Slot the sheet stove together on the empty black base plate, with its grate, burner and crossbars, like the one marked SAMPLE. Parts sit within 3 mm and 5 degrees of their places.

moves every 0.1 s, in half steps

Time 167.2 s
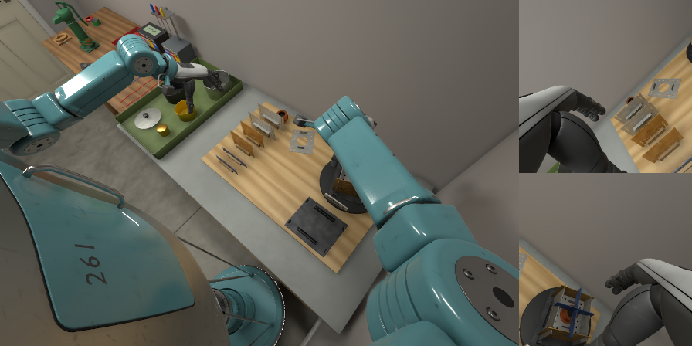C560 R540627336500600500571500571096t515488623i521606624m504606625e530557249 L443624389500600500429500429096t515512623i521394624m504394625e366582332

hold
B499501497
B498505489
B496511477
B494516465
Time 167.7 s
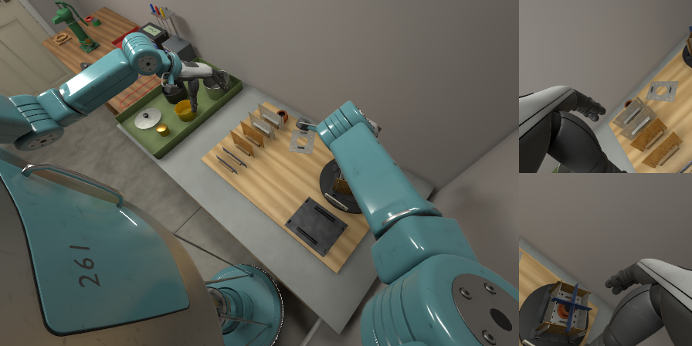C560 R542627332500600500574500567096t515488623i521606624m504606625e528557246 L447624389500600500426500433096t515512623i521394624m504394625e367582335

B492521455
B491525446
B490528439
B489531432
B488534427
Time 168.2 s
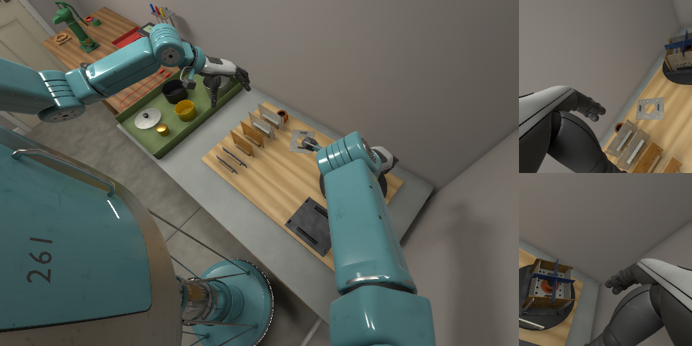C560 R544627312500600500587500549096t515488623i521606624m504606625e512557232 L465624389500600500413500451096t515512623i521394624m504394625e374582354

B487535424
B487536423
B488536423
B489535426
B489532430
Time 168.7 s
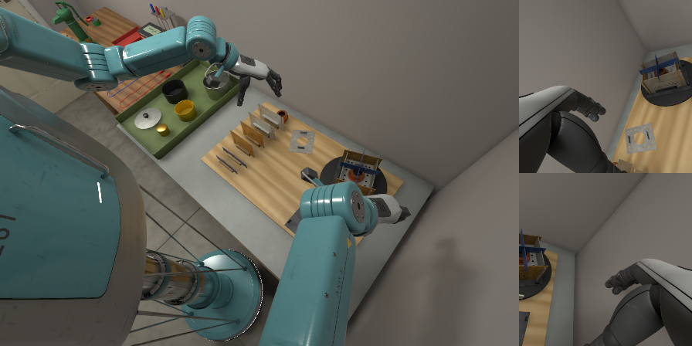C560 R540627287500600500598500522096t515488623i521606624m504606625e486557220 L486624384500600500402500478096t515512623i521394624m504394625e389582376

B489530435
B490527441
B492523450
B493518460
B495513471
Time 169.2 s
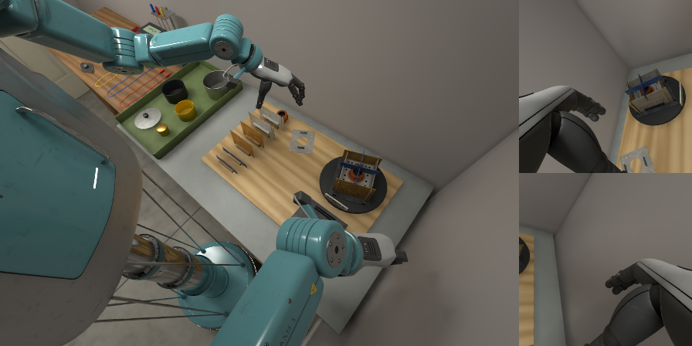C560 R533627272500600500600500502096t515488623i521606624m504606625e466557215 L500624377500600500400500498096t515512623i521394624m504394625e404582389

B497508482
B499503493
hold
hold
hold
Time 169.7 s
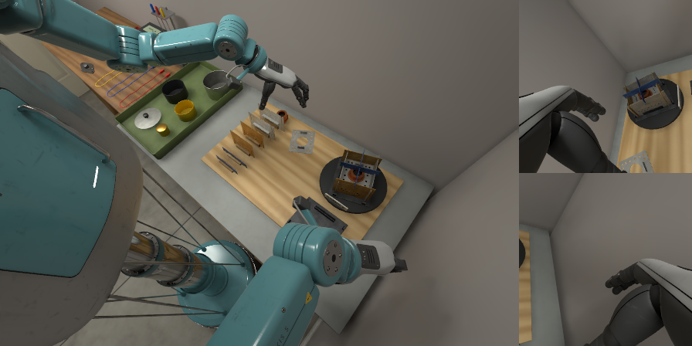C560 R533627269500600500600500500096t515488623i521606624m504606625e463557215 L501624375500600500400500500096t515512623i521394624m504394625e406582390

hold
hold
R481478494 L486490524500486500500t500495501i500505501m500506500
R460456485 L471478552500472500500t500489501i500511501m500511500
R443436475 L456468574500460500500t500489501i500512501m500512500
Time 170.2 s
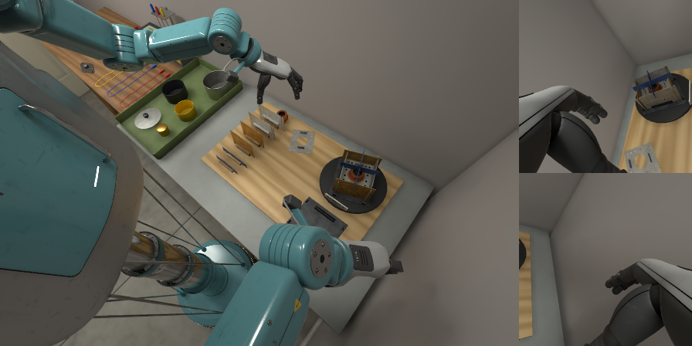C560 R527621268500600500600500500096t515488623i521606624m504606625e463555210 L497621383500600500401500486087t515504624i521403626m504402625e403581391

R430426473 L450464586500452500500t500487500i500512500m500512500
R427420471e490466428 L447462594500448500500t500488500i500511500m500512500
R430420473 L449462595502448501500t500488500i500511500m500512500
R437432477 L449460595502448501500t500488500i500511500m500512500
R451446482 L451462592500448500500t500489500i500511500m500512500
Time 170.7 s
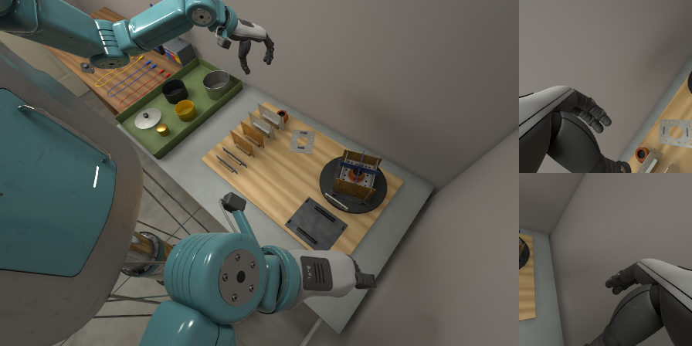C560 R510601261501600500600499500096t515488623i521606624m504606625e460548192 L483611407501600500418500443050t515486625i521421626m504421625e392579394

R470470488 L455468580499454502500t500490500i500512500m500512500
L466474566501464503500t500491500i500511500m500511500
L481486538502480501500t500492500i500506500m500505500
L495496513t500497500i500503500m500503500
Lt500501500i500502500
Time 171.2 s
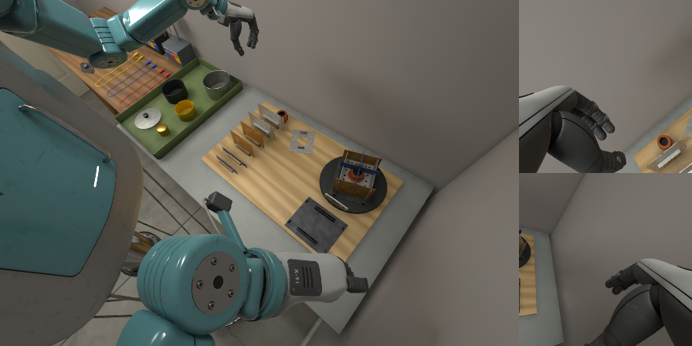C560 R507599260500600500600500500096t515488623i521606624m504606625e459547189 L477606419500600500432500426028t515475625i521433626m504432625e390579395

Lt500496499i500504499m500503499
Lt500498500i500500499m500501500
R499504502 L500504500t500498500i500499500
R502512501e495528502 L500512500e504518493
R500522500e492548502 L500522500e506532490
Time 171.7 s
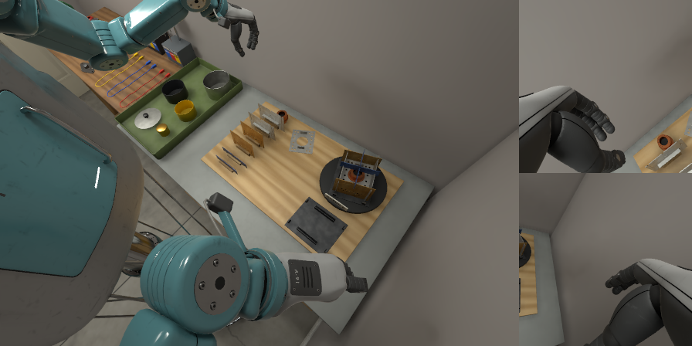C560 R507600260500600500600500500096t515488623i521606624m504606625e459549190 L477608419500600500432500427025t515473624i521433625m504434625e390580394

R498530499e492556502 L501530498e507540492
R500536500e491560504 L501536498e505544491
R500546500e491566504 L500546500e503548490
R500552500e490568506 L499552502e501552489
R500552500e491566504 L500552500e503552490
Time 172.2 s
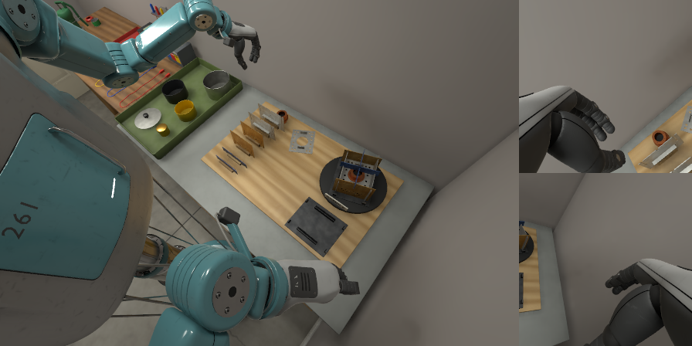C560 R507612260500600500600500500096t515488623i521606624m504606625e456565191 L477620418500600500432500427025t515474624i521433625m504434625e391592392

R500550500e493562505 L500548500e503550490
R500542500e495554504 L500540500e505546496
R500542500e495554504 L500542500e505546496
R500542500e496554503 L500542500e504546497
R500542500e496554503 L500544500e504546497
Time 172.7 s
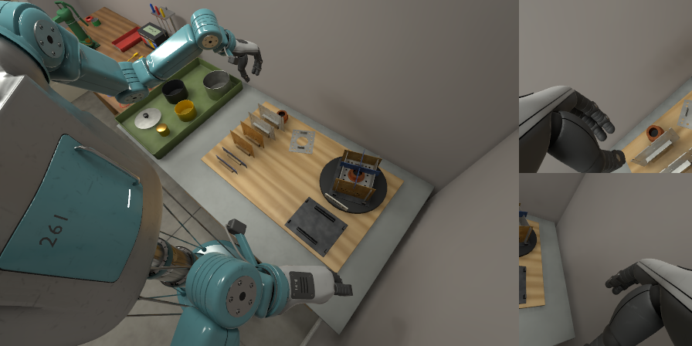C560 R507624260500600500600500500096t515488623i521606624m504606625e455581191 L477631419500600500432500427025t515474624i521433625m504434625e392605390

R500542500e496554503 L500544500e503546495
R500542500e495552504 L500542500e503546495
R500544500e495552504 L500542500e503544495
R499544502e497552505 L500542500e504544497
R500540500e498552503 L500540500e504544497
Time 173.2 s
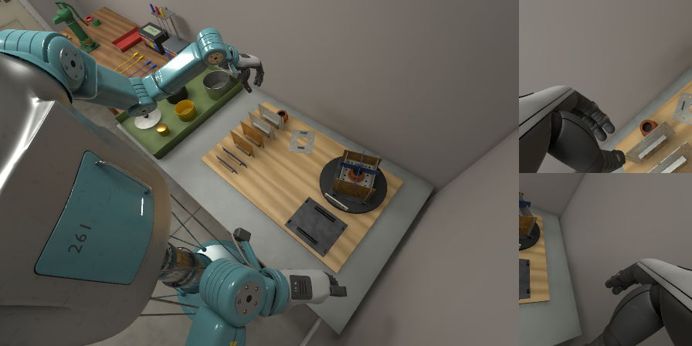C560 R507635260500600500600500500096t515488623i521606624m504606625e454595192 L477643418500600500432500427025t515474624i521433625m504434625e392617389

R500540500e498552503 L500542500e504544497
R500542500e498552503 L500542500e504544497
R500544500e498554503 L500544500e505546496
R500544500e498554503 L500544500e505546496
R500544500e498554503 L500544500e505546496
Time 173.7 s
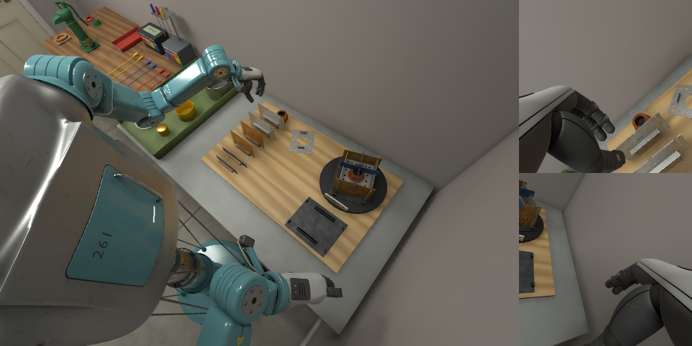C560 R507647260500600500600500500096t515488623i521606624m504606625e453609193 L477654418500600500432500427025t515474624i521433625m504434625e393629388

R500542500e498554503 L500542500e504546497
R500544500e497556505 L500544500e505546496
R500542500e497554505 L500542500e505546496
R502542501e497554505 L500540500e505544496
R500544500e497554505 L500542500e505544496
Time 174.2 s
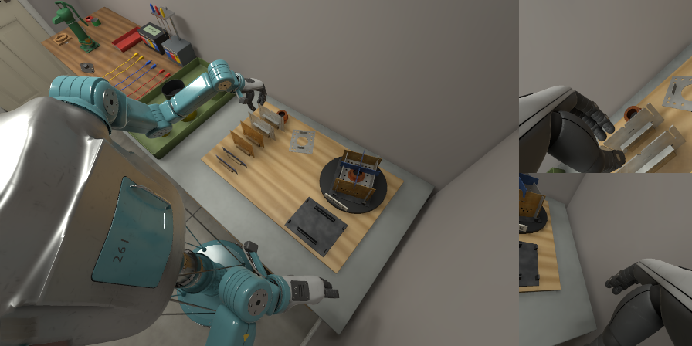C560 R507658260500600500600500500096t515488623i521606624m504606625e452624194 L477666419500600500432500427025t515474624i521433625m504434625e393642386

R500542500e497556505 L500542500e505546496
R500542500e497558505 L498542499e505548496
R500538500e498558508 L498540499e505548496
R500532500e500556509 L500534500e508546498
R500524500e498546508 L500524500e508536498
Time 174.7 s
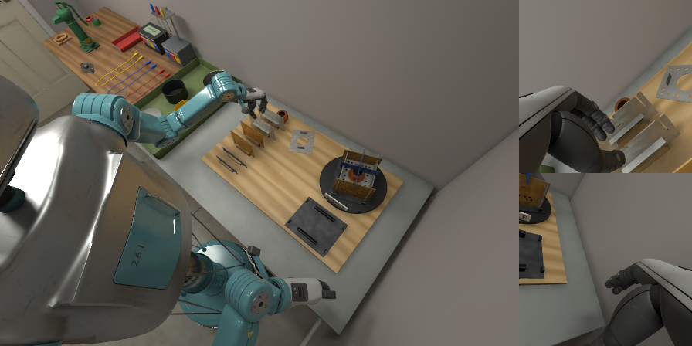C560 R507668260500600500600500500096t515488623i521606624m504606625e452639196 L477676418500600500432500427025t515474624i521433625m504434625e395654385

R500514500e495532509 L500514500e506522497
Re493518508 Le505508496
hold
hold
hold
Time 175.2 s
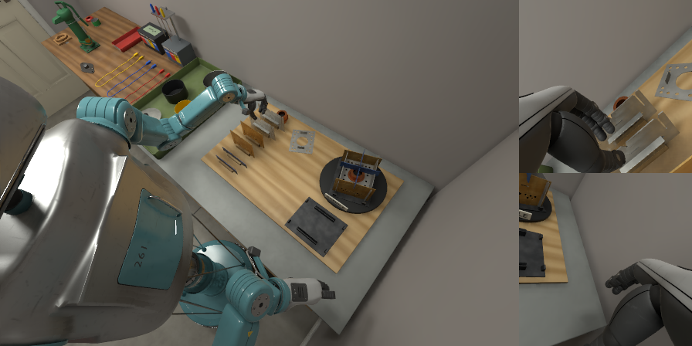C560 R507669260500600500600500500096t515488623i521606624m504606625e451643197 L477677418500600500432500427025t515474624i521433625m504434625e395657385

L501522498t500497500i500503500m500503500
L502542497499500502500t500495500i500505500m500505500
L500550496t500495500i500505500m500505500
L500546500t500495500i500506500m500505500
L500530500t500496500i500506500m500505500
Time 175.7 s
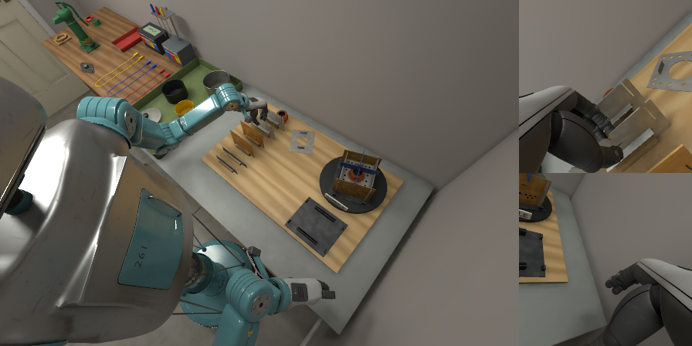C560 R507669260500600500600500500096t515488623i521606624m504606625e451643197 L477687418499600499432499427013t515467624i521440626m504440626e394659381

Lt500496500i500506500m500505500
Lt500496500i500506500m500506500
Lt500495500i500506500m500506500
Lt500495500i500506500m500506500
Lt499495500i500502499m500501499
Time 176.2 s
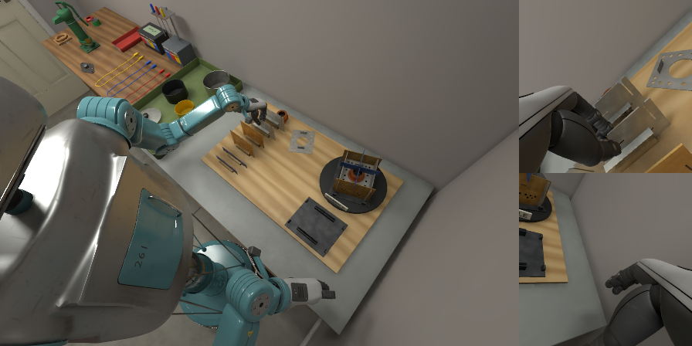C560 R507669260500600500600500500096t515488623i521606624m504606625e451643197 L478687418500600500432500427000t516461625i521447627m504447627e394659381

Lt499495500i500501499
Lt500495498i499507498m500504498
L498498499t501489495i499510496m500507497
L498476499t502485493i499513495m500508497
L498446499
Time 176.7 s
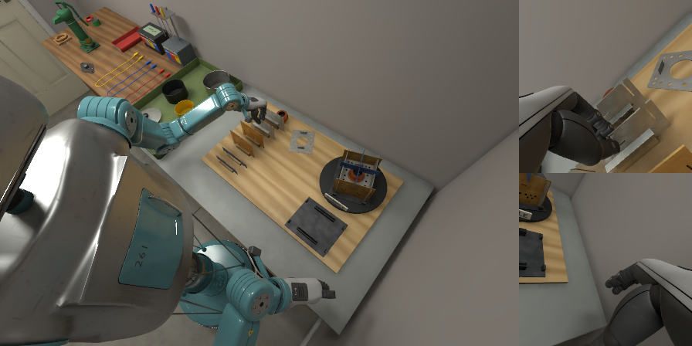C560 R507669260500600500600500500096t515488623i521606624m504606625e451643197 L477684418499600500432499427000t515460624i522448626m504448625e394659382

L499410497
L502392497m501505497
L509386491
L518392480
L535420453
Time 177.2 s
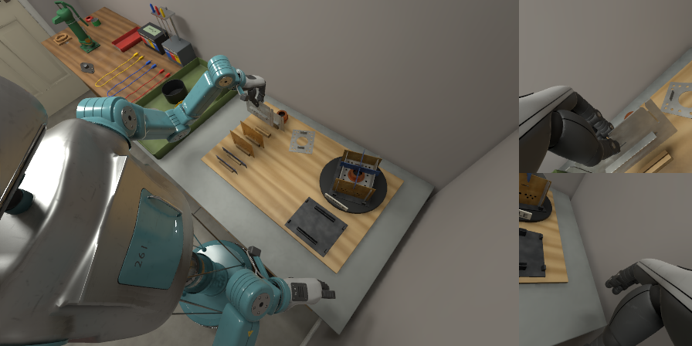C560 R507669260500600500600500500096t515488623i521606624m504606625e451643197 L480657415500600500432500427000t515460624i522449626m504448625e404653390

L554454427
L567480413
L571492409
L569498408
L568500407
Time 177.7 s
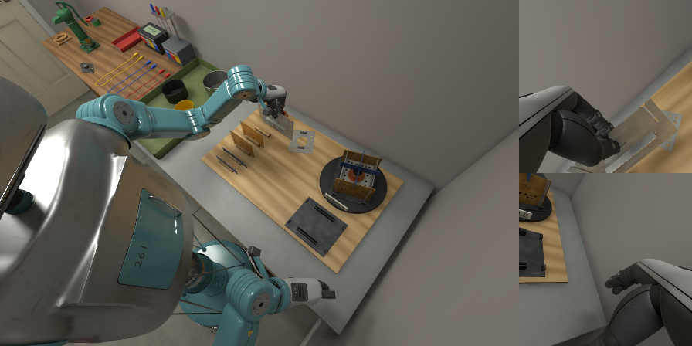C560 R507669260500600500600500500096t515488623i521606624m504606625e451643197 L498653392499600500432499427000t516460624i522449626m504448625e425651387

L565498404e568474490
L564498401e564444524
L560500405e567432528
L556502403e571438505
L554500399e573444484
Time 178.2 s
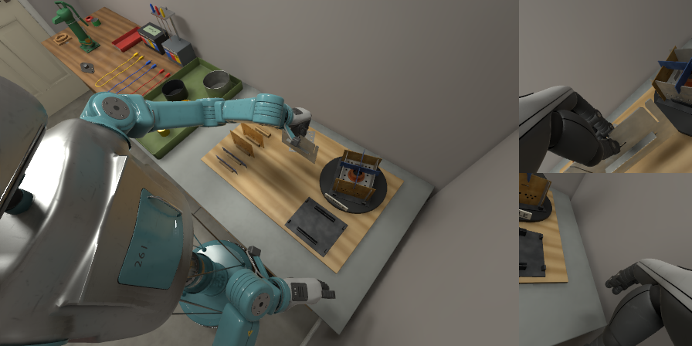C560 R507669260500600500600500500096t515488623i521606624m504606625e451643197 L514653366499600501432500426000t516460624i522449626m504448625e444639388

L550500398e572452465
L547500396498500499500e569460449
L543500394e564468435
L540498392e557478422
L539504393e546486413
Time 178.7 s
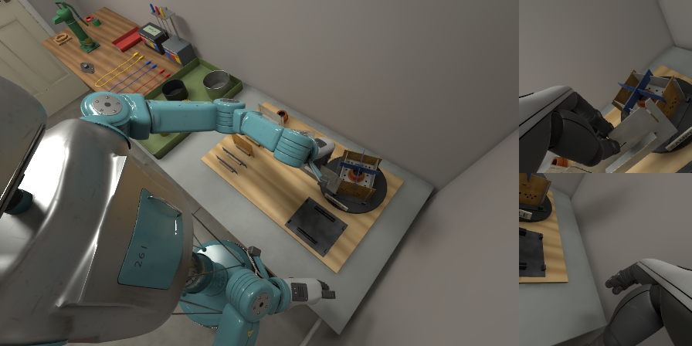C560 R507669260500600500600500500096t515488623i521606624m504606625e451643197 L526654338499600500432500426000t516460624i522449626m504448625e462629373

L535524400e532498415
L531550416e517508425
L519582446e499524449
L509600475e484536475
L501598494e481536489
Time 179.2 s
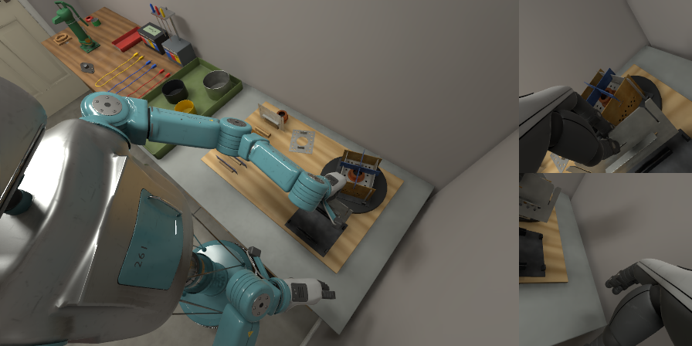C560 R507669260500600500600500500096t515488623i521606624m504606625e451643197 L532672322499600500432500426000t516460624i522449626m504448625e465632356

L500580500
R500500500 L498544499
L497514501
L499500502
hold
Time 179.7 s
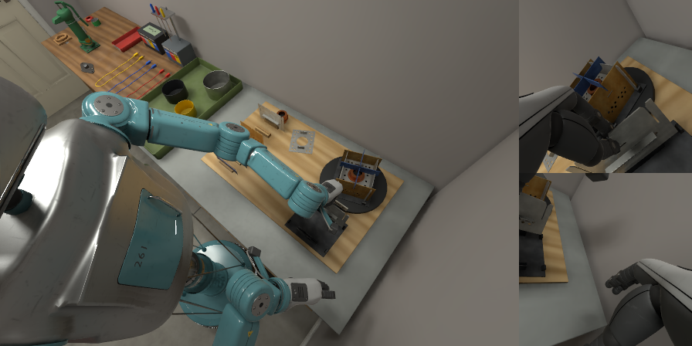C560 R507669260500600500600500500096t515488623i521606624m504606625e451643197 L532680323500600500432500426000t516460624i522449626m504448625e463636355

hold
L504498505500498500500
L509498509502496501500t503485494i498513494m500505498
L507500508
L502504501500498500500
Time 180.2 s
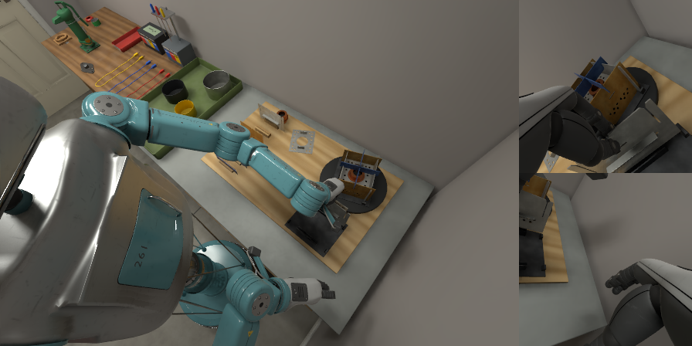C560 R507669260500600500600500500096t515488623i521606624m504606625e451643197 L533680324499600501434500425000t516460624i523450626m504448626e463635355

L498508499
L497512498504500497500
L496516495506500494500
L495516493507500492500
L492518493509500491500
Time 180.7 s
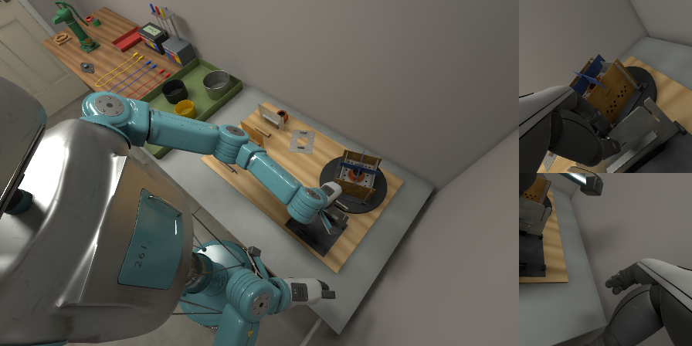C560 R507669260500600500600500500096t515488623i521606624m504606625e451643197 L532684323504600505434506425000t516460624i523449626m504448626e462637354

L492516493509500491500
L495512493
L500508496
hold
hold
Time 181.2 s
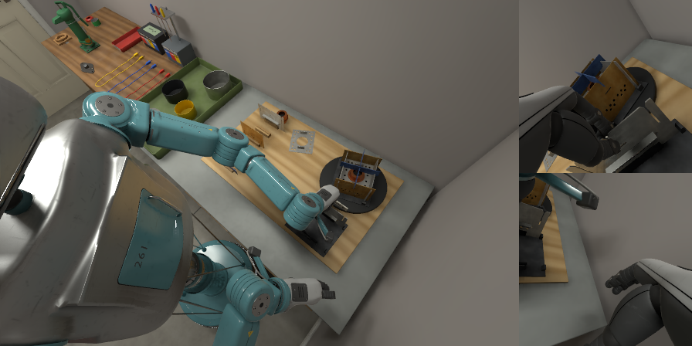C560 R507669260500600500600500500096t515488623i521606624m504606625e451643197 L532686322507599508435510425000t516460624i523449625m504448625e461639353

Lt502488496i498509496m500504498
Lt501496499i499503499m500501500
L500500500t500501500i500499500m500499500
L500494500t500501500i500499500m500499500
L500468500496500503500t500502500i500499500m500498500
L500438504493500505500t500502500i500498500m500498500
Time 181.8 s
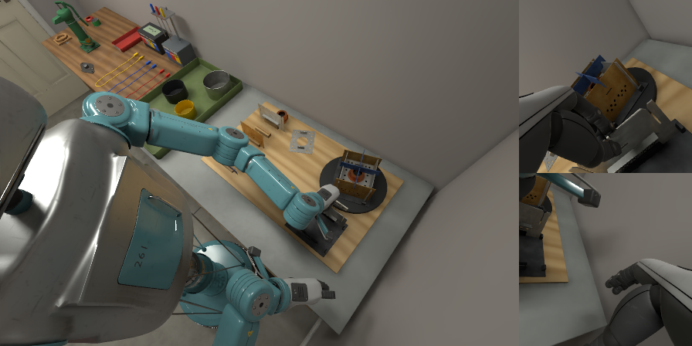C560 R507669260500600500600500500096t515488623i521606624m504606625e451643197 L532683322506600507434509425001t516462624i523447626m504446626e461638353

L496418519490500510500t500506500i500492500m500493500
L488416537490500510500t500511500i500485501m500488500e510470547
L476442567492500507500i499488500e494484572
L464476592t499505500e470502591
L458496605i499498499e455508596
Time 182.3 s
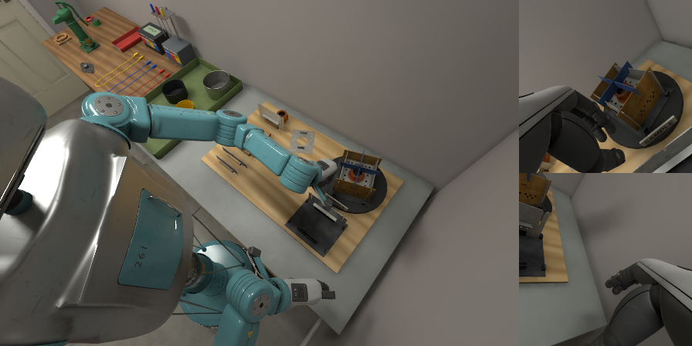C560 R507670260500600500600500500096t515488623i521606624m504606625e451644197 L527667335500600500434500425024t516473624i522434626m504434626e460634369

L458500605e447502594
L458502605
L458502605
L458502605500502500500
L459500606
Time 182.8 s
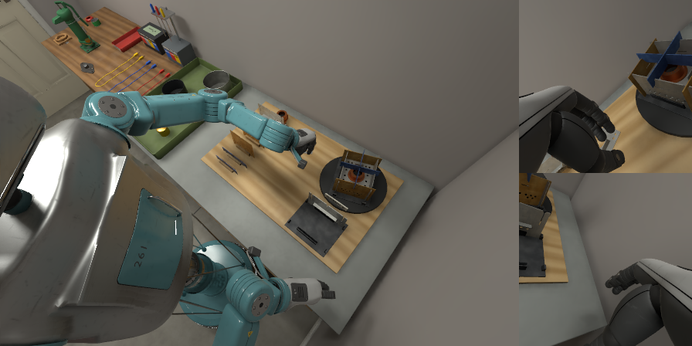C560 R507669260500600500600500500096t515488623i521606624m504606625e451643197 L515667363500600500433500425025t515473624i522433625m504434626e444633393

L458500607
L457500606e429454575
L458500605
L459500606
L459500606
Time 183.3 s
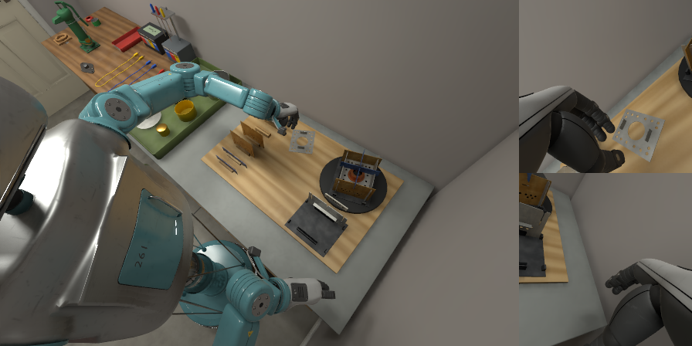C560 R507669260500600500600500500096t515488623i521606624m504606625e451644197 L504667391500600500433500426025t515473624i522433625m504434626e424621412

L458500605
L458498605502502501500
L458500605
L459512603
L462524598
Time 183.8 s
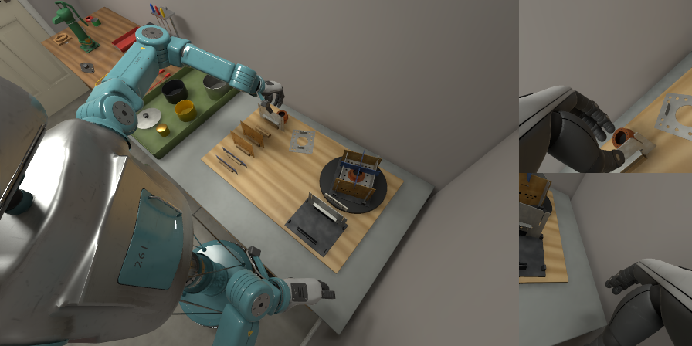C560 R507669260500600500600500500096t515488623i521606624m504606625e451644197 L492668419500600500432500426025t515473624i522433625m504434626e408597420

L472542571
L483552543
L492538518
L499512506500500500500
hold
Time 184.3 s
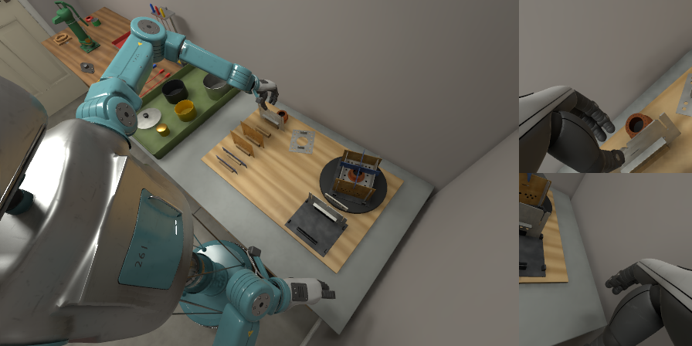C560 R507669260500600500600500500096t515488623i521606624m504606625e451644197 L488677430500600500432500426025t515473624i522433625m504434626e407594420

hold
hold
hold
L500520496t500495500i499505500m501506499
L498540495
L499548497t500495500i500505500m500506500
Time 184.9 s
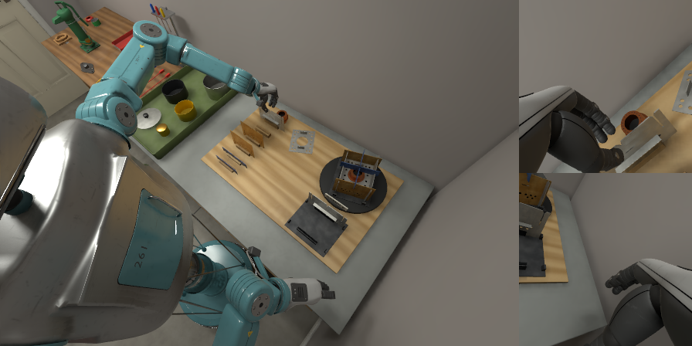C560 R507669260500600500600500500096t515488623i521606624m504606625e451644197 L488681429500600500432500426017t515470624i521437625m504438625e407597420

L500544500500502500500t500496500i500505500m500505500
L500528500t500496500i500505500m500505500
Lt500496500i500505500m500505500
Lt500496500i500506500m500505500
Lt500496500i500506500m500505500
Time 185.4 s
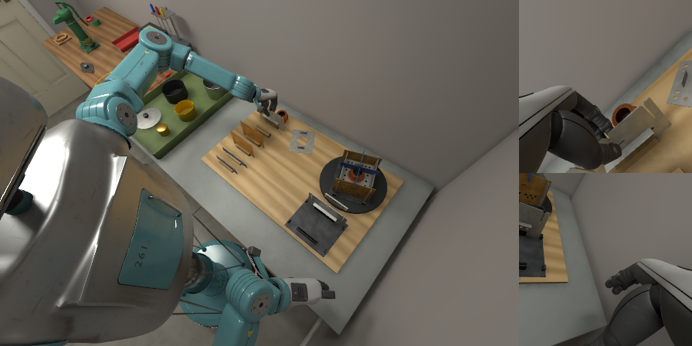C560 R507669260500600500600500500096t515488623i521606624m504606625e451644197 L488687429500600500432500427004t515464624i521444626m504445626e408602420

Lt500496500i500506500m500504500
Lt500496500m500501500
Lt500498499i500503499m500502499
Lt501492497i499506497m500504498
L500496500t501487495i499510496m500506497
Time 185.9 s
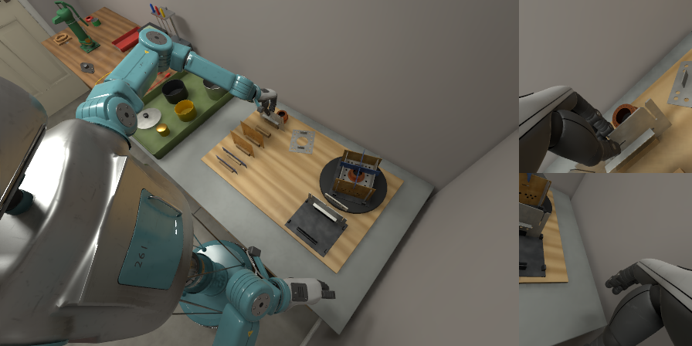C560 R507669260500600500600500500096t515488623i521606624m504606625e451644197 L488687429500600500432500427000t515461624i521448626m504448626e408602420

L500474500t502485494i499511495
L501446498m501507497
L501416498
L499400493500504500500
L504400472500520500500
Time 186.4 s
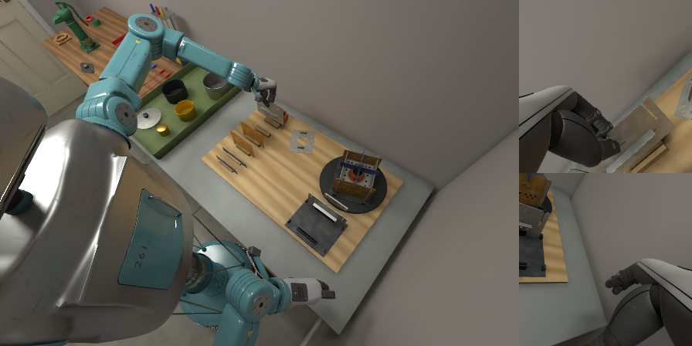C560 R507669260500600500600500500096t515488623i521606624m504606625e451644197 L488671429500600500431500428000t516460624i521449625m505449626e406590420

L511414447499538502500
L517448420499556502500
L521478402500570500500
L521494393498576499500e503516502
L522498391498578499500
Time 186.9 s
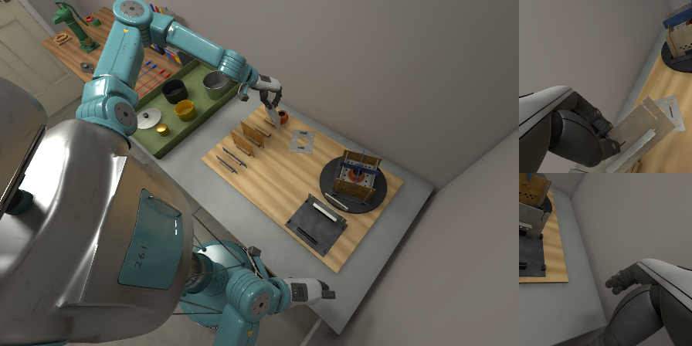C560 R507669260500600500600500500096t515488623i521606624m504606625e451644197 L492659407499600500404499472000t516460624i521449625m505449626e404582420

L522500391498578499500
L521502393500578500500
L523500394500578500500
L524500392500578500500
L522498391500578500500
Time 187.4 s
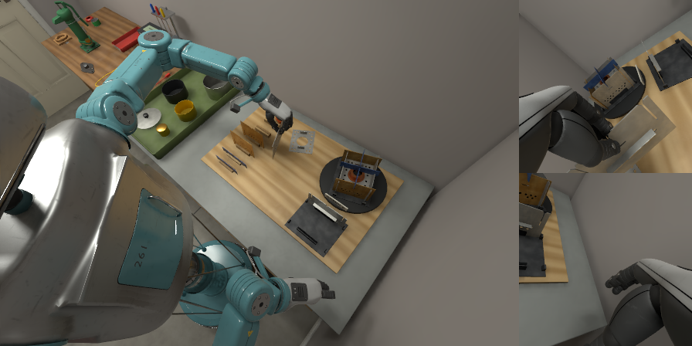C560 R507669260500600500600500500096t515488623i521606624m504606625e451643197 L498659379500600500409499541000t516460624i521449625m505449626e412606419

L522498391500580500500
L522500391500580500500
L522500391500578500500
L522498391500578500500
L522498391500578500500
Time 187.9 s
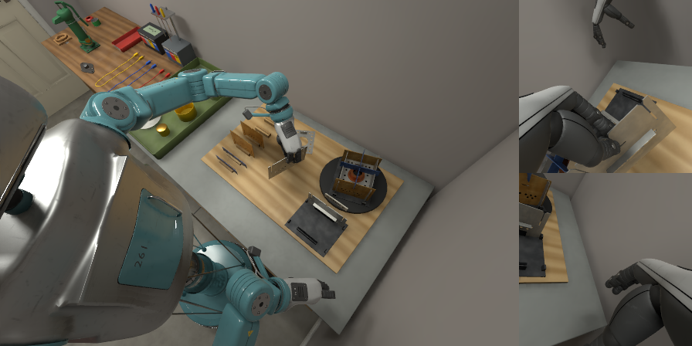C560 R507669260500600500600500500096t515488623i521606624m504606625e451643197 L504659350499600500459499591000t516460624i521449625m505449626e436626403

L521500393500578500500
L523500394499576497500
L522498391499576497500
L522500391500576500500
L521510393500576500500
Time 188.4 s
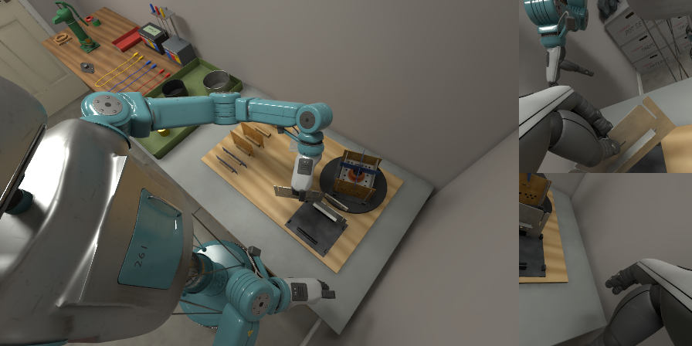C560 R507669260500600500600500500096t515488623i521606624m504606625e451643197 L511659321500600500529500596000t516460624i521449625m505449626e461626376

L520524399501572498500
L516554422501556498500
L510580449500536500500
L504586477498518499500
L501572494
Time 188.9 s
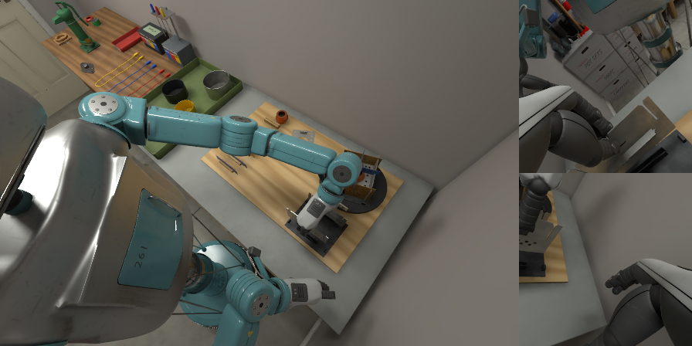C560 R507669260500600500600500500096t515488623i521606624m504606625e451643197 L514674303500600500567500574000t516460624i521449625m505449626e471622348

L501542503
L501514503
hold
hold
L494498483501504498500
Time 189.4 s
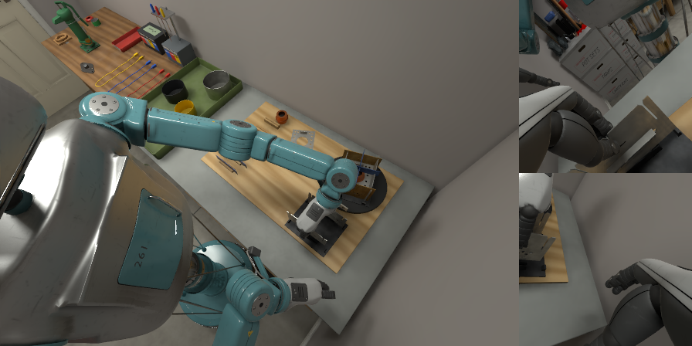C560 R507669260500600500600500500096t515488623i521606624m504606625e451643197 L514680303500600500568500574000t516460624i521449625m505449626e470624347

L488496468499506497500
L490496474
L496498491500502500500
hold
hold
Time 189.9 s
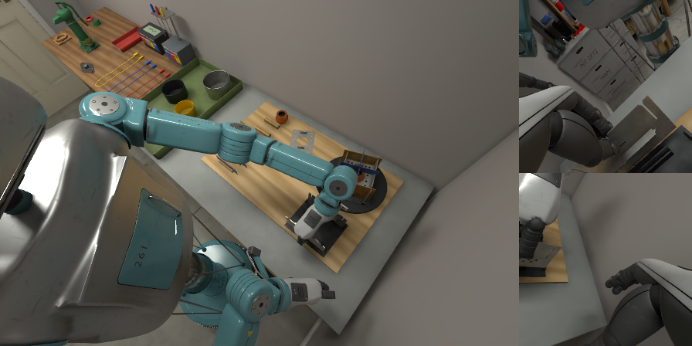C560 R507669260500600500600500500096t515488623i521606624m504606625e451643197 L513679299502600500570499571000t516460624i521449625m505449626e470625345

L508500511498502499500
L515498518
L513498514
hold
hold
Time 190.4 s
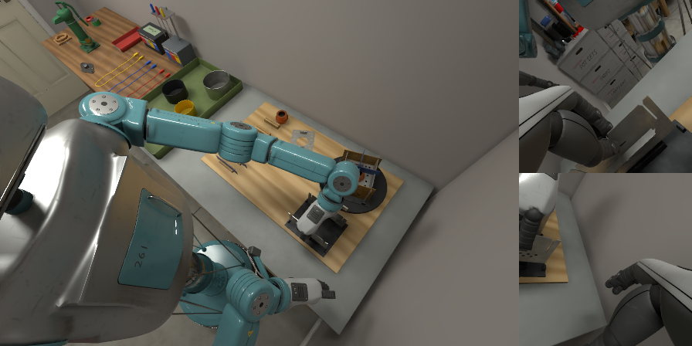C560 R507669260500600500600500500096t515488623i521606624m504606625e451643197 L515679301502600499571500571000t516460624i521449625m505449626e471623345

Lt501486495i499510496m500507496
hold
L498504499
L497510498
L498514499
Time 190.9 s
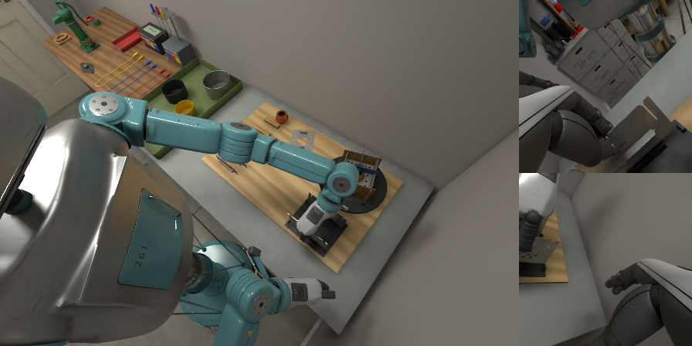C560 R507669260500600500600500500096t515488623i521606624m504606625e451643197 L514681301502600499571500571000t516460624i522449625m504449625e470624345

L502514501496500503500
L505516503494500506500
L506516506494500506500
L504512505495500504500
L503506504496500503500
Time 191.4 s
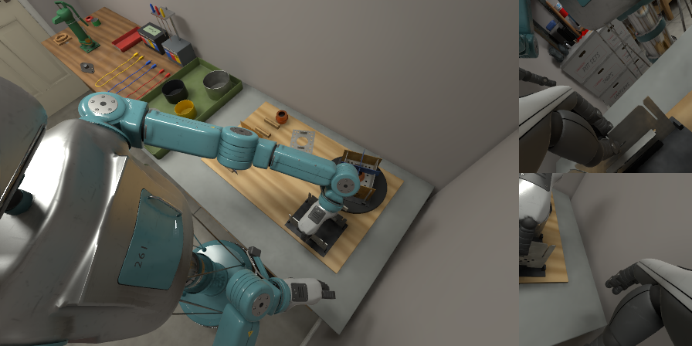C560 R507669260500600500600500500096t515488623i521606624m504606625e451643197 L515685302498600494570505571000t516460624i522449625m504449625e471620337

Le504480472
L500500500
L500500500500500500500
hold
hold
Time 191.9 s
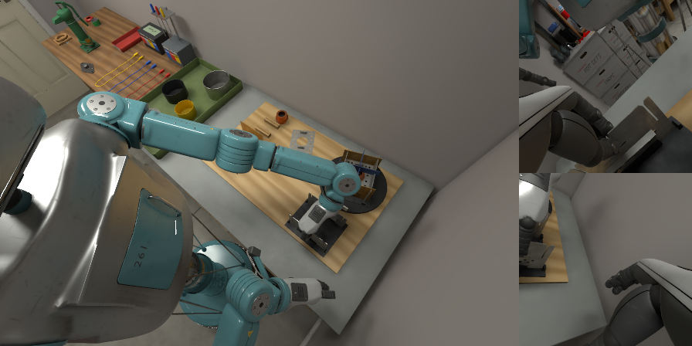C560 R507669260500600500600500500096t515488623i521606624m504606625e451643197 L515685302497600493570507571000t516460624i522449625m504449625e472618334

L501488498e501506519
L501476498e500514537
L499472502
L499474502
L500484500
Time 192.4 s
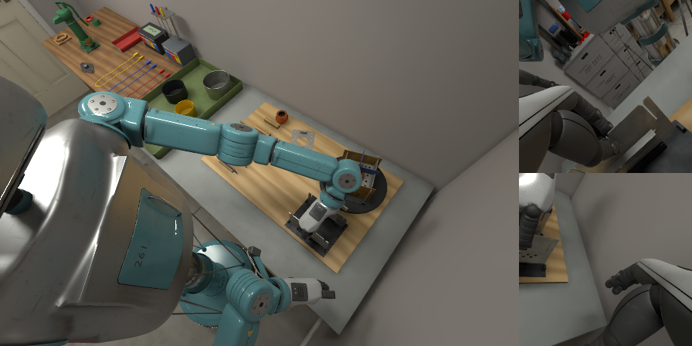C560 R507669260500600500600500500096t515488623i521606624m504606625e451643197 L515680302498600494570506571000t516460624i522449625m504449625e472620341

hold
hold
hold
L498504499501500503500
L499506497503500504500
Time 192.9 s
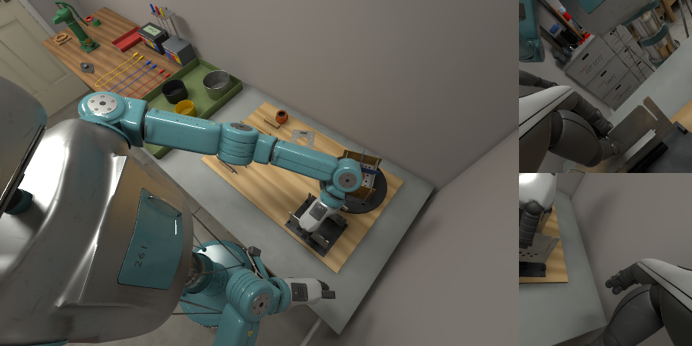C560 R507669260500600500600500500096t515488623i521606624m504606625e451643197 L515680302497600494570507571000t516460624i522449625m504449625e472620340

L499510497503502504500
L500512500e500464438
L499508502500500500500e499476456
hold
hold
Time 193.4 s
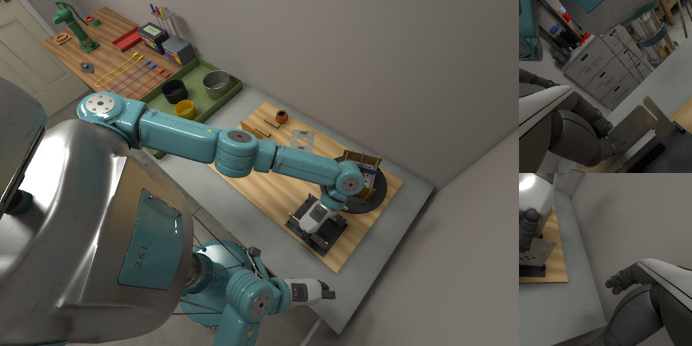C560 R507669260500600500600500500096t515488623i521606624m504606625e451643197 L515682302495600494571507570000t516460624i522449625m504449625e472614330

hold
hold
hold
R500502500 Le501492487
R500508500 Le502490480
R500510500 L501500498e501496487
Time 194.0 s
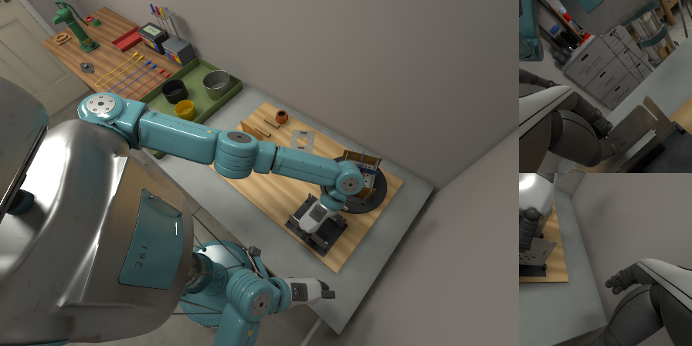C560 R507670260500600500600500500096t515488623i521606624m504606625e451644197 L515682302495600494570508571000t516460624i522449625m504449625e472613328

Le503502495
R500502500
hold
hold
hold
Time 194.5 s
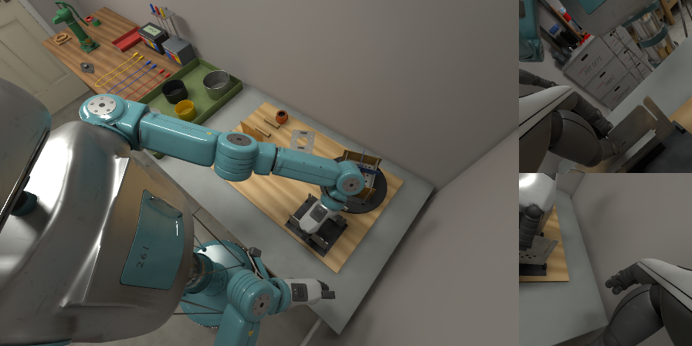C560 R507671260500600500600500500096t515488623i521606624m504606625e451645197 L515682302495600494571507570000t516460624i522449625m504449625e473613327

L502502501503502499500
L502506501
L500510500503502499500
L500512500501500498500
L499512497501500498500e498518520
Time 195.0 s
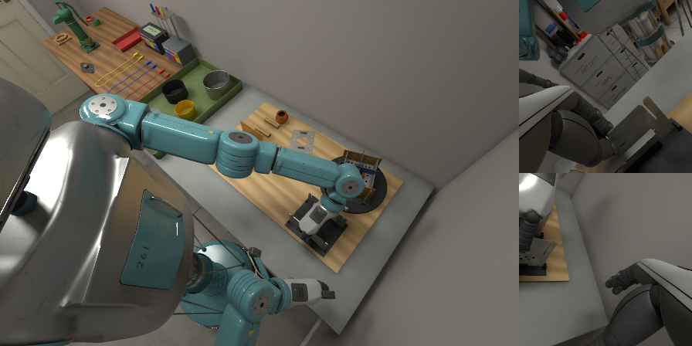C560 R507671260500600500600500500096t515488623i521606624m504606625e451645197 L515684302496600496571505570000t516460624i522449625m504449625e473616330

L498512499e498526533
L497508501e499520527
hold
hold
hold
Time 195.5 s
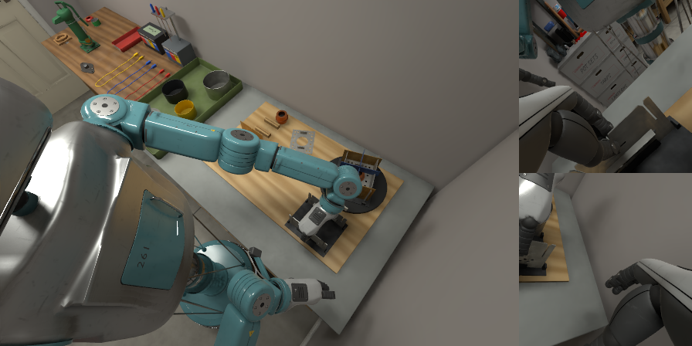C560 R507671260500600500600500500096t515488623i521606624m504606625e451645197 L515686302497600497571505570000t515461624i522449625m504450625e472619335

Lt501489496i499507497m500504497
L500500500t500496499i500502499m500501499
Lt500501500i500499500m500499500
L501494498t500501500i500499500m500499500
L503478499501500498500t500502500i500498500m500498500
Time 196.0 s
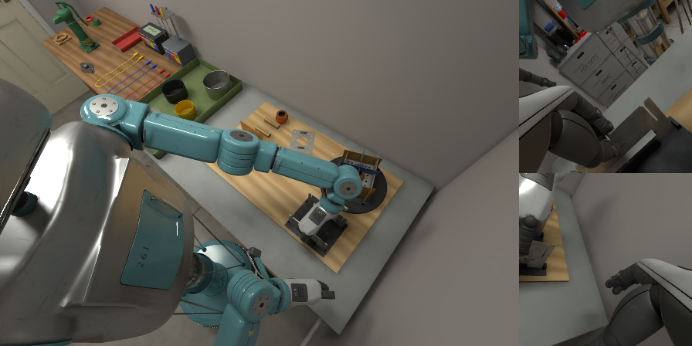C560 R507671260500600500600500500096t515488623i521606624m504606625e451645197 L515685302497600497571505570000t515463624i522448625m504448625e472619334

L501460498504500497500t500502500i500498500m500497500
L495454509505500496500t500505500i500493500m500493500e504508571
L483456527t500510500i500487500m500488500e496508589
L469460547504500497500m500488500
L458472568t500505500
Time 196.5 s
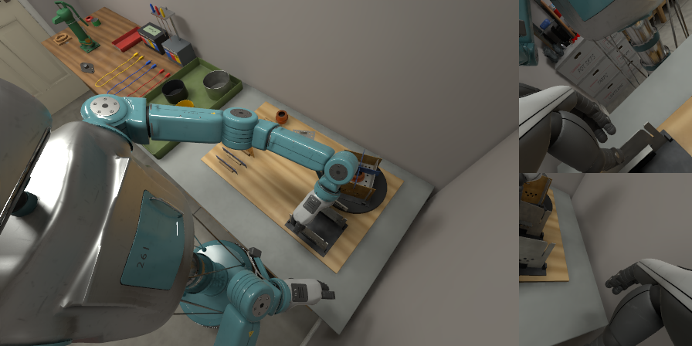C560 R507671260500600500600500500096t515488623i521606624m504606625e451645197 L511674309500600501571499570022t515472624i522435625m504435625e471622355

L449486584500498500500
L444496592i499499500
L443500594
L443500594
L445500595
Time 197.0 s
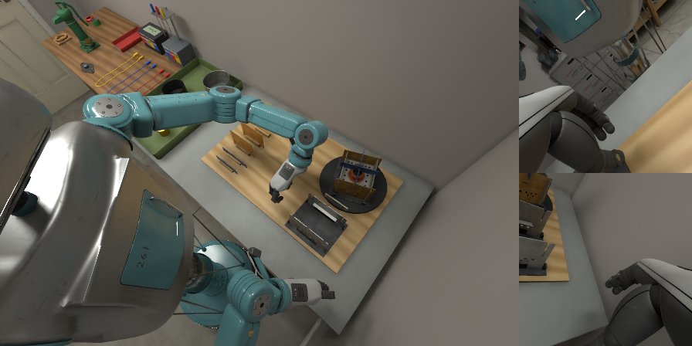C560 R507671260500600500600500500096t515488623i521606624m504606625e451645197 L496673334500600501571499571025t515473624i521433625m504433625e459627383

L445500595499498502500e439488585
L445500595
L443500594
L444500592
L445500595502498501500
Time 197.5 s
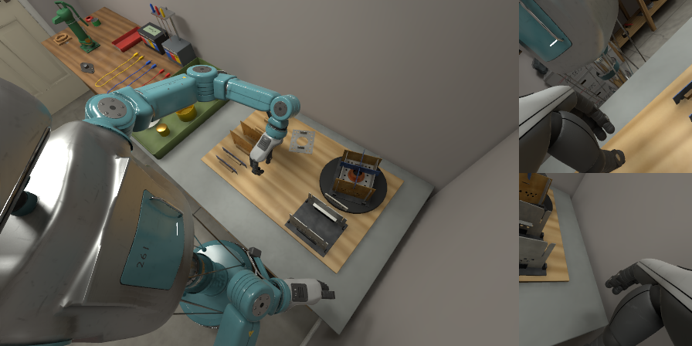C560 R507671260500600500600500500096t515488623i521606624m504606625e451645197 L481673359500600500570500572025t515473624i521433625m504433625e441622403

L445500595
L445502595
L445500595
L443502594500498500500
L443504594
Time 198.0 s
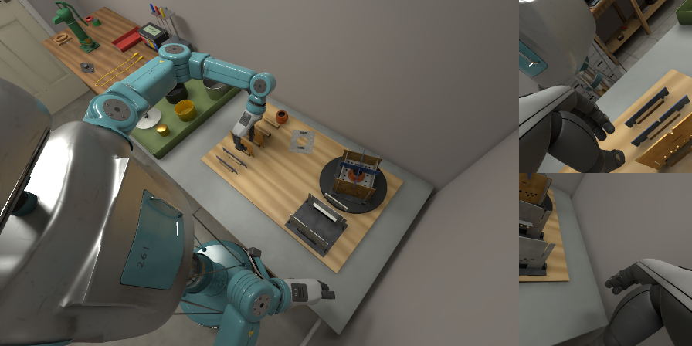C560 R507671260500600500600500500096t515488623i521606624m504606625e451645197 L465673384500600500568499573025t515473624i521433625m504433625e421611416

L451512583
L463520566
L478520540
L490510517
hold
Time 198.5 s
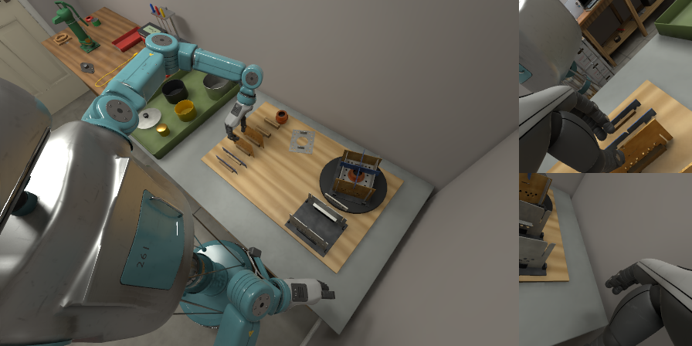C560 R507671260500600500600500500096t515488623i521606624m504606625e451645197 L458676396500600500568500573025t515473624i521433625m504433625e413605419

hold
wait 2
L498522499t500496500i500503500m500503500
L498542499500498500500t500495500i500505500m500504500
L498550499t500495500i500505500m500504500
L498546499t500495500i500505500m500505500
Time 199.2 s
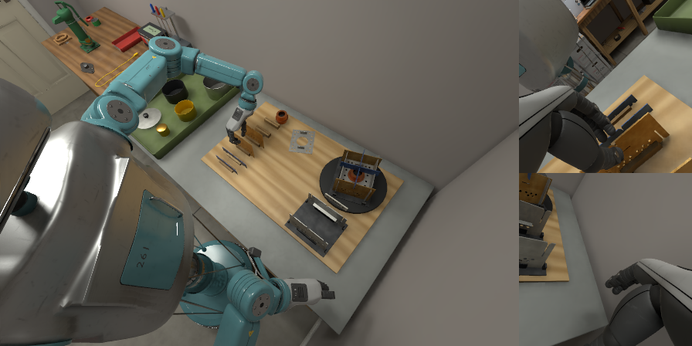C560 R507671260500600500600500500096t515488623i521606624m504606625e451645197 L458683396500600500568500574017t515469624i521438625m504437625e414608418

L501528498t500496500i500505500m500504500
L500510500t500496500i500505500m500505500
Lt500495500i500505500m500505500
Li500506500m500505500
Lt500495500i500506500m500505500
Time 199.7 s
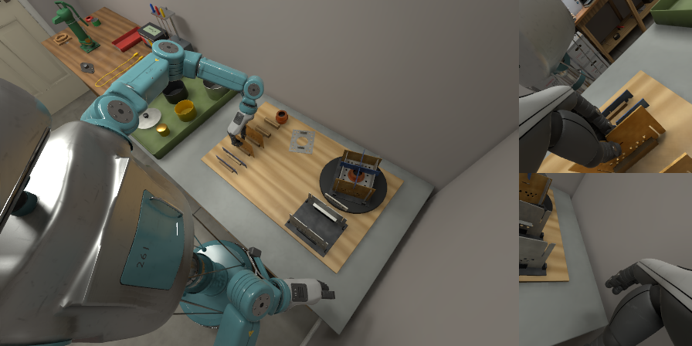C560 R507671260500600500600500500096t515488623i521606624m504606625e451645197 L458687396500600501568500573003t515462625i521445626m504444625e415610418

Lt500495500m500505500
Lt500499499m499500500
Lt500493497i500506497m500501499
L500496500t501487495i499509496m500502498
L500476500t502484494i499511495m501504498
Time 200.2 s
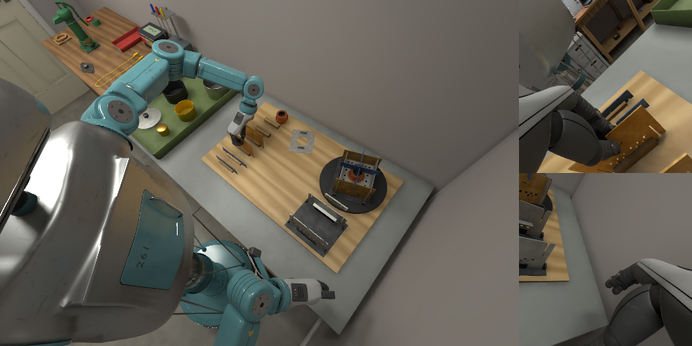C560 R507671260500600500600500500096t515488623i521606624m504606625e451645197 L458687396500600501568500573000t515460624i521448626m504447625e415609418

L500450500
L500422500m500504498
L504404497500498500500
L514400483499490502500
L527412464499478502500
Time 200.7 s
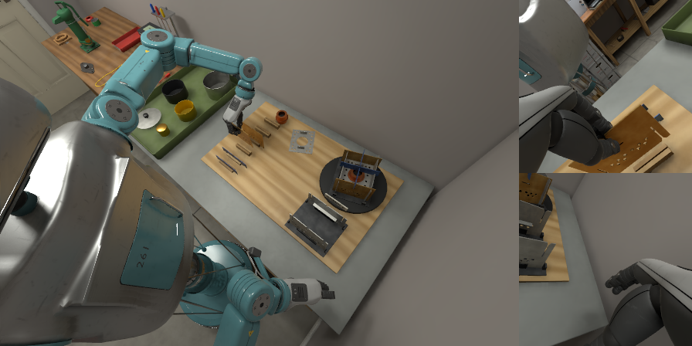C560 R507671260500600500600500500096t515488623i521606624m504606625e451645197 L459667394500600501565499576000t515459624i521448625m504447625e412601419

L542444441500464500500
L557474422500454500500
L564492414499450502500
L565498412497448501500
L565502412498446499500
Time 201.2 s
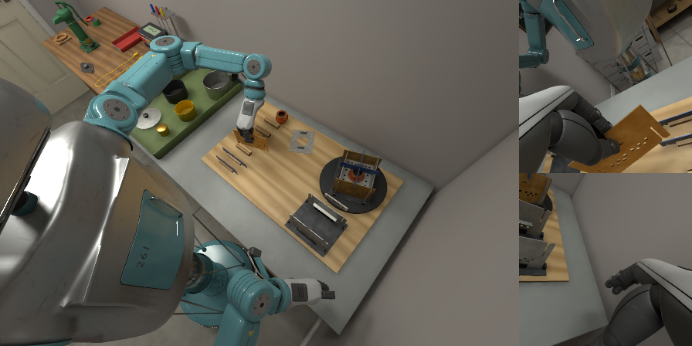C560 R507671260500600500600500500096t515488623i521606624m504606625e451645197 L474659375499600501531500595000t515459624i521448625m504447625e419607417

L562502413499446497500e533522486
L564502414501446498500e537522484
L565500412500446500500
L565502412498446499500
L565502412499446497500
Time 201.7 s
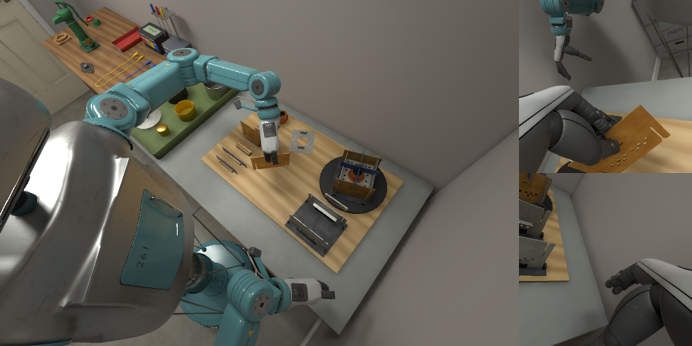C560 R507671260500600500600500500096t515488623i521606624m504606625e451645197 L491659352499600500482499598000t515459624i521448625m504447625e429614412

L565502412499446497500
L565502412499446497500
L565502412499446497500
L562502413500448500500
L553506426500456500500
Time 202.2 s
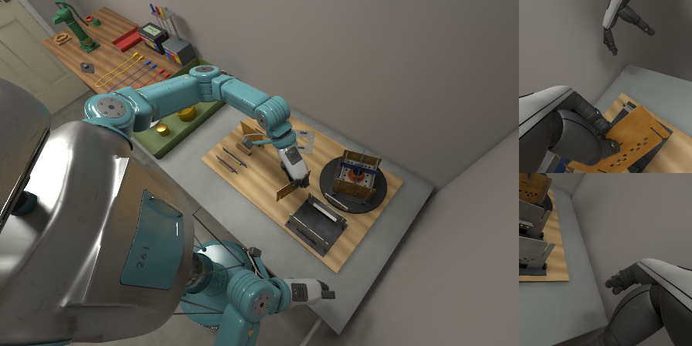C560 R507671260500600500600500500096t515488623i521606624m504606625e451645197 L508660329499600500438499579000t515459624i521448625m504447625e445622400

L542512445501466498500
L524510470501480498500
hold
hold
hold
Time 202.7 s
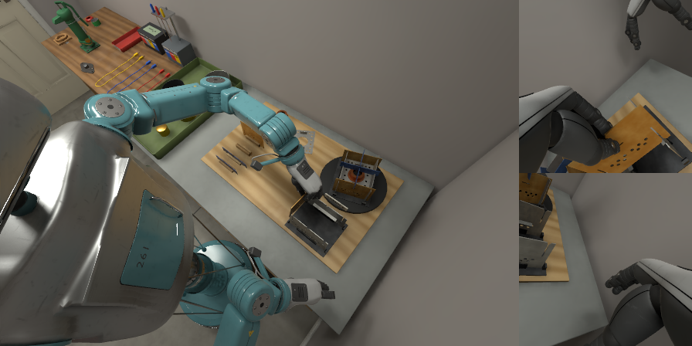C560 R507671260500600500600500500096t515488623i521606624m504606625e451645197 L513661322499600500426499567000t515459624i521448625m504447625e451625393

hold
hold
L501506498502496497500
L502512497503494495500
L501516498500496496500
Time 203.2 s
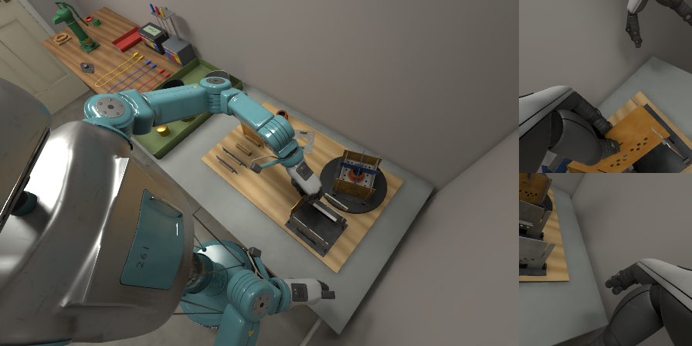C560 R507671260500600500600500500096t515488623i521606624m504606625e451645197 L514663321501600501425500566000t515459624i521448625m504447625e451626393

L497520501497498496500
L493528508493500492500
L491536509488500489500
L492542507491500491500
L496542503
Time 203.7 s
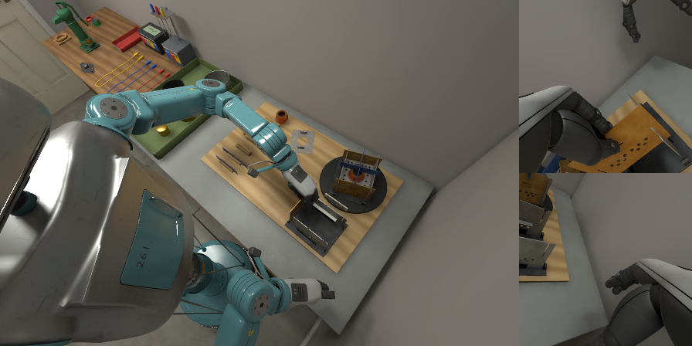C560 R507671260500600500600500500096t515488623i521606624m504606625e451645197 L513671323508600495425509565000t515459624i521448625m504447625e444630396

L500534500e496506500
R500500500 L500528500
L500530500
L498540499
L500542500
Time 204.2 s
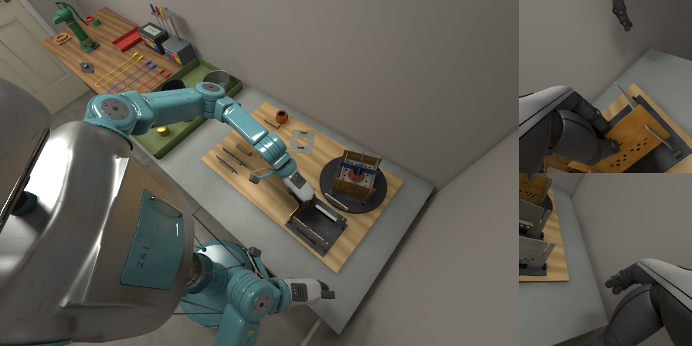C560 R507671260500600500600500500096t515488623i521606624m504606625e451645197 L513680323508600495425510565000t515459624i521448625m504447625e443633395

L500538500
L500526500
L500514500
L500506500
L500502500
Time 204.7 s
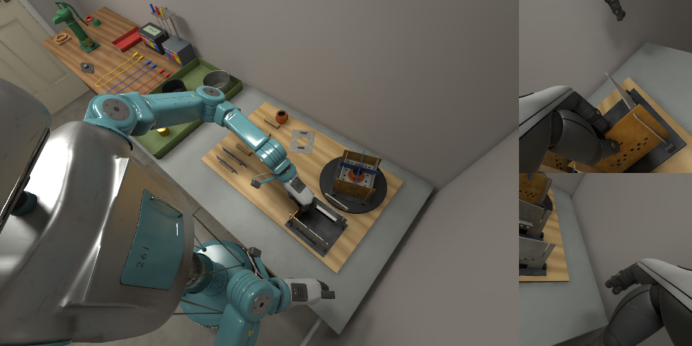C560 R507671260500600500600500500096t515488623i521606624m504606625e451645197 L513686322509599495425510565000t515459624i521448625m504447625e442635394

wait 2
Lt501493498i499506498m500503499
L500500500t500499500i500501500m500501500
Lt500501500i500499500m500499500
L500494500t500501500i500498500m500498500
L502470501503500506500t500502500i500498500m500497500
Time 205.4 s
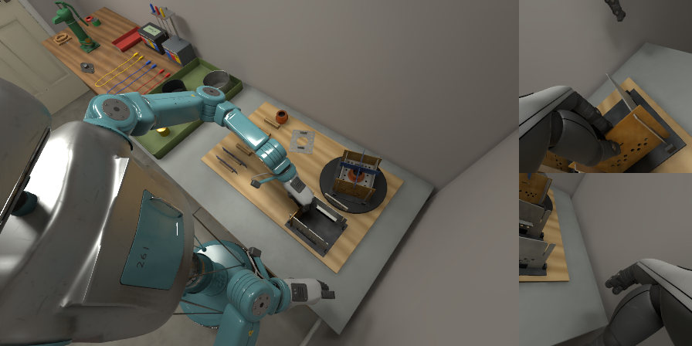C560 R507671260500600500600500500096t515488623i521606624m504606625e451645197 L512685322508600495425509565001t515462624i521446626m504445625e442635394

L500446504506502510500t500502500i500497500m500497500
L487438527508516511500t500508500i500489500m500492500
L473444556506532510500t500510500i500487500m500490500
L461466582503544506500t500509500i500491500
L453488593503550504500
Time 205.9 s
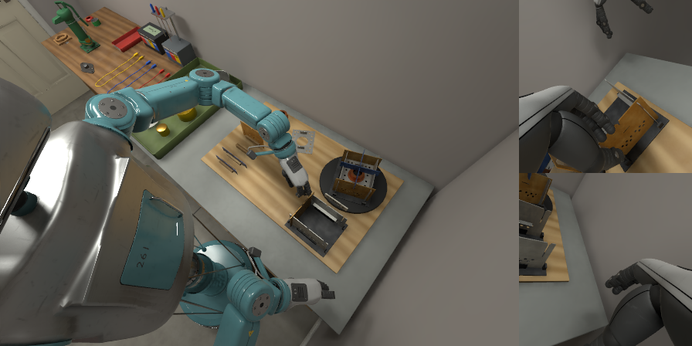C560 R507671260500600500600500500096t515488623i521606624m504606625e451645197 L506673336500600500442500582023t515472624i521434626m504434625e441625402

L451500596502552501500
L451500596500552500500m500499500
L452500599499554502500
L451502601499554502500
L450502598500554500500
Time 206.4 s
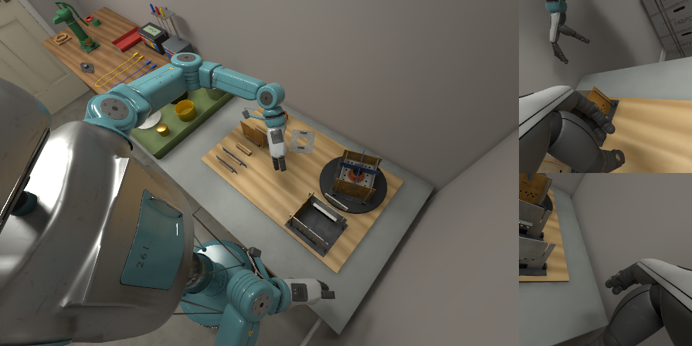C560 R507671260500600500600500500096t515488623i521606624m504606625e451645197 L493673361500600500487500599025t515473624i521434626m504433625e429617412

L450502598500554500500
L450502598502554501500
L451502601502552501500
L451502601502552501500
L449502600501554503500
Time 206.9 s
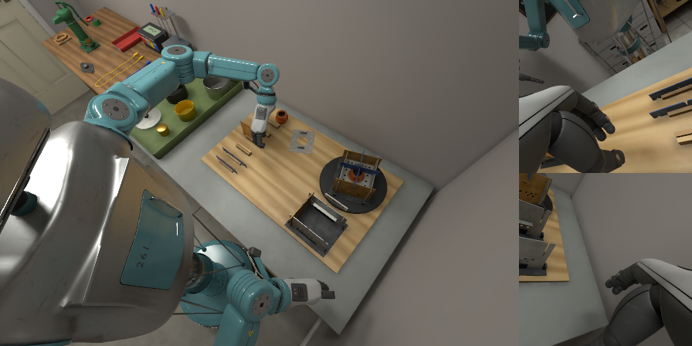C560 R507671260500600500600500500096t515488623i521606624m504606625e451645197 L479673386501600500535500594025t515473624i521434626m504433625e423612415

L450504598501554503500
L452508595502552501500
L460518581502544501500
L469526560502532501500
L481520533502518501500
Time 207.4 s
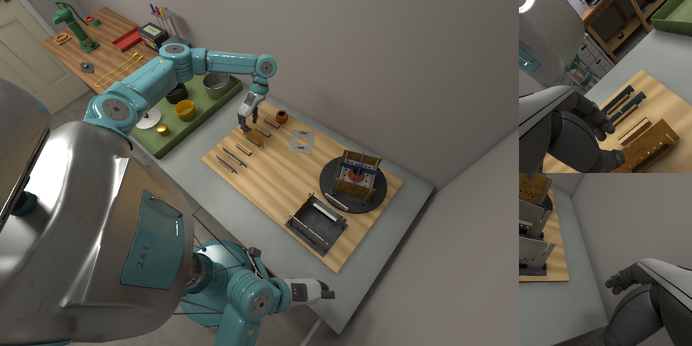C560 R507671260500600500600500500096t515488623i521606624m504606625e451645197 L469676406500600499567500574025t515473624i521434626m504433625e422611416

hold
hold
hold
L500520500t500497500i500504500m500502500
L499540502500498500500t500495500i500507500m500505500
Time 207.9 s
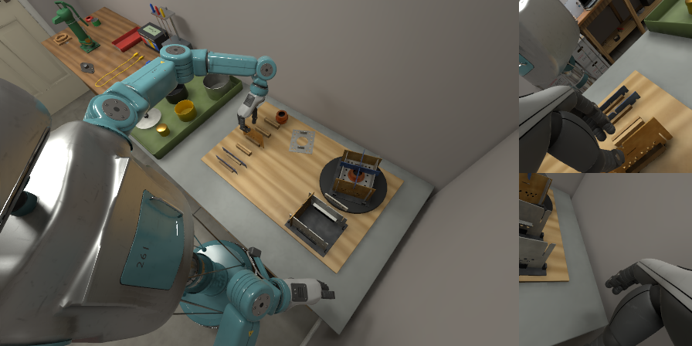C560 R507671260500600500600500500096t515488623i521606624m504606625e451645197 L469679407500600500568500574022t515472624i521436626m504434625e422612416

L499550502t500495500
L499544502t500496500i500507499m500505500e510512494
L498528499t500496500i500507499m500505500
Lt500496500i500506500m500505500
Lt500496500i500505500m500505500
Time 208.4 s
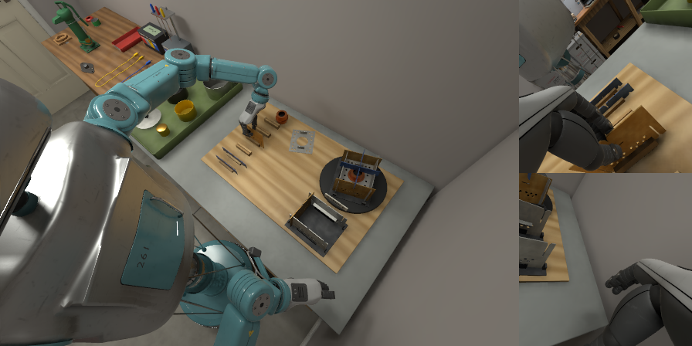C560 R507671260500600500600500500096t515488623i521606624m504606625e451645197 L468687407500600500567500574006t515465624i521446626m504442625e424615414

Lt500495500i500504500m500505500
Lt500495500m500505500
Lt500495500i500501500m500505500
Lt500497499i500503499m500500499
Lt501491496i499508497m501501498
L500496500t501486494i499511495m501503497
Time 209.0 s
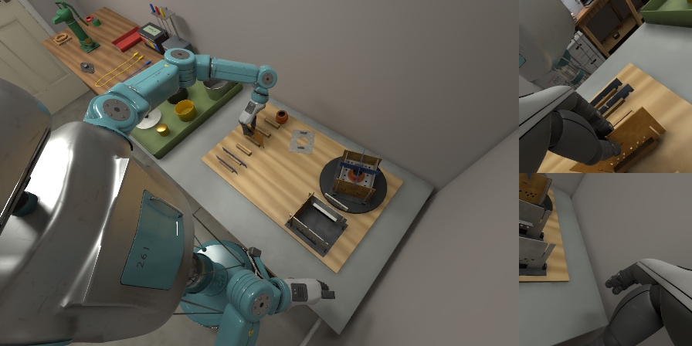C560 R507671260500600500600500500096t515488623i521606624m504606625e451645197 L468687407500600500567500574000t515461624i521448626m504447625e424615414

L502474501t501486494i499511495
L502446501t501486495m500504499
L501416498
L504396493502498501500
L517400473500488500500
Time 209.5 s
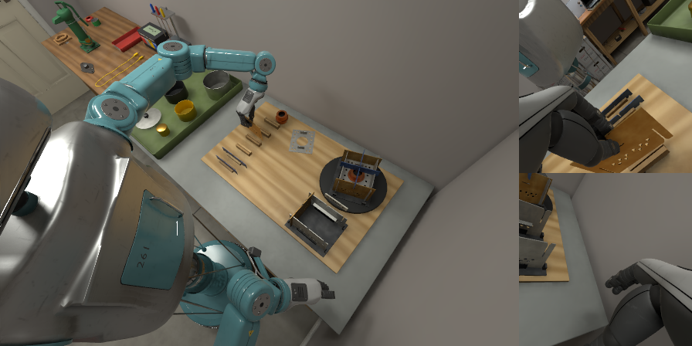C560 R507671260500600500600500500096t515488623i521606624m504606625e451645197 L469670407500600501567500574000t515460624i521449625m504447625e421608417

L531418449500478500500
L546452425499468502500
L557480410499462502500
L561496403498460499500
L559500402498458499500
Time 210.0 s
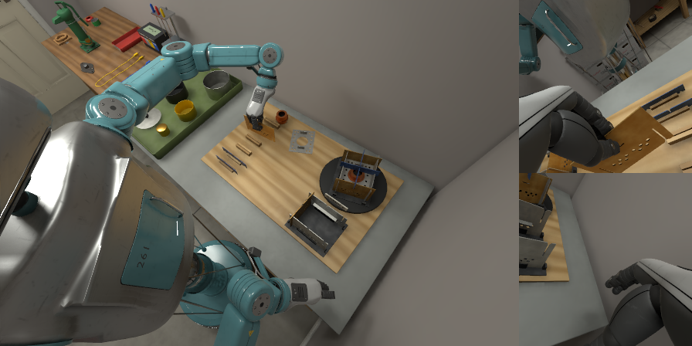C560 R507671260500600500600500500096t515488623i521606624m504606625e451645197 L481659387499600501543500590000t515460624i521449625m504447625e426610415

L559502402498458499500e535516483
L562502402500458500500
L562502402500458500500
L562502402498458499500t503487495m500505497
L561500403499458497500
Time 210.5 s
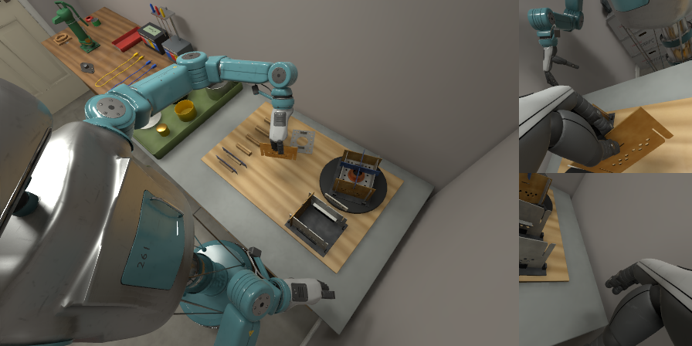C560 R507671260500600500600500500096t515488623i521606624m504606625e451645197 L497659361499600500506500600000t515460624i521449625m504447625e437615408

L561500403501458498500
L561502403498458499500
L562502402499458497500
L561502403501458498500e552508451
L562502402501458498500e554504445
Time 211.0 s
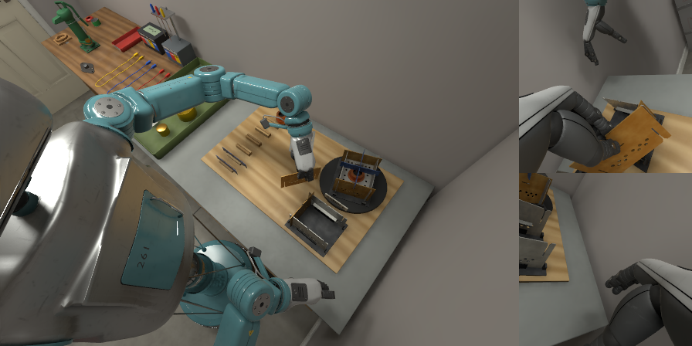C560 R507671260500600500600500500096t515488623i521606624m504606625e451645197 L514659336499600500469499595000t516460624i521449625m504448624e450619397

L563502403499458497500
L561502403499458497500
L561502403500458500500
L560502405501460498500
L553508417501466498500
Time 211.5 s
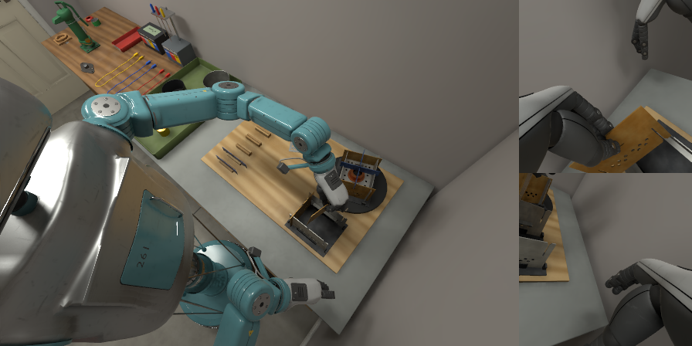C560 R507671260500600500600500500096t515488623i521606624m504606625e451645197 L530660310499600500436499577000t516460624i521449625m504448624e464621378

L542512437499472497500
L523510467499484497500t502486495m501503499
L508504490501494498500
hold
hold
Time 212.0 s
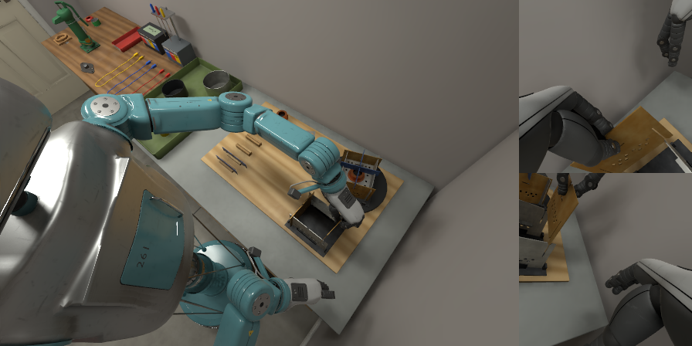C560 R507671260500600500600500500096t515488623i521606624m504606625e451645197 L535661301499600499426500568000t516460624i521449625m505447625e468621369

hold
hold
L500502500506492494500
L499504497509484491500
L498506495507488492500
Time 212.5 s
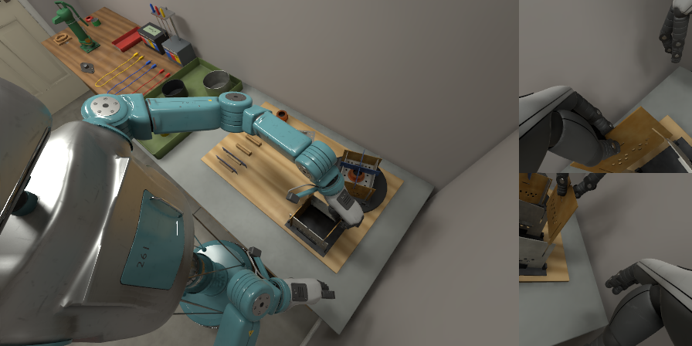C560 R507671260500600500600500500096t515488623i521606624m504606625e451645197 L536662301503600503423500563000t516460624i521449625m505447625e468621369

L499506497
L499510502499500497500
L498514503497500496500
L494526506494500494500
L492536507490500492500
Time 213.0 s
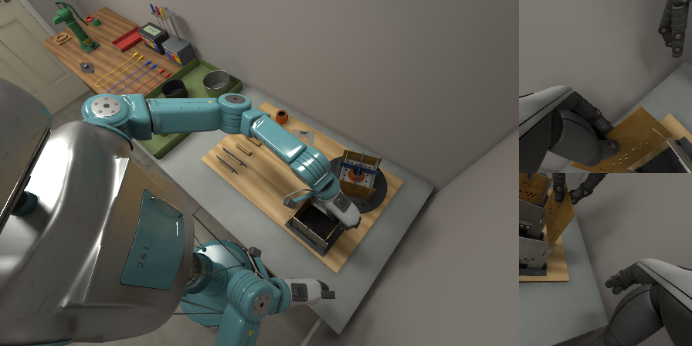C560 R507671260500600500600500500096t515488623i521606624m504606625e451645197 L535666301507600502422504562000t516460624i521449625m505447625e466624371

L494542506492500493500
L498542503e490516506
L500534500
L500526500
L500532500
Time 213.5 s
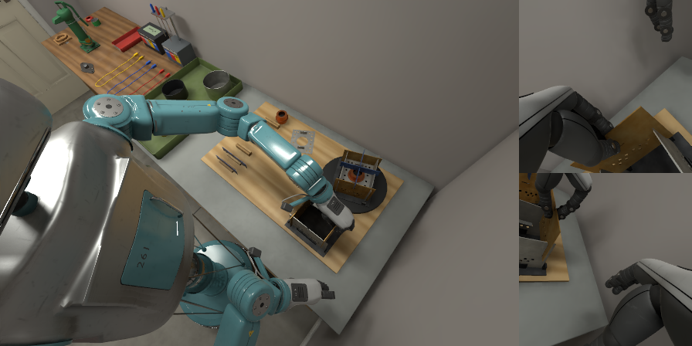C560 R507671260500600500600500500096t515488623i521606624m504606625e451645197 L535675302510600499422509562000t516460624i521449625m505447625e463629372

L500542500m500505498
L498542499
L500536500
L500526500
L500514500
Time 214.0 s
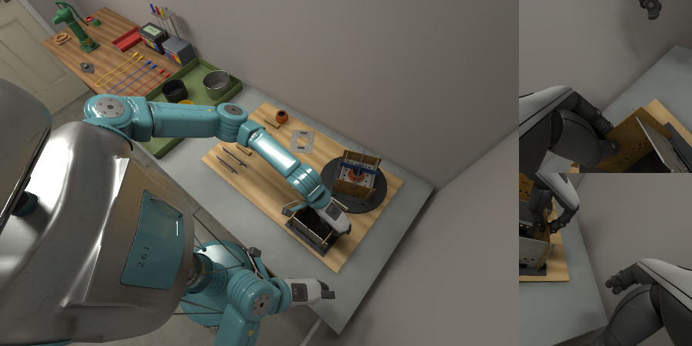C560 R507671260500600500600500500096t515488623i521606624m504606625e451645197 L535685302510600499422508562000t515460624i521449625m505447625e462633370

L500506500
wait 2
Lt503486495m500504498
Lt502493498i499501500m500506496
Lt501511503i500482504m501512483
Lt499532503i499461503m502513465
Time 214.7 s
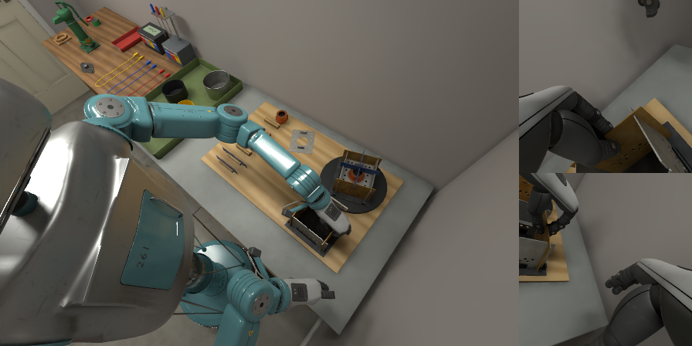C560 R507671260500600500600500500096t515488623i521606624m504606625e451645197 L535686302510600499422509562000t516462625i521445627m504449622e461633370

Lt498545500i498451498m502510455
Lt500536498i496465496m501502465
Lt501524496i495481495m500497484
Lm500498493
Lt500506498m500500497
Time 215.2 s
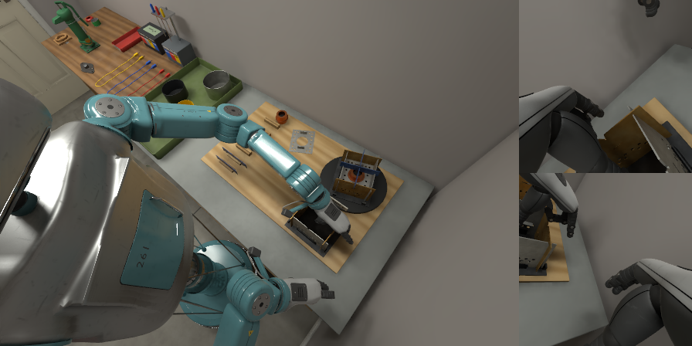C560 R507671260500600500600500500096t515488623i521606624m504606625e451645197 L534686302510600499422508562069t516510624i516395624m506456576e461633370

Lm500500499
L500496500t499499500i499502500
L500472500500500504500
L502444501502500508500i500501500
L503416502502498513500
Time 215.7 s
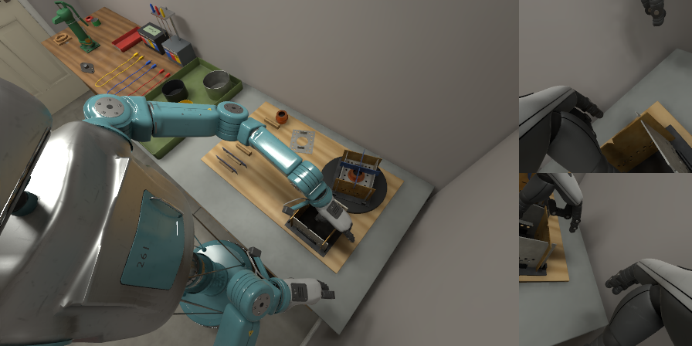C560 R507671260500600500600500500096t515488623i521606624m504606625e451645197 L535680302507600499422506562069t515510623i515397624m506456574e463631370

L500408512501492514500
L494436547499472511500e501466535
L487474584500452504500
L485494604501442503500
L486500607500440500500
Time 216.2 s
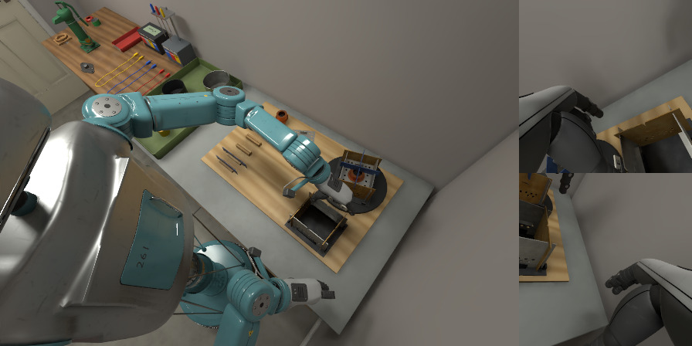C560 R507671260500600500600500500096t515488623i521606624m504606625e451645197 L532667318500600500406500535069t515510623i515396624m506456574e461624381

L487500605500438500500
L484502606500438500500
L486500607500438500500
L486500607502438501500e472492537
L485500604502438501500
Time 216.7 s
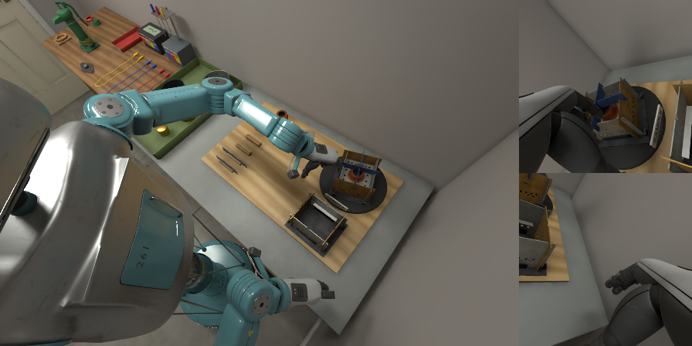C560 R507671260500600500600500500096t515488623i521606624m504606625e451645197 L528667346500600499402500479069t515510623i515396624m506456574e452625393

L487500605500438500500
L486502607500438500500
L484502606501438503500
L484500606502440501500
L487502605500440500500e487490516
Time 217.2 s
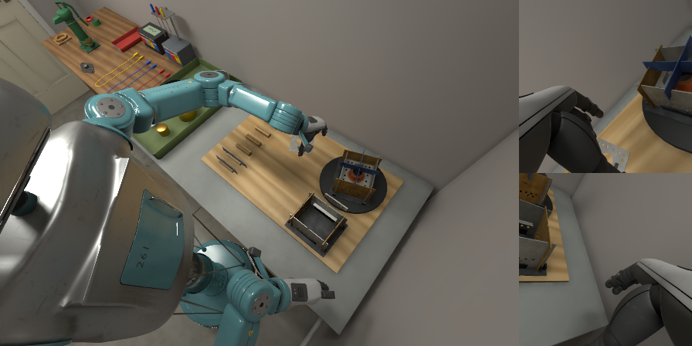C560 R507671260500600500600500500096t515488623i521606624m504606625e451645197 L524667374500600499429500429069t515510623i515396624m506456574e446624399

L486506607500440500500e490490513
L486512602502440501500e494496506
L486538591502446501500e496508500
L491564573500456500500
L494586547500474500500
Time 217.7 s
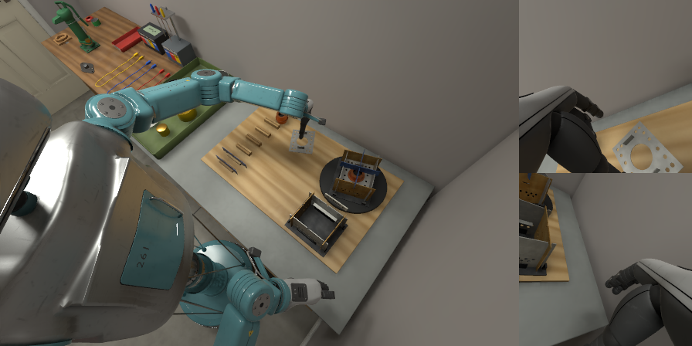C560 R507671260500600500600500500096t515488623i521606624m504606625e451645197 L521675399500600499472499404069t515510623i515396624m506456574e444624400

L496596523503488499500
L499590506503496499500
L500572500
L500540500
L498514499500500500500
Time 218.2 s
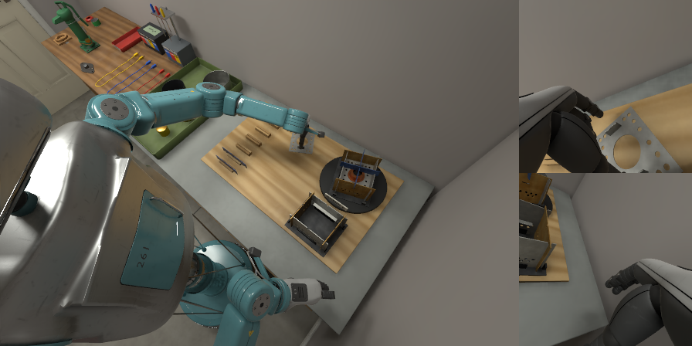C560 R507671260500600500600500500096t515488623i521606624m504606625e451645197 L520695402500600500478500402069t515510623i515396624m506456574e444632395

hold
hold
hold
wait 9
L499524502t500494501i500508501
L497546501t500488501i500510501
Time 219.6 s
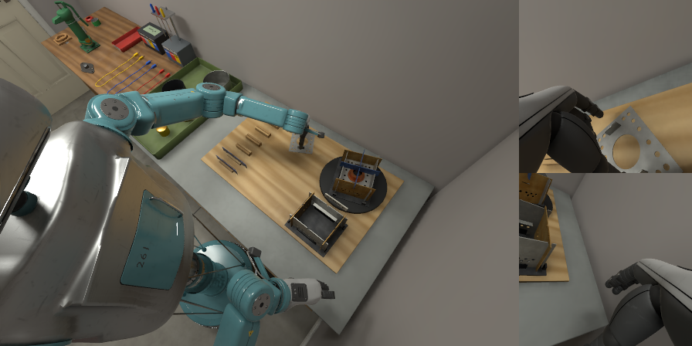C560 R507671260500600500600500500096t515488623i521606624m504606625e451645197 L520696403500600500478500402067t515509624i515398624m506456574e444633394

L498538499t500487501i500509501
Lt500495500i500507500
Lt500496500i500505500
Lt500493501i500508501m500500499
Lt501481500i501517501m500500497
Lt501474499i501525500
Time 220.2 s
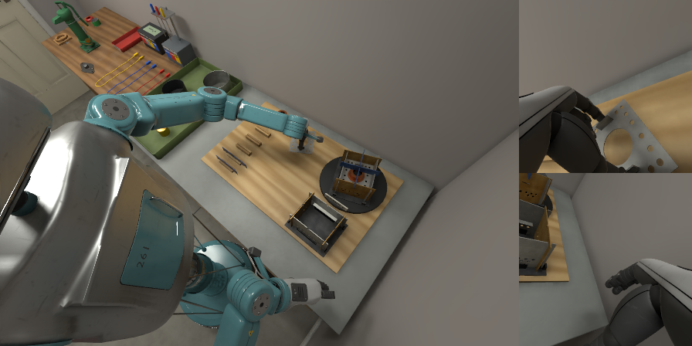C560 R507671260500600500600500500096t515488623i521606624m504606625e451645197 L520701402500600500478500402051t515498625i515409625m506456573e444634393

Lm500500497
Lt501474499i501526499m500500497
L500496500m500500497
L500474500t501474498m500500497
L499446502t501473498i502527498m500500497e497474521
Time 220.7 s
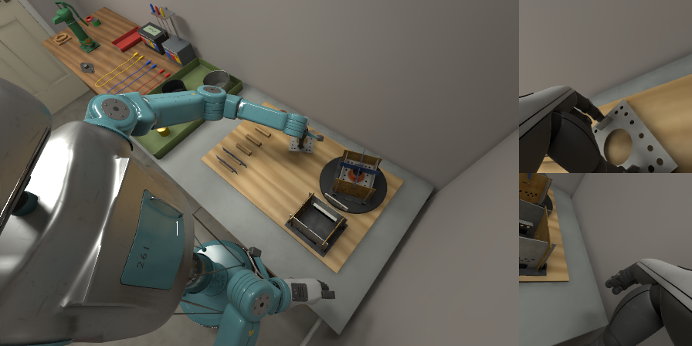C560 R507671260500600500600500500096t515488623i521606624m504606625e451645197 L520698402500600500478500402049t515497625i515409626m506456568e444634394

L499416502e498464529
L501398498m500500497e498460529
L501390489499506502500
L502394476498516503500t501475499i502525499m500500497
L503420445495538504500
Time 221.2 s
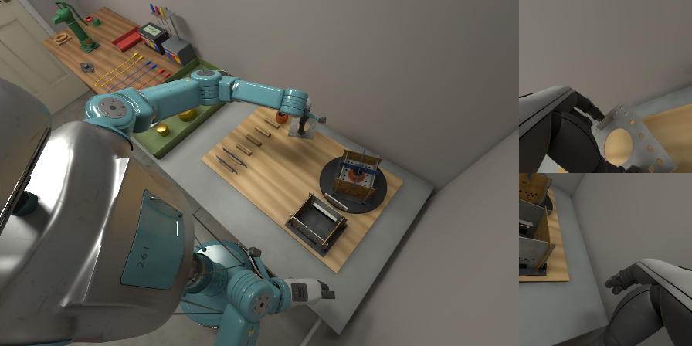C560 R507671260500600500600500500096t515488623i521606624m504606625e451645197 L520671399499600499470499405050t515497625i516409626m506456564e444624400

L506452416493558508500t501476499i501524499m500499498
L506478395491570509500
L507494389489574508500
L507500389487576507500e506498497
L508500388485576506500e511498492
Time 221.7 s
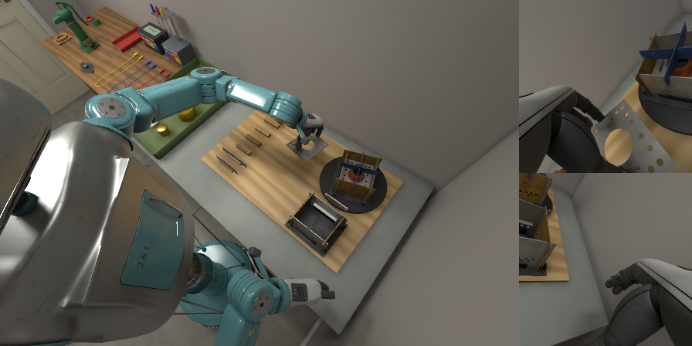C560 R507671260500600500600500500096t515488623i521606624m504606625e451645197 L521667371490599494418488444050t515497625i515409626m506455562e444623401

L508500388485576503500e514502487
L506500387483576502500e517506482
L505500388482574504500
L507500389480574503500
L507500389478574502500
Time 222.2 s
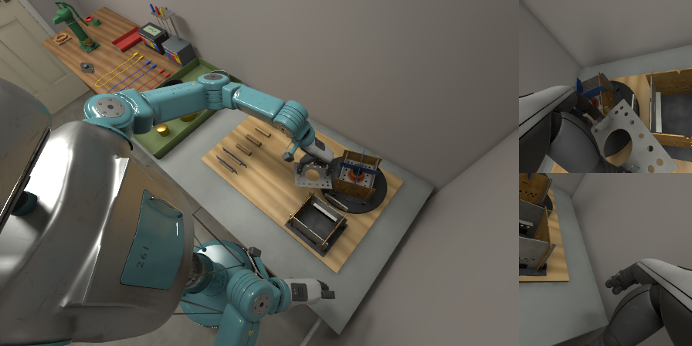C560 R507671260500600500600500500096t515488623i521606624m504606625e451645197 L523667341481597488402482511050t515497625i515409626m506455562e450624395

L507500389477574501500
L507500389476572498500
L508502395476568498500
L507514417481554496500
L503526445488536498500
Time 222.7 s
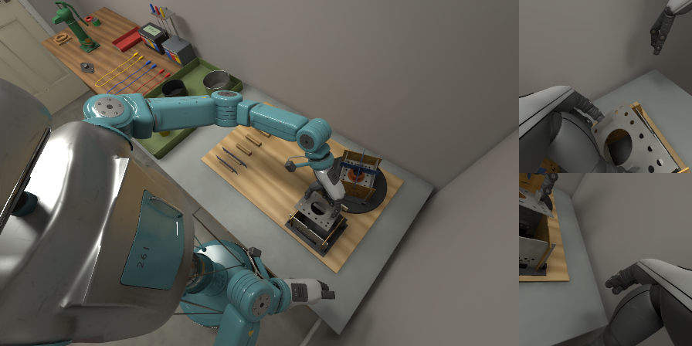C560 R507671260500600500600500500096t515488623i521606624m504606625e451645197 L525669315474595483425491566050t515497625i515409626m506455562e460628380

L498520474494518499500
L499508493
hold
hold
L498502499498500499500
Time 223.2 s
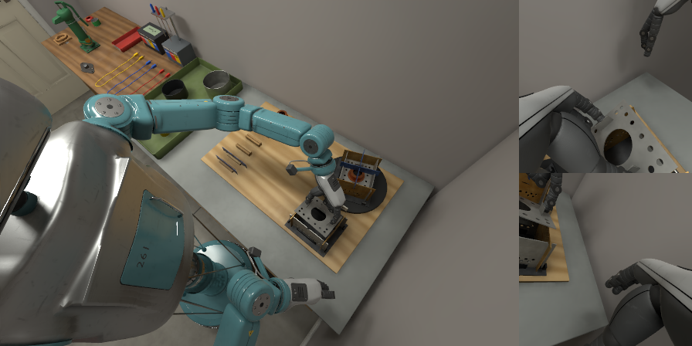C560 R507671260500600500600500500096t515488623i521606624m504606625e451645197 L524671313473595482428493569050t515497625i515409626m506455562e461629377

L497504501
L497508501
L500510500
L503510499
L504508497
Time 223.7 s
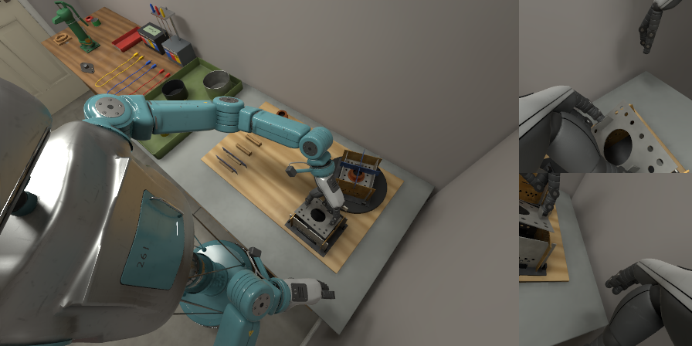C560 R507671260500600500600500500096t515488623i521606624m504606625e451645197 L524674313473595482428493569050t515497625i515409626m506455562e460630377

L503512499
L503518502
L504522505
L504522505
L501524503
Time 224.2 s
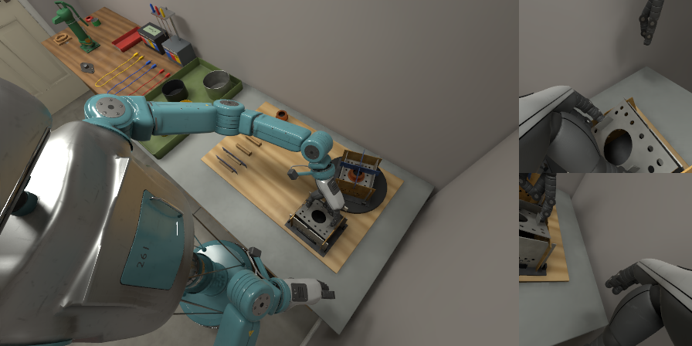C560 R507671260500600500600500500096t515488623i521606624m504606625e451645197 L525679313473595482428493569050t515497625i515409626m506455562e460632375

L499526502501500498500
L495530497511500485500
L490532494520498472500
L488530493521498466500
L489526491518500469500e483510518
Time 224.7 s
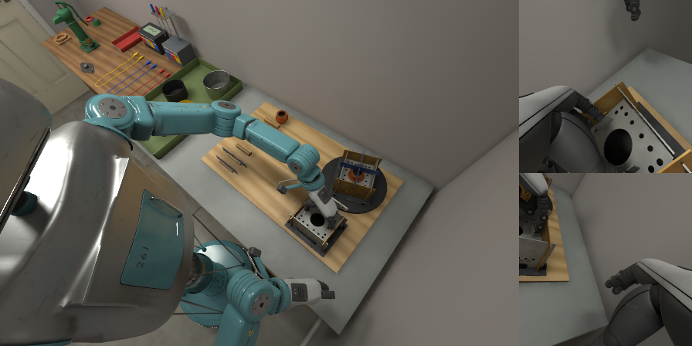C560 R507671260500600500600500500096t515488623i521606624m504606625e451645197 L524687313492600494427498568050t515497625i515409626m506455562e456636377

L492520493512500479500
L495514497506500490500
hold
L500500500501500498500
Lt500475499i502524499
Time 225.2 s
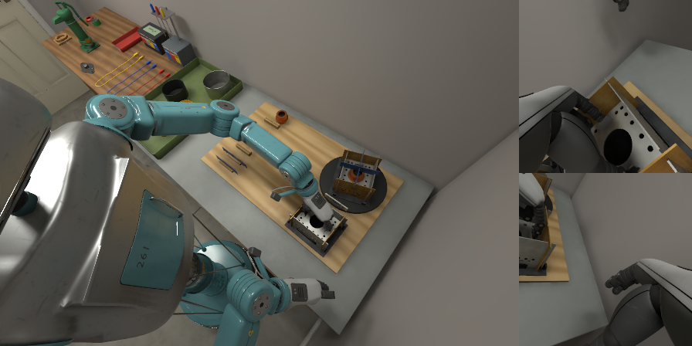C560 R507671260500600500600500500096t515488623i521606624m504606625e451645197 L524690312500600499427501568050t515497625i515409626m506455562e454637379

hold
L500500500t500481500i501518500
Lt501494500i500506500
Lt501500500i499500500
L500498500t501501500i500499500
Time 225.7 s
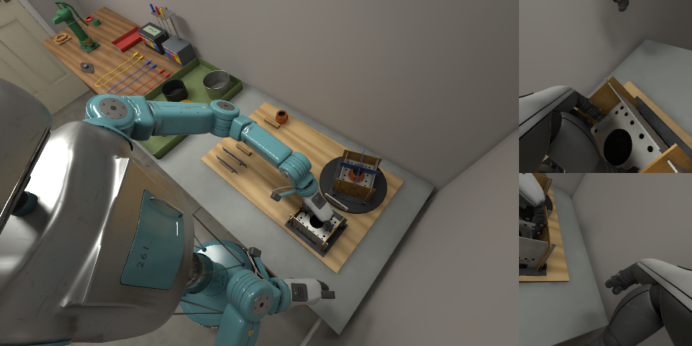C560 R507671260500600500600500500096t515488623i521606624m504606625e451645197 L524690312500600499427501568052t515499624i515408625m506455562e454637379

L500492500t501502500i500498500
L500468500t500502500i500498500
L500444500
L500432500502500501500m500501503
L500436500t500501500i500499500m500501506
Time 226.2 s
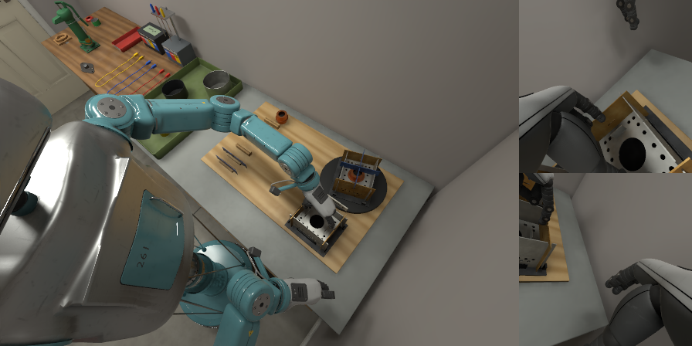C560 R507671260500600500600500500096t515488623i521606624m504606625e451645197 L524678312500600499427500568056t515501624i515405625m506456564e456634381

L500460500502500501500
Lm500500506
Lm500500506
hold
L500500500m500500503
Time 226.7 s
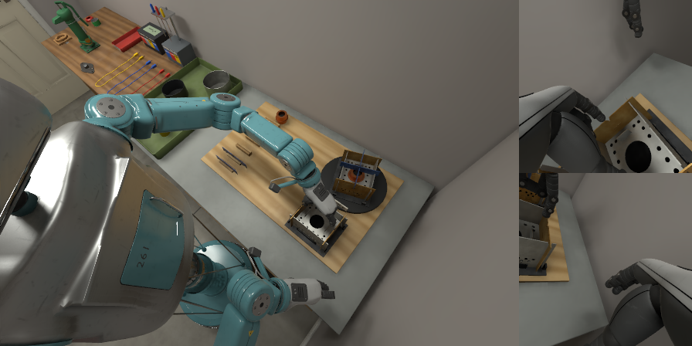C560 R507671260500600500600500500096t515488623i521606624m504606625e451645197 L524675312500600500427500568057t515502624i515405625m506456573e457632381

Lt500501500i501498500m500500505
Lt500504500i503495500m499498521
Lt500508499i505493499m498477542
Lt500509499i505493499m498445545
Li503494499m499447528
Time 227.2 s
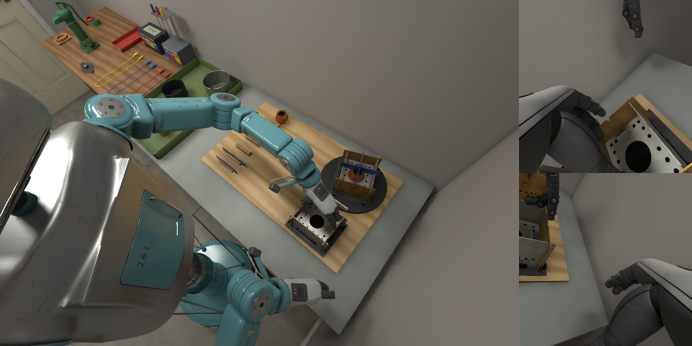C560 R507671260500600500600500500096t515488623i521606624m504606625e451645197 L524675312500600500427500568088t515511623i520396624m504421624e457632381

Lm500465508
Lm500482500
hold
hold
L493500528500494500500t500492501i500503501m500503499
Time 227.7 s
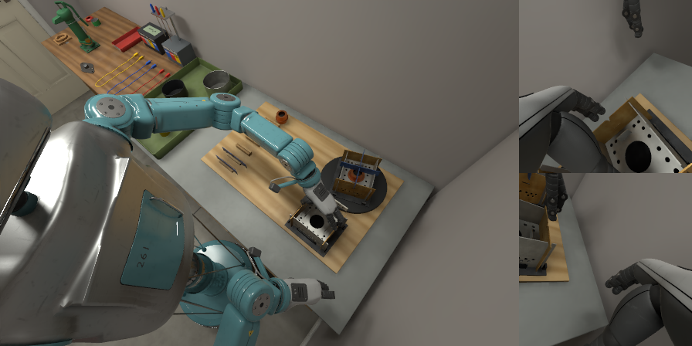C560 R507671260500600500600500500096t515488623i521606624m504606625e451645197 L523675313500600500427500568096t515512623i521394624m504394626e457632381

L488498558500490500500t500487502i500508502m500509500
L485498585500486500500t500485501i500511501m500512500
L482498598500482500500t500494500i500513500m500512500
L480500606500480500500t500496500i500510500m500505500
L479498607500482500500t500497500i500504500m500505500
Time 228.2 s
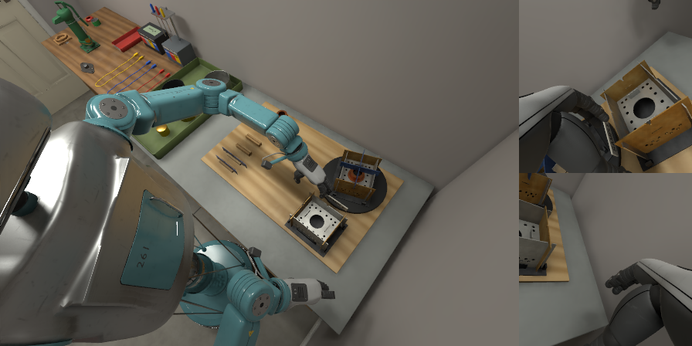C560 R507671260500600500600500500096t515488623i521606624m504606625e451645197 L519674337500600500417500556073t515497624i521411626m504408625e446629396

L481498608500482500500t500495500m500501500
L482498607500482500500t500489500i500503500m500503500e446464555
L480500606499480502500t500498500i500501500m500501500
L479498607499480502500t500503500m500502500
L481498608502482501500t500505500
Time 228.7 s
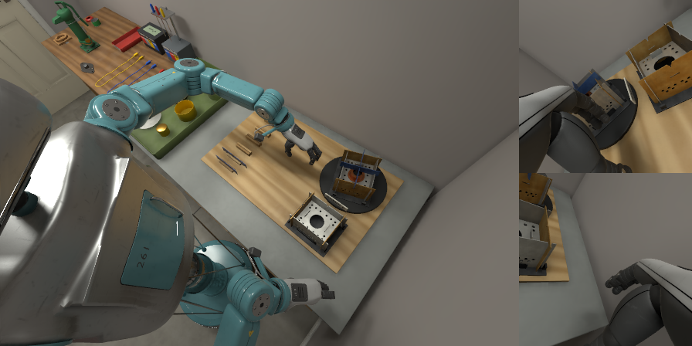C560 R507671260500600500600500500096t515488623i521606624m504606625e451645197 L513674365500600499409500541066t515493625i521412626m504411625e430620410

L481498608502482501500
L482498607500480500500
L480500606500480500500
L479500607500482500500
L479498607500482500500
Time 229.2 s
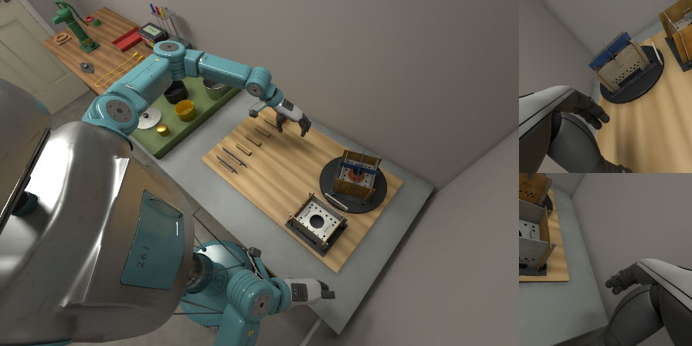C560 R507671260500600500600500500096t515488623i521606624m504606625e451645197 L508673394500600499403500525068t515494625i521412626m504412625e418610417

L482498607502480501500
L482498607502480501500
L480502606500482500500
L480508606500482500500
L482530598500482500500
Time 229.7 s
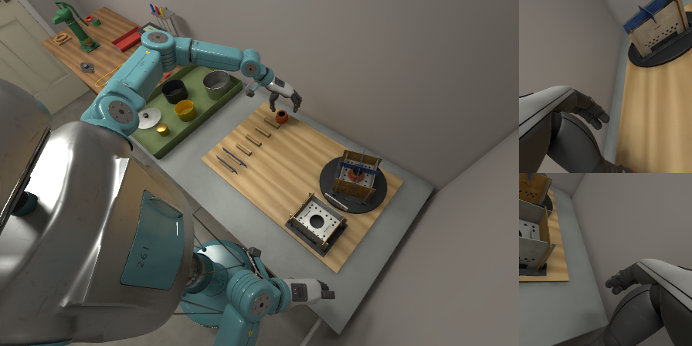C560 R507671260500600500600500500096t515488623i521606624m504606625e451645197 L502674422500600499400500507068t515494625i521412626m504412625e411603419

L484552583500484500500
L490566551502490501500
L495564525
L498540508
L499514502
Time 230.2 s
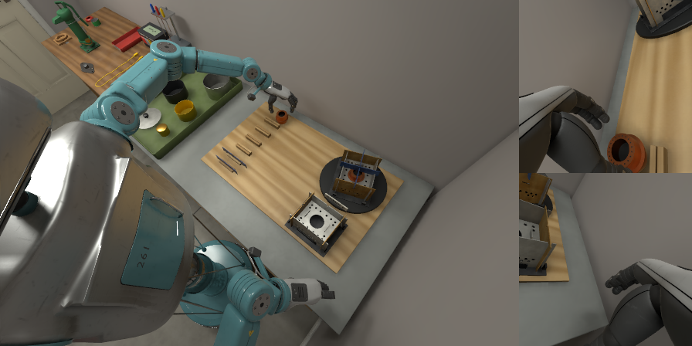C560 R507671260500600500600500500096t515488623i521606624m504606625e451645197 L500688432500600500400500501068t515494625i521412626m504412625e414610418

hold
L500500500
hold
L500504500t500498500i500501500m500503500
L500530500t500496500i500504500m500505500
L497552501m500505500
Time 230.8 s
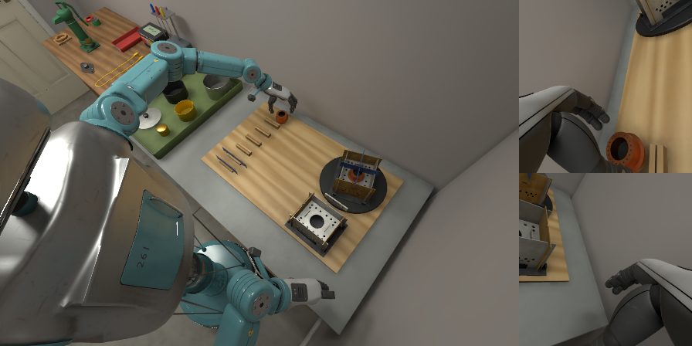C560 R507671260500600500600500500096t515488623i521606624m504606625e451645197 L500690432500600500400500501064t515493625i521413626m504414625e414611418

L497542501t500496500i500504500m500505500
Lt500496500i500504500m500505500
Lt500496500i500504500m500505500
Lt500496500i500504500m500505500
Lt500496500i500505500m500505500
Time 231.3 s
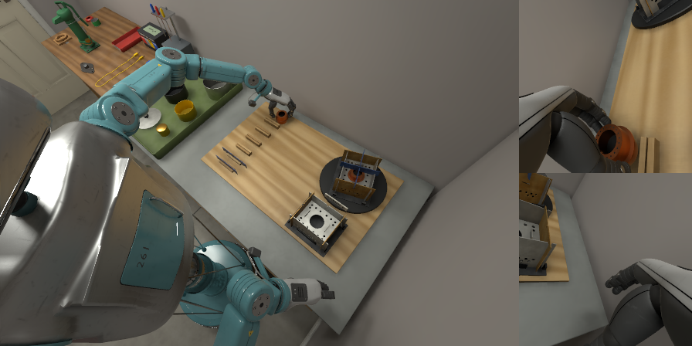C560 R507671260500600500600500500096t515488623i521606624m504606625e451645197 L500695432500600500400500501051t515487625i521420626m504422625e415614417

Lt500496500i500505500m500505500
Lt500496500i500505500m500505500
Lt500496500i500506500m500505500
Lt500496500i500506500m500500499
Lt500501500i500503500m500499500
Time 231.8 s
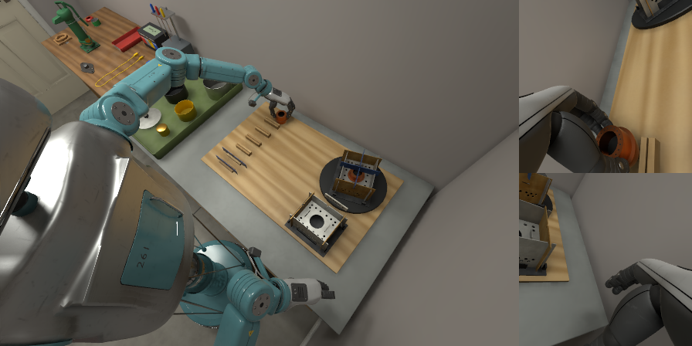C560 R507671260500600500600500500096t515488623i521606624m504606625e451645197 L500695432500600500400500501042t515483625i521427626m504427625e415614417

Lt500494499i500504499m500503499
Lt501488498i500507498m500505499
Lt501490498i500505498
Lt501489498i500506499
Lm500504499
Li500507499
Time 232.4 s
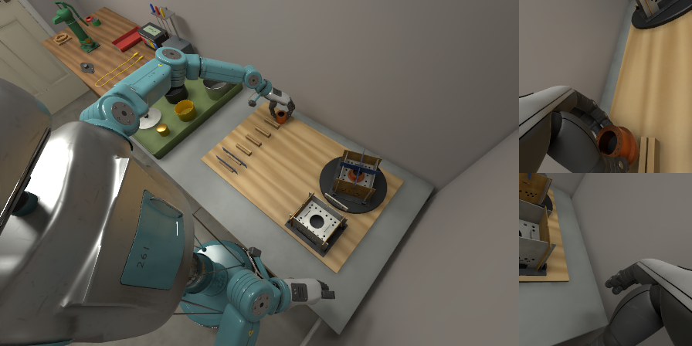C560 R507671260500600500600500500096t515488623i521606624m504606625e451645197 L500695432500600500400500501039t515482624i521427625m504428625e415614417

hold
hold
L501474498
L501444498
L500414500
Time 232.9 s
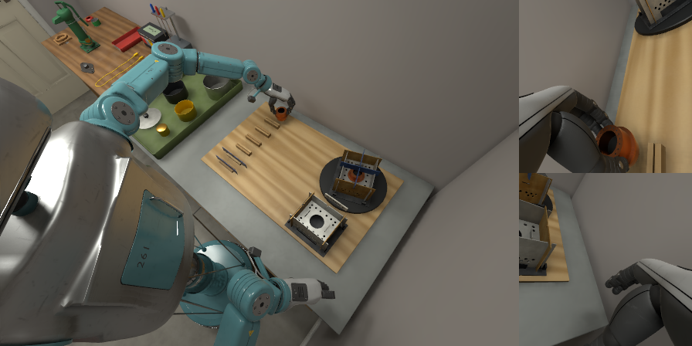C560 R507671260500600500600500500096t515488623i521606624m504606625e451645197 L500688432500600500400500501039t515482624i521428625m504428625e414611418

L500400496
L507402472t500488498i499508498m501505499
L512416442t500486498i499509498
L516448417t501484497i499510498m500506498
L520478399
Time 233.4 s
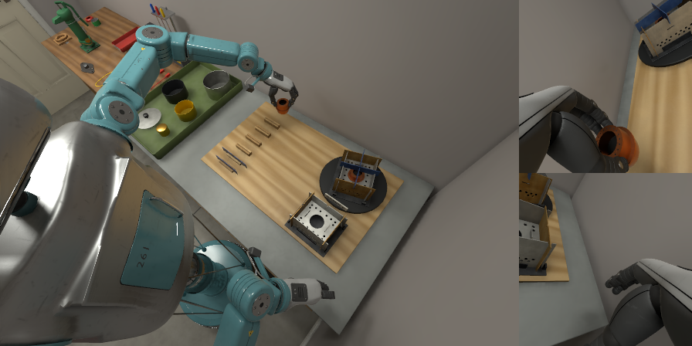C560 R507671260500600500600500500096t515488623i521606624m504606625e451645197 L503668419500600500400500501039t515482624i521428625m504428625e409599420

L523496389
L523500389i500509498
L521502388e533534491
L521500388498500499500
L523500389
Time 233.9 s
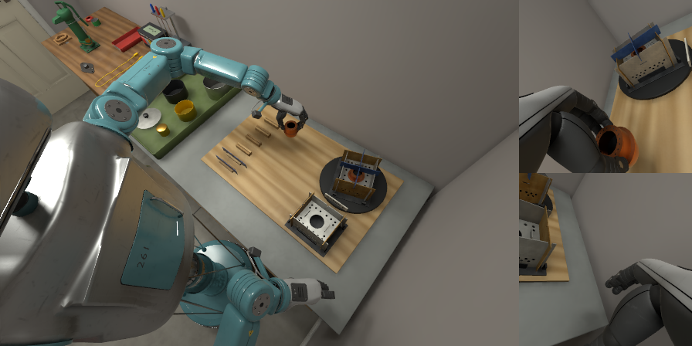C560 R507671260500600500600500500096t515488623i521606624m504606625e451645197 L509668389500600500400500501039t515482624i521428625m504428625e417607418

L522502391
L522502391
L520502390
L521500388
L521500388
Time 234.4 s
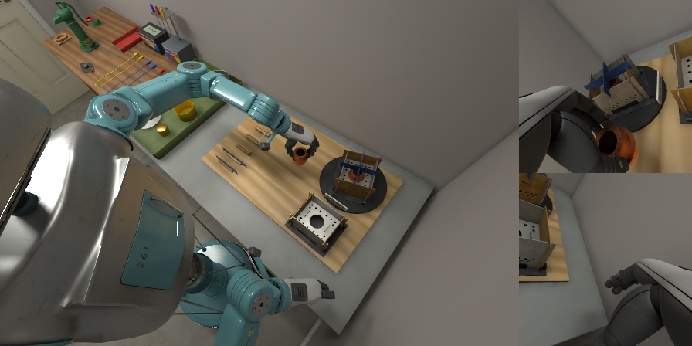C560 R507671260500600500600500500096t515488623i521606624m504606625e451645197 L515668359500600499400500501039t515482624i521428625m504428625e432622409

L521500388
L520502390
L520500390e566528427
L522500391e563522423
L522500391e560520417
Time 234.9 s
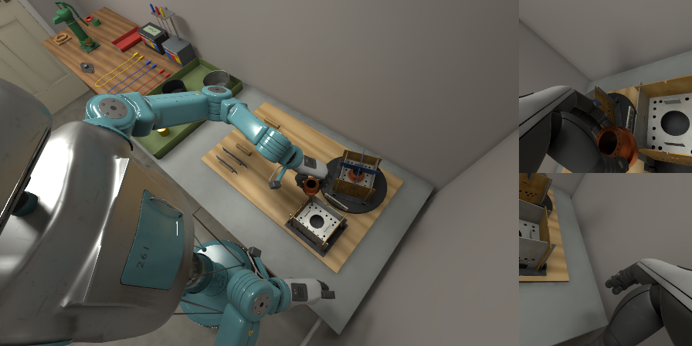C560 R507671260500600500600500500096t515488623i521606624m504606625e451645197 L521668330500600500400500501039t515482624i521428625m504428625e450631390

L521502393e552516415
L518506407
L513510427
L506508460
L502502488
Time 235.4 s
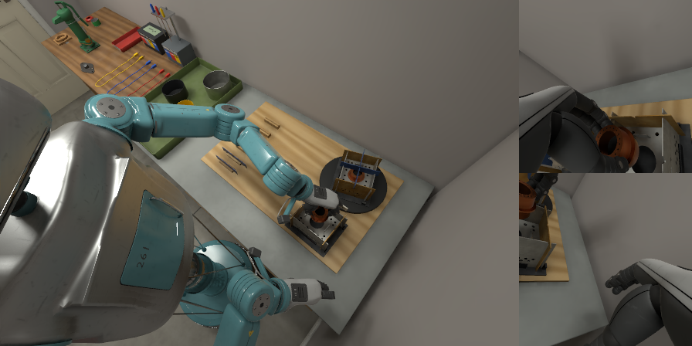C560 R507671260500600500600500500096t515488623i521606624m504606625e451645197 L524670311500600500400500501039t515482624i521428625m504428625e459635372

hold
hold
L499520502501500498500
L498540503503500499500
L498554503
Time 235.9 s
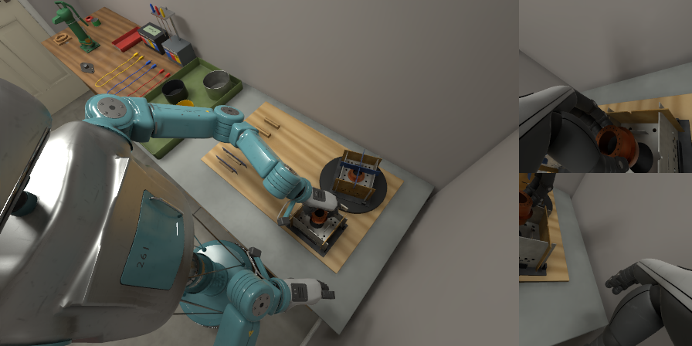C560 R507671260500600500600500500096t515488623i521606624m504606625e451645197 L524675312500600501400500501039t515482624i521428625m504428625e458636372

L500558500
L500548500
L500534500
L498526499
L498526499
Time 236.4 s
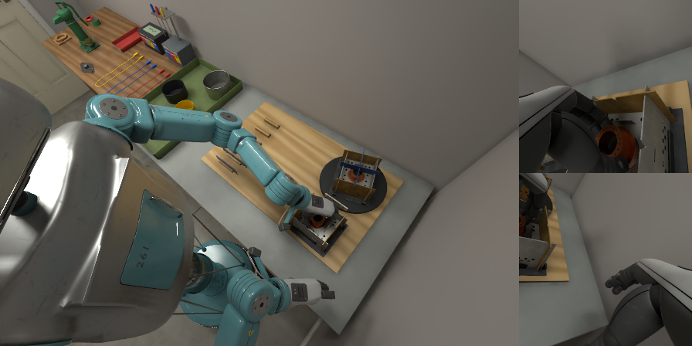C560 R507671260500600500600500500096t515488623i521606624m504606625e451645197 L524686312500600501400500501039t515482624i521428625m504428625e455641371

L499524502
L500520500
L500514500
hold
hold
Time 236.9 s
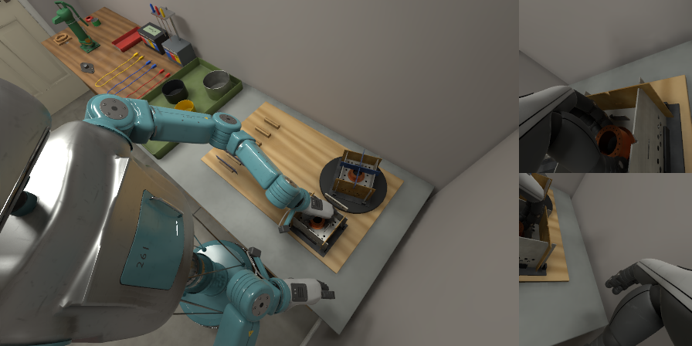C560 R507671260500600500600500500096t515488623i521606624m504606625e451645197 L524690312500600501400500501039t515482624i521428625m504428625e454642371

L499500502t500488498i499507499m501504499
Lt500496500i500502500m500501500
L500498500t500501500i500499500m500499500
L500494500t500501500i500499500e507492504
L500470500t500502500i500498500m500498500
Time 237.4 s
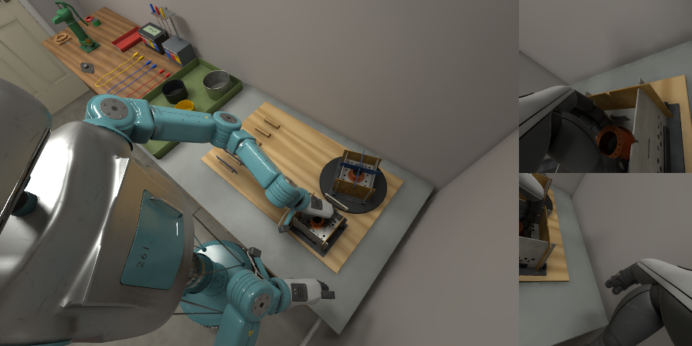C560 R507671260500600500600500500096t515488623i521606624m504606625e451645197 L524689312500600501400500501042t515484624i521426625m504427625e455642371

L502444501t500502500i500498500m500498500
L500432500t500504500i500495500m500494500
L500436500497500501500t500502500i500495500
L502460501
L500486500
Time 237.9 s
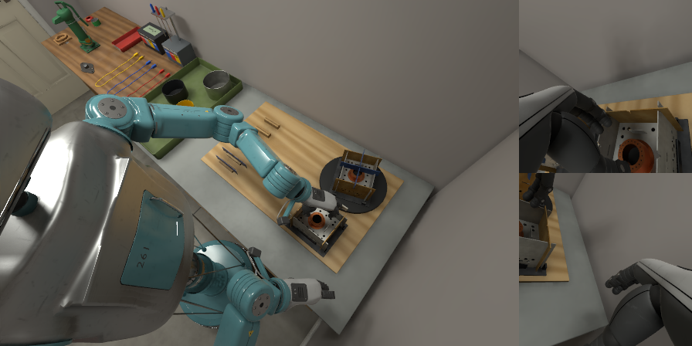C560 R507671260500600500600500500096t515488623i521606624m504606625e451645197 L524675312500600499400500501051t515487624i521421625m504421625e458637373

hold
hold
L479500521500520500500t500496500i500503500m500503500
L456500546500542500500t500490500i500509500m500508500
L437500568500560500500t500487500i500512500m500512500
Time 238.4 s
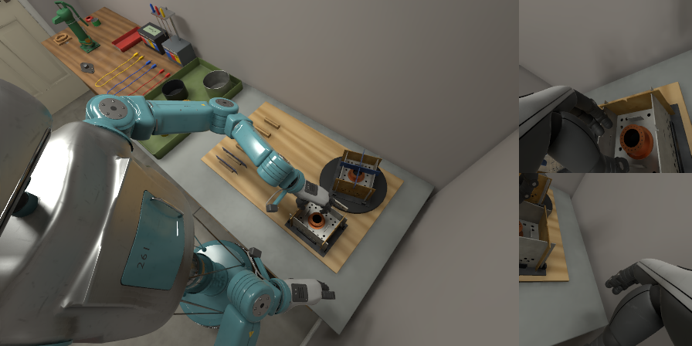C560 R507671260500600500600500500096t515488623i521606624m504606625e451645197 L518675318500600500402500521040t515481624i521426626m504426625e454636381

L425498577499570502500t500497500i500502500m500501500
L418498580501576503500t500492499i500504499m500502500
L416498581499576502500t500498500i500503500m500504500
L418498582499576502500t500498500i500503500m500502500
L419498583499576502500t500493498i500507499m500504499
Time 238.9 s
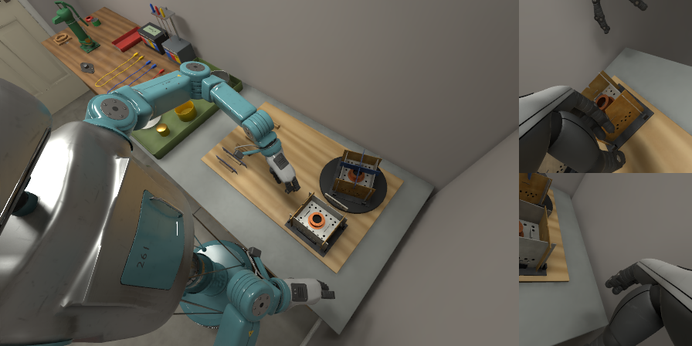C560 R507671260500600500600500500096t515488623i521606624m504606625e451645197 L496674339500600501438499578027t515474624i521433625m504431625e434622408

L420498581500576500500t500499500i500501500m500501500
L420498581500576500500t500495499i500503499m500503499
L420498581499576502500t500503501i500498500m500501500
L419496583499578502500
L418496580499578502500i500498501
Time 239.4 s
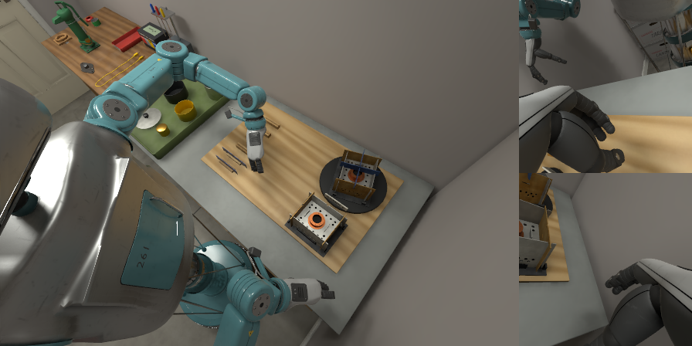C560 R507671260500600500600500500096t515488623i521606624m504606625e451645197 L475673361501600500502500600024t515472624i521434625m504433625e419610417

L418498580501576503500
L418506580501576503500
L421518580501574503500
L432546569501564503500
L447572553501550503500
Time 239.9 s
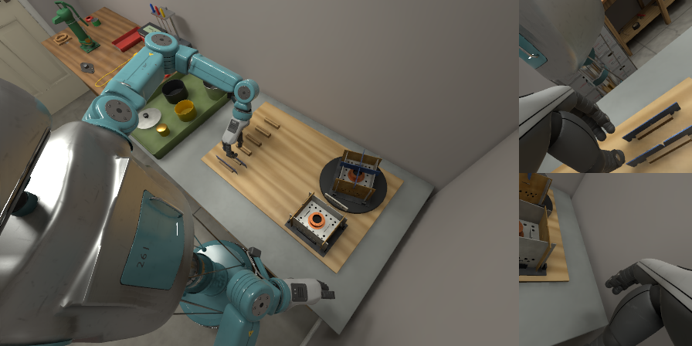C560 R507671260500600500600500500096t515488623i521606624m504606625e451645197 L455680380500600500561500580025t515473624i521433625m504433625e413604419

L469582531502530501500
L485574515502514501500
L495544504
hold
hold
L500500500
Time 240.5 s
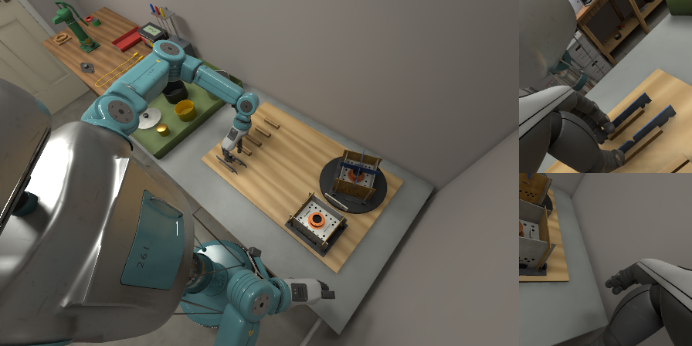C560 R507671260500600500600500500096t515488623i521606624m504606625e451645197 L452692383500600500568500573025t515473624i521433625m504433625e414610418

L500506500t500497500i500503500m500502500
L499528502500498500500t500495500i500505500m500504500
L497550501i500506500e513518493
L497540501t500496500i500506500m500504500
Lt500496500i500506500m500504500
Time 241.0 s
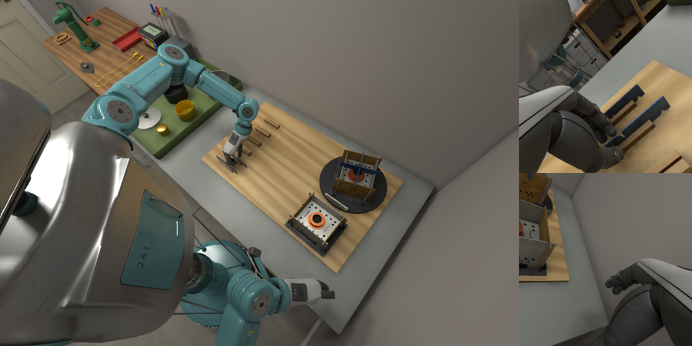C560 R507671260500600500600500500096t515488623i521606624m504606625e451645197 L452699383500600500568500574015t515468624i521440626m504437625e416613417

Li500506499m500504500
Lt500496500i500506499m500504500
Lt500496500i500505500m500504500
Lt500496500i500504500m500504500
Lt500496500i500503500m500504500
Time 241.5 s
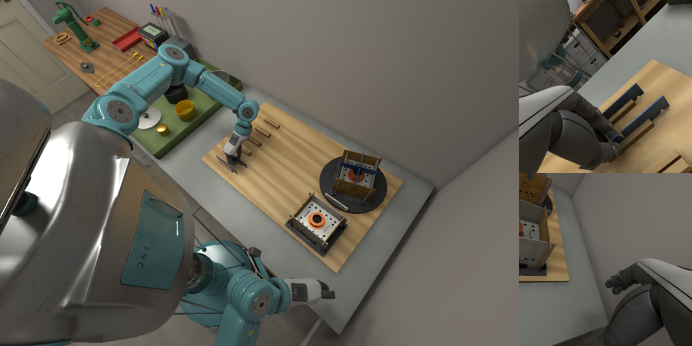C560 R507671260500600500600500500096t515488623i521606624m504606625e451645197 L452700383500600501568500574002t516463624i521447626m504444625e416613417

Lt499496500i500501500m500505500
Lt499501500m500505500
Lt500497499i499504499m501500500
L500496500t501492497i499506498m501500499
L500476500t501488496i499508497
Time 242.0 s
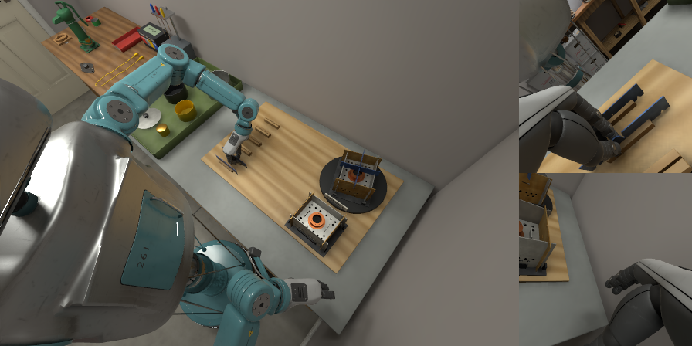C560 R507671260500600500600500500096t515488623i521606624m504606625e451645197 L452699383500600501568500574000t515461624i521448626m504447625e416613417

L500450500m500501499
L501422498i499508497m500502499
L504404497500496500500m500503499
L515402485500480500500m500504498
L529414473499462502500
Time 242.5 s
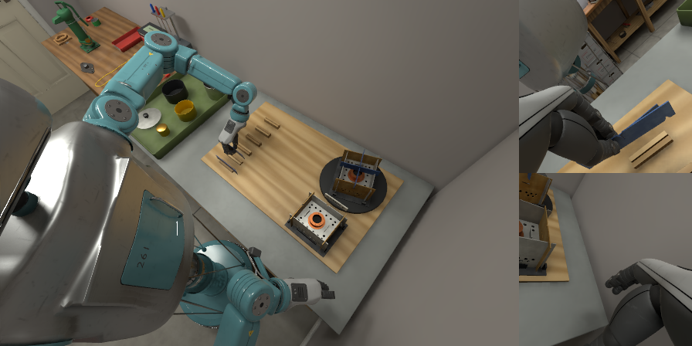C560 R507671260500600500600500500096t515488623i521606624m504606625e451645197 L453679382500600501563499578000t515460624i521449626m504447625e411603419

L542446457497444501500
L553478447498432499500
L559496444500426500500
L560500442500424500500
L560502442498424499500
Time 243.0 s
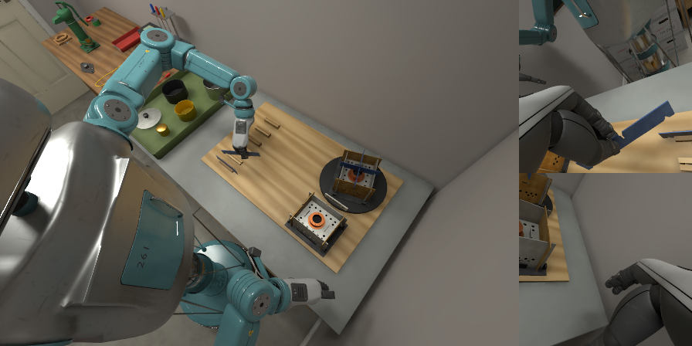C560 R507671260500600500600500500096t515488623i521606624m504606625e451645197 L467672369499600501508499600000t515460624i521449626m504447625e411601420

L557502443498424499500
L557502443500424500500
L557502443501424498500
L556502444499426497500
L554502443499430497500
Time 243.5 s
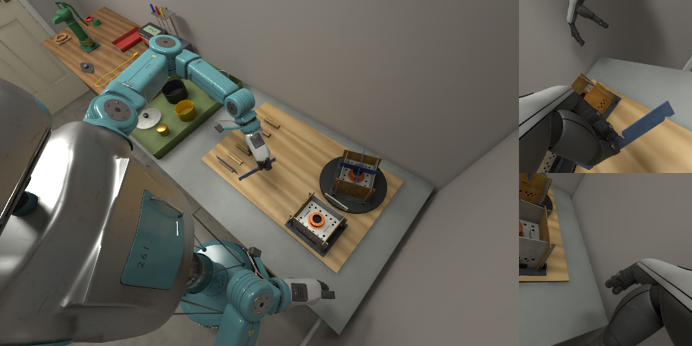C560 R507671260500600500600500500096t515488623i521606624m504606625e451645197 L482672354498600501442499582000t515460624i521449626m504447625e416607418

L554502443499428497500
L559500444499426497500e559564464
L560500442501424498500e571574450
L563500441501422498500e581580433
L563500441501422498500e586578415
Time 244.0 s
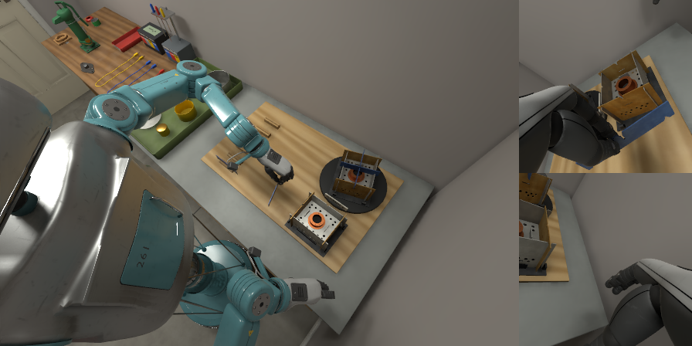C560 R507671260500600500600500500096t515488623i521606624m504606625e451645197 L497672339499600499404499528000t515460624i521449626m504447625e433624407

L560502442501422498500
L560502442501422498500t502491497i500508497m500502499
L558502441503424499500
L558500441503424499500
L557502443503424499500
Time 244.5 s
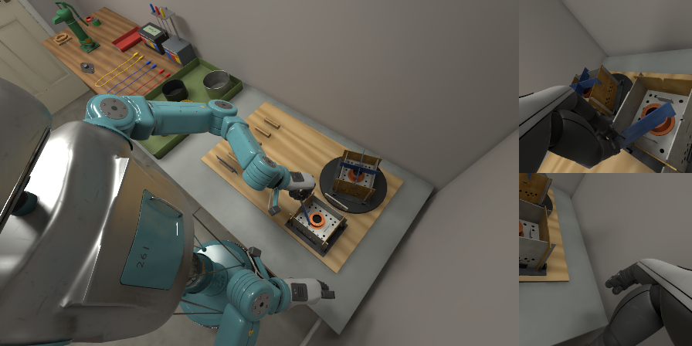C560 R507671260500600500600500500096t515488623i521606624m504606625e451645197 L513672324499600498409499459000t515460624i522449626m504447625e454638377

L550506448503434499500e552502378
L538510457503446499500
L524508474503468499500
L508504490501488498500
hold
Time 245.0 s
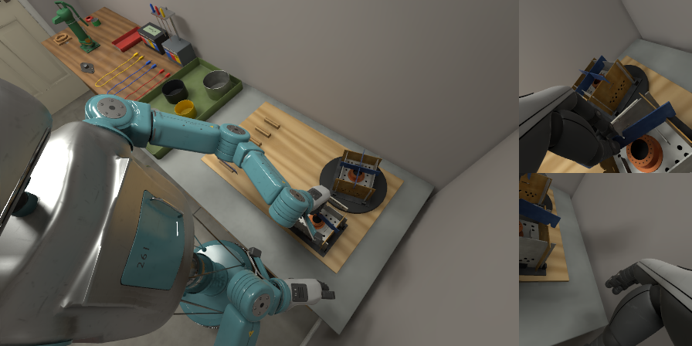C560 R507671260500600500600500500096t515488623i521606624m504606625e451645197 L522674315500600500432500427000t515460624i522449626m504447625e462638356

hold
L499504502496488495500
L498506503491478491500
L498508503492482493500
L499508502
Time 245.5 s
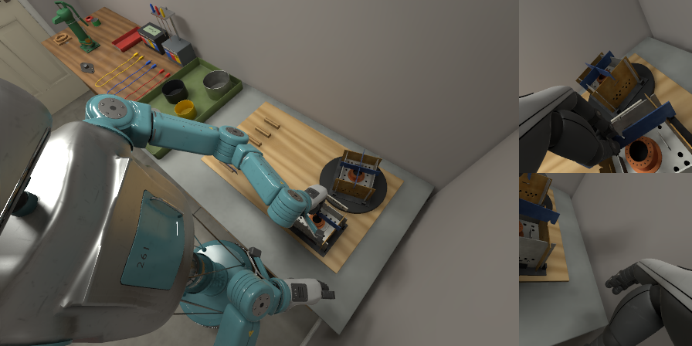C560 R507671260500600500600500500096t515488623i521606624m504606625e451645197 L521675316505600496440499420000t515460624i522449626m504446625e461640355

L500510500501500498500
L499514497504502497500
L497516496505500496500
L497518496506500494500
L498516499508500493500
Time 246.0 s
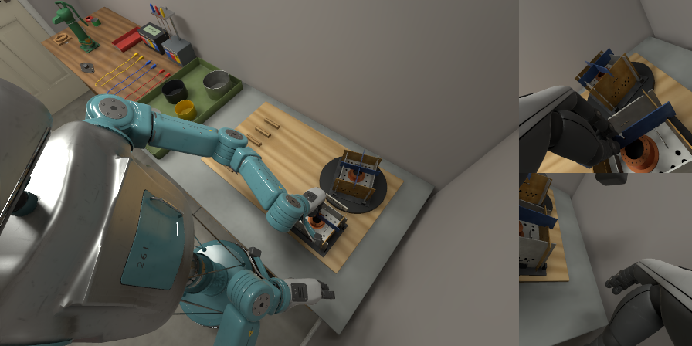C560 R507671260500600500600500500096t515488623i521606624m504606625e451645197 L521679315508600498440504420000t515460624i522449626m504446625e460642355

L498512499508500493500
L498506499
hold
hold
Lt502493498i499506498
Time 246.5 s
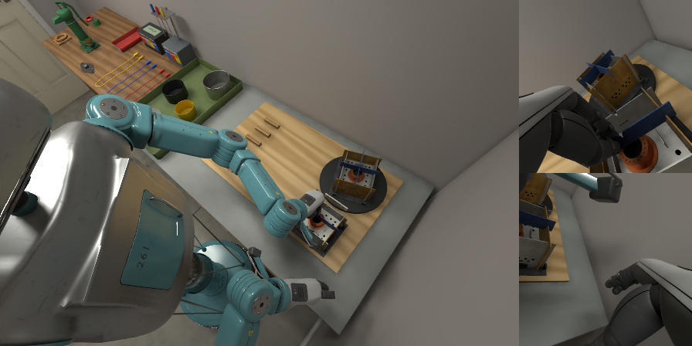C560 R507671260500600500600500500096t515488623i521606624m504606625e451645197 L521680315511599502441508420000t515460624i522449626m504446625e459643354

Lt501498499i500502499m500501500
L500498500t500501500i500499500m500499500
L500492500499500502500t500501500m500498500
L499470502498504508500t500501500i500498500m500498500
L493448508498512515500t500502500i500498500m500497500e519470520
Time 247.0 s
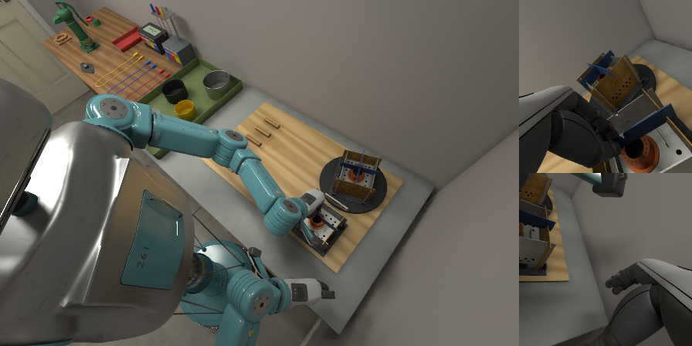C560 R507671260500600500600500500096t515488623i521606624m504606625e451645197 L521678315508600501439506421001t515462624i522447626m504445625e460642354

L475450525498534515500t500506500i500493500m500494500e506474563
L455468539499560511500t500511500i500487500m500489500
L440486549501574507500t500509500i500488500m500491500
L436494549501576503500
L436500549499576502500
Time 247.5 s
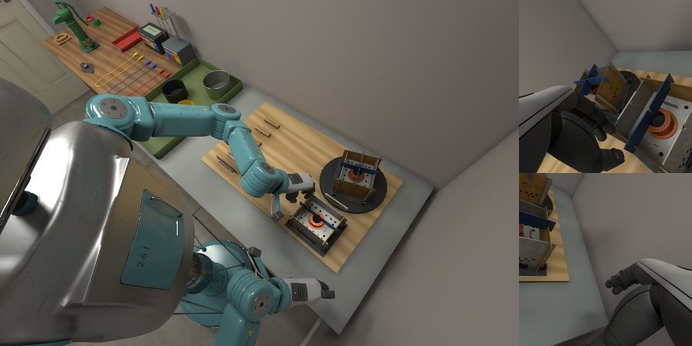C560 R507671260500600500600500500096t515488623i521606624m504606625e451645197 L509670325501600500408500461024t515472624i522434626m504434625e453638380

L439502548499576502500e424458625
L438502550500576500500
L438500550500576500500
L439500548499576502500
L439500548499576502500
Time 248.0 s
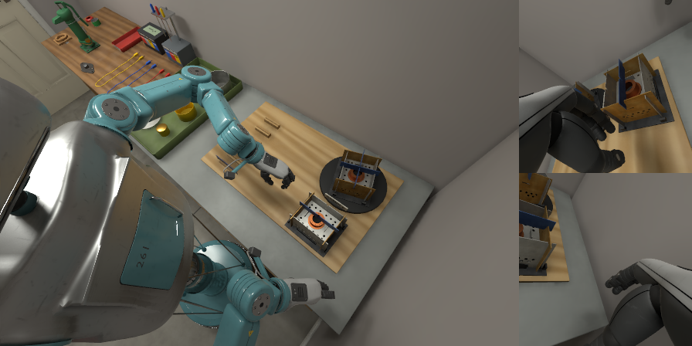C560 R507671260500600500600500500096t515488623i521606624m504606625e451645197 L492670338500600501405500530025t515473624i522433626m504433625e431623408

L438502550499578502500
L438502550499578502500
L442500550499574502500
L445500549499572502500
L445500549497574501500
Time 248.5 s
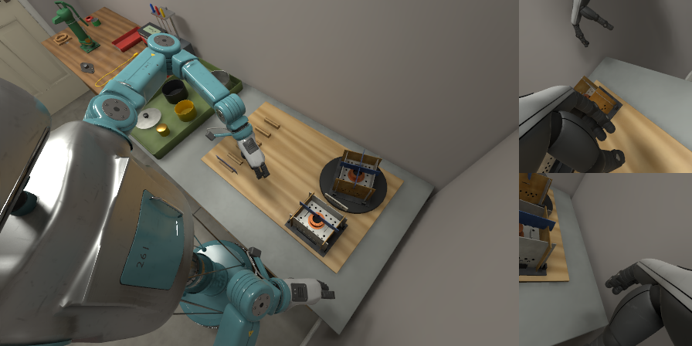C560 R507671260500600500600500500096t515488623i521606624m504606625e451645197 L475670351500600501446499584025t515473624i522433626m504433625e414604419

L443500548497576501500
L440500549499576502500
L440502549499576502500
L440502551500578500500
L440504551502578501500
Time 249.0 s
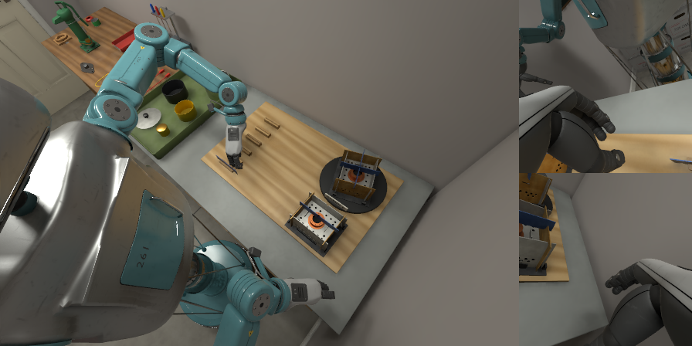C560 R507671260500600500600500500096t515488623i521606624m504606625e451645197 L459670363501600500513500599025t515473624i522433626m504433625e408597420

L440514551501578503500
L440532549501574503500
L451562539501560503500
L468588528502542501500
L485590515502522501500
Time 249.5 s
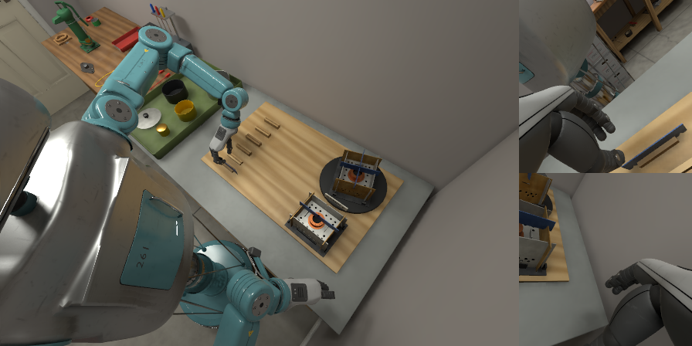C560 R507671260500600500600500500096t515488623i521606624m504606625e451645197 L445682374500600500565500576025t515473624i522433626m504433625e410602420

L494576506502508501500
L497544501
L498516499
L500502500
hold
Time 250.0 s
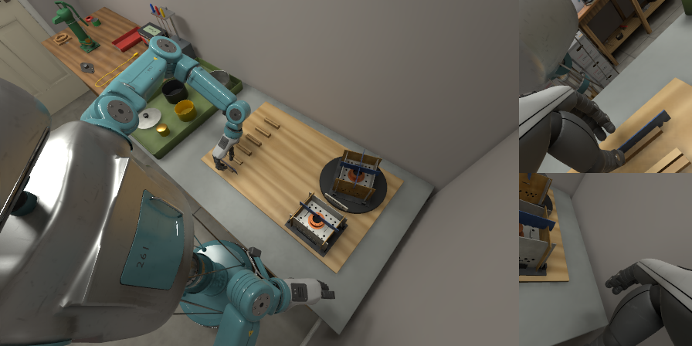C560 R507671260500600500600500500096t515488623i521606624m504606625e451645197 L444692375500600500568500573025t515473624i522433626m504433625e412607419

hold
hold
L498528499t500495500i499506499m500504500
L497552501
L497542501t500495500i500506500m500504500
Lt500496500i500504500m500504500
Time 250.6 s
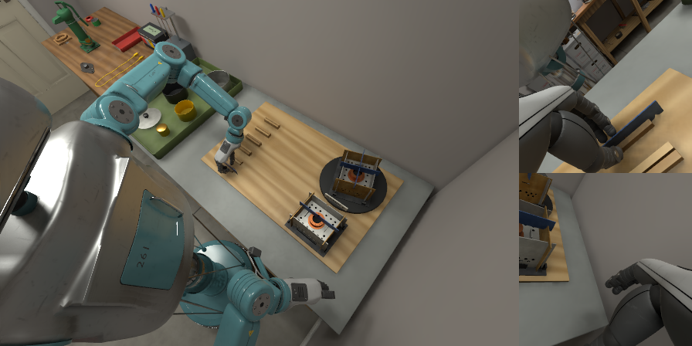C560 R507671260500600500600500500096t515488623i521606624m504606625e451645197 L444700375499600500568500574015t515468624i521439625m504437625e414611418

Lt500496500i500504500m500504500
Lt500496500i500505500m500504500
Lt500496500i500504500m500505500
Lt500496500i500505500m500504500
Lt500496500i500505500m500505500
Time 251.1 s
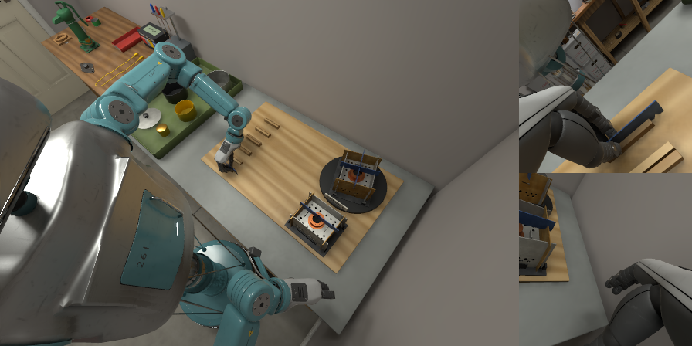C560 R507671260500600500600500500096t515488623i521606624m504606625e451645197 L444700375500600501568500574002t515462624i521446626m504444625e414611418

Lt500496500i500505500m500505500
Li500502500m500505500
Lt500497499i500503499m500500499
L500498500t500493497i499505497
L500478500t501489496i499507497m500501498
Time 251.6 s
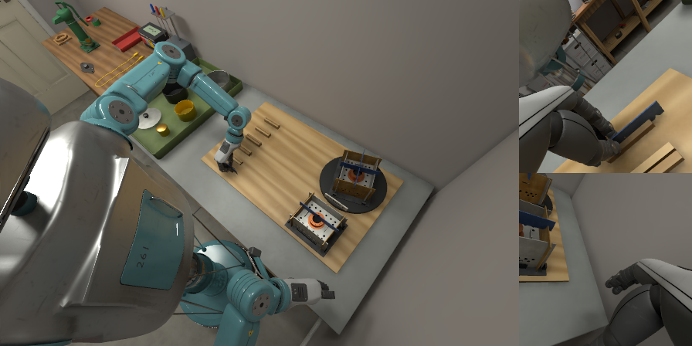C560 R507671260500600500600500500096t515488623i521606624m504606625e451645197 L444699375500600501568500574000t515460624i521448625m504446625e414611418

L500450500t501490496
L502422501t501491497i500508497m500503499
L501404498
L512398491500494500500
L527404481500486500500
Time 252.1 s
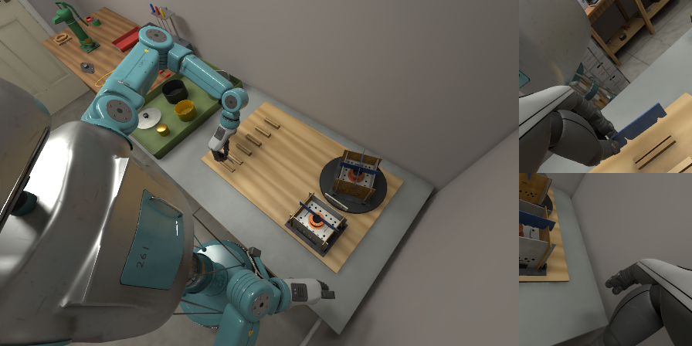C560 R507671260500600500600500500096t515488623i521606624m504606625e451645197 L446676373500600501566499576000t515460624i522448625m504447625e409600420

L550432464499472502500
L572462449499460502500
L586484440500454500500
L589496435498452499500e552538485
L587500434498452499500
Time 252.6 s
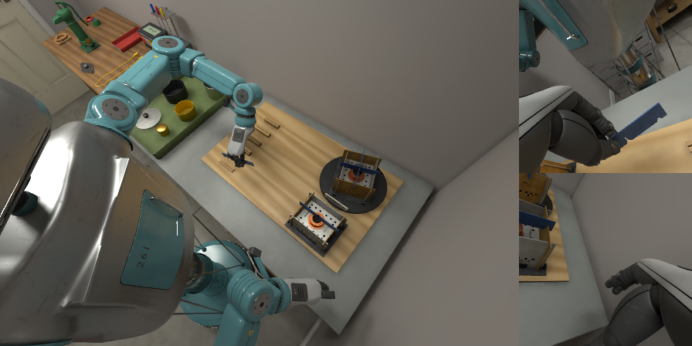C560 R507671260500600500600500500096t515488623i521606624m504606625e451645197 L466669359499600500533500594000t515460624i522448625m504447625e418607418

L588500437500452500500
L588500437500452500500
L588500437499452497500
L589500435499452497500
L589502435501452498500
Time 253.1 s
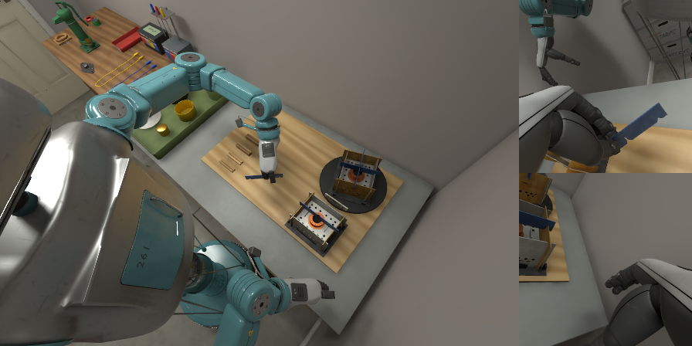C560 R507671260500600500600500500096t515488623i521606624m504606625e451645197 L489668342499600500490500600000t515460624i522448625m504447625e433616410

L588502437501450498500
L588500437499450497500
L588500437499452497500
L588500437501452498500
L588502437501452498500
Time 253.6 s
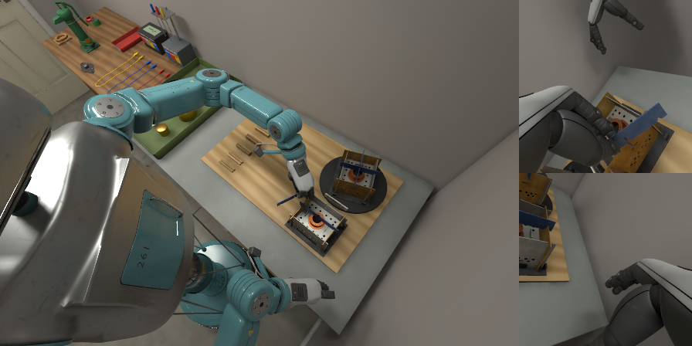C560 R507671260500600500600500500096t515488623i521606624m504606625e451645197 L513668325499600500448500585000t515460624i522448625m504447625e449622397

L585504438501452498500e558508434
L573508447501460498500e548504438
L556512460501468498500
L532510479499482497500
hold
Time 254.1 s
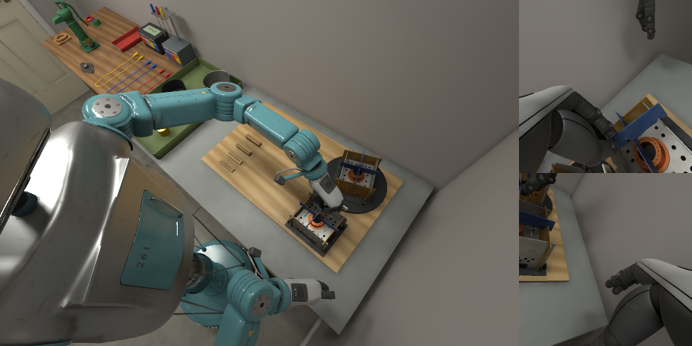C560 R507671260500600500600500500096t515488623i521606624m504606625e451645197 L528670315499600499427500568000t515460624i522448625m504447625e460624383

hold
hold
hold
hold
L500508500500492500500
L498514499502484501500
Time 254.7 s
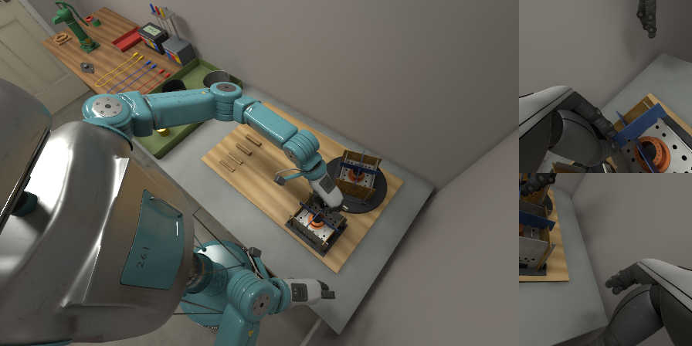C560 R507671260500600500600500500096t515488623i521606624m504606625e451645197 L528671315500600499425500566000t515460624i522448625m504447625e459625383

L498514499502488501500
L500510500500494500500
L500510500498498499500
L499514502
L499518502497500496500
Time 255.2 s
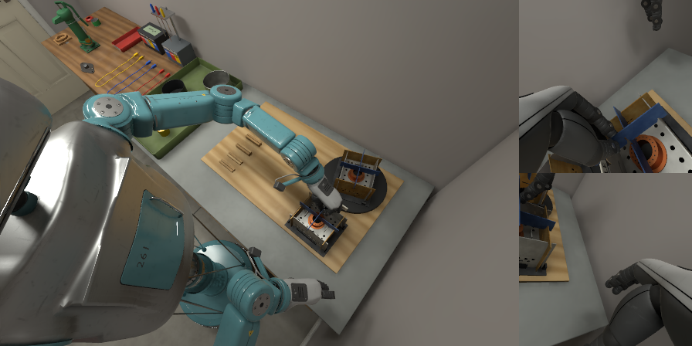C560 R507671260500600500600500500096t515488623i521606624m504606625e451645197 L527674315500600499421500562000t515460624i522448625m504447625e459626383

L497520501496500495500
L497520501496502495500
L499520502496500495500
L499520502
L500516500498500499500t502491497
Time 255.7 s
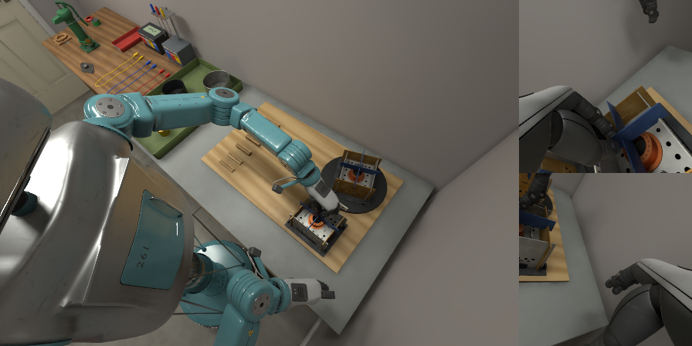C560 R507671260500600500600500500096t515488623i521606624m504606625e451645197 L527679315504600496421505561000t515460624i522449625m504446625e456630384

L500510500
hold
hold
Lt501495499i499504499m500501500
L500502500t499500500i500501500m500501500
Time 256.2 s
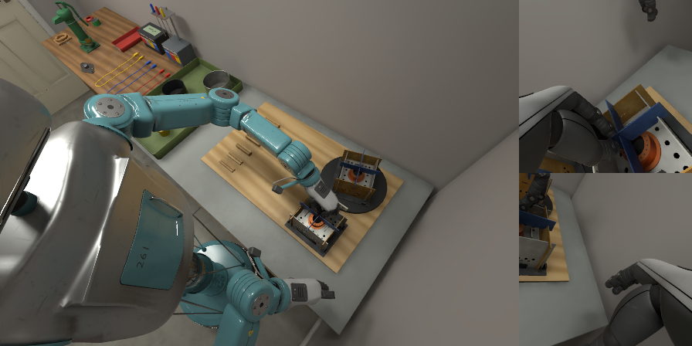C560 R507671260500600500600500500096t515488623i521606624m504606625e451645197 L527680315504600496422506562000t516460624i522449625m504446625e456630384

L500500500t500501500i500499500m500499500
L500496500t500501500i500498500m500498500
L498468499503500504500t500502500i500497500m500497500
L493438501506500506500t500502500i500497500m500497500
L468420508506500506500t500508500i500490500m500492500
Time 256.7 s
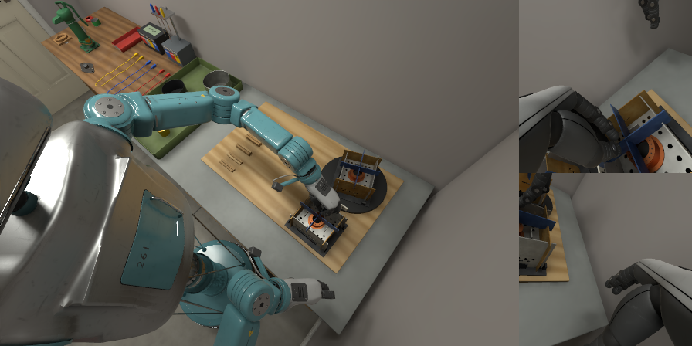C560 R507671260500600500600500500096t515488623i521606624m504606625e451645197 L526674315502600498421503562004t515463624i522446626m504443625e457627384

L442420514504500505500t500510500i500488500m500490500
L436432517
L441450515
L465472510
L487490502i499499500
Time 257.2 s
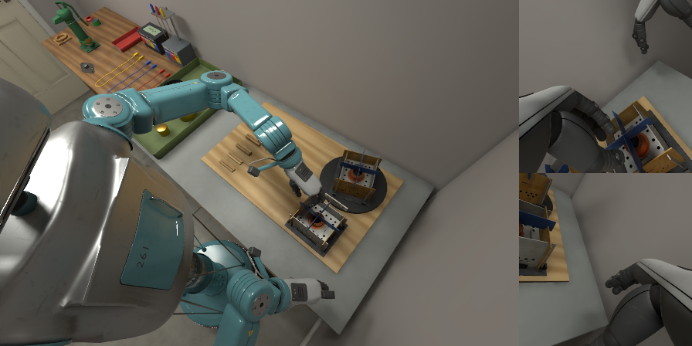C560 R507671260500600500600500500096t515488623i521606624m504606625e451645197 L513658319500600500421501562024t515473624i522434626m504434625e453621393

hold
hold
hold
hold
hold
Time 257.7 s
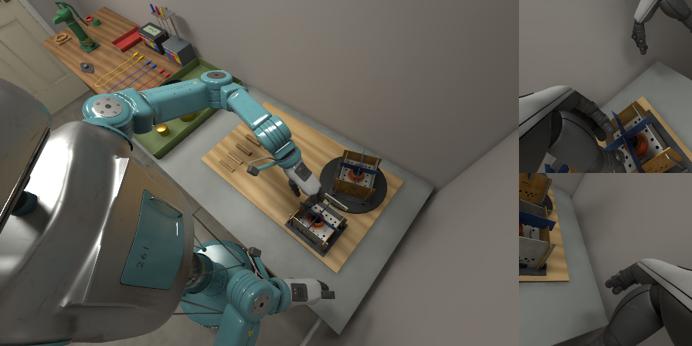C560 R507671260500600500600500500096t515488623i521606624m504606625e451645197 L512658319500600500421500562025t515473624i521433626m504434625e453621393

hold
hold
hold
hold
hold
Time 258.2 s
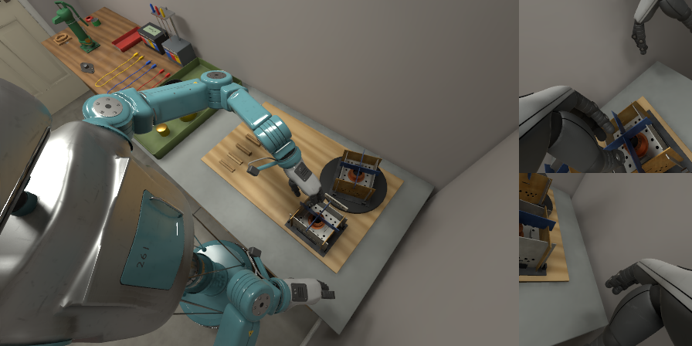C560 R507671260500600500600500500096t515488623i521606624m504606625e451645197 L512658319500600500421500562025t515473624i521433626m504434625e453621393

done
